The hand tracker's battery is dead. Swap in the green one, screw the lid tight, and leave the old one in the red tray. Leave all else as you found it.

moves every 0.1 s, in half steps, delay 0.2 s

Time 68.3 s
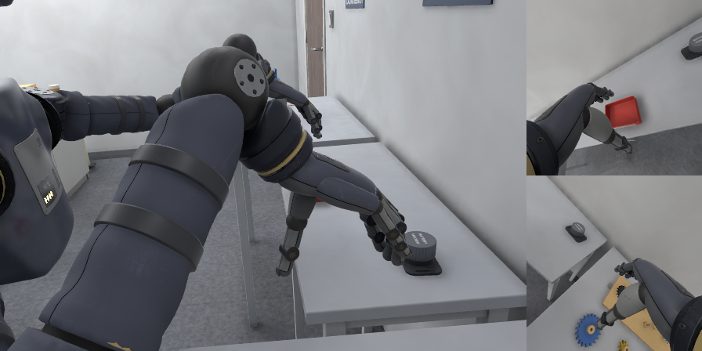C521 R514562347500600500597500524096t515488623i521606624m504606625r487607622l472604602e456557282 L512566474500600500403500476096t515512623i521394624m504394625r487393622l472396602e434556515

hold
Lm500502500
Li498500500m500519499r500511501l500502501
Li496500500m500544485r500542494l502524507
Li495500500m501555462r502563467l506554496
Lm502541456r503551448l507561468
Li498500500m502518469l504537454
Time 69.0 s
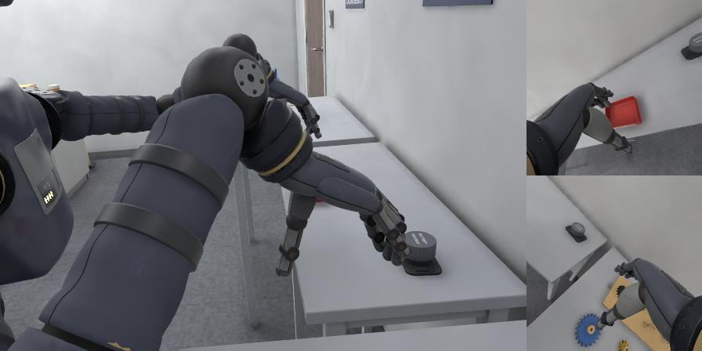C521 R514562347500600500597500524096t515488623i521606624m504606625r487607622l472604602e456557282 L512566474500600500403500476086t515512623i518395624m504428617r487422620l473411608e434556515

Lm501504487l502511463
Lm500501494l500500484
Lm500500495r500499495l501500495
Rt507504501i500503499m500501500 Ll500500498
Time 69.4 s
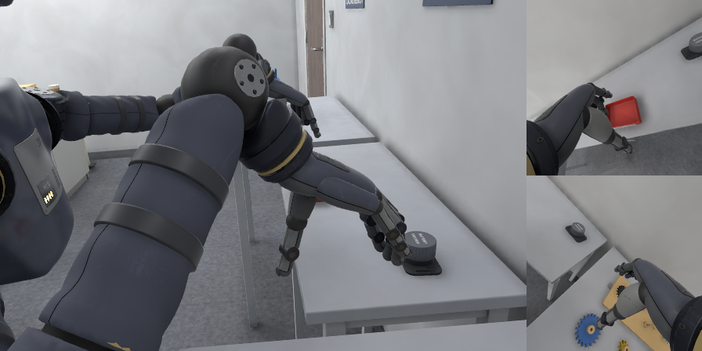C521 R514562347500600500597500524096t515488623i521606624m504606625r487607622l472604602e456557282 L512566474500600500403500476071t515512623i516395624m506456578r490460571l479461563e434556515

Rt537527501i501509496m500509499r500504499
Rt558557487i503525486m500522495r499513495l497504497
Rt550582467i505530479m500539482r497528485l494509493
Rt510588453i505530475m500535479r496531480l490516486
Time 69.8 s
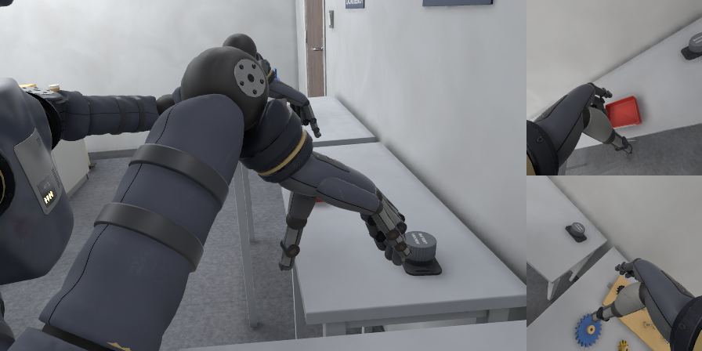C521 R514562347500600500597500524095t539502625i522611622m504612625r487609621l472604602e456557282 L512566474500600500403500476072t515512623i515394624m506456574r490459567l479461560e434556515

Rt486561464i503516485r496521484l491516485
Rt479531482i501505495l494508492
Rt487510496i501501499m501499501r499502498
Rt494498505i501490509m501476517r500489509l499499500
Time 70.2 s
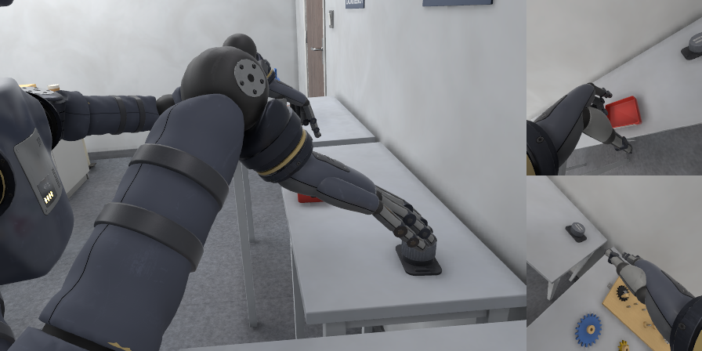C521 R514562347500600500597500524038t571592580i526641601m504650605r483640603l463617592e456557282 L512566474500600500403500476072t515512623i515394624m506456574r490459566l479461560e434556515

Rt491489513i502485513m501419517r503442521l503475513
Rt484482516i502473518m501395476r507403494l511434504
Rt477482513m501421445r507413452l516423471
Rt482488505i500486507m501468449r506455439l511449450
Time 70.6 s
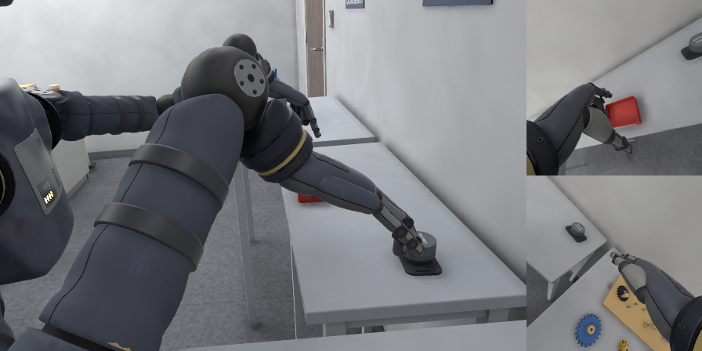C521 R514562347500600500597500524003t554594586i528630610m505595626r484605620l463603602e456557282 L512566474500600500403500476072t515512623i515394624m506456574r490459566l479461560e434556515

Rt491496499i500494503m500496478r501492462l506485460
Rt498497500m500500493l503501484
Rt500498501m500501494r500500497l501501495
B500500495
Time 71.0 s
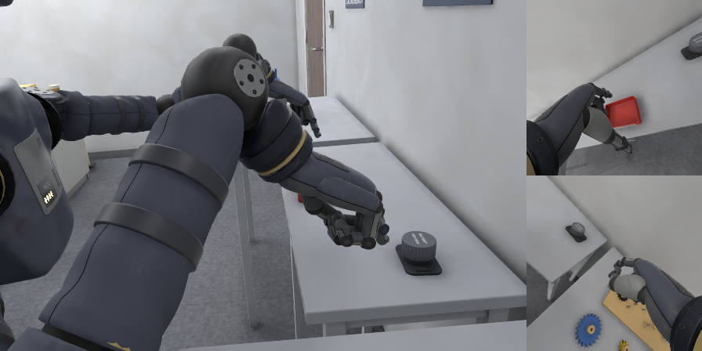C521 R514562347500600500597500524000t533581593i529611621m505539569r490537561l477536557e456557282 L512566474500600500403500476072t515512623i515394624m506456574r490459566l479461560e434556515

Rr500500499 B500500483
B500500466
R498500496 L500500494 B500500451
R498500494 B500500440
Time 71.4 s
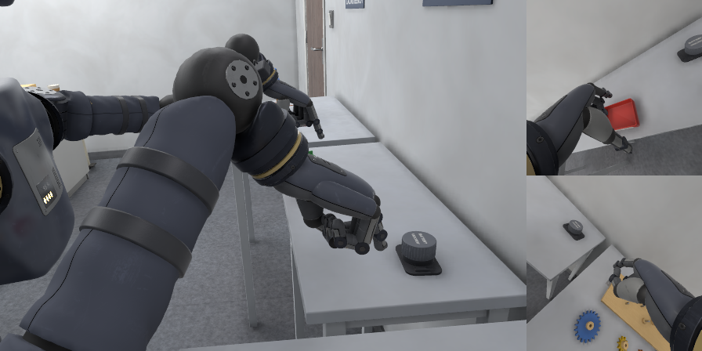C521 R513562344500600500598500522000t533578595i529610621m506540564r490537559l478537554e454557280 L513566472500600500402500478072t515512623i515394624m506456574r490459566l479461560e437556514

L500498496 B500500434
B500500433
B500500437
B500500446
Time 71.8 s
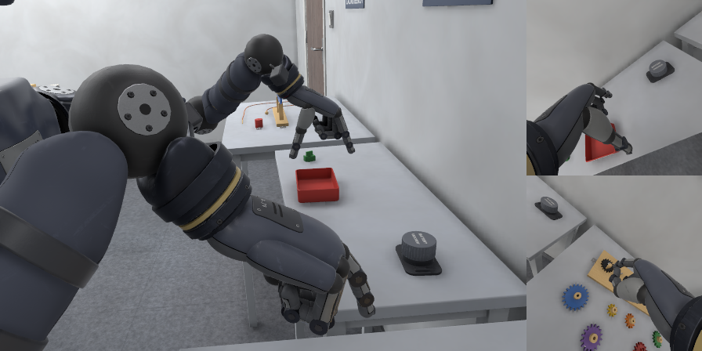C521 R499562317500600500600500502000t533578595i529610621m506540564r490537559l478537554e432557269 L526565442500600500400500498072t515512623i515394624m506456574r490459566l479461560e456556502

B500500458
B500500473
L500500504 B500500489
R502500504 L500500506
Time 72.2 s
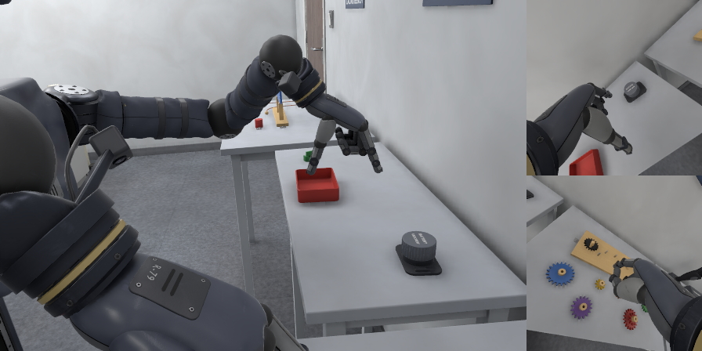C521 R486562299500600500599500487000t533578595i529610621m506540564r490537559l478537554e409557261 L531565418500600500401500513072t515512623i515394624m506456574r490459566l479461560e473556487

hold
hold
hold
R500500500
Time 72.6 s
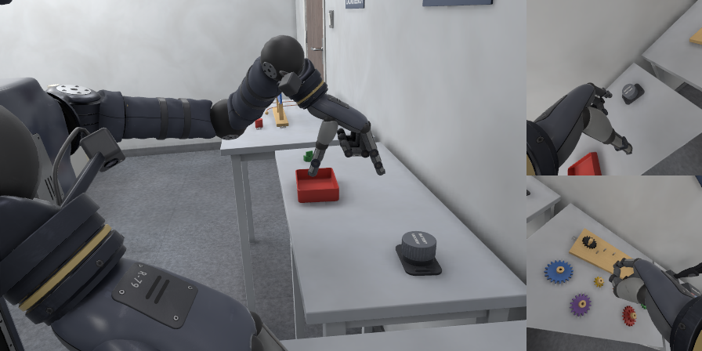C521 R485562299500600500599500486000t533578595i529610621m506540564r490537559l478537554e407557260 L531565418500600500401500514072t515512623i515394624m506456574r490459566l479461560e475556485

hold
hold
hold
L500500500
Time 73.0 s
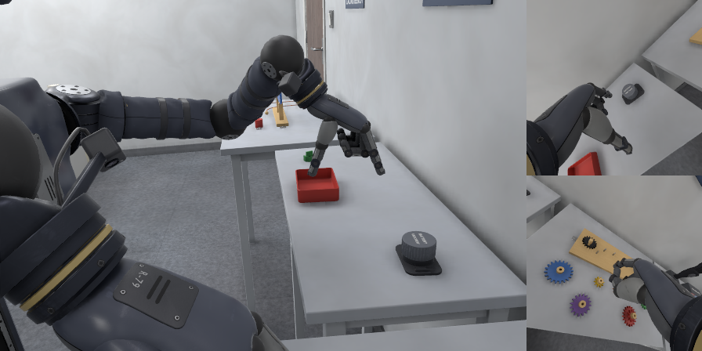C521 R485562299500600500599500486000t533578595i529610621m506540564r490537559l478537554e407557260 L531565418500600500401500514072t515512623i515394624m506456574r490459566l479461560e474556485

L500498500
R500492500e500492500 L500492500e500492500
R500478500e500478500 L500478500e500478500
R500462500e500464500 L498464500e500464500
R498452500e502456500 L498452500e500456498
R498444502e506454500 L500444500e502450498
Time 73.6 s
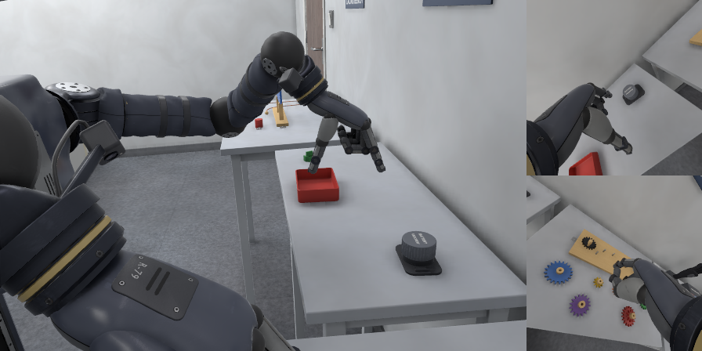C521 R485559299500600500599500486000t533578595i529610621m506540564r490537559l478537554e407555261 L531563418500600500401500514072t515512623i515394624m506456574r490459566l479461560e475553485

R500452502e506458500 L500452500e502454498
R502464500e500464500 L500464500e500464500
R500464500e500462500 L500464500e500464500
R500462500e500462500 L500462500e500464500
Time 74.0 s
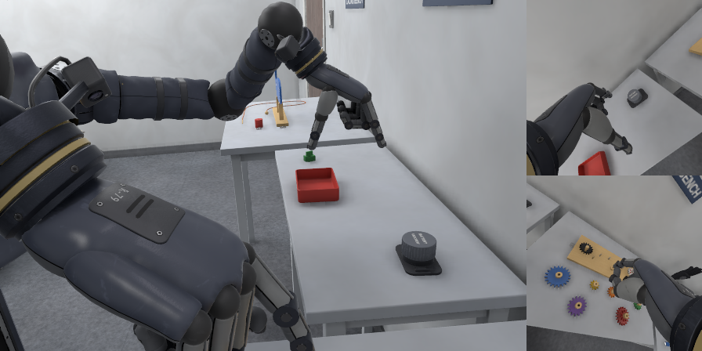C521 R485548299500600500599500486000t533578595i529610621m506540564r490537559l478537554e408545261 L531552418500600500401500514072t515512623i515394624m506456574r490459566l479461560e475543485

R498462500e498462500 L498464502e500464500
R498464500e498462500 L498464502e498462502
R500466500e496462500 L500464500e498462502
R500472500e492462500 L500474500e498466502
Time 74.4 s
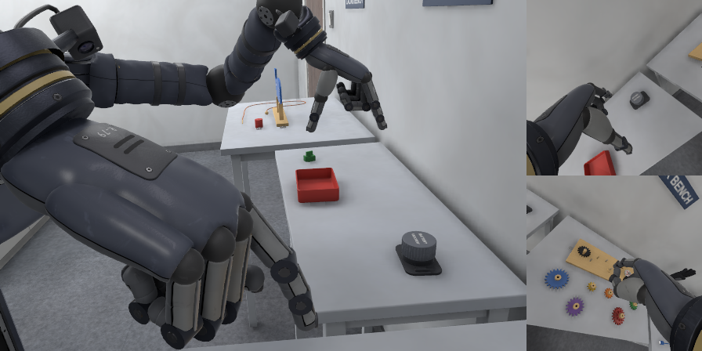C521 R485540299500600500599500486000t533578595i529610621m506540564r490537559l478537554e408536261 L531544418500600500401500514072t515512623i515394624m506456574r490459566l479461560e475535485

R500486500e492478498 L500488500
hold
hold
hold
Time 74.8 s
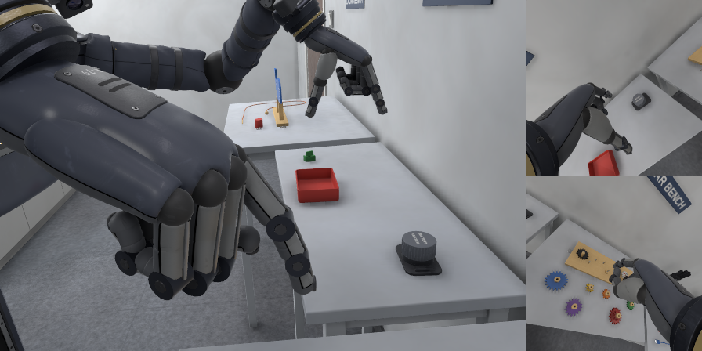C521 R485534299500600500599500486000t533578595i529610621m506540564r490537559l478537554e407529260 L531538418500600500401500514072t515512623i515394624m506456574r490459566l479461560e474528485

hold
R509508515500496498500 L502504498500502500500t500498501i500502501
R520522531500490496500 L508514496500506500500t500490502i500510502
R535540552498484494500 L514524497500508500500t500488501i500512501
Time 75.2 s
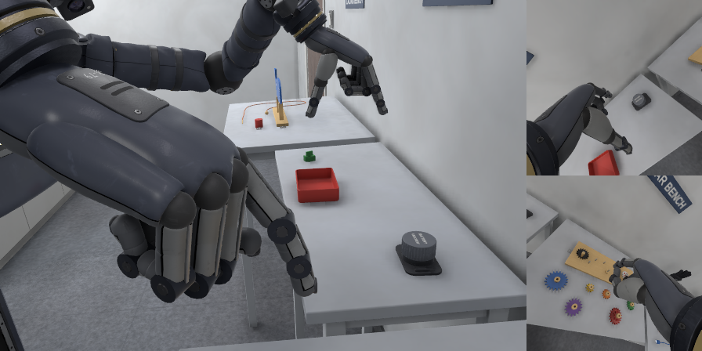C521 R485535299500600500599500486000t533578595i529610621m506540564r490537559l478537554e407529260 L531538418500600500401500514072t515512623i515394624m506456574r490459566l479461560e474529485

R546550569498480492500 L518532495500510500500t500491502i500508501
R553560579501476490500 L522540493500514500500t500492502i500505501m500500499r500500498l500500499
R557564584501474488500 L525546491500518500500t500503500i500498499m500500501r500500499l501500500
R557564585501474488500 L527552490500520500500t500498499i500500499m500500501
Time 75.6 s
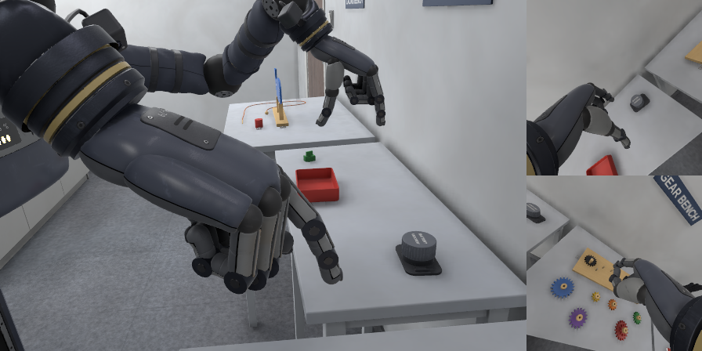C521 R492543310504600500600496497000t533578595i529610621m506540564r490537559l478537554e413536264 L534543417500600500402500520055t515502625i515407626m506456574r490459566l479461560e474531485

R557566585501474488500 L531556490498520500500t500499498i500498498r500500501
R559566586503474488500 L531560490498520500500t500501499i500502499
R559566586503474488500 L531560490500520498500t500499499
R559566584503474488500 L531560490500522498500t500488501i500515501m500500498r500500499l500500499
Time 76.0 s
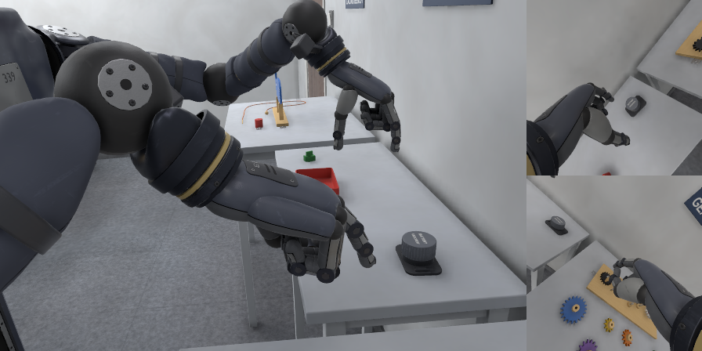C521 R505557328512599502598488517000t533578595i529610621m506540564r490537559l478537554e423547273 L540555415499600500406499534052t515499625i516407626m506456575r490460566l479461560e473536484

R557566584505474490500 L531558490500522500500t500498500i499500500m500500499r500501500l499500500
R557566584505474490500 L531560490500520500500
R559566584505474488500 L533558488498520498500m500500501
R559566584507474488500 L533558488498522498500l501500500
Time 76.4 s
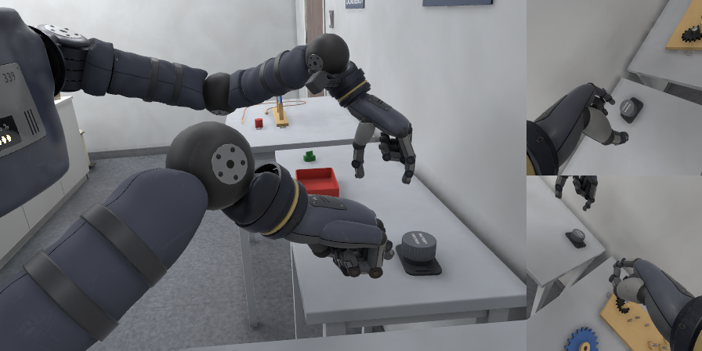C521 R518571348518598507591480536000t533578595i529610621m506540564r490537559l478537554e431556285 L547568413499600500413499549041t515492625i515416626m506456574r490460566l479461559e473540481

R559566584507474490500 L533556488500520500500r500499500
R559568582507478490500 L531550490500518500500
R558572578504482492500 L529542490500516498500
R552570569502488494500 L527534492500514498500
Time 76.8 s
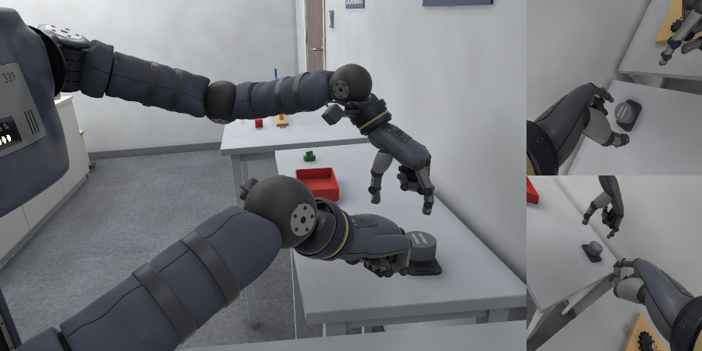C521 R531586367523596515581473552000t533578595i529610621m506540564r490537559l478537554e439561299 L554581410499600500422500562050t515497625i515409625m506456574r490460566l479461560e474544474

R545564561502494496500 L522526493500512500500
R531550544502498498500 L514516495500508500500
R521534525 L510510495500504498500
R509516511 L504504496500502498500
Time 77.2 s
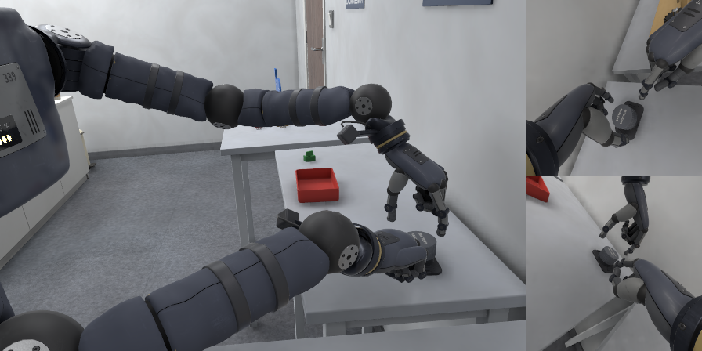C521 R542599381525595520574469559000t533578595i529610621m506540564r490537559l478537554e447563316 L559589408500600500428500570050t515498625i515409625m506456574r490460566l479461560e476544466

hold
L500500500
hold
hold
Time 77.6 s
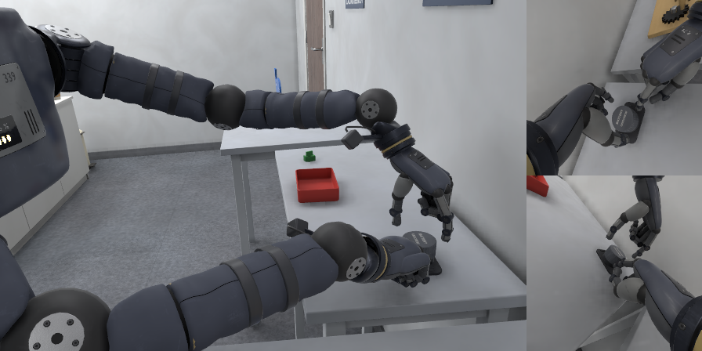C521 R545606387525595520574468560000t533578595i529610621m506540564r490537559l478537554e448563321 L561591407500600500431500572050t515498625i515409625m506456574r490460566l479461560e476544464

hold
R502510500 L498510500t500499500i501503500
R502518500 L498522502t500491500i501510500m500500498r500500498l500500499
R500522502 L500528502t500494500i500508500m500501500r499500500l499500500
R500520502500500498500 L500524502500500502500t500490500i500513500m500500501l500500501
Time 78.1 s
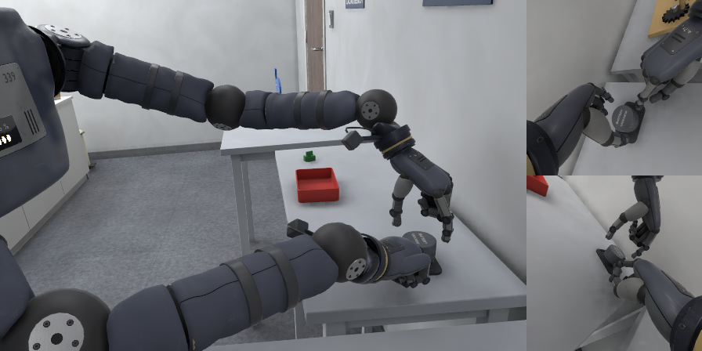C521 R546607387525595520574468559000t533578595i529610621m506540564r490537559l478537554e448563321 L561592407500600500431500572049t515497625i515409625m506456574r490460566l479461560e476544464

R500512500 L500514500t500490500i500505500m500500501r500500501l500500501
Lt500490500i500500501
Lt500498500i501506500l500500499
Ri499498501 Lt501489499i502517498m500500497r500500497l500500498
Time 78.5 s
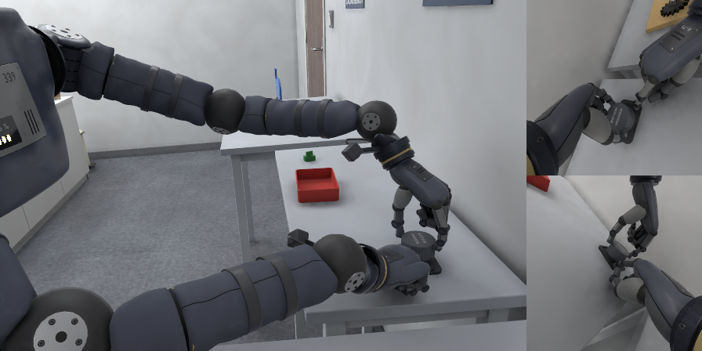C521 R546610387526594521573467559000t533578595i529611621m506540564r490537559l478537554e448564323 L561596408500600500431500572035t515488625i515420625m506456575r490460566l479461560e476546462

R500506500i499497501 Lt502480496i503528494l501500497
R500514500 Lt502477496i503527494m500500497r500500497
R498524500 Lt502474495i503528494m500500497r500500497l501499497
R498530498i499496501 Lm500500497r500500497
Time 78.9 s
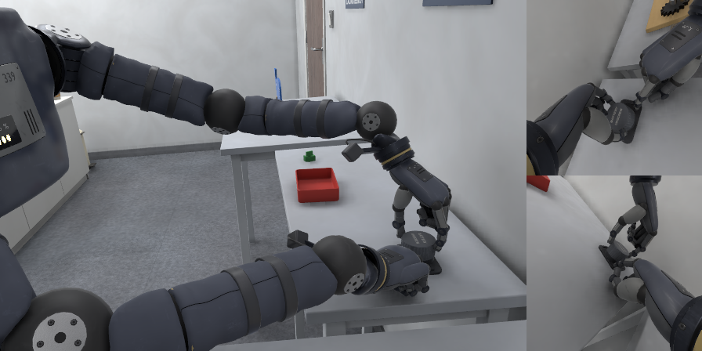C521 R546610387526594521573466559000t533578595i529612621m506540564r490537559l478537554e448564323 L561596408500600500431500572033t515487625i515421625m506456572r490460564l479461558e476546462

R498534498i499494502 L500502500500496500500m500500497r500500497l501500498
R498532500496500506500i499494503 L502502500500468500500m500500497r500500497l500500498
R498528502 L502502498500440500500
R498526502i499490504 L502502498500424500500t505474495m500500497r500499497l500500498
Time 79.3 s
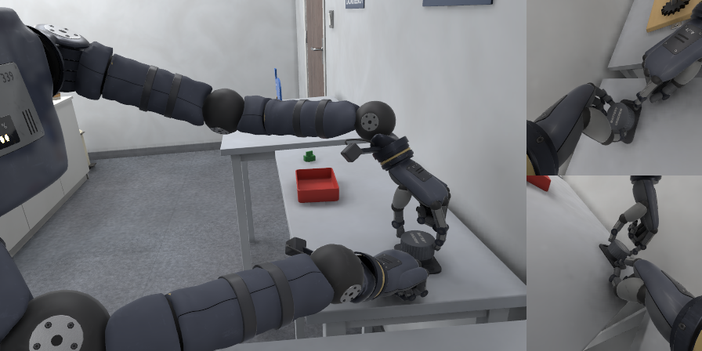C521 R545612387528593523572464559000t533578595i530617618m506540564r490537559l478537554e447565323 L561596408500600500430500571032t515486625i515421625m506456569r490460561l479460555e476546463

R496524504i500488505 L504500498500414500500
Rt500498501i501487506 L506500496500408500500t510472495i501525494m500500497l500499498
Ri501485506 L506500496500396500500
Rt500497502i502483507 L504500496500388500500t508480498i500517497r500499499
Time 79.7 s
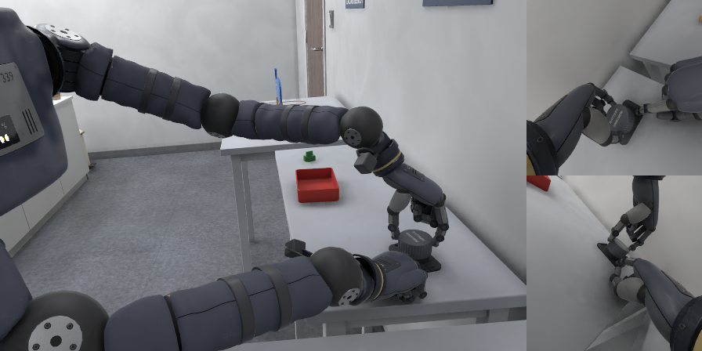C521 R545612387528593523573463558000t533580593i527619617m506540564r490537559l478537554e447565323 L561596408500600500403499526033t509489624i517424626m506456565r490459558l479460553e474549464

L504500496500396500500t500494500i502505500m500500501r500499500l500501501
Ri502481507 L502498494502420498500t496501500i502500500r500500501l500501501
R494526502i502481507 L502494494502470498500t497502500i502499500r500501501
Rt499498502i502480507 L502486496500518500500t499504500i501498500
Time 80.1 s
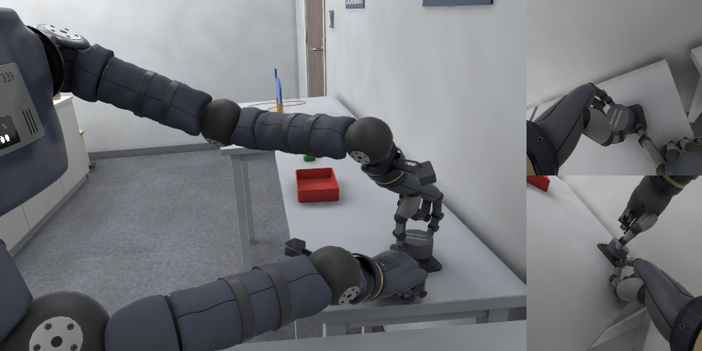C521 R545612387529593523573463558000t533578593i527618618m506540564r490537559l478537554e447566323 L561596409499600499413499450034t512489624i515423626m506456564r491458557l478460552e476548447

Ri502479507 L500478502500552502500t500505500i501497500m500500501e500506566
Rt499498503i502477507 L500476504500572500500t503505500i500491500m500500505r500500502l501501502e497508584
Ri501476507 L495484510500582500500t504502500i499492500m500500506r499499505l501501505e493508590
Rt500499502i501476507 L491496514498586502500t504500500m500500506
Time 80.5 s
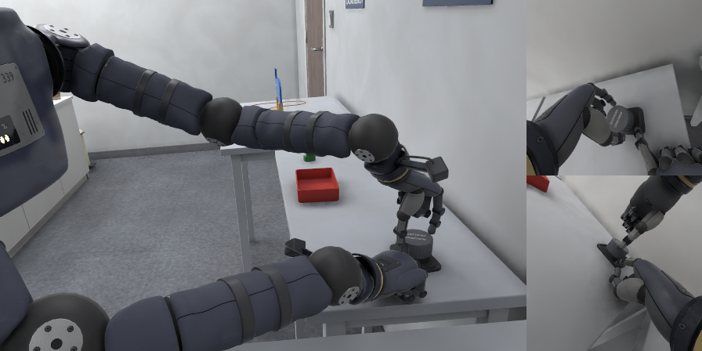C521 R545612387529593524573463557000t532578594i529617618m506540564r490537559l478537554e447566323 L561593408500600500411500454040t509493624i517420626m506456565r491459558l478460552e476547449

R494528500i501475507 L489502519498592502500t503499500i499499500m500500505r500500503
Ri501475507 L489500521498594500500r500500502l500500502
Ri500474507 L489500521498588500500r500500502
Rt501500500i500473508 L491502517498576500500m500500501r500500502l500500502
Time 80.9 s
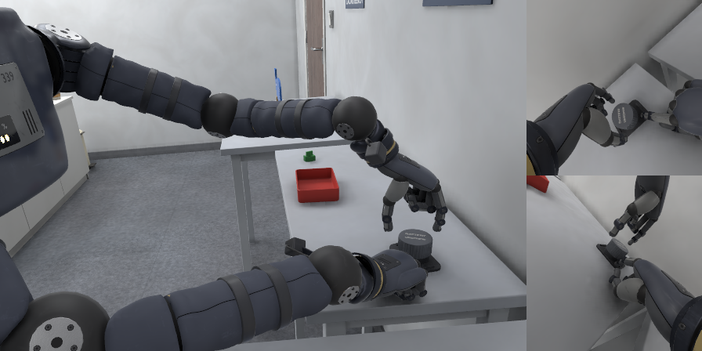C521 R546612388529593524573463557000t532577595i529615619m506540564r490537559l478537554e447566323 L559591411499600501402499518045t514495624i516412626m506457572r490459562l479461557e474549467

Ri500472508 L495508512498554500500
Rt500501499i500471508 L500516508498532500500r500501501
Ri499470507 L502524504500516502500r500501501
Rt500501499 L502528500
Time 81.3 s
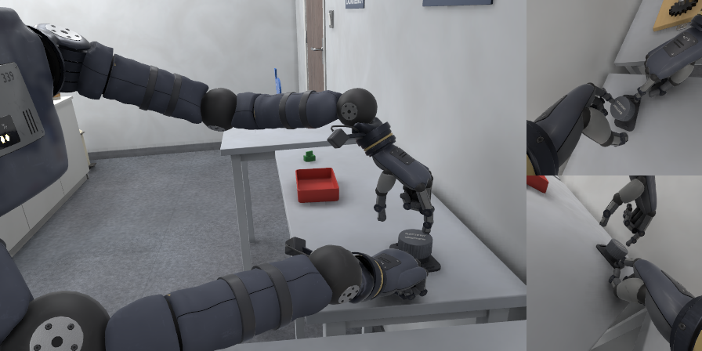C521 R546612388529593524573462557000t533577596i529614620m506540564r490537559l478537554e447566323 L556591414500600500426500567045t514494624i516412626m506457574r490459565l479461559e472547474

Ri499470507 L500522500r500500501
L500522502i500499499
Ri500469506
Ri499468506
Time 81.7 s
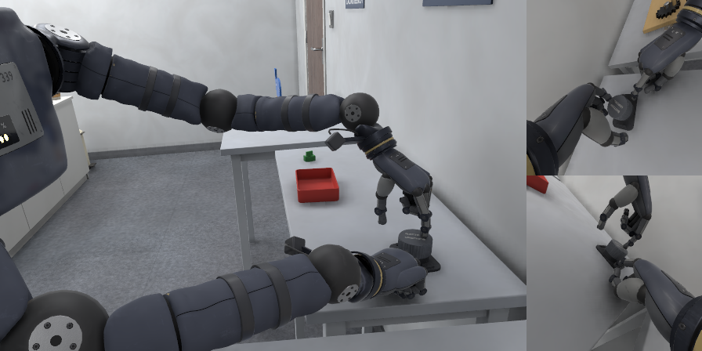C521 R546611388529593524573462557000t533578595i529613620m506540564r490537559l478537554e447565323 L556593414501600499431502572044t514494624i515413626m506457574r490460566l479461560e472548473

L502520504
R496534498 L504520508
R500534496 L507518512i500500501
R500534496i499469505 L509518523
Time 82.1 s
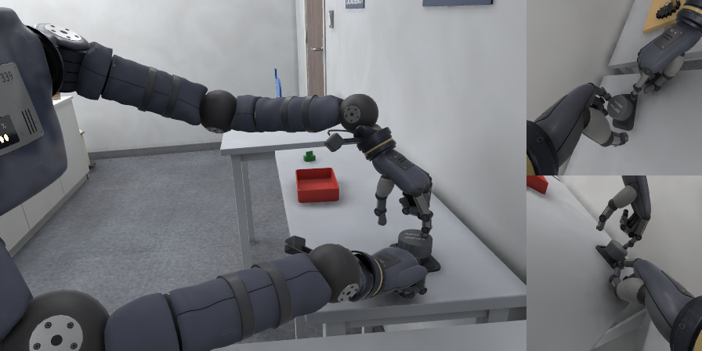C521 R546611388530592524573462557000t533578595i529612621m506540564r490537559l478537554e447565324 L556594414502600498431502572045t515494624i515412625m506457574r490460566l479461560e472548473

Ri499469505 L508518531
L502518534
L494518534i499504501
L484518527i499506501
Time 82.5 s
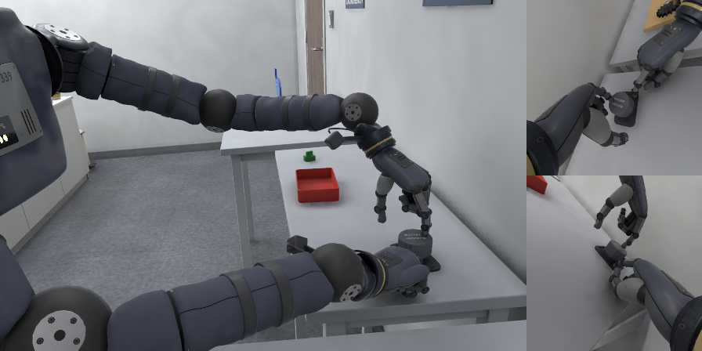C521 R547611388530592524573462557000t533578595i530609622m506540564r490537559l478537554e448565324 L557593417501600498431502573046t515494624i516409625m506457574r490460566l479461560e472548474

Ri497471505 L477518521i499508501
Ri497472505 L473516510i500511501e486502529
L472516500i501513501
Ri497472505 L475516490i502513501
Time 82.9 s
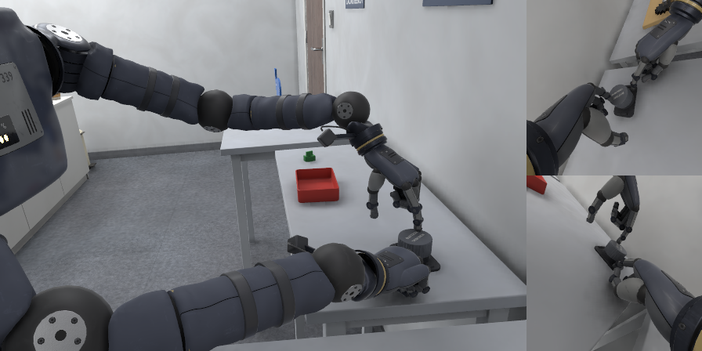C521 R547611388530592524572462557000t533578595i530608622m506540564r490537559l478537554e448565324 L554594422502600498431502573048t515494624i514405625m506457574r490460566l479461560e469549480

Ri497473505 L477516485i503513501
L485518477
L494518474i503511501
L502518472i503509500
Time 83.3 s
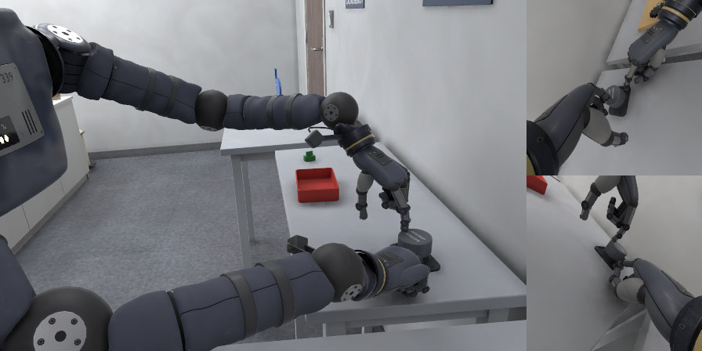C521 R547611388530592525572462557000t533578595i530608622m506540564r490537559l478537554e448565324 L548593420502600498431502572046t515494624i513410625m506457574r490460566l479461560e467550484

Ri497474505 L512520473i503506500
L519520477
L525520485i502499501
L530520496i501495501
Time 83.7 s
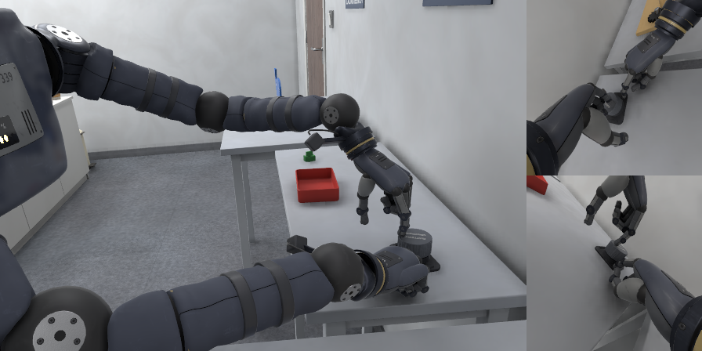C521 R546611388530592524572462557000t533578595i529609622m506540564r490537559l478537554e448565324 L548593414502600498431502572041t515494624i515420625m506457574r490460566l479461560e468550480

Ri498474505 L534520506i500490501
L533520518i499489500
L529520526i499488500
L522520531i498491500
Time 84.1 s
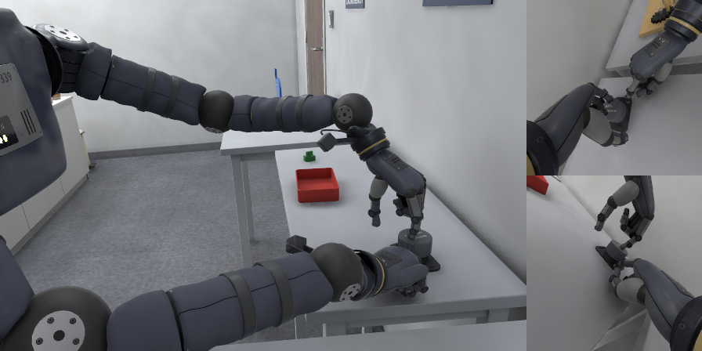C521 R546611388530592524572462558000t533578595i528609622m506540564r490537559l478537554e447565324 L553593412501600498431502573040t515494624i518422626m506457574r490460566l479461560e472548474

Ri498474505 L512518533
L504518534
L494518532i497501500
Ri499475505 L486516527i497504500
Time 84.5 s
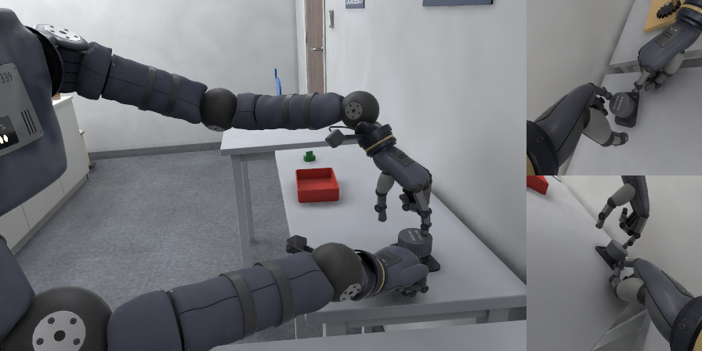C521 R546611388530592524572462558000t533578595i528609622m506540564r490537559l478537554e447565324 L557593417501600498431502573047t515494624i518408626m506457574r490460566l479461560e472547474

L481514523i496508500
Ri498475505 L475514513i498511501
L472514502i499512501
L474514492i502513501
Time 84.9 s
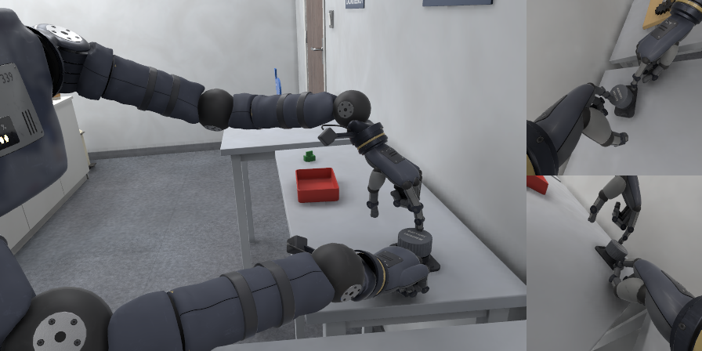C521 R547611388530592524572462558000t533578595i529609622m506540564r490537559l478537554e447565324 L554593422501600498431502573049t515494624i514403624m506457574r490460566l479461560e469549480

L479514485i503513501
Ri498476505 L485514477i503512501
L492516473i504511501
L500516472i504509501
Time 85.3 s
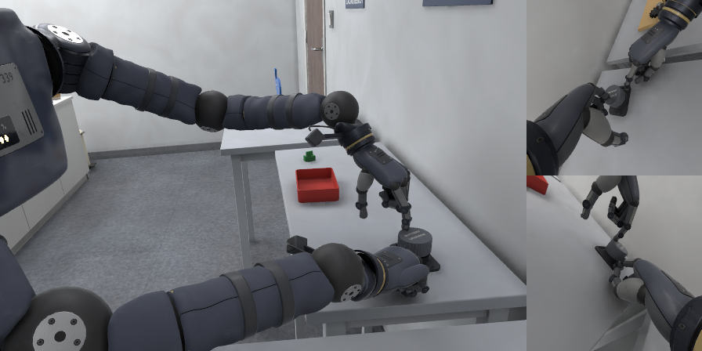C521 R546611388530592524572462558000t533578595i529609622m506540564r490537559l478537554e447565324 L548593421502600499431502572046t515494624i512409624m506457574r490460566l479461560e467550483

L510516475i504507501
L517518477i503504501
L525518483i502501501
Ri497477505 L529518492i501497501
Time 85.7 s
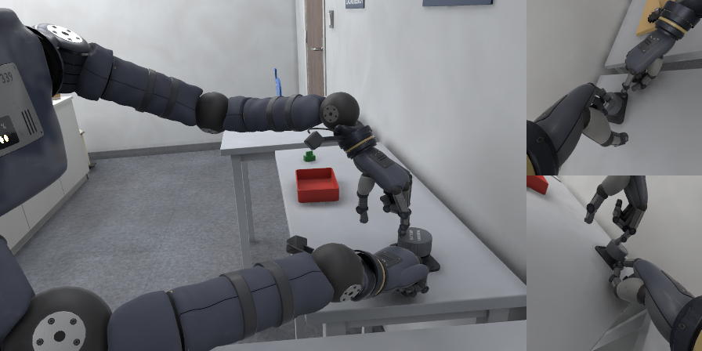C521 R546611388530592524572462558000t533578595i529609622m506540564r490537559l478537554e447565324 L548592416502600499431502572042t515494624i514417625m506457574r490460566l479461560e468550480

L532518502i500493501
L527520512i499491500
L521520515i499491500
L513520513i498492499
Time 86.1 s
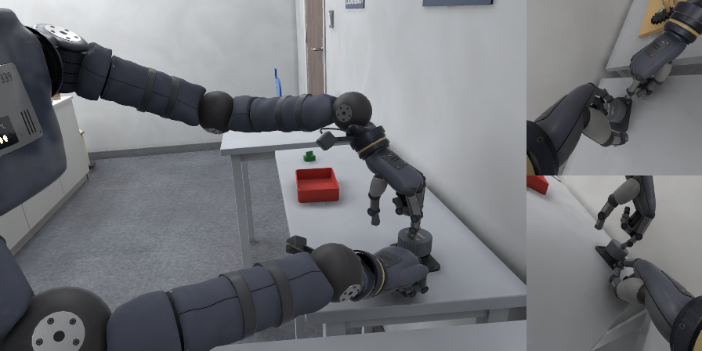C521 R546611388530592524572462558000t533578595i528610621m506540564r490537559l478537554e447565324 L553592412501600498431502573040t515494624i518421626m506457574r490460566l479461560e471549474

hold
Ri499477505 Li497496499
Li497497500
L508518504
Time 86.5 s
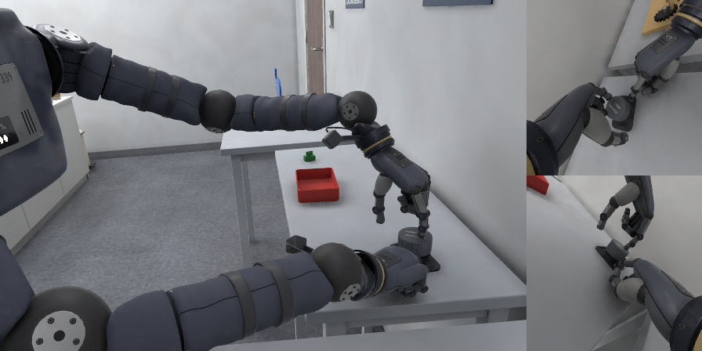C521 R546611388530592524572462558000t533578595i528610621m506540564r490537559l478537554e447565324 L555592414501600498431502573044t515494624i517412625m506457574r490460566l479461560e472548473

L511520511
L513522517
L515522525
Ri499477505 L512520531i499500500
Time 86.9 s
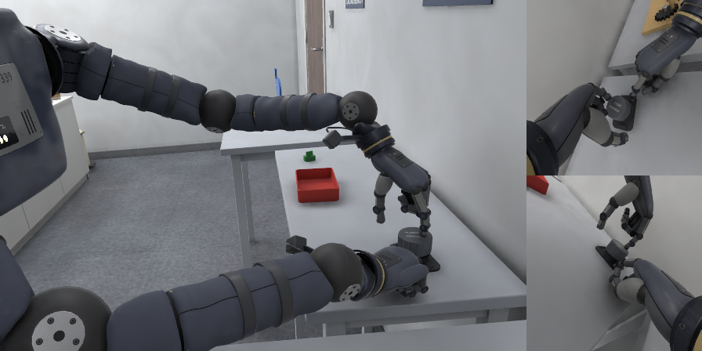C521 R546611388530592524572462558000t533578595i528610621m506540564r490537559l478537554e447565324 L555592414501600498431502573045t515494624i515411625m506457574r490460566l479461560e472548473

L502520532
L494520532i499504500e490498525
L484518527i500506500
L479518521i500509501
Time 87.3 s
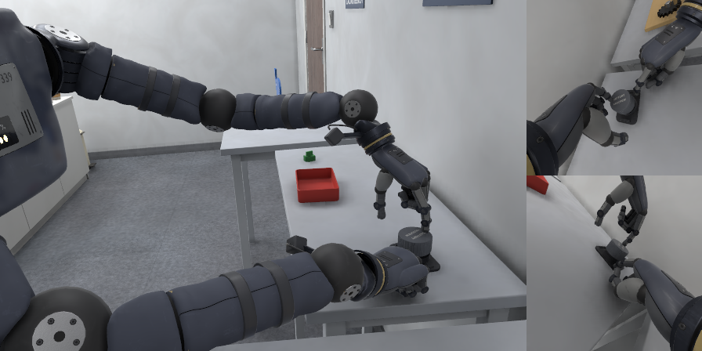C521 R546611388530592524572462558000t533578595i529610621m506540564r490537559l478537554e447565324 L557592418501600498431502573047t515494624i515407625m506457574r490460566l479461560e471548475

L473518510i501510501
L472518500i502512501
L475518490i503512501
L479518483i504511501
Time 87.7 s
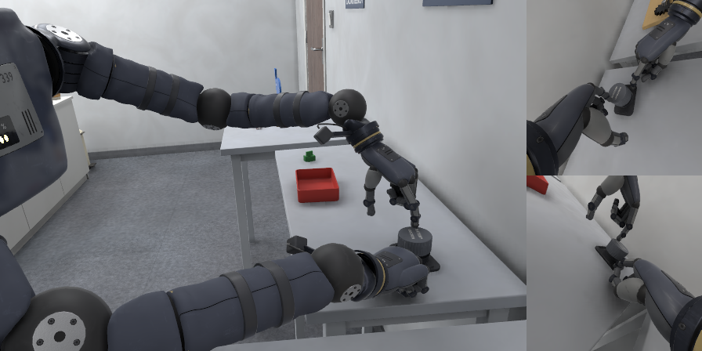C521 R546611388530592524572462558000t533578595i529610621m506540564r490537559l478537554e447565324 L552592423502600498431503572048t515494624i512406624m506457574r490460566l479461560e468549482

L485518477
L494520474
L502520472i503505501
L512520475
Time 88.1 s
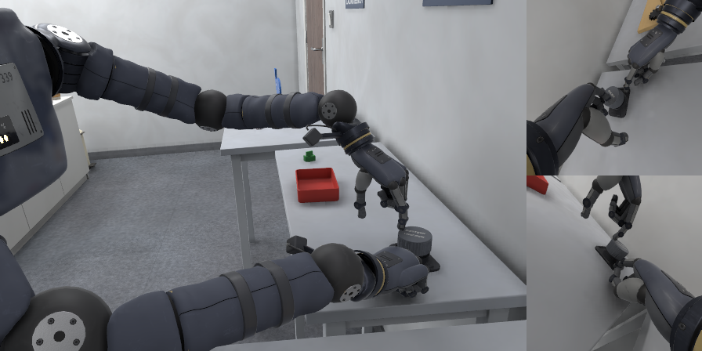C521 R546611388530592524572462558000t533578595i529610621m506540564r490537559l478537554e447565324 L547592419502600498431503572044t515494624i514414625m506457574r490460566l479461560e467550484

Ri498478505 L519522477i502500501
L525522485i501497501
L524522495i500493501
L522518503i499492501
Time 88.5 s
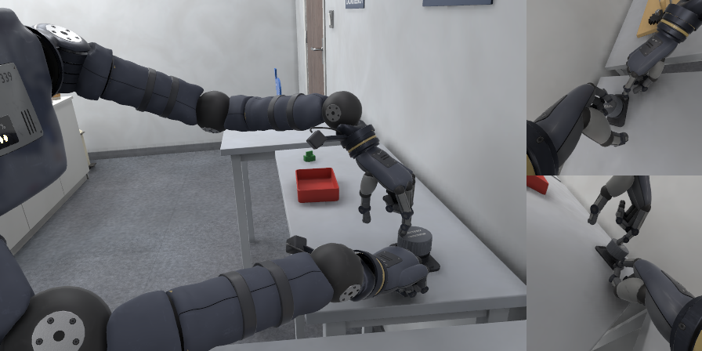C521 R546611388530592524572462558000t533578595i529610621m506540564r490537559l478537554e447565324 L549592414502600498431502572040t515494624i517422625m506457574r490460566l479461560e469550479

L516502507i499493500
L514488505504494502500i499495500
L522484493502478502500i498497499
L531490484502464502500i498500499
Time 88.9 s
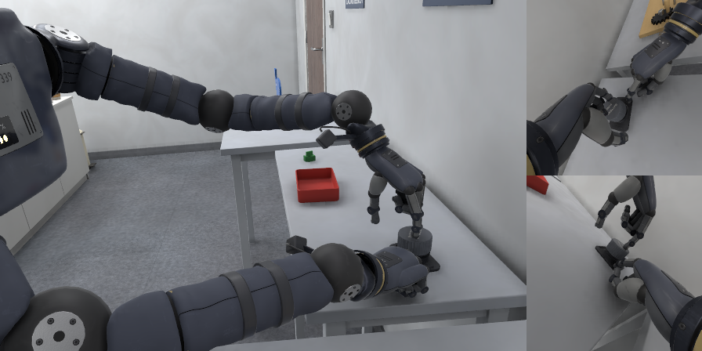C521 R546611388530592524572462558000t533578595i529610621m506540564r490537559l478537554e447565324 L552591412501600498431502573043t515494624i518415626m506457574r490460566l479461560e471548475

Ri497478505 L537500482502460500500
L535508486500464500500
L521518491500478500500
L508526498t500495500i500506500
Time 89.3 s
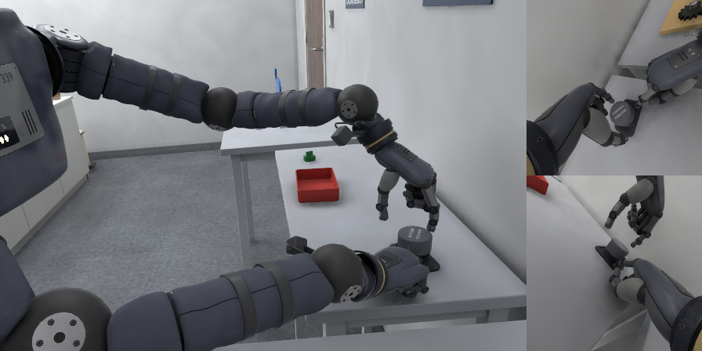C521 R546611388530592524572462558000t533578595i529610621m506540564r490537559l478537554e447565324 L558589411500600500417500555045t515494624i515412625m506457574r490460566l479461560e474546470

L504530500t500498500i500502500
L506526502t501492500i501508500m500500499r500500499l500499499
L504516500t500497500i500504500m500499500r500501500l500499500
Lt500496500i500505500m500500501r500501500
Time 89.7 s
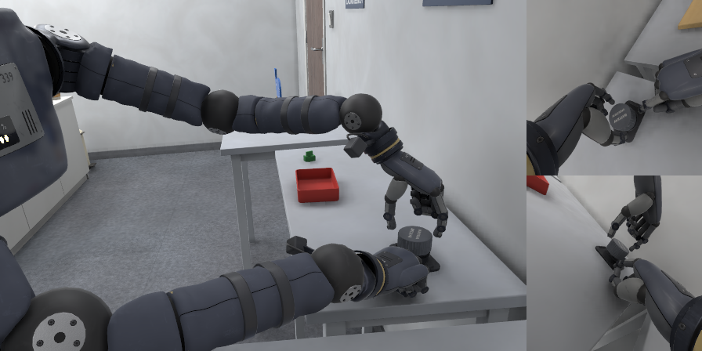C521 R546611388530592524572462558000t533578595i529610621m506540564r490537559l478537554e447565324 L560592409500600500412500547040t515492624i515415625m506457574r490460566l479461560e474548467

L504506500t500497500i500499500m500500501r500500501
Lt500497500
Lt500497500
Lt501493500i501510500m500500499r500500499l501500499
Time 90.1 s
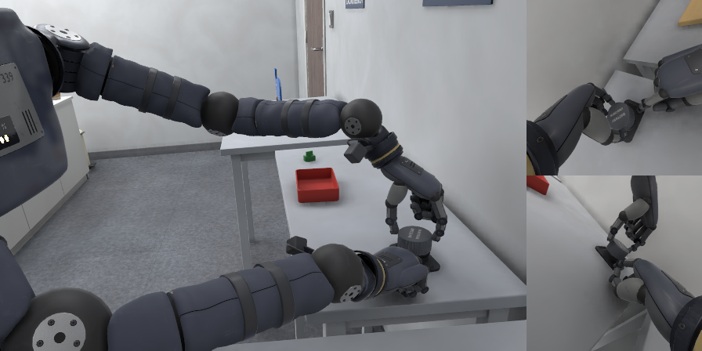C521 R546611388530592524572462558000t533578595i529610621m506540564r490537559l478537554e447565324 L560594410500600500412500547035t515487624i515417625m506456575r490460566l478460559e474548467

Ri498478504 Lt501483498i501520498m500500497r500500497l501500498
Lt502475495i503528495l501500497
L506506500m500500497r500500497
L506508500t502473494i503527494m500500497r500500497l500500498
Ri497477505 L506508498m500500497r500500497l500500498
Lt502475495i502526495m500500497r500500497l500500498
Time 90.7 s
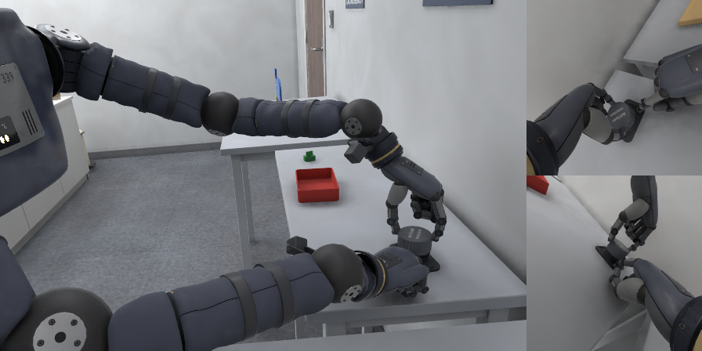C521 R546611388530592524572462558000t533578595i529610621m506540564r490537559l478537554e447565324 L560594410500600500412500547031t515484624i516420625m506456572r490460564l479460557e474548467

Lt502476495i502524496m500500497r500500497l500499498
Ri498476505 Lt502478495i502522496m500500497l500499498
L506508500500494500500t502480496i502519497m500500497r500499497l500499498
Ri498476506 L504508500500466500500t502482497i501518497m500500497l500499498
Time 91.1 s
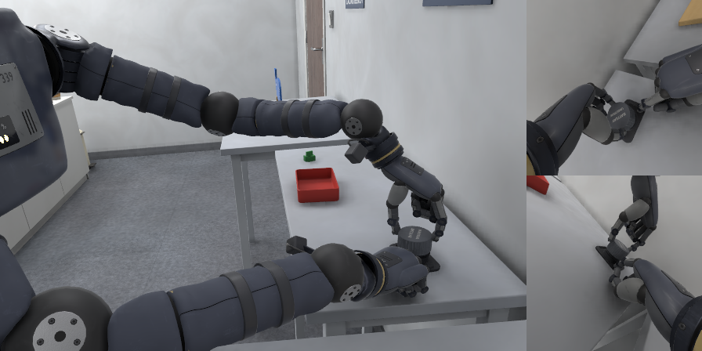C521 R546611388530592524572462558000t533578595i528610621m506540564r490537559l478537554e447565324 L560594410500600500412500547031t515485625i515420625m506456568r490460560l479460554e474548467

L504508500500434502500i501516498l500499498
L504506500500412502500m500499498r499499499e506504462
Ri498477506 L506506500502398500500
L506506498502402500500
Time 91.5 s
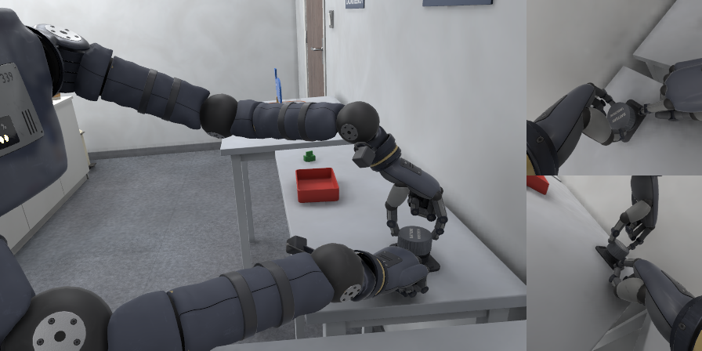C521 R546611388530592524572462558000t533578595i528610621m506540564r490537559l478537554e447565324 L560594410500600500405500531032t515486624i515421625m506456564r491459557l478459552e474549465

L506506498502414500500r500498499
Ri498478505 L506504500502444500500
L506500502
Ri498478505
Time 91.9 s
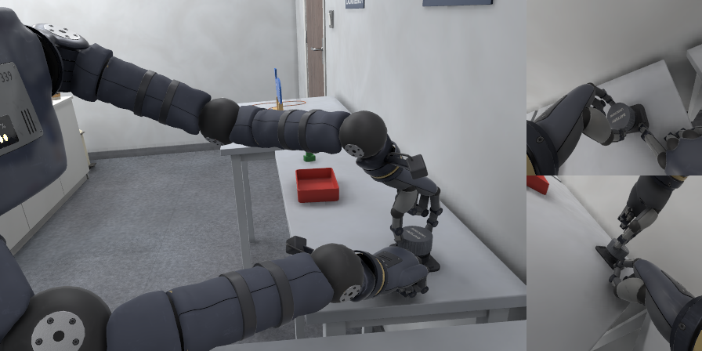C521 R546611388530592524572462558000t533578595i529610622m506540564r490537559l478537554e447565324 L560594409500600500410500455033t514486624i515421625m506455563r490458556l478458551e476549451

hold
hold
L506482498
L502466500
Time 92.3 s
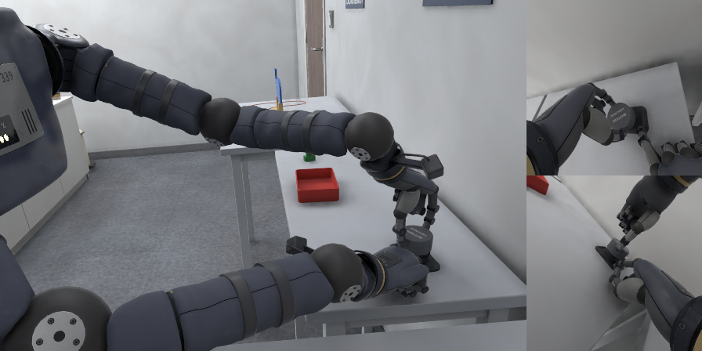C521 R546611388530592524572462558000t533578595i529610622m506540564r490537559l478537554e447565324 L560594410500600500415500447033t515486624i515421625m506455563r490457556l478458551e476548448

L488472507500504500500e502496532
L469488516500510500500
L444506531500518502500t502480497i502517497
L426518540500524502500
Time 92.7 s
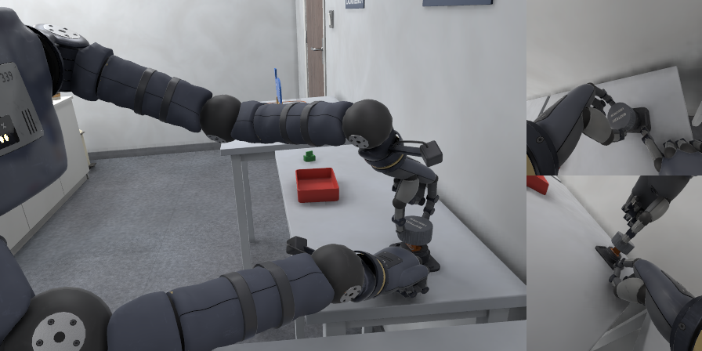C521 R546611388530592525572461558000t533578595i529610622m506540564r490537559l478537554e447565324 L558588410500600500414500448033t515486624i515421625m506455563r490457556l478458551e476547451

Ri498478504 L428526540500522502500
L442532531500518502500
Ri498478504 L469544518500512502500t501479496i501519497
L490552507i501520497
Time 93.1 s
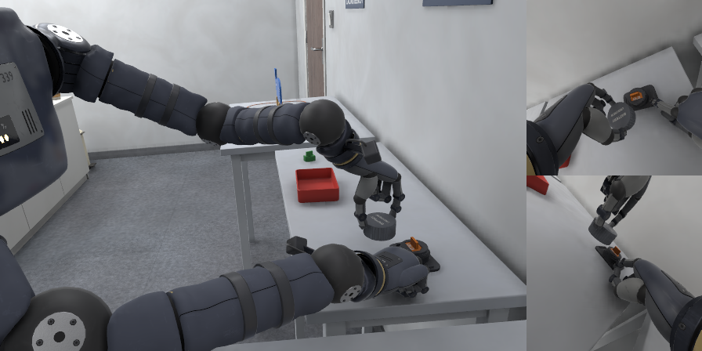C521 R546611388530592524572462558000t533578595i529610621m506540564r490537559l478537554e447565324 L543590417501600500408501462032t515485624i516420625m506455563r490457556l478458551e469555470

Ri498477505 L500544500e492510504
L504530498t501484498i501515498
Ri497477505 Lt500495500i501505500
Lt500501500i501499500
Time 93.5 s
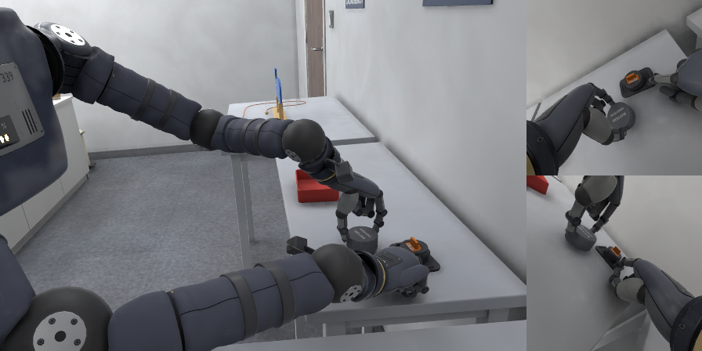C521 R546611388530592524572462558000t533578595i529610621m506540564r490537559l478537554e447565324 L538599420500600500406500467032t515485624i514420625m506455563r490457556l478458551e465559475

Ri497476505 L504508500t500502500i501498500
Lt500503500i500497500
Lt500504500i500496500
Lt500507500i500494500m500501505r500502504l501502502
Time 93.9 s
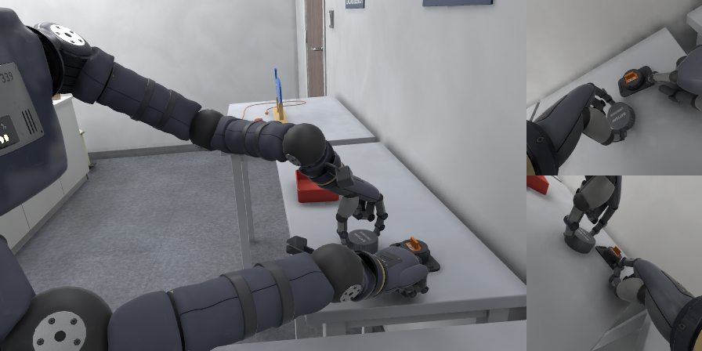C521 R546611388530592524572462558000t533578595i528610621m506540564r490537559l478537554e447565324 L538600420500600500406500467035t515487624i515418625m506455563r490457556l478458551e465559475

Ri498476506 Li500496500m500502507r500501504l501503503
Ri498475506 Lm500502508r500502507l500502505
L504502500t500501500m500500506
Ri498476506 Lm500499504r500500504l500500503
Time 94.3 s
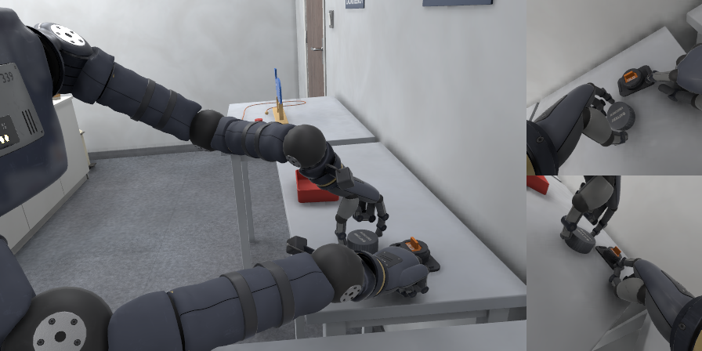C521 R546611388530592524572462558000t533578595i528610621m506540564r490537559l478537554e447565324 L538601420500600500406500467042t515492624i515413625m506456566r490458558l479459552e465559475

L504502500r500500502
Lr500500502l501500502
Ri498477505 Lm500500501
Ri498478505 Ll500500502
L504494500t500501500i500498500r500500501
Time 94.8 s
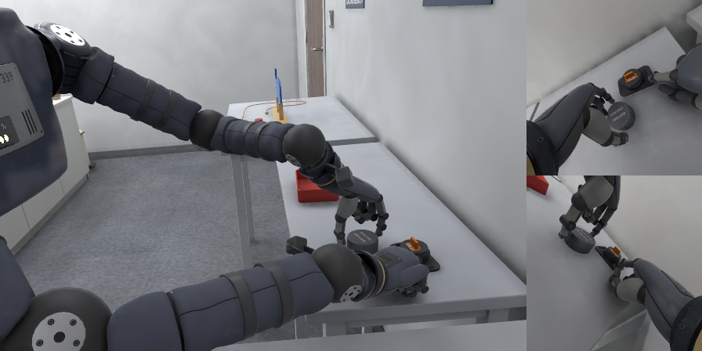C521 R546611388530592525572461558000t533578595i529610622m506540564r490537559l478537554e447565324 L538600420500600500406500467045t515494624i515412625m506456574r490459565l479461558e465559475

L504474500l500500501
L512462497
L525462491500504500500t500501500
Ri497479504 L543474481500512502500t500492500i500508500
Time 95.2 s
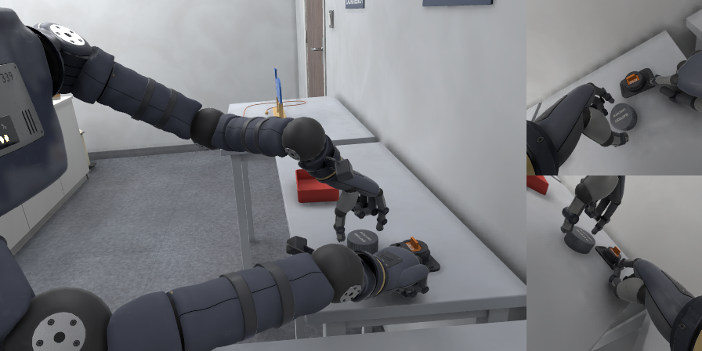C521 R546611388530592525572461558000t533578595i529610622m506540564r490537559l478537554e447565324 L538596420500600500406500467046t515495624i515411625m506456574r490459566l478461559e465558475

L568488468500520502500t500489500i500512500
L580496463500522500500t500489500i500512500
L578498463500522500500t500490500i500512500
L562506472500516500500t500491500i500512500
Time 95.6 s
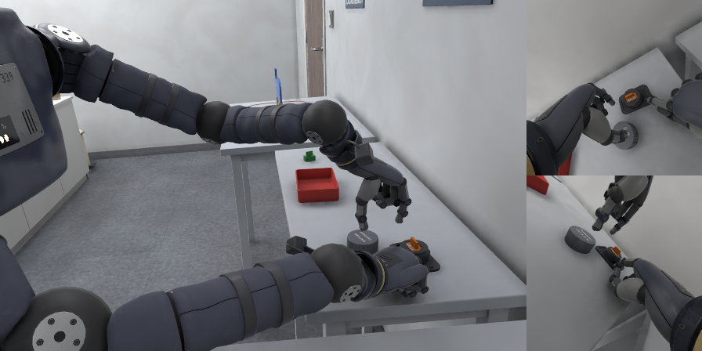C521 R546611388530592524572462558000t533578595i528610621m506540564r490537559l478537554e447565324 L549591415499600500403500477034t515487625i515420625m506456574r490459566l479461559e470554470

L537518484498510498500t500491500i500511500
Ri498478505 L518522493t500491500i500506500
L510514499500502500500t500498499i500505499
Lt501490497i502513496m500500498r500500498l500500498e502494502
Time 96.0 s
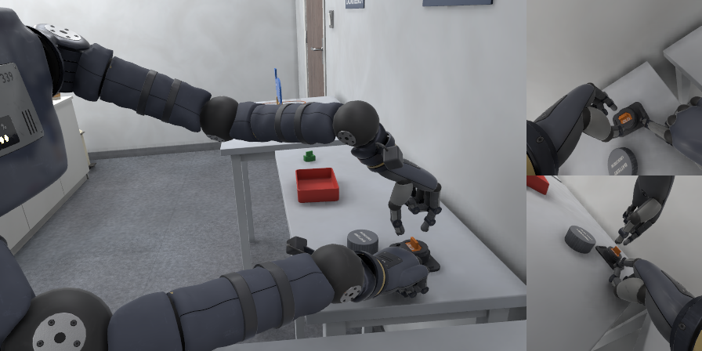C521 R546611388530592525572462558000t533578595i529610621m506540564r490537559l478537554e447565324 L559591409500600500401500487018t515478625i515432626m506456574r490459566l479461559e475549460

Lt500498499i500503499m499500500r500501500l501500500
Lt501490498i501508498m500500498r500500498l500500499
Lt501484496i502513496m500500497r500500497l501499498
Ri498478506 Lt502480494i503517493l501500497
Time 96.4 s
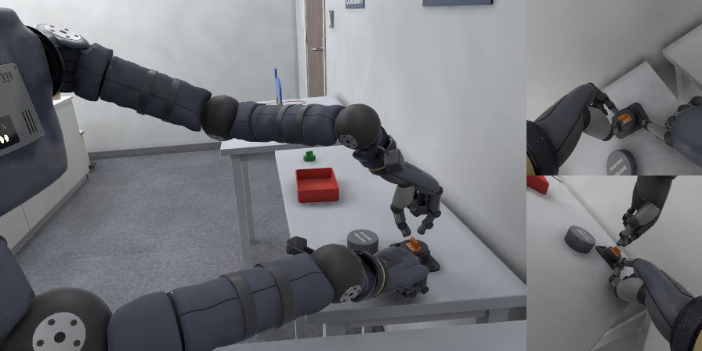C521 R546611388530592524572462558000t533578595i529610621m506540564r490537559l478537554e447565324 L560593409500600500401500488005t515469623i516441624m506456573r490460565l479461559e475549460

L504510500t499507502i498492502m500500502r500500502l500500502
L504520500500498500500t499506502i498493503m500500502r500500502l500500502
L502528500t499508503i498490504m500500502r500500502l500500502
L502528500m500500501r500500501l500500501
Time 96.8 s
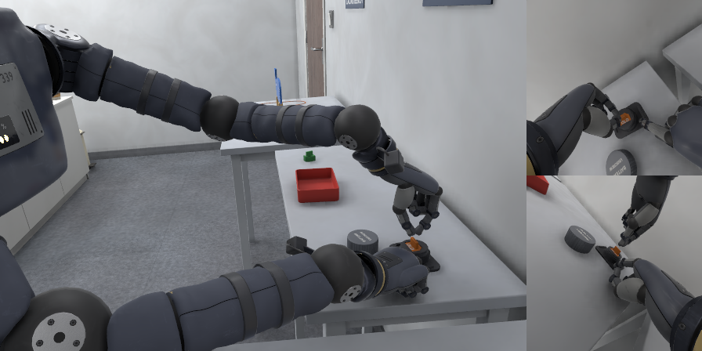C521 R546611388530592524572462558000t533578595i529610621m506540564r490537559l478537554e447565324 L560593409500600500401500488000t516463622i517445623m506456572r490460564l479461558e475549460

L504522502t500497501i500502501
Lt500495500i500505500m500500501
L504506500t500494500i501506500
Lt500495500i501506500
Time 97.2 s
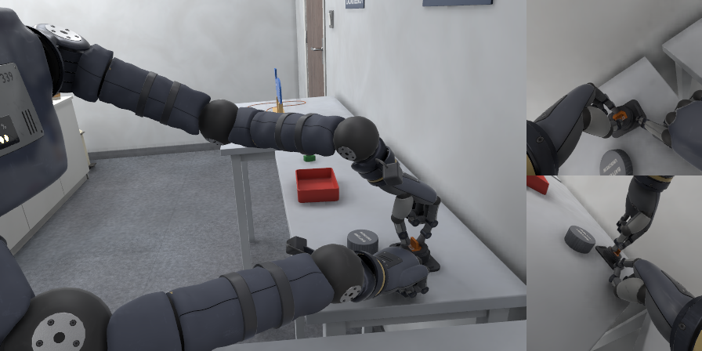C521 R546611388530592524572462558000t533578595i529610621m506540564r490537559l478537554e447565324 L560597409500600500401500487002t515466624i516440626m506456574r490460566l479461559e474551459

Lt500496500i500502500
Lt500496500i500501499
Ri497477505 Lt500497499i501507498
Lt501492497i502513496m500500498r500500498l500500498
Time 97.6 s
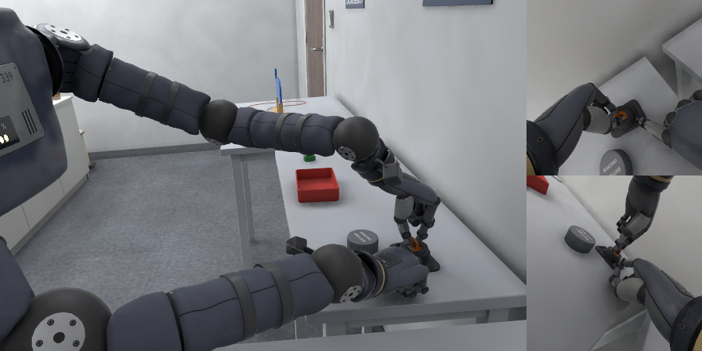C521 R546611388530592524572462558000t533578595i529610621m506540564r490537559l478537554e447565324 L559598409500600500401500487000t515461625i516444626m506456574r490460566l479461559e474551459

Lt501487495i503518494m500500497r500500497l501500497
Lt501486495m500500497
L504502500m500500497r500500497l501499497
L504484500m500500497r500500497
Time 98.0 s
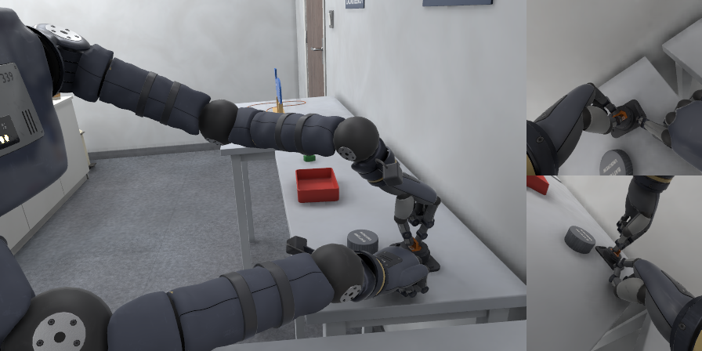C521 R546611388530592525572461558000t533578595i528610622m506540564r490537559l478537554e447565324 L560598409500600500401500487000t515461624i516446626m506456572r490460564l479461557e474551459

Ri498478504 L502462502m500500497l500500498
L497450514m500500497r500500497l500500498
L492456534500502502500
L478476565500506502500m500500497r500499497l500499498
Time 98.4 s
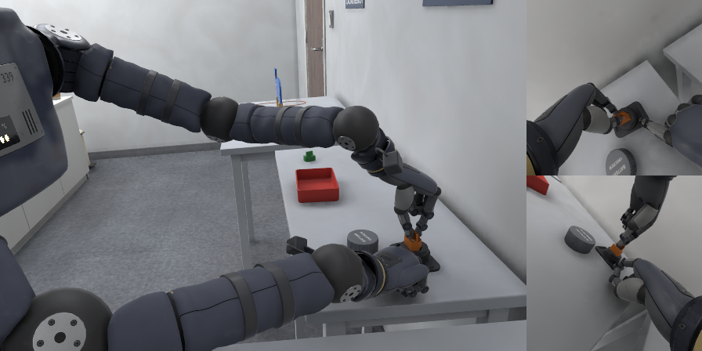C521 R546611388530592525572461558000t533578595i529610621m506540564r490537559l478537554e447565324 L559592410500600500401500487000t515461624i516446626m506456568r490460561l479460555e474550460

Ri498477505 L467496592500508500500e466506602
L459506612498508500500t502486495m500500497l500499498e453504617
Ri497476505 L455506620498510502500m500499498r499499499
L453506621500512502500
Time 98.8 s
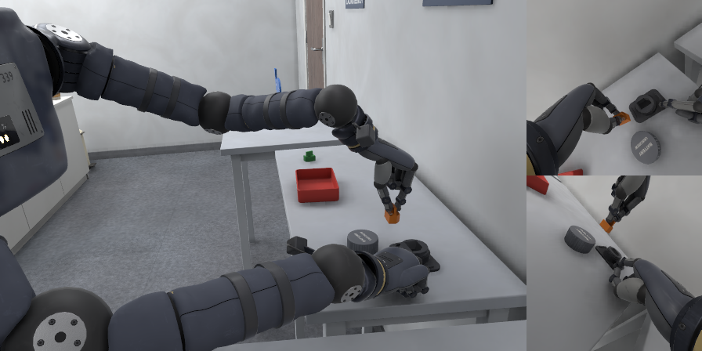C521 R546611388530592524572462558000t533578595i529610621m506540564r490537559l478537554e447565324 L553587426501600500400501492000t514461624i516446626m506456565r491459558l479459552e471549475

L455504622500510502500
L455504622500510502500m500500499r500499499l500499500
Ri498476506 L455506622500510502500
L455506622500510502500
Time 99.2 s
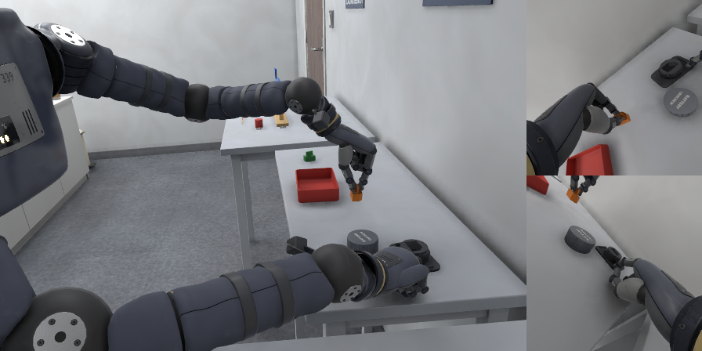C521 R546611388530592524572462558000t533578595i529610621m506540564r490537559l478537554e447565324 L543587449501600500400501498000t514461624i516446626m506455563r490458557l478459551e456548500

L455504620500510502500e421440576
L460504608500508502500e430434562
L467506592500508500500
L478512563
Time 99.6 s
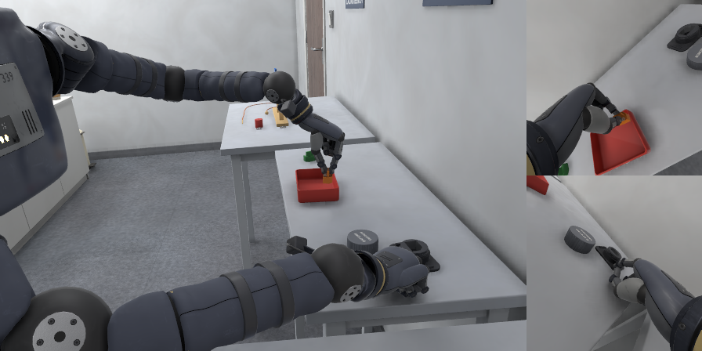C521 R546611388530592524572462558000t533578595i529610621m506540564r490537559l478537554e447565324 L532587476500600500400500506000t514461624i516446626m506455563r490458556l478458551e438538519

L490514535500502502500
Ri498477505 L499512514
hold
hold
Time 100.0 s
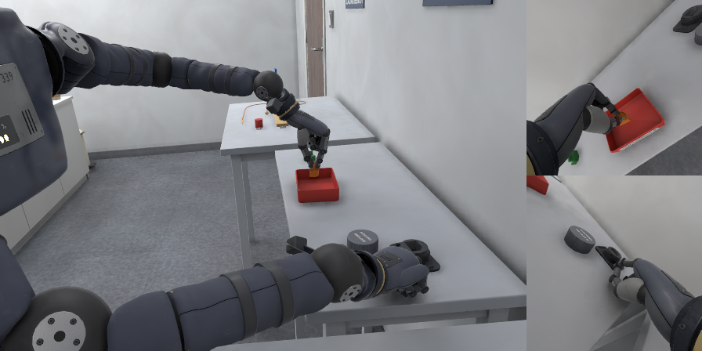C521 R546611388530592524572462558000t533578595i529610621m506540564r490537559l478537554e447565324 L525589491500600500401500510000t514461624i516446626m506455563r490458556l478458551e429529526

hold
L504518500
L504532500
L504540498
L506540498t503486494i503515494r500499499
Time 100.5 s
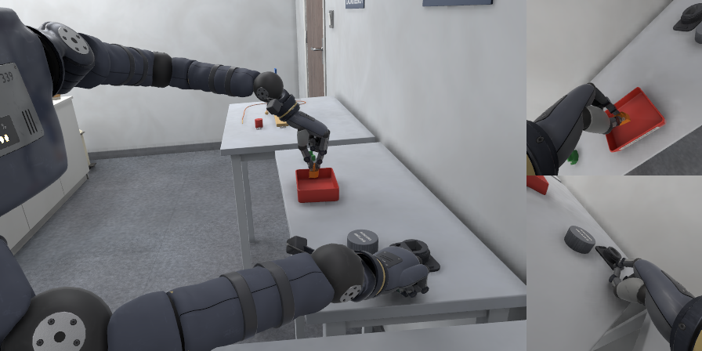C521 R546611388530592524572462558000t533578595i529610621m506540564r490537559l478537554e447565324 L525590491500600500401500510000t514461624i516446626m506455563r490458556l478458551e429529526

L506532500
L504522500t502489496i502511496
L504514500t500496499i500504499r500501500
Lt499501500i499499500
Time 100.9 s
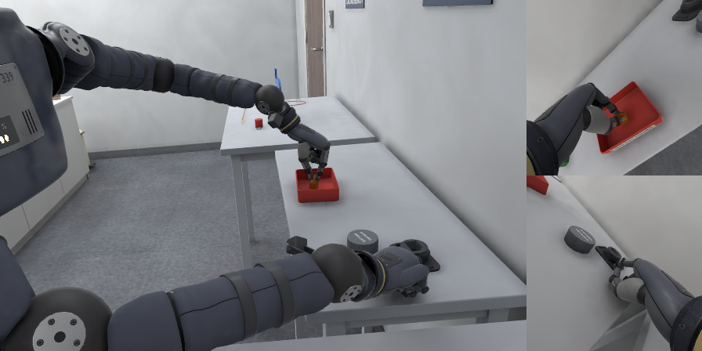C521 R546611388530592525572462558000t533578595i529610621m506540564r490537559l478537554e447565324 L525598491500600500401500510000t515461624i518447626m506455563r490457556l478458551e430532525

Lt500502500i499498500
Lt500503500i499496500
Ri497478505 Lt500504500i499495500
L504504500t500508500i498489499m500501505r500502503l501502502
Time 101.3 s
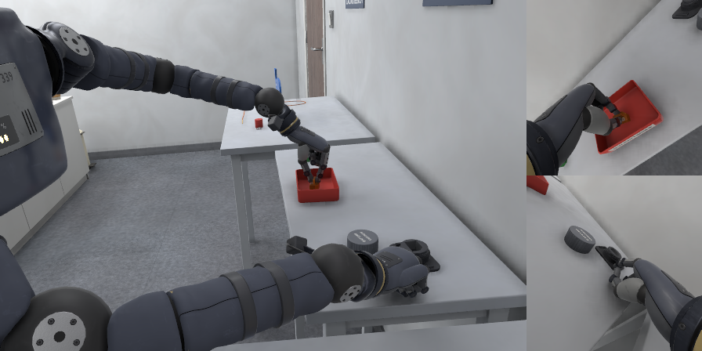C521 R546611388530592524572462558000t533578595i529610621m506540564r490537559l478537554e447565324 L525599491500600500401500510000t514463624i517445626m506455563r490458556l478458551e430533525

Lt501506500i499491499m500501504r500502506l500501503
Lt501503500i499494499m500501508r500501505l500501504
L504490500i500499500r500500503l500501503
L504468500i500501500m500499504r500500502l501503504
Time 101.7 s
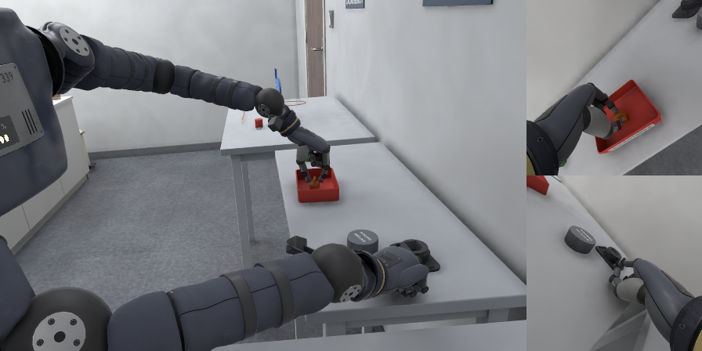C521 R546611388530592524572462558000t533578595i528610621m506540564r490537559l478537554e447565324 L525599491500600500401500510008t514470624i515436625m506456566r490460559l478459553e430533524

Ri498478505 L509456511500498500500i500502500m500500502r500500502l501501504
L516458527500494500500m500500502r500500502l501501502
L527472556500490502500m500500502r500500502l500500501
L539490588500484502500m500500502r500500502l500500501
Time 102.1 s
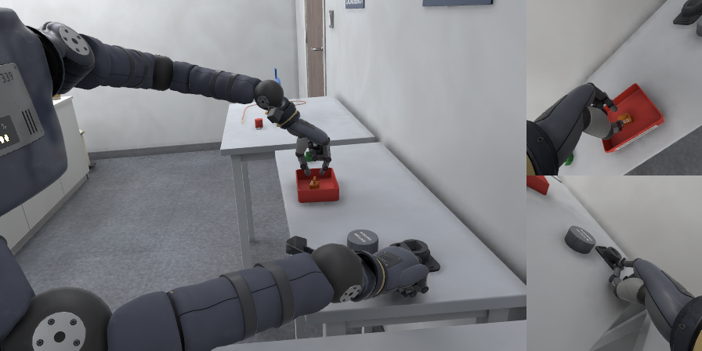C521 R546611388530592524572462558000t533578595i528610621m506540564r490537559l478537554e447565324 L525593492500600500400500510009t515470624i515435625m506456572r490460563l479462558e429530525

L544502611500480500500r500500502
L543506621500478500500
L527506626500474500500t500510500i500491500
L501508626502470500500
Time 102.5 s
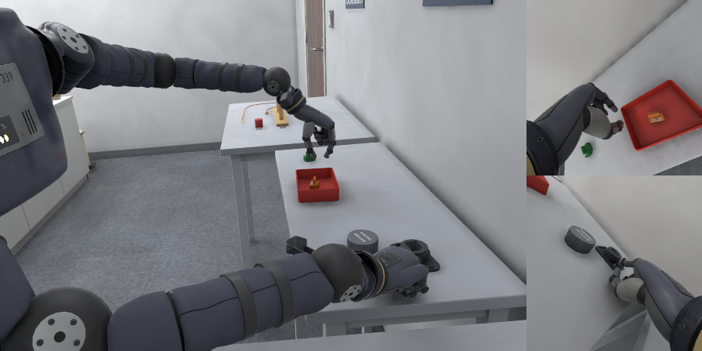C521 R546611388530592524572462558000t533578595i529610621m506540564r490537559l478537554e447565324 L532589510500600499400500498008t515470624i515436625m506457574r490460565l479461559e430530525

L477508617502470500500t500508500
L466510598502472500500
L470518568502478500500
L484530537500488500500
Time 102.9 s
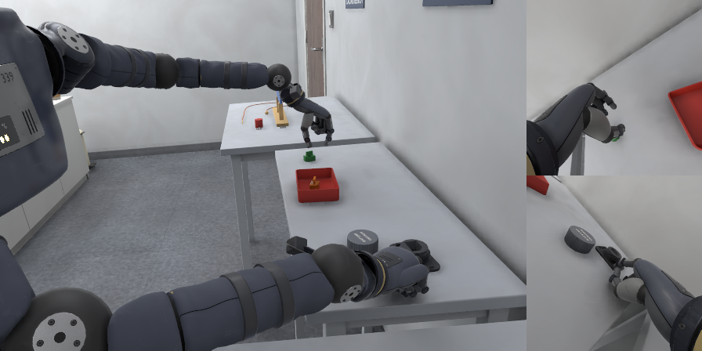C521 R546611388530592525572461558000t533578595i529610621m506540564r490537559l478537554e447565324 L533590534500600499402500480020t515478624i515428625m506457574r490460566l479461559e430530525

L497530514
L502518502
hold
Ri498479505
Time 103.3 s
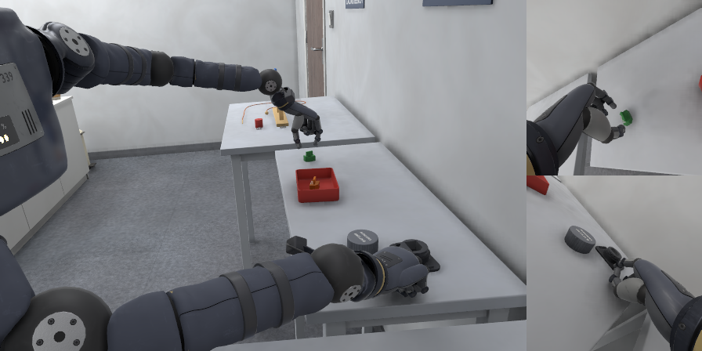C521 R546611388530592524572462558000t533578595i528610621m506540564r490537559l478537554e447565324 L527594547500600499406500467023t515480624i515427625m506457574r490460566l479461559e427529526

hold
L506504500
hold
hold
hold
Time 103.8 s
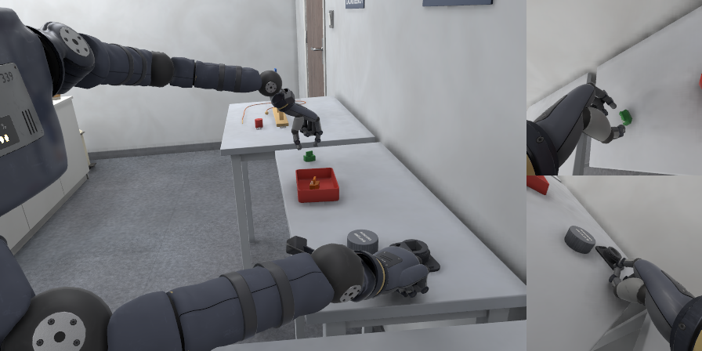C521 R546611388530592524572462558000t533578595i529610621m506540564r490537559l478537554e447565324 L527595547500600500405500467023t515480624i515427625m506457574r490460566l479461559e427529526

L506514498500498502500t500498500
L506524498t500493499i500505499m500500499r500500499l500500499
L508528498t500496500i500502500m500499500r500500501l501500500
L508524498502498500500r499500500
Ri499479504 L506516498t500494499i500505499m500500499r500500499l500499499
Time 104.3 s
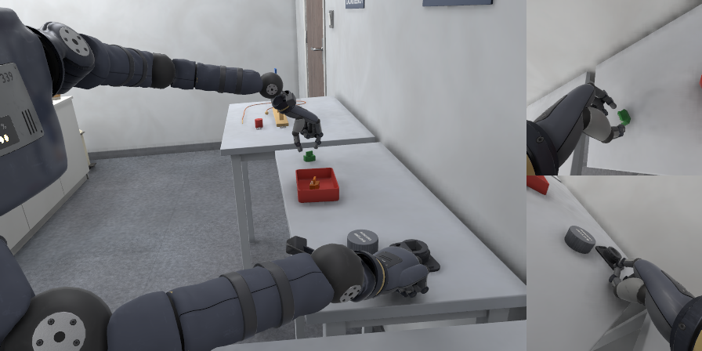C521 R546611388530592524572462558000t533578595i529610621m506540564r490537559l478537554e447565324 L527596547500600499406500467022t515479624i515427625m506457574r490460566l479461559e428530526

Lt500497500i500503500m500500501r500500501l500500501
Lt500497500i500503500r500500501l500500501
Ri498478505 Lt500498501i500501501r500500501l500500501
Ri498477505 Li500503501
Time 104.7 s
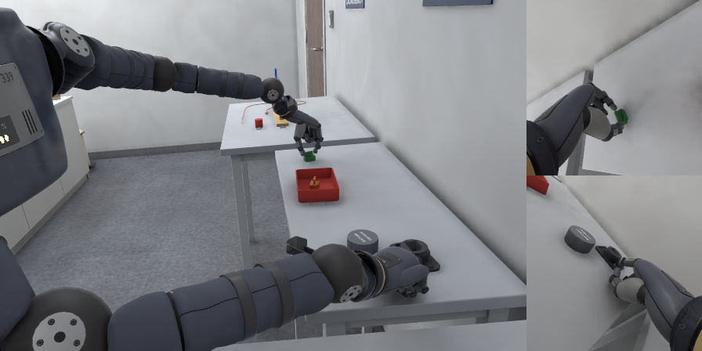C521 R546611388530592524572462558000t533578595i529610621m506540564r490537559l478537554e447565324 L528600546500600500406500466012t515472624i515432624m507456573r490460565l479461559e429532525

Lt500496500i500503500
Ri497477505 Lt500495500i500505500
Lt500495500i500506500
Ri497476506 L504500500t500496499i500505499m500500499r500500499l500500499
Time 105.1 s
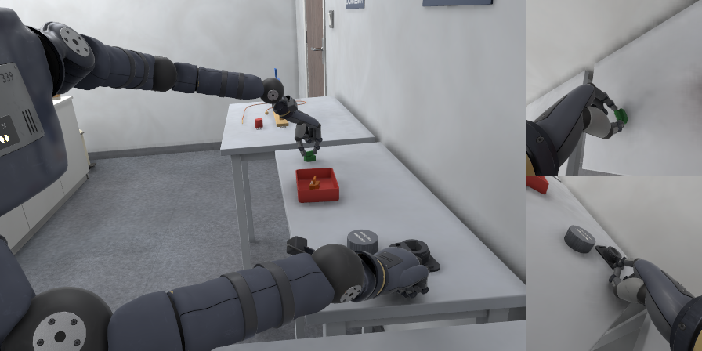C521 R546611388530592524572462558000t533578595i529610621m506540564r490537559l478537554e447565324 L528600546500600500406500466009t515470625i515434626m507456575r490460566l479461560e429532525

L504484500t501491497i502510497m500500497r500500497l500500497
L506464498t501486495i502514495l501500497
Ri498477506 L513448491500498502500m500500497r500500497
L523446479500494502500t501484495i502514495m500500497r500500497l501499498
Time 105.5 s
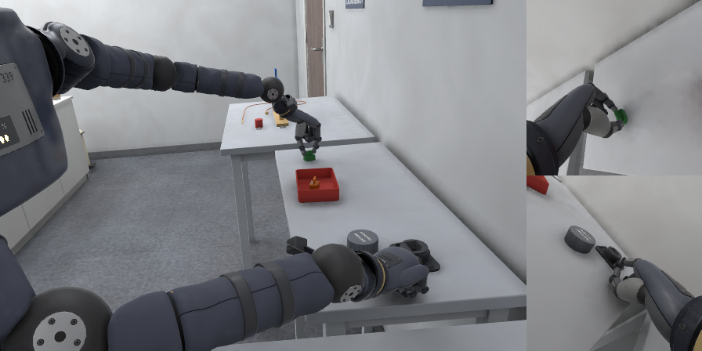C521 R546611388530592524572462558000t533578595i529610621m506540564r490537559l478537554e447565324 L528598547500600500406500466008t515469625i515436626m507456574r490460565l478461559e429531525

L545468457500484500500m500500497r500500497l501500498
L566490434500476500500i502514496m500500497r500500497l500500498e552526471
Ri498478505 L581502419500472502500m500500497r500500497l500500498
L587504411500468500500
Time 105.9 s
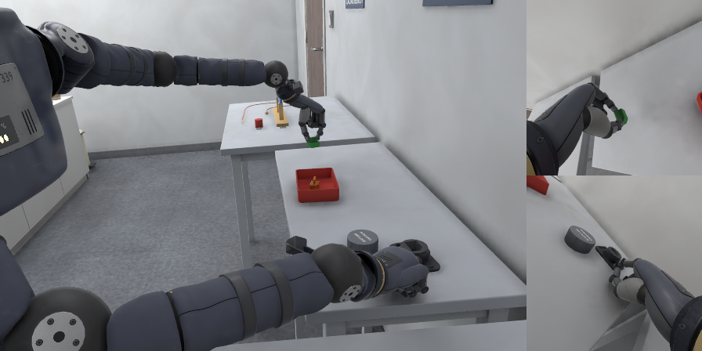C521 R546611388530592524572462558000t533578595i529610622m506540564r490537559l478537554e447565324 L532588542500600500408500460007t515468624i516436625m507456570r490460561l479460556e431530525

L584506401502466500500t502485496m500500497r500499497l500499498
L576506396502466500500
L563506389500466500500m500500497l500499498
L547506385500466500500
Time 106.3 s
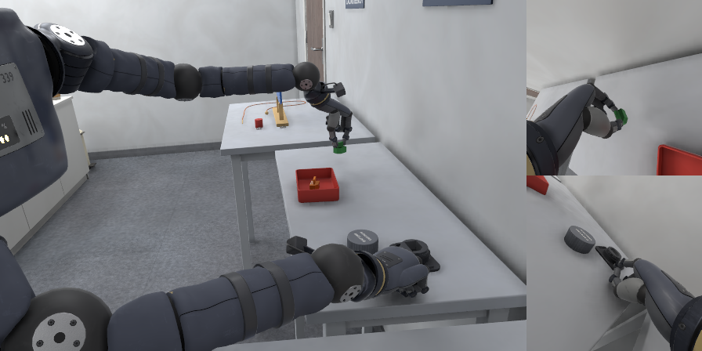C521 R546611388530592524572461558000t533578595i529610622m506540564r490537559l478537554e447565324 L549587522500600500420500440006t515468624i515436625m507456566r490460559l479460553e449538512

L529506380502466502500i502515495m500499498r499499499l500499499
Ri497478504 L515506377502466502500e549506423
L499506376500468500500e538508432
L489508379500468500500t501485495r500498499e530512432
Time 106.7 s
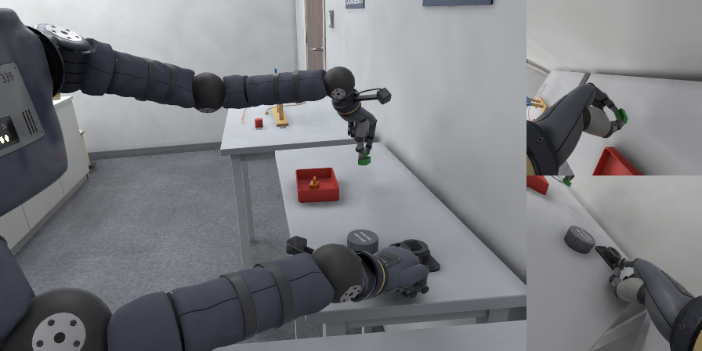C521 R546611388530592525572461558000t533578595i529610622m506540564r490537559l478537554e447565324 L559588497500600500439500421007t515467625i515436625m507456563r490459557l478459551e465542494

L483508379500470502500e528512426
L483508383500472502500e529508422
L486514403500476502500
L490522427500480502500
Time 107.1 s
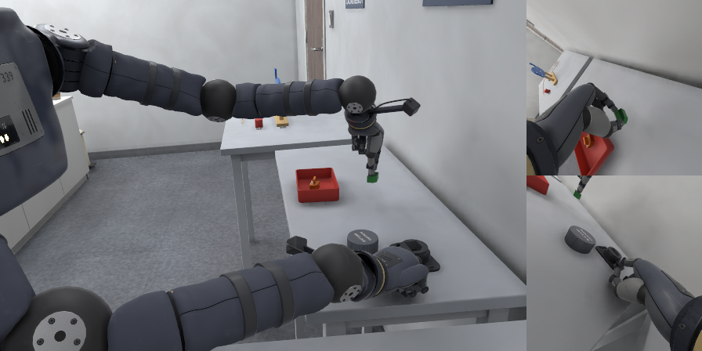C521 R546611388530592524572462558000t533578595i528610621m506540564r490537559l478537554e447565324 L557588470500600500460500409007t515468625i515436625m507455563r490457556l478458551e472544478

L496540458500488500500
L501556482
L504552496
L504534500t501489497i502511497
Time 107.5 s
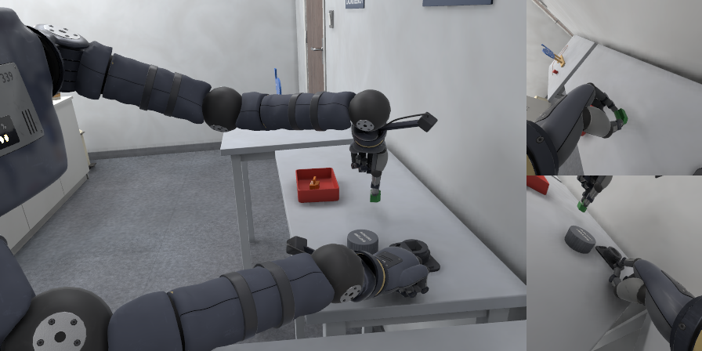C521 R546611388530592524572462558000t533578595i529610621m506540564r490537559l478537554e447565324 L554591454500600500473500404007t515468624i515436625m507455563r490457556l478458551e475546465

Ri498477505 L504518500t500496499i500504499
L504508500500498502500t500501500i500499500
Ri498477506 Lt500502500i500498500
Lt500503500i500497500
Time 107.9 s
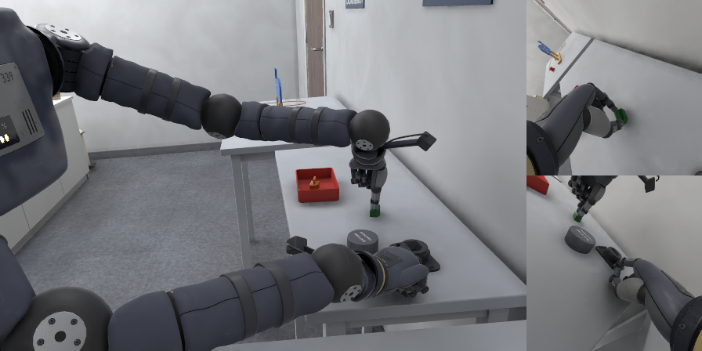C521 R546611388530592524572462558000t533578595i528610621m506540564r490537559l478537554e447565324 L554600453500600501474501404007t515468625i515436625m507455563r490457556l478458551e474549463

Lt500504500i500496500
Lt500509500i500492500m500501505r500502504l501502502
Li500496500m500501506r500501504l501502505
Li500498500m499500506r500502507l500501504
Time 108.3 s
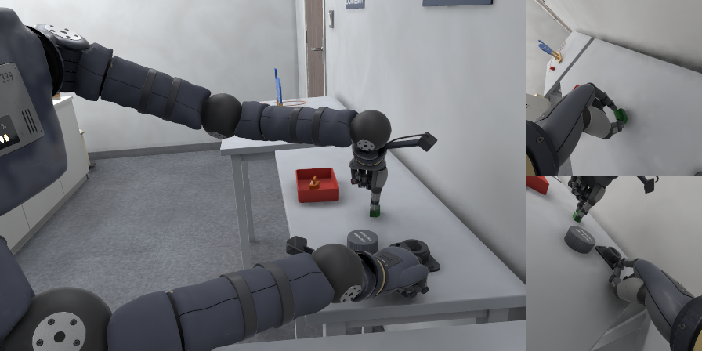C521 R546611388530592524572462558000t533578595i529610621m506540564r490537559l478537554e447565324 L553600453499600501475500403012t515471625i515433625m507455563r490457556l478458551e475548463

Lm499500506r500500504l500501503
L504492500m500501505r500500503l500500502
L504476500500502500500t500496500i500502500m500501504r500501504l501501504
L506476500500512500500t500494500i500506500
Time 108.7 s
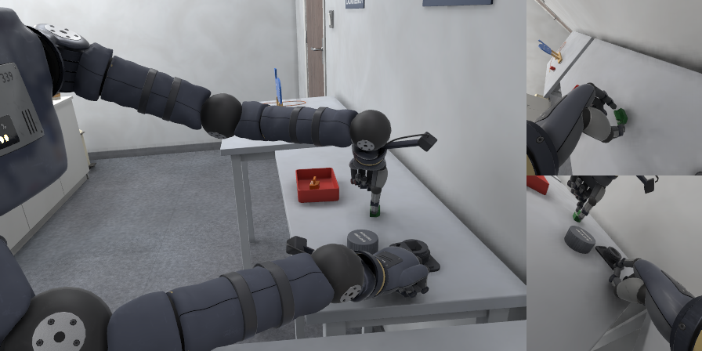C521 R546611388530592524572462558000t533578595i529610621m506540564r490537559l478537554e447565324 L553600453499600501475500403022t515479625i515428626m506456570r490459562l478460556e475548463

L506486500500524500500t500494500
Ri498477505 L504496500498544502500t500498499i500502499
L504502502498564502500t501493498i501507498m500500499r500500499l500499499e476506573
L506504502500580500500t500499500i500502500m500500501r500499500l500499500
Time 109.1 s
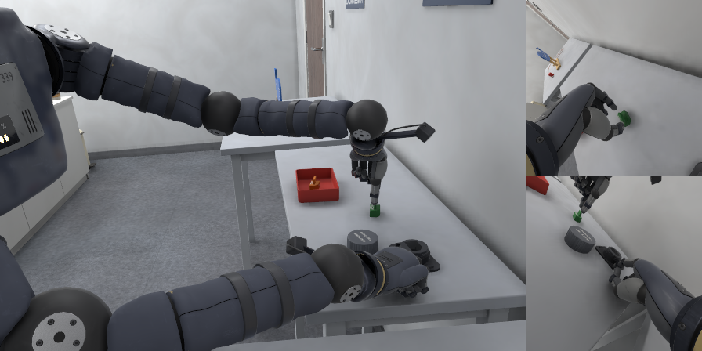C521 R546611388530592525572462558000t533578595i529610621m506540564r490537559l478537554e447565324 L554595453500600501468501405016t515475625i515431626m506457574r490460566l479461559e474548467

L504504502500590500500t500495499i500506499m500500499r500500499l500500499
L504504500498594502500t501492498i501509498m500500497r500500497l500500497
L506504500498594502500t500502501i500498501m500500499r500500499l501500500
L506502500498588500500m500499502r500500501l500500502e473480558
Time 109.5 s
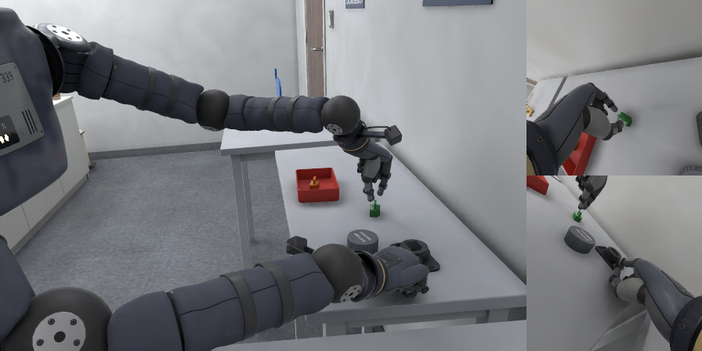C521 R546611388530592525572461558000t533578595i529610622m506540564r490537559l478537554e447565324 L554595453500600501420500440009t515470624i516436625m506457574r490460566l479461559e467549484

L506504502498580500500m500500502l500500502
L506502502498562500500i499498500m500500502l500500501
L506504500498542500500t500501500
L506504500498524500500
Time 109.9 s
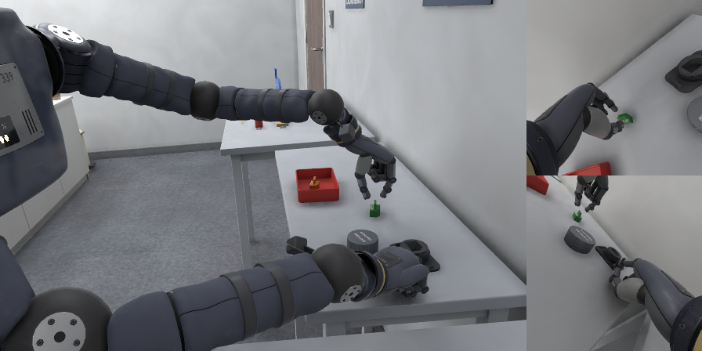C521 R546611388530592525572461558000t533578595i529610622m506540564r490537559l478537554e447565324 L554595453499600501400499503011t515471625i516435626m506457574r490460565l479461559e461546496

hold
Ri497478505
hold
hold
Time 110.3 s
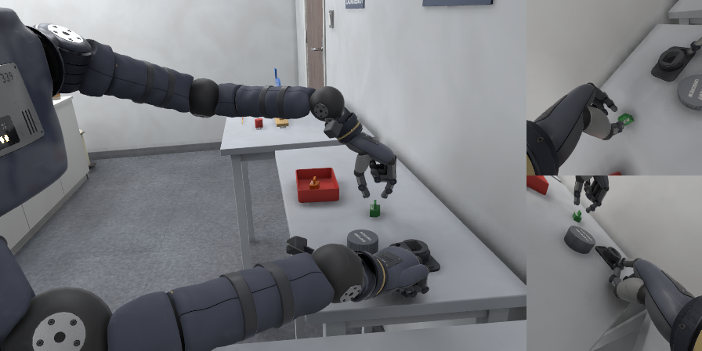C521 R546611388530592525572461558000t533578595i529610622m506540564r490537559l478537554e447565324 L554594453500600500403500524011t515472625i515434625m506457574r490460566l479461559e460545497

hold
Ri498478504
hold
L504506500
hold
Ri498477505
hold
Lt500498500i500501500
L504512498t500497499i500502499
L502520500500502502500t500499500i500501500
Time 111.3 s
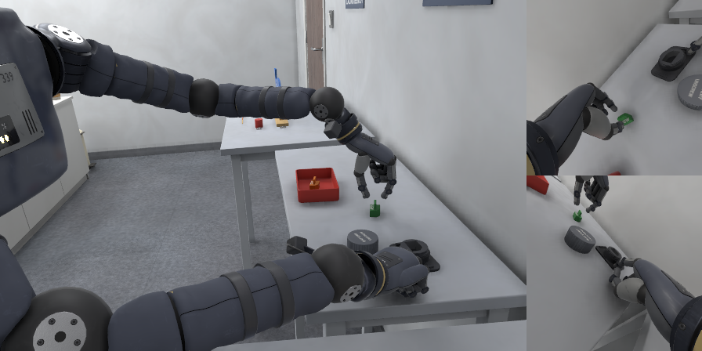C521 R546611388530592524572462558000t533578595i529610621m506540564r490537559l478537554e447565324 L554595453500600500403500523011t515472625i515434625m506457575r490460566l479461559e460545497

Ri497476505 L502526500t500498500i500502500
L502526500t500493499i501506499m500500498r500500499l500500499
Ri497476506 L504520500t500496500i500504500m500499500r500500501l500500501
Lt500496500i500503500l500500501
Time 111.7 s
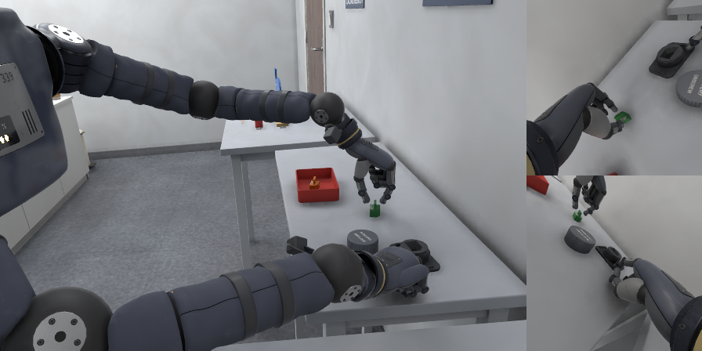C521 R546611388530592524572462558000t533578595i529610621m506540564r490537559l478537554e447565324 L553598453499600500403499524008t515470624i515436625m506457574r490460566l479461559e460546497

Lt500498501i500502501m500500501r500500501l500500501
Ri498477506 Lt500497500i501503500
Lt500496500i501504500
Ri498477505 L504504500t499495500i500505500
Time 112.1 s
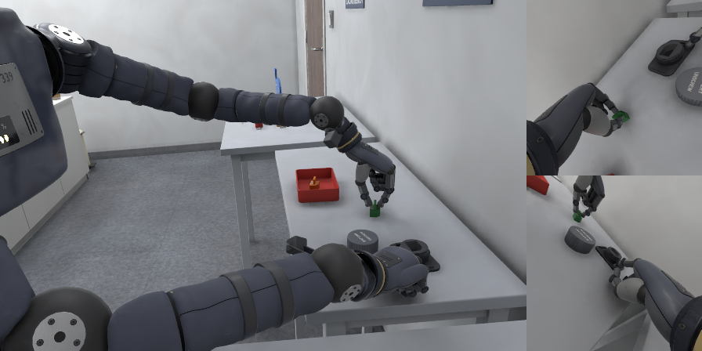C521 R546611388530592524572462558000t533578595i528610622m506540564r490537559l478537554e447565324 L553600453499600500403499524001t515465625i516441625m506456574r490460566l478461560e460547497

Ri498478505
Lt500499500i500501500
Lt501494498i501506498m500500499r500500499l501500499
L504492500t502489495i502511495m500500497r500500497l501500497
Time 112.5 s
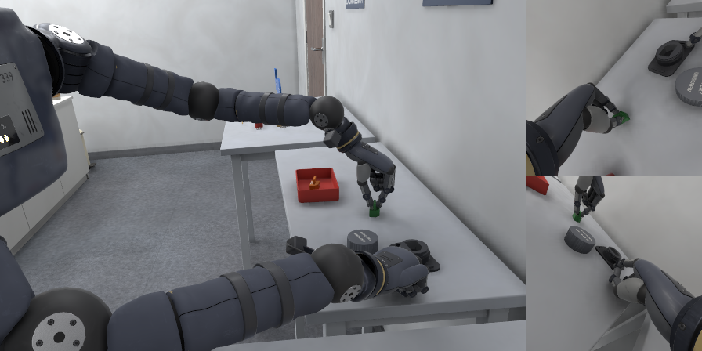C521 R546611388530592525572461558000t533578595i529610622m506540564r490537559l478537554e447565324 L553600453499600500403500524000t515461625i516444626m506457574r490460566l478461560e460547497

L504474500t502486494i503514494
L506456494i502513495m500500497r500500497l501500497
L507446484500496500500t501486495i502513495m500500497r500500497l501500497
Ri498479504 L510458461500488500500m500500497r500500497
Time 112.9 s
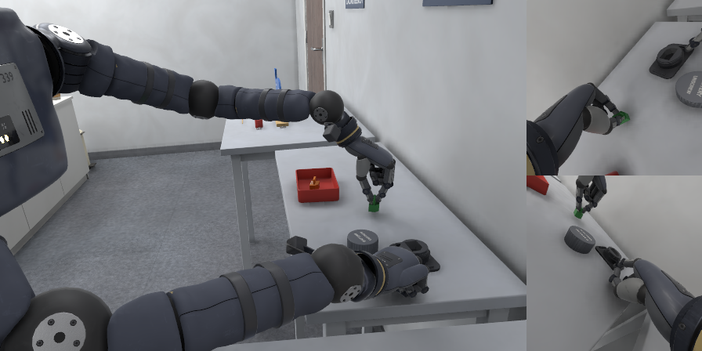C521 R546611388530592525572461558000t533578595i529610622m506540564r490537559l478537554e447565324 L553595453499600500403499524000t515460624i517445625m507457572r490460564l479461557e460546497

L514480435500482500500m500500497r500500497l500500498
L517498409500474502500m500500497r500500497l500500498e540504438
L520502393500468502500
L521504387502466500500m500500497r500499497l500499498
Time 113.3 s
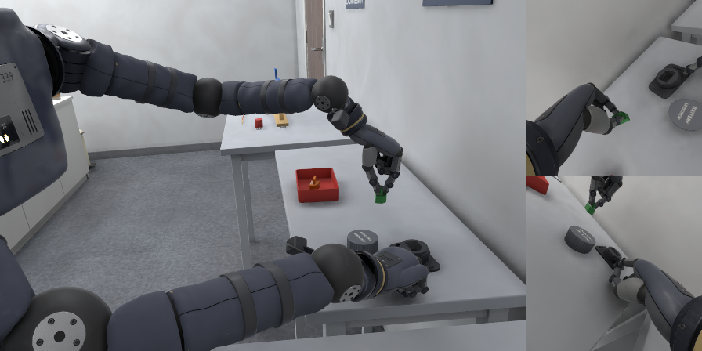C521 R546611388530592524572462558000t533578595i529610621m506540564r490537559l478537554e447565324 L555587443500600500401500514000t515460624i516445625m507456568r491460560l479461554e464544493

L519504389502468500500
L518506403500472500500
L515512423500478500500m500499498r499499499l500499499
L511520451500486500500
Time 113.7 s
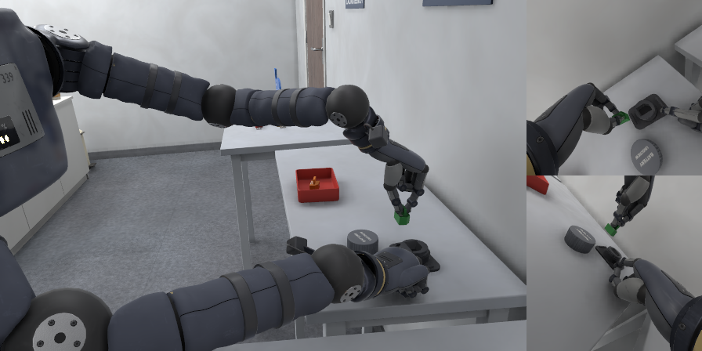C521 R546611388530592524572462558000t533578595i529610621m506540564r490537559l478537554e447565324 L558587418499600500401499489000t515460624i516445625m507456565r491459557l479460552e474545473

L505530476500492500500
Ri497478506 L504528494r500498499l500499499
hold
hold
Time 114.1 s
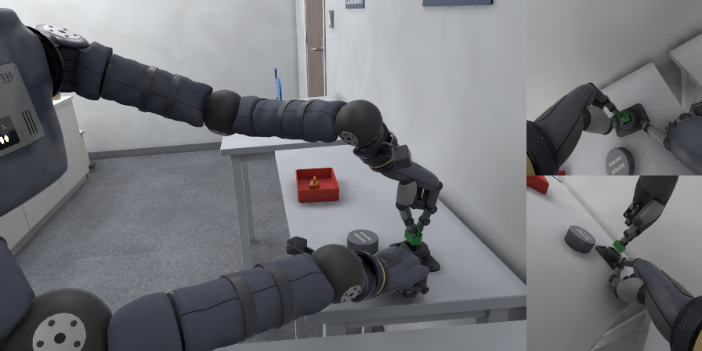C521 R546611388530592524572462558000t533578595i529610621m506540564r490537559l478537554e447565324 L559592409499600500402499479000t515460624i516445625m507455563r490459557l478459551e476546459

hold
Ri498477505
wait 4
L502504498502500492500
L500506498505500482500e493508518
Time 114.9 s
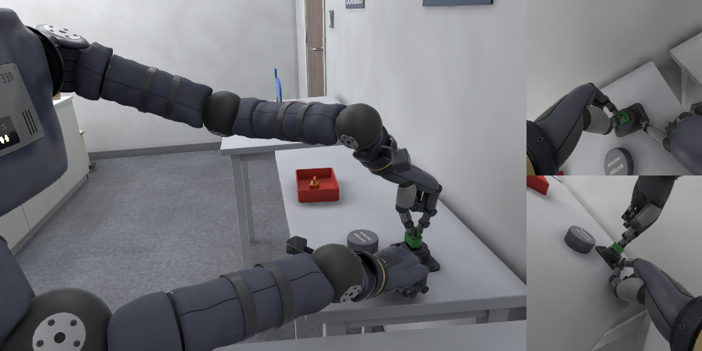C521 R546611388530592525572462558000t533578595i529610621m506540564r490537559l478537554e447565324 L560592409500600500402500479000t515460624i516445625m507455563r490457556l478458551e476547459

L498510498503500484500
L502512500
L504514500
L504514500
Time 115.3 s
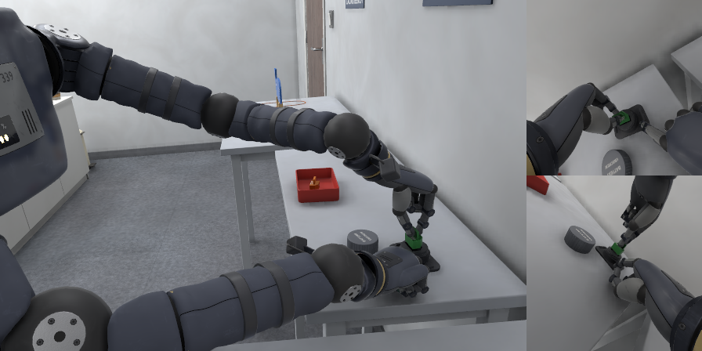C521 R546611388530592524572462558000t533578595i529610621m506540564r490537559l478537554e447565324 L559592409509600502403509480000t515460624i516445625m507455563r490457556l478458551e475548462

L504514500
L504514500
L504516500
L504516498
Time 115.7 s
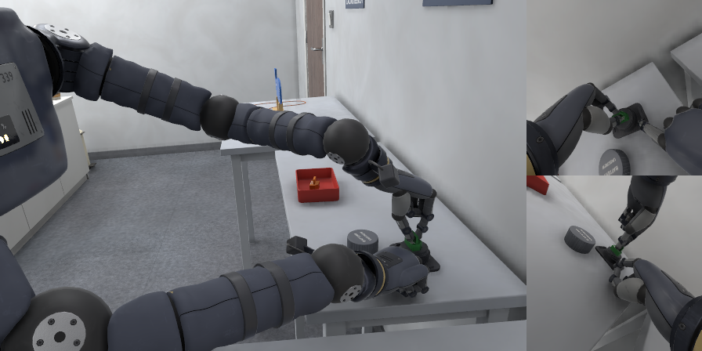C521 R546611388530592525572462558000t533578595i529610621m506540564r490537559l478537554e447565324 L559595409509600502403510480000t515460624i516445625m507455563r490457556l478458551e474549462

L504516498
L504516500
Lt502487496m500500499
Ri497478505
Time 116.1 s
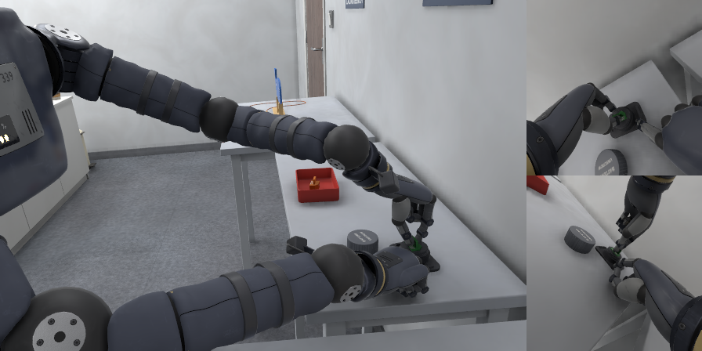C521 R546611388530592525572462558000t533578595i529610621m506540564r490537559l478537554e447565324 L559597409509600502403510480000t515460624i516445625m507455563r490457556l478458551e474550461

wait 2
Lt502492497i502509497
Ri498479505 Lt500498499i500502499
L504508500500500500500t500501500i500499500
L504504500t500503500i499498500
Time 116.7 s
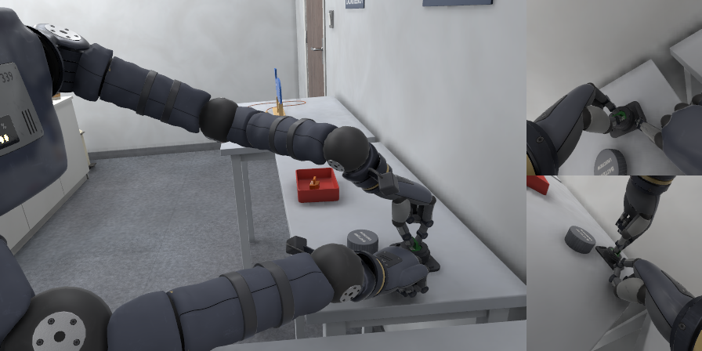C521 R546611388530592524572462558000t533578595i528610621m506540564r490537559l478537554e447565324 L559598409509600502403510480000t515460624i517445625m507455563r490457556l478458551e474550461

L506490500500500508500t500504500i500497499
L504474500497500516500t500508500i500496499m500500501r500500501l500500501
L490472507497494514500t500516500i499487500m500501505r500502504l500502504
L473482518497488510500t500521501i499480501m500501504r500501503l500501503
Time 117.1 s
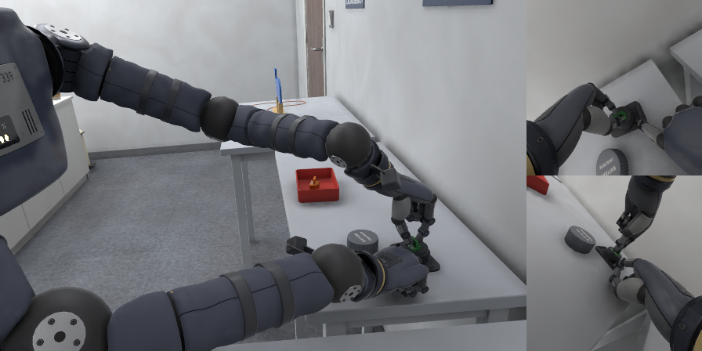C521 R546611388530592524572462558000t533578595i528610621m506540564r490537559l478537554e447565324 L559596409506600501402506479000t515463624i516442625m507455563r490457556l478458551e474550461

L450494531500480506500t500526500i499475500m500501507r500502506l500501504
L432500540500474502500t500521500i500480500m500500506r500501504e481516553
L432504538500474502500m499500506r500500504l501502504
L444508533500478502500t500506500r500500502
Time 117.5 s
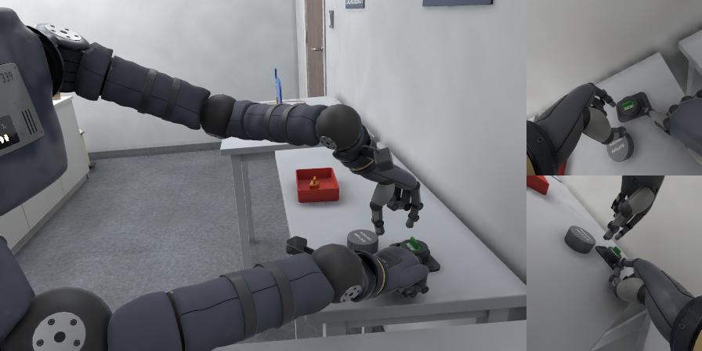C521 R546611388530592525572462558000t533578595i529610621m506540564r490537559l478537554e447565324 L550592414500600500405500468035t515487625i515418626m507457569r490459561l478460555e474549465

L467516520500486502500m500500502r500500502l501501503
L485524509r500500502
Ri499479505 L498518502502498502500r500500502
L504510500
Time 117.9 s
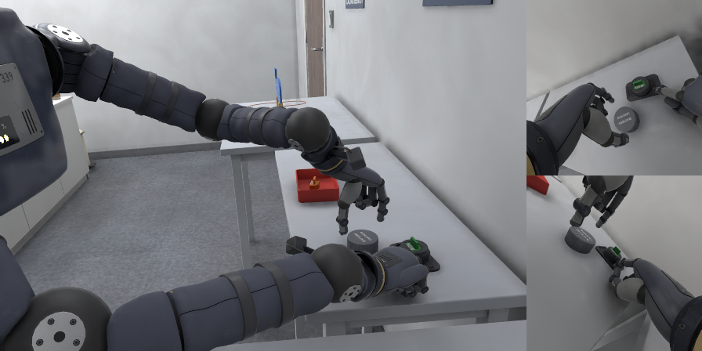C521 R546611388530592524572462558000t533578595i528610621m506540564r490537559l478537554e447565324 L539593420500600500410500456048t515497624i515410625m506456574r490459564l479461559e469553474

hold
L504504500
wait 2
L506516498t500498500i500502500
Ri497479504 L506528498498500500500t500495500i500505500
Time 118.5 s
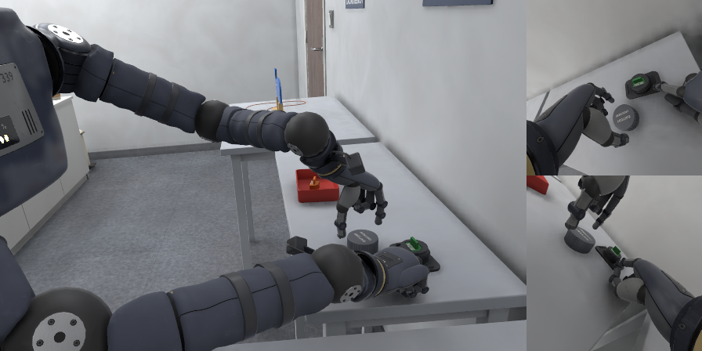C521 R546611388530592524572462558000t533578595i529610621m506540564r490537559l478537554e447565324 L538595420499600500411500455048t515497624i515410625m506456574r490459566l479461559e469554474

L506532496t500498500i500502500
L506528498t500495500i500505500r500500499
Ri498478505 L506518498t500498500i500503500r500501500
L504508500500498500500t500490500i500510500
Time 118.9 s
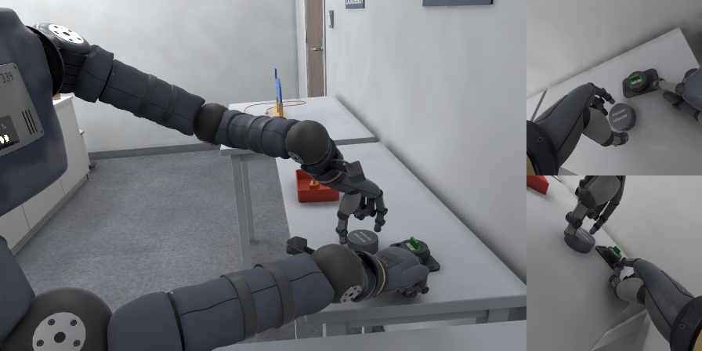C521 R546611388530592524572462558000t533578595i529610621m506540564r490537559l478537554e447565324 L538599419500600500411500455043t515494624i515414625m506456574r490459566l479461559e468555473

L504504500t500495500i500505500
Ri497477505 L504504498500502500500t500499500i500502500
Lt500498500i500504500
Ri497476506 Lt501490499i501511499m500500498r500499498l500499498
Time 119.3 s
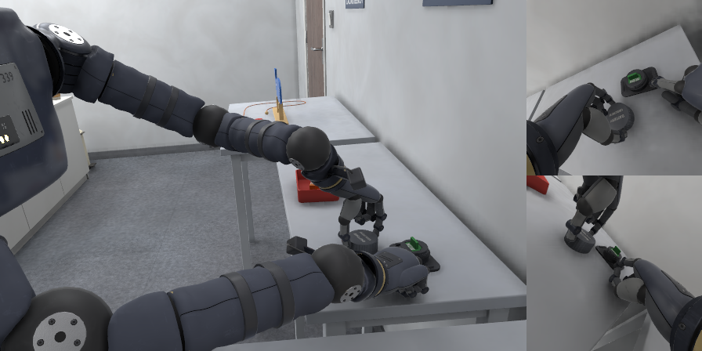C521 R546611388530592524572462558000t533578595i529610621m506540564r490537559l478537554e447565324 L539601419500600499411500454035t515488625i515420626m506456574r490460566l479461559e467556473

Lt501483498i501517497m500500497r500500497l501500497
Ri498476506 Lt501483498m500500497r500500497l501500497
Ri498477506 Lt501481498i502518497m500500497r500500497l501500498
Lt501481497i502518497m500500497r500500497l500500498
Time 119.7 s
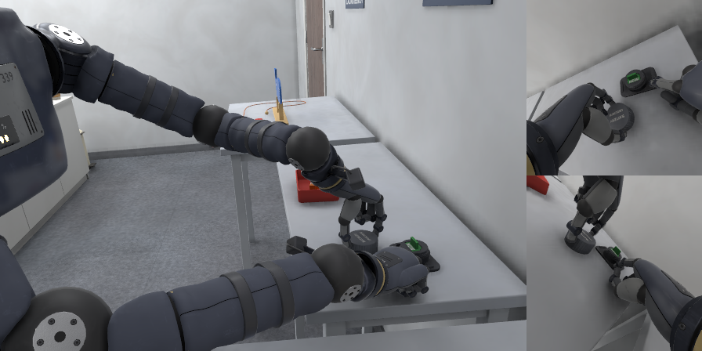C521 R546611388530592524572462558000t533578595i528610621m506540564r490537559l478537554e447565324 L539601419500600499410500455033t515487624i515421625m506456572r490460564l479461558e467556473

L504502502m500500497r500500497l500500498
Lm500500497r500500497l500500498
hold
Lm500500497r500499497l500499498
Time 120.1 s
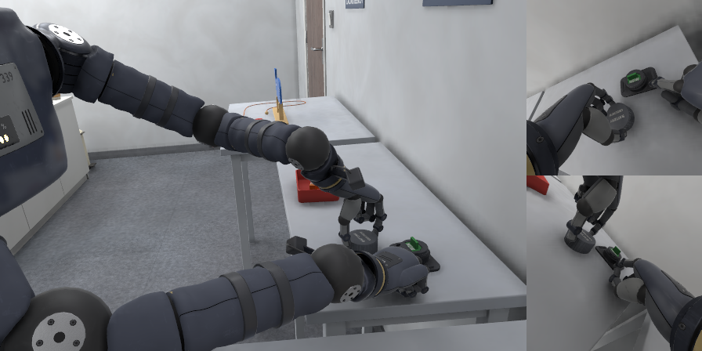C521 R546611388530592525572462558000t533578595i529610622m506540564r490537559l478537554e447565324 L539601419500600500411500455033t515487624i515422625m506456568r491460560l479461554e467556473

Ri498478505 L506504500
hold
L504492500m500499498r499499499l500499499
L504474500
L510460499
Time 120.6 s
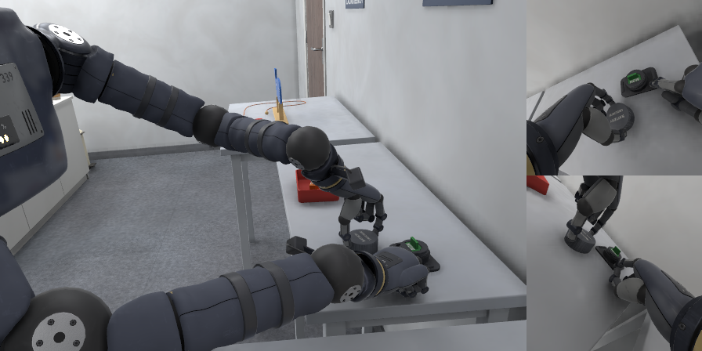C521 R546611388530592525572461558000t533578595i529610622m506540564r490537559l478537554e447565324 L539601419500600500411500455033t515487624i515422625m507456565r491459557l479460552e467556473

L518450493r500499499l500499499e520472493
Ri498478504 L539456484
L566476474
L580494465
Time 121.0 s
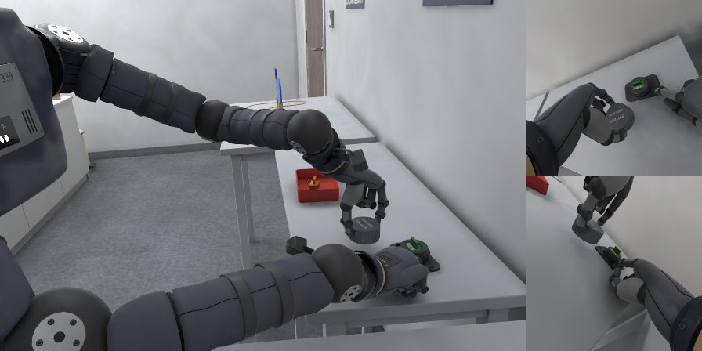C521 R546611388530592525572461558000t533578595i529610622m506540564r490537559l478537554e447565324 L539594419500600499411500455033t515487624i515422625m507455563r490459557l478459552e470552473

L580500465500498500500
Ri498477505 L566506472
Ri497477505 L543514482
L524516493
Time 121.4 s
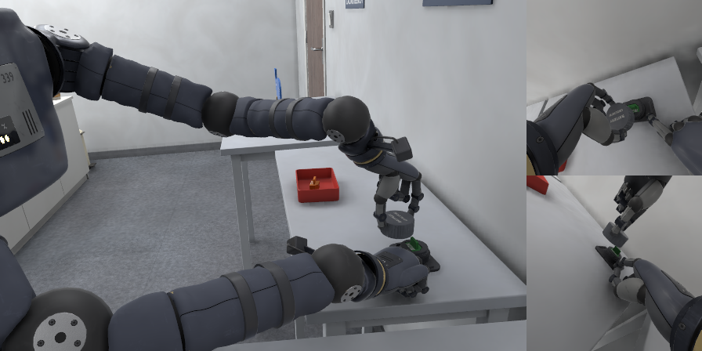C521 R546611388530592525572462558000t533578595i529610621m506540564r490537559l478537554e447565324 L555588412499600499411499455033t515487624i515422625m507455563r490458556l478458551e476546459

L512510499
hold
hold
hold
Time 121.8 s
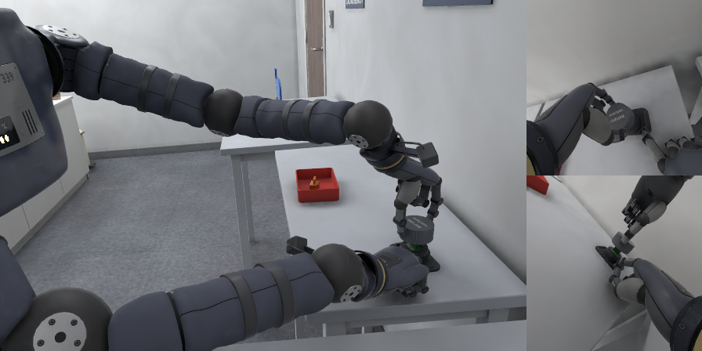C521 R546611388530592524572462558000t533578595i529610621m506540564r490537559l478537554e447565324 L561590410500600500411500455033t515487624i515422625m507455563r490458556l478458551e478544452

hold
Ri498476506 L502510498
L498516496
L500520496
Ri498477505 L504518500
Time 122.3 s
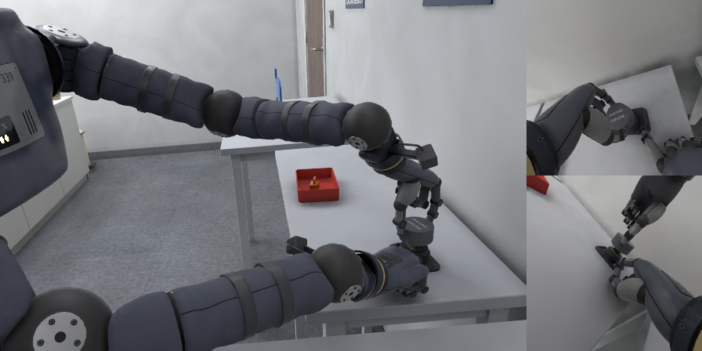C521 R546611388530592524572462558000t533578595i529610621m506540564r490537559l478537554e447565324 L560591409500600499411500455033t515487624i515422625m507455563r490458556l478458551e477545452

L504518500
L504516500
L504514500
L504512500
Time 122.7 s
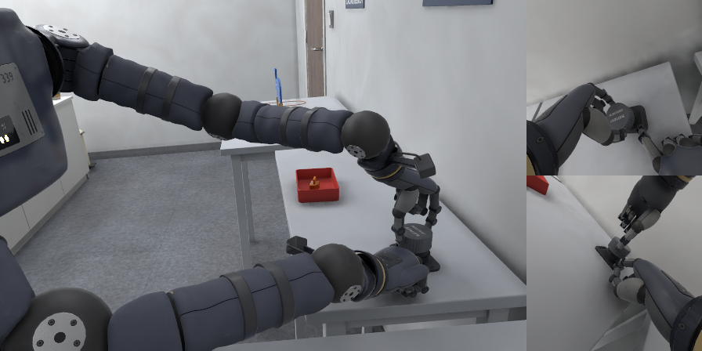C521 R546611388530592525572462558000t533578595i529609621m506540564r490537559l478537554e447565324 L560594409500600499411500455033t515487624i515422625m507455563r490458556l478458551e477546452

L504510500
hold
Ri497478505 L504508500
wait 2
L504504500500536500500t502480497i502520496r500499500e498502538
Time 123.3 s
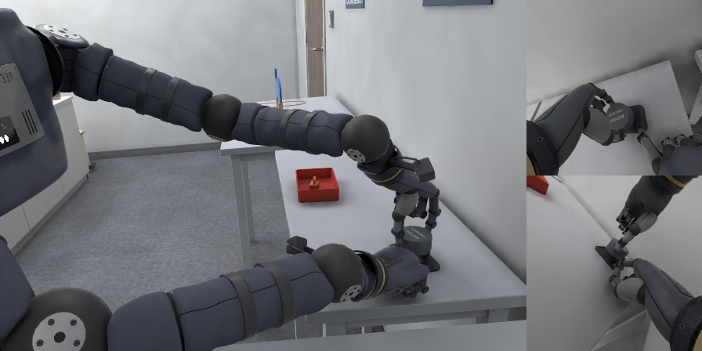C521 R546611388530592524572462558000t533578595i529609622m506540564r490537559l478537554e447565324 L560595409500600499411500455033t515487624i515422625m507455563r490458556l478458551e477547452

L504502500500572500500t502479497i502521496
L504502500500590500500
L502502500500596502500
L502502500500592500500e499482548
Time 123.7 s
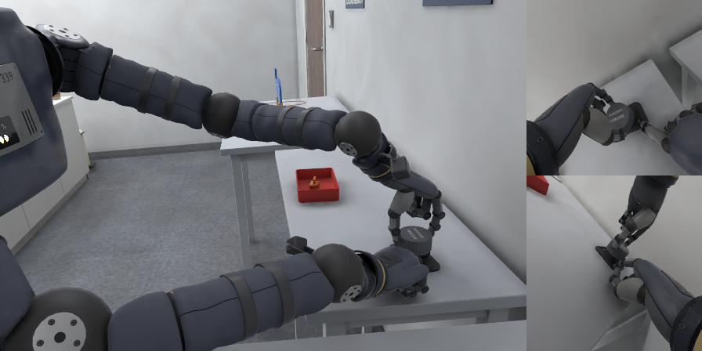C521 R546611388530592525572461558000t533578595i529609622m506540564r490537559l478537554e447565324 L560595409500600500402500479033t516487624i515421625m507455563r490457556l478458551e476547459

Ri498479505 L504502500498584500500t500481497
L504502500498578500500
L504502500500576500500t500490499i501511499
L504502500500576502500t501500500i499500500
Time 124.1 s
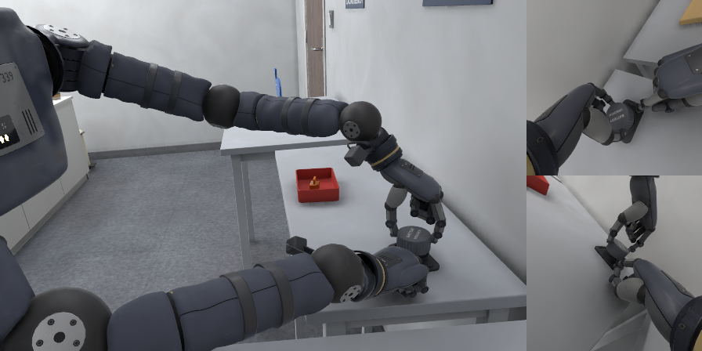C521 R546611388530592525572461558000t533578595i529609621m506540564r490537559l478537554e447565324 L560595409500600500415500552033t516486624i515421625m507455563r490457556l478458551e475545469

L504498500498560502500t500502500i500499500
L504486500498514500500t500503500i501498500
L502476500500474500500t500504500i501497500
L496478506500454500500t499507500i500493500m500501503r500501502l500501501
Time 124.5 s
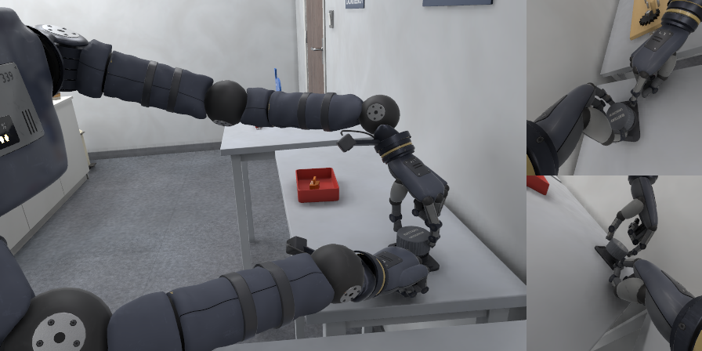C521 R546611388530592525572461558000t533578595i529610621m506540564r490537559l478537554e447565324 L560594409500600500447500584036t516488624i514419625m507455563r490457556l478458551e478542463

L488490507500442500500t499505500m500500506r500503503l501503503
L480498507500434502500i500497500m500500506r500502506l500501504e480520539
L478504507500434502500m500500506r500501504l500501503
L484510507500448500500m500501505r500500503l500501505
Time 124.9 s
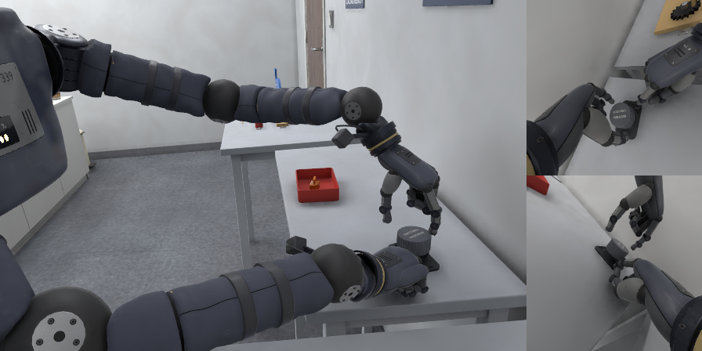C521 R546611388530592525572462558000t533578595i529610621m506540564r490537559l478537554e447565324 L557590410501600500419500559045t515494624i515412625m507456567r490459558l478460553e475543472

L494518506500468500500m500501504r500500502
Ri497479505 L500528502500486502500r500500502l501500504
L502530498500496502500r500500502l501500502
L502526500r500500502
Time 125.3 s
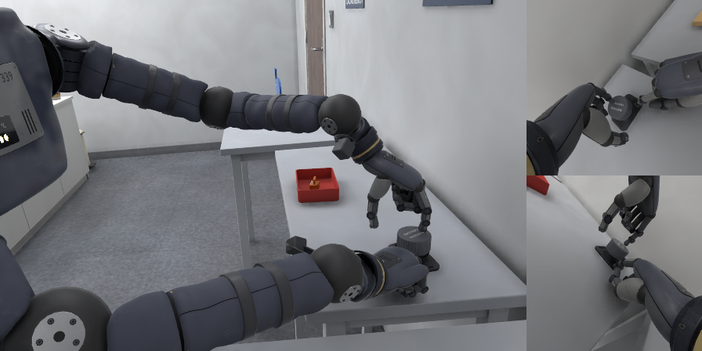C521 R546611388530592525572462558000t533578595i529610621m506540564r490537559l478537554e447565324 L553591412501600500405501530045t515494624i515412625m507457573r490460563l478461558e472547475

Lr500500502
hold
Ri499479505
L504524500i502499501
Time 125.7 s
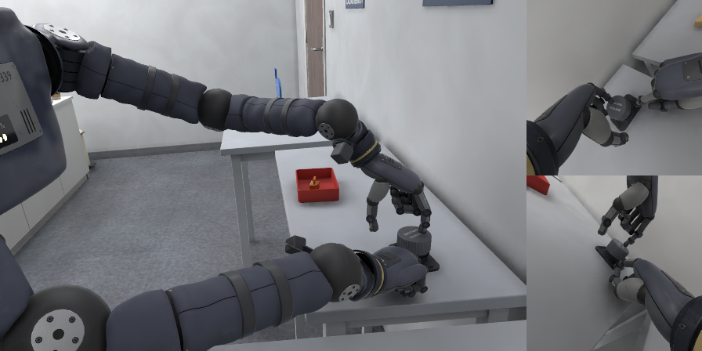C521 R546611388530592524572462558000t533578595i528610621m506540564r490537559l478537554e447565324 L553592411503600499404503529045t515494624i514412625m506457574r490460565l479461559e471548475

L502524496
L497524488
L487524481
L481524483
L477524491
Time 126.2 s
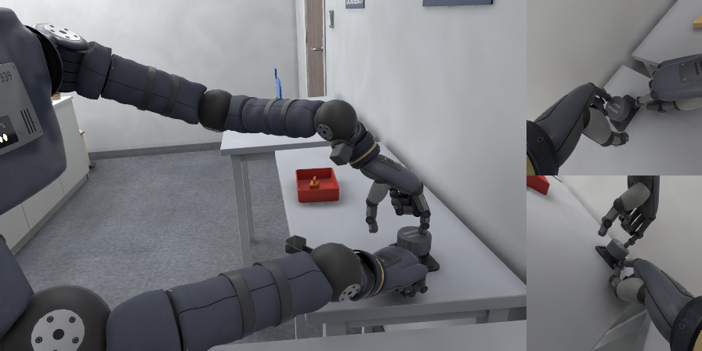C521 R546611388530592524572462558000t533578595i528610621m506540564r490537559l478537554e447565324 L552592410503600499404503529045t515494624i514412626m506457574r490460566l479461559e471548475

L474524500
L475524511i503504500
Ri499479505 L479522519
L486522527i502508501
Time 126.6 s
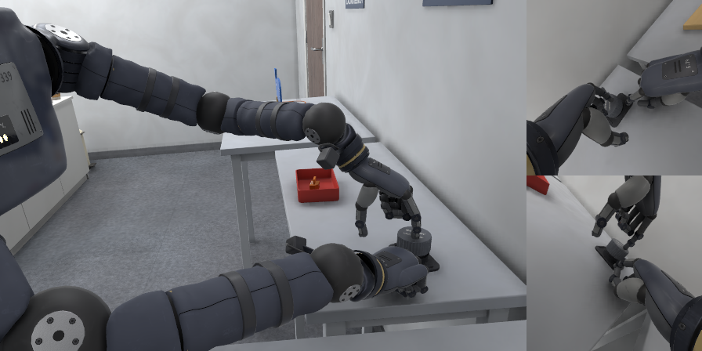C521 R546611388530592524572462558000t533578595i529610621m506540564r490537559l478537554e447565324 L546592408503600499404504529047t515494624i515407625m506457574r490460566l479461559e470550477

L494522532i500510501
L504522534i499510501
L512524533
L520524529i499507500
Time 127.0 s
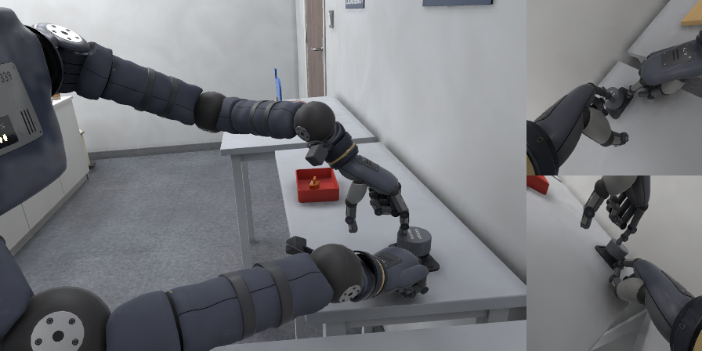C521 R546611388530592524572462558000t533578595i529610621m506540564r490537559l478537554e447565324 L544592413503600499405504529046t515494624i517410625m506457574r490460566l479461559e467550482

L527524522i499506500
L531524514
Ri498478504 L532524504i498503501
L530526496
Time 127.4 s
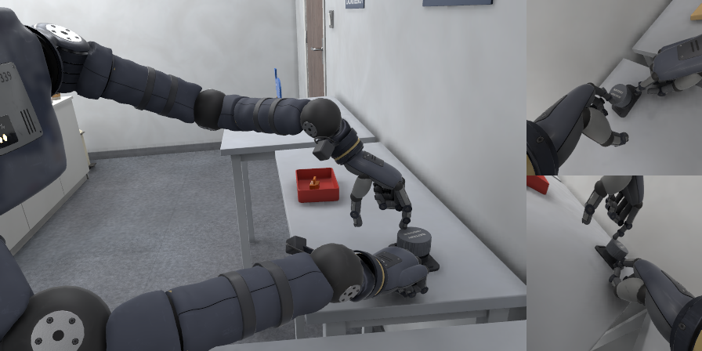C521 R546611388530592524572462558000t533578595i529610621m506540564r490537559l478537554e447565324 L548592418503600498405503529043t515494624i516416625m506457574r490460566l479461559e467549483

L527526486i499498501
Ri497478505 L519526477i500496500
Ri498477505 L512526473i501495500
Ri498477505 L502526470
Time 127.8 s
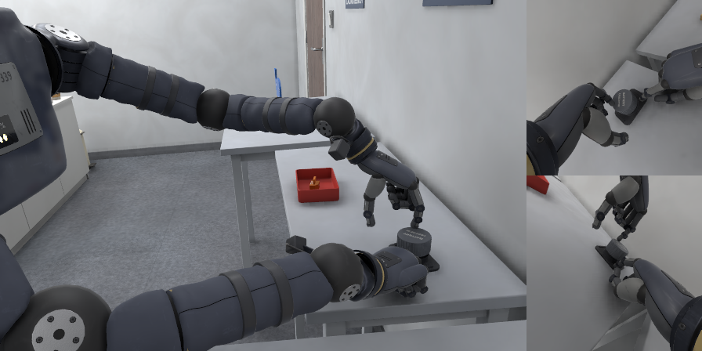C521 R546611388529592524572462558000t533578595i529610621m506540564r490537559l478537554e447565324 L553592416503600499404503529042t515494624i514417626m506457574r490460566l479461559e470548479

L492526471i502498500
L483524477e502502492
L479524483i503501501
L475524490
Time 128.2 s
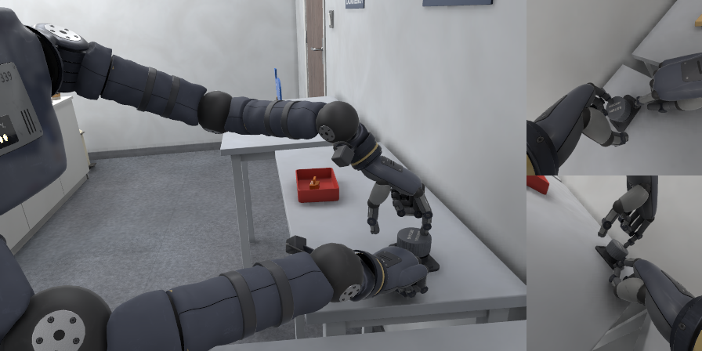C521 R546611388529592524572462558000t533578595i529610621m506540564r490537559l478537554e447565324 L553593410503600499404503529045t515494624i513410625m506457574r490460566l479461559e471549474

Ri498476506 L472524500i503504501
L473524510i503506501
Ri498477506 L479522519i502508501
Ri498478506 L484522525
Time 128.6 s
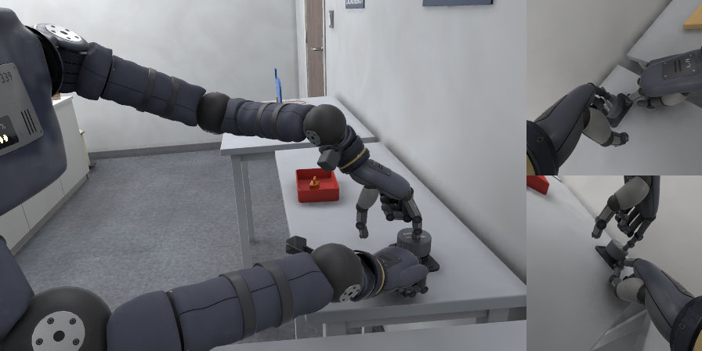C521 R546611388529592524572462558000t533578595i529610621m506540564r490537559l478537554e447565324 L548593408504600499404504529047t515494624i515407625m506457574r490460566l479461559e470550476

L492524532i500509501
L502524534i500509501
L512524533i499508500
Ri497477505 L520526529i499507500
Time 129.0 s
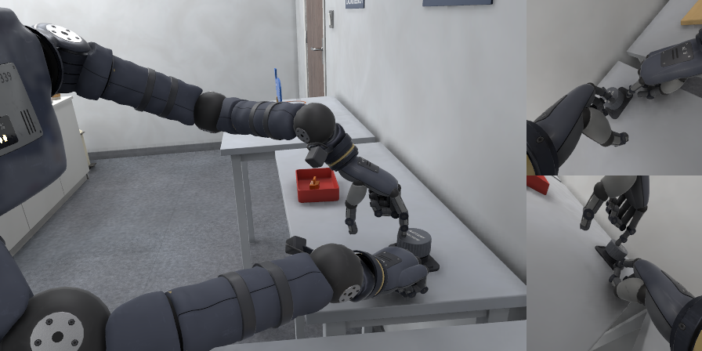C521 R546611388530592524572462558000t533578595i529610622m506540564r490537559l478537554e447565324 L543593413504600499404504529046t515494624i517410626m506457574r490460566l479461559e467551482

L527526524i498506500
L531526516
Ri498479505 L532526506i499503500
L530526498i499501500
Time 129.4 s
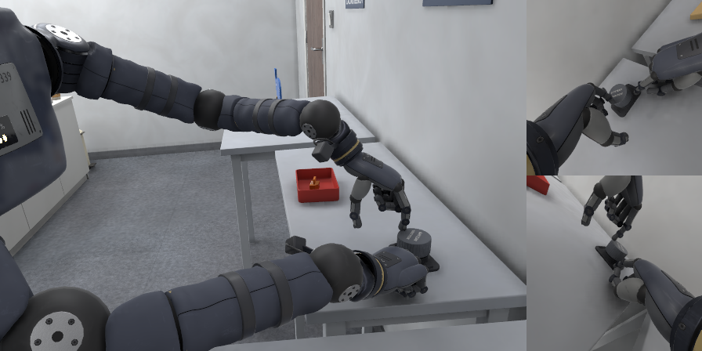C521 R546611388530592524572462558000t533578595i528610622m506540564r490537559l478537554e447565324 L547593417503600498405504529043t515494624i516416625m506457574r490460566l479461559e467550484

L527526488i500499500
Ri498479504 L521526479i500497501
L514526475i501496501
L503526476i501496501
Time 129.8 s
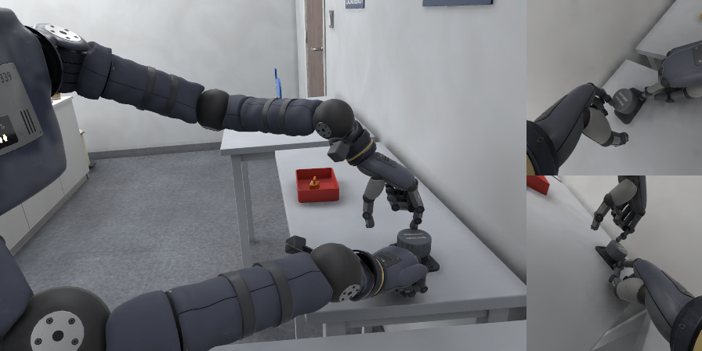C521 R546611388530592524572462558000t533578595i528610622m506540564r490537559l478537554e447565324 L553593416503600499404503529042t515494624i514417625m506457574r490460566l479461559e469549479

L499526484i502498500
Ri499479505 L500526492
Li503501500
hold
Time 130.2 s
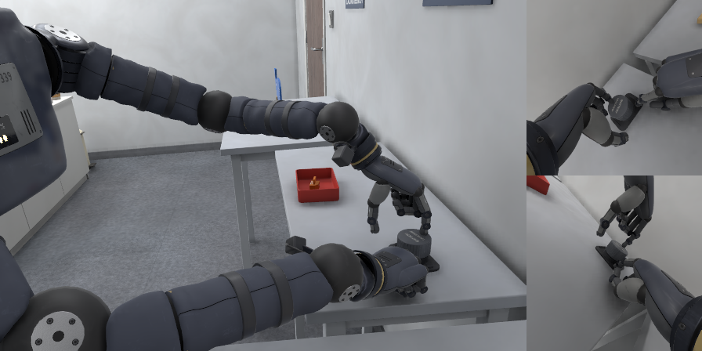C521 R546611388530592524572462558000t533578595i528610621m506540564r490537559l478537554e447565324 L554593412503600499404503529045t515494624i514411625m506457574r490460566l479461559e471549475

hold
L498524494i502502501
L497524488
L491524483
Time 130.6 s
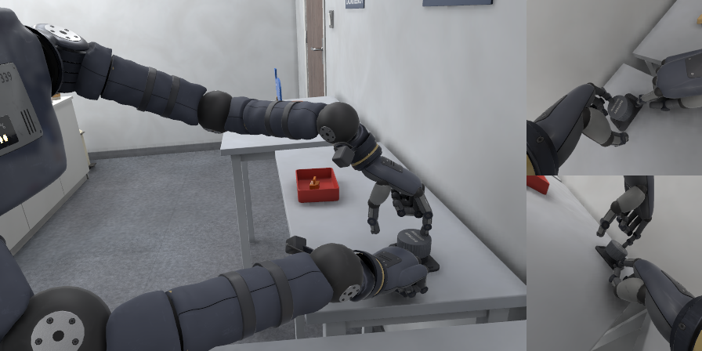C521 R546611388530592524572462558000t533578595i529610621m506540564r490537559l478537554e447565324 L554593412503600499404503529045t515494624i515411625m506457574r490460566l479461559e471549475

L485524483i501503501
L481524487i501504501e498502500
L478524495e496502508
L476524503
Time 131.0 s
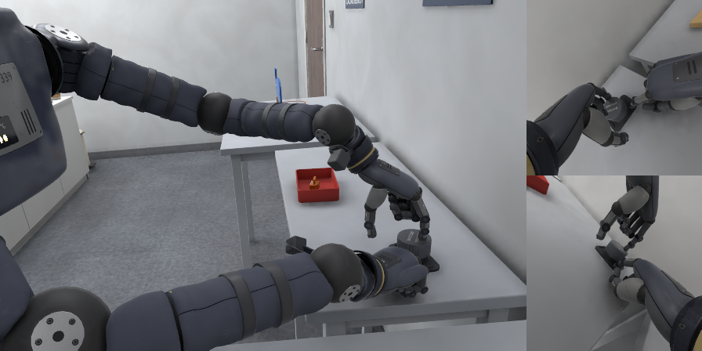C521 R546611388530592524572462558000t533578595i529610621m506540564r490537559l478537554e447565324 L551593408503600499404504529046t515494624i515410625m506457574r490460566l479461559e471550474

L477524511i501505500
L481524517i501506500
Ri498479506 L487524521i501507500
L493524522
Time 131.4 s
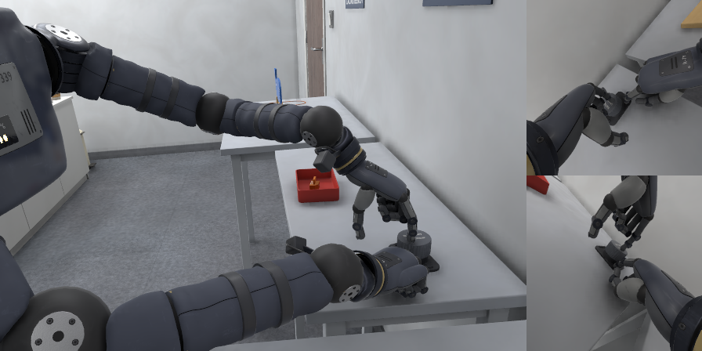C521 R546611388530592524572462558000t533578595i529610621m506540564r490537559l478537554e447565324 L546594409504600499404504529046t515494624i516410625m507457574r490460566l479461559e469550477

L499522520i500506501
L503508514
Ri498480505 L506494506502498508500
L520488501502488506500i499505500
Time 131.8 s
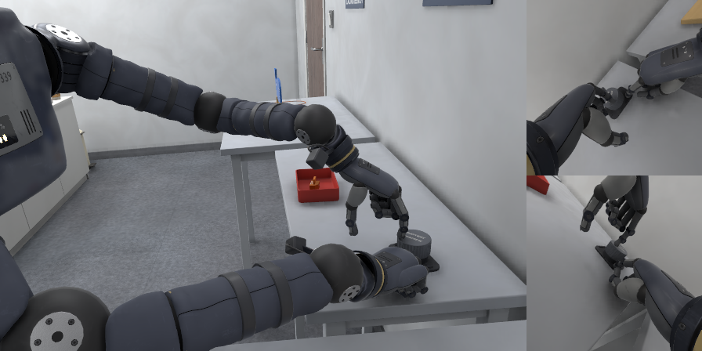C521 R546611388530592524572462558000t533578595i529610622m506540564r490537559l478537554e447565324 L544594412503600499404503529045t515494624i516412626m506457574r490460566l479461559e467551481

Ri497480505 L534490494502476502500i499499499
L555498487500460502500i499496499
L571502484500448502500
L563506486500452502500i500497500
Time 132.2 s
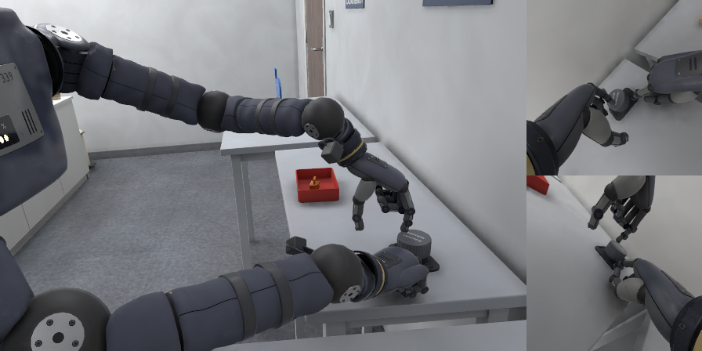C521 R546611388530592524572462558000t533578595i529610622m506540564r490537559l478537554e447565324 L548591412501600500401501516043t515494624i515416626m507457574r490460566l479461559e470549478

L547508491502466500500
L528516498502482500500
L512526501t500496500i500505500
Ri497481504 L504530500t500494500i500506500
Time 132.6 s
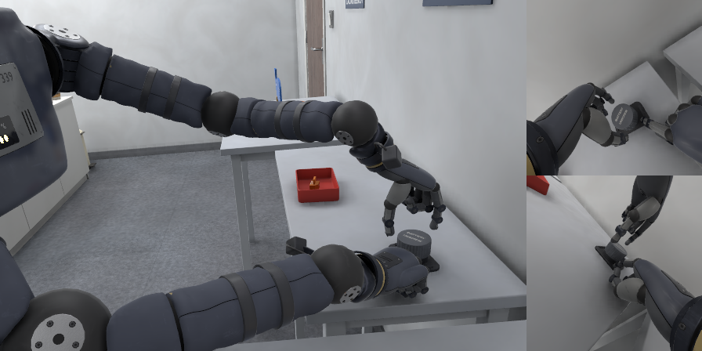C521 R546611388530592525572461558000t533578595i529610622m506540564r490537559l478537554e447565324 L559591409500600500401500485044t515494624i515412625m506457574r490460566l479461559e475547462

L504528500t500494500i500506500e498504502
Lt500498500
Ri497480505 L506508502500498500500t500492500i500505500
Lt500491500i500505500
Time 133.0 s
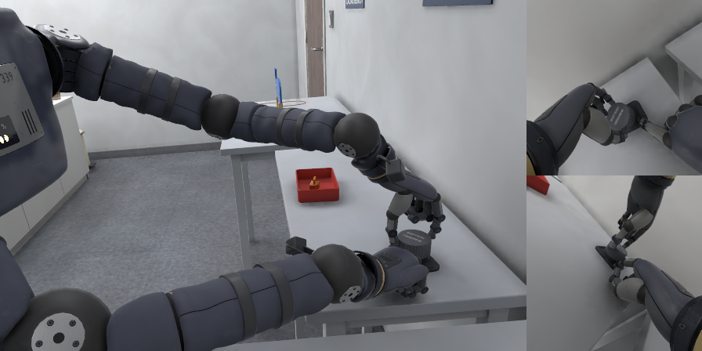C521 R546611388530592525572462558000t533578595i529610621m506540564r490537559l478537554e447565324 L559596409500600500401500484036t515489624i515418625m506457574r490460566l479461559e475548460

L504506500500500500500t500501500i500501500
Ri498480505 Lt501492499i501511499m500500499r500500499l500500499
Lt501482497i502521496m500500497r500500497l500500497
Lt502474495i503526494l501500497
Lm500500497r500500497
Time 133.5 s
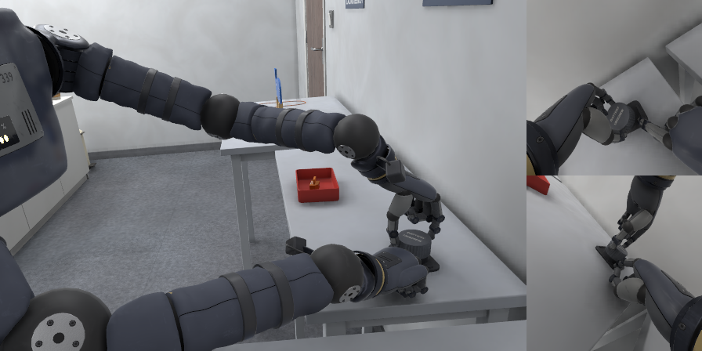C521 R546611388530592524572462558000t533578595i528610621m506540564r490537559l478537554e447565324 L560596410500600500401500484033t515487624i515421625m507457573r490460565l479461559e475548460

L504504500500508500500t502473495i503527494m500500497r500500497l501499497
L504504500500522500500m500500497
L504504498500530500500m500500497r500500497l500500498
L504504498500534500500m500500497r500500497l500500498
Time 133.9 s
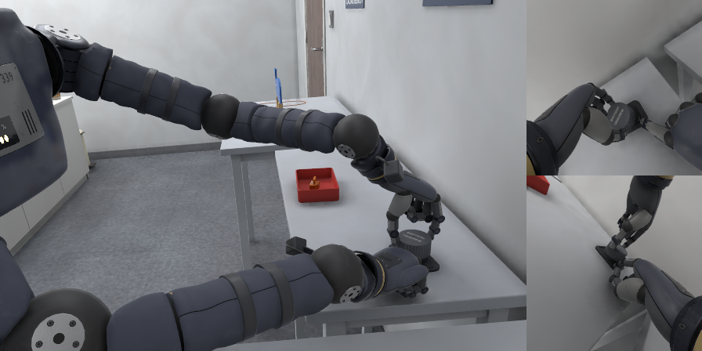C521 R546611388530592524572462558000t533578595i529610621m506540564r490537559l478537554e447565324 L560597410501600500401501488032t516486624i515422625m507457569r490460561l479461555e475548461

Ri498479505 L504504500498534502500
R502534494 L504504500498534502500t499473495m500500497r499499498l500499498
R504534492 L504504498500534500500
R504534492 L504504498500536500500
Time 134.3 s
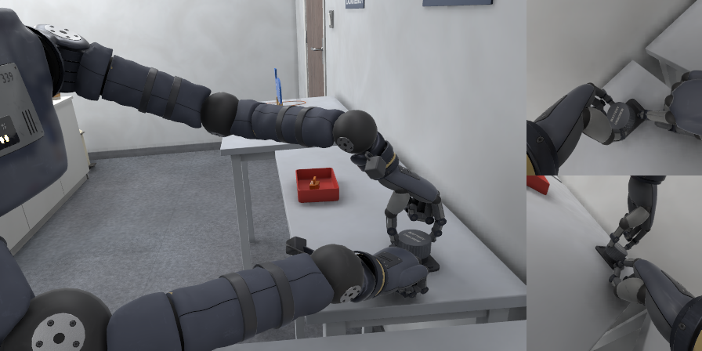C521 R546611388530592525572462558000t533578595i529610621m506540564r490537559l478537554e447565324 L560596410500600500401500513032t518486625i515421625m507457566r491460558l479460553e474548465

R504536492i496480505 L504504500500536500500t497475495m500499499r500499499l500499499
R504536492 L504504500500534502500
Ri495480505 L504504500500526502500
Ri494480505 L502504500498514500500t496476495m500499499r500498499l500499499
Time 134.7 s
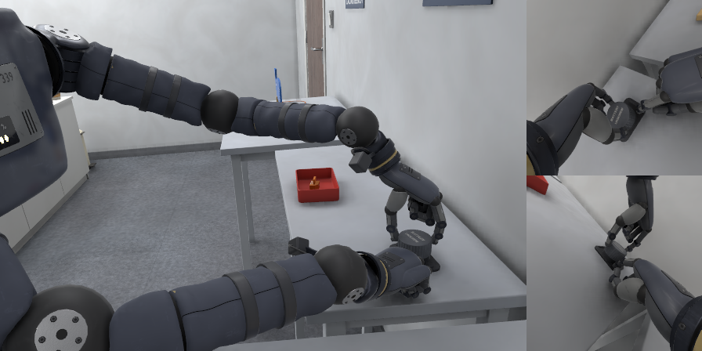C521 R547611388530592525571461558000t533578595i531609621m506540564r490537559l478537554e448565324 L560596410501600500408501538031t518485625i514420625m507456564r490459557l478459552e474547468

R502536492
L500506500500502502500
Ri493481506 Lt494477495i505530494
R504526492 L500506498502496504500
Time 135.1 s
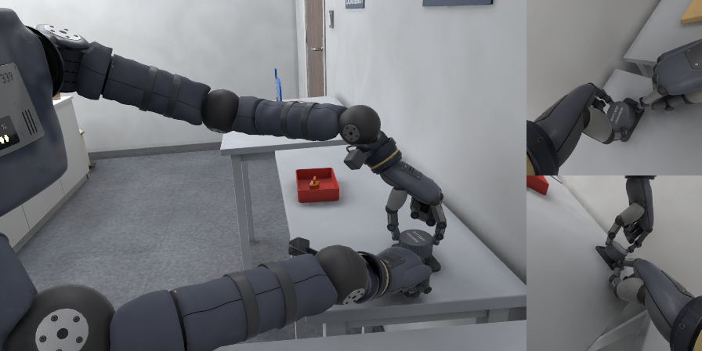C521 R547611388530592525571461558000t533578595i531609621m506540564r490537559l478537554e448565324 L560596410502600499411502546032t518484625i514420625m507455563r490457556l478458551e474547468

R504508492i493482505 L500506498502484502500
R504492492e512480493 L500506500500482502500t497489498i502516498
R499476488 Lt502500500i499500500
R481464475i495490502 Lt502501500i498499500
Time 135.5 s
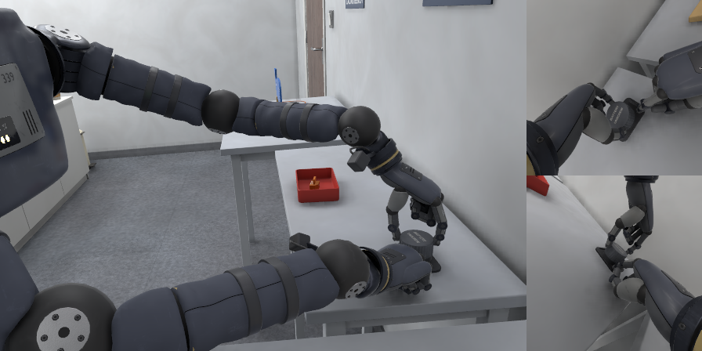C521 R547609388528593524572463559000t533578595i528604624m506540564r490537559l478537554e448564324 L560597409501600499408501539031t516484625i515419626m507455562r490457556l478458550e474547468

R456456459i498496501 Lt502502500i499497500
R437456452i503513497 Lt501503500i500497500
R431456448i505516495 Lt500510500i500493500m500501503r500501502l500501501
R440462456i504514495 L500488500t498511500i500491500m500501506r500504504l501502505
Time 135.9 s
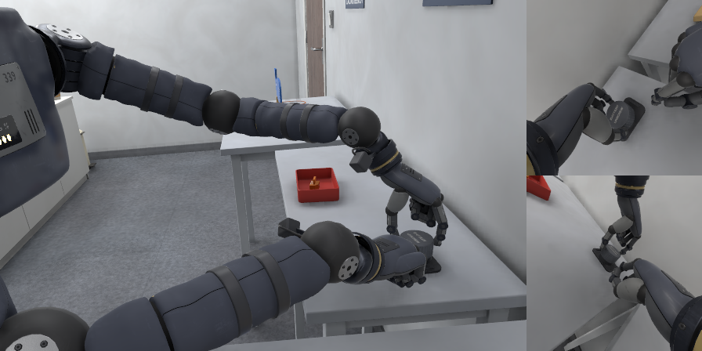C521 R542603383526594521573467560000t533578595i523593626m506540564r490537559l478537554e446563315 L560597409500600499407500537035t518486625i514417626m507455562r490457556l478458550e474547468

R456472469 L500464500t498508500i501495500r500501505l500502504
R473484482i501503499 L494444508500502500500t498503500i501500500m500500506r500501503l501502506e507474522
L479434521500506500500m500500506r500499505
L459436542500512500500l501500504
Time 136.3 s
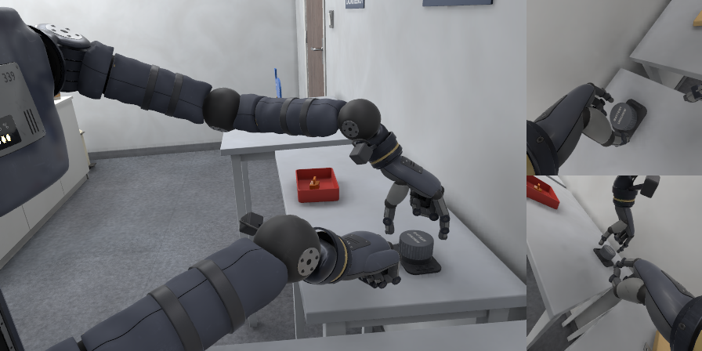C521 R529594373526594520573467559000t533578595i528609621m506540564r490537559l478537554e437564301 L560592409500600500407500537049t516497625i514408626m507456568r490459560l478460555e474546469

L440450559500518500500m500500503l500500502
L436468560500520502500r500500502
L451478547500516502500l500500501
L470488526r500501501
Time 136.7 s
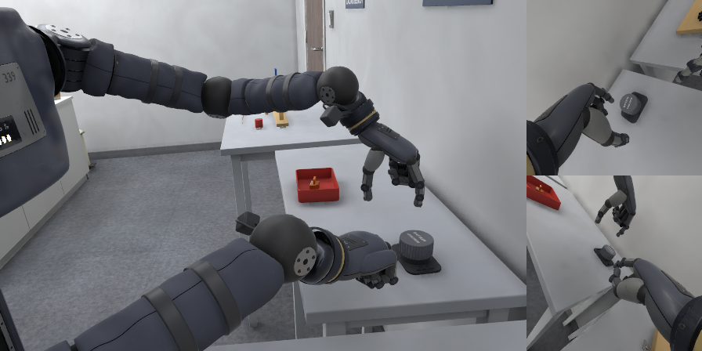C521 R529594373525594521573467559000t533578595i529610621m506540564r490537559l478537554e436564299 L550580419501600500411501546049t515497625i515410626m507456574r490459564l479461559e471542483

L487496509500504502500r500501501
hold
hold
hold
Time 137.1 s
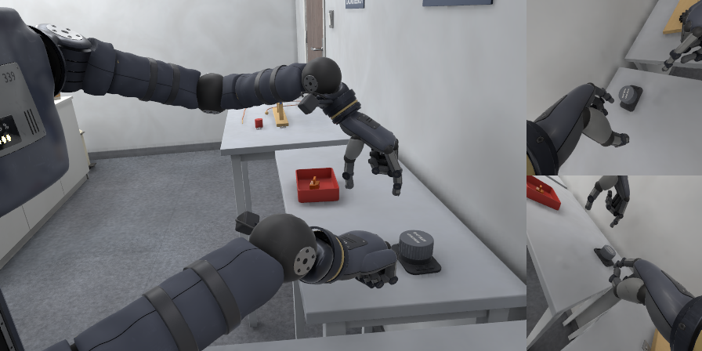C521 R529594373525594521573467559000t533578595i529610621m506540564r490537559l478537554e436564299 L544577424500600500415500552049t515497625i515410626m507456574r490460566l479461560e466541492

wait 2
L498498500
hold
L498498500
hold
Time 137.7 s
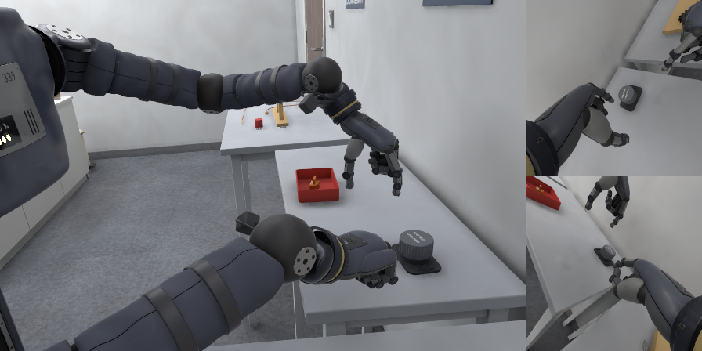C521 R529594373525594521573467559000t533578595i529610621m506540564r490537559l478537554e436564299 L544577424500600500415500552049t515497625i515410626m507456574r490460566l479461560e466541492

hold
hold
hold
hold
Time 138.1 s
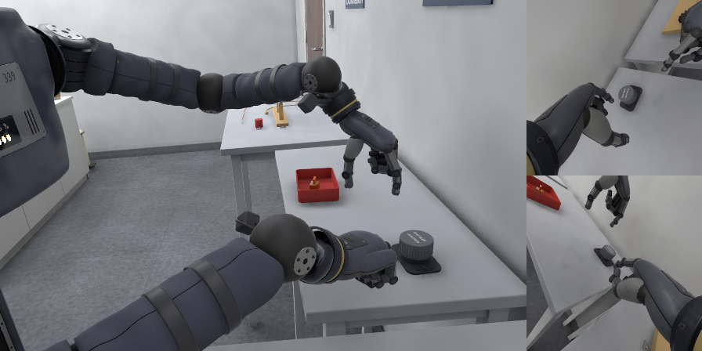C521 R529594373525594521573467559000t533578595i529610621m506540564r490537559l478537554e436564299 L544577424500600500415500552049t515497625i515410626m507456574r490460566l479461560e466541492

hold
hold
hold
hold
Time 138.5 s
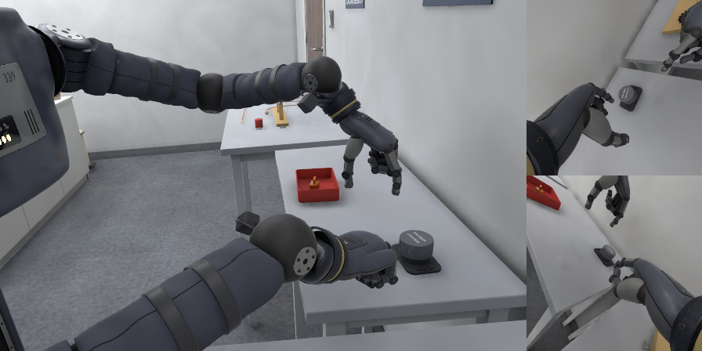C521 R529594373525594521573467559000t533578595i529610621m506540564r490537559l478537554e436564299 L544577424500600500415500552049t515497625i515410626m507456574r490460566l479461560e466541492

done
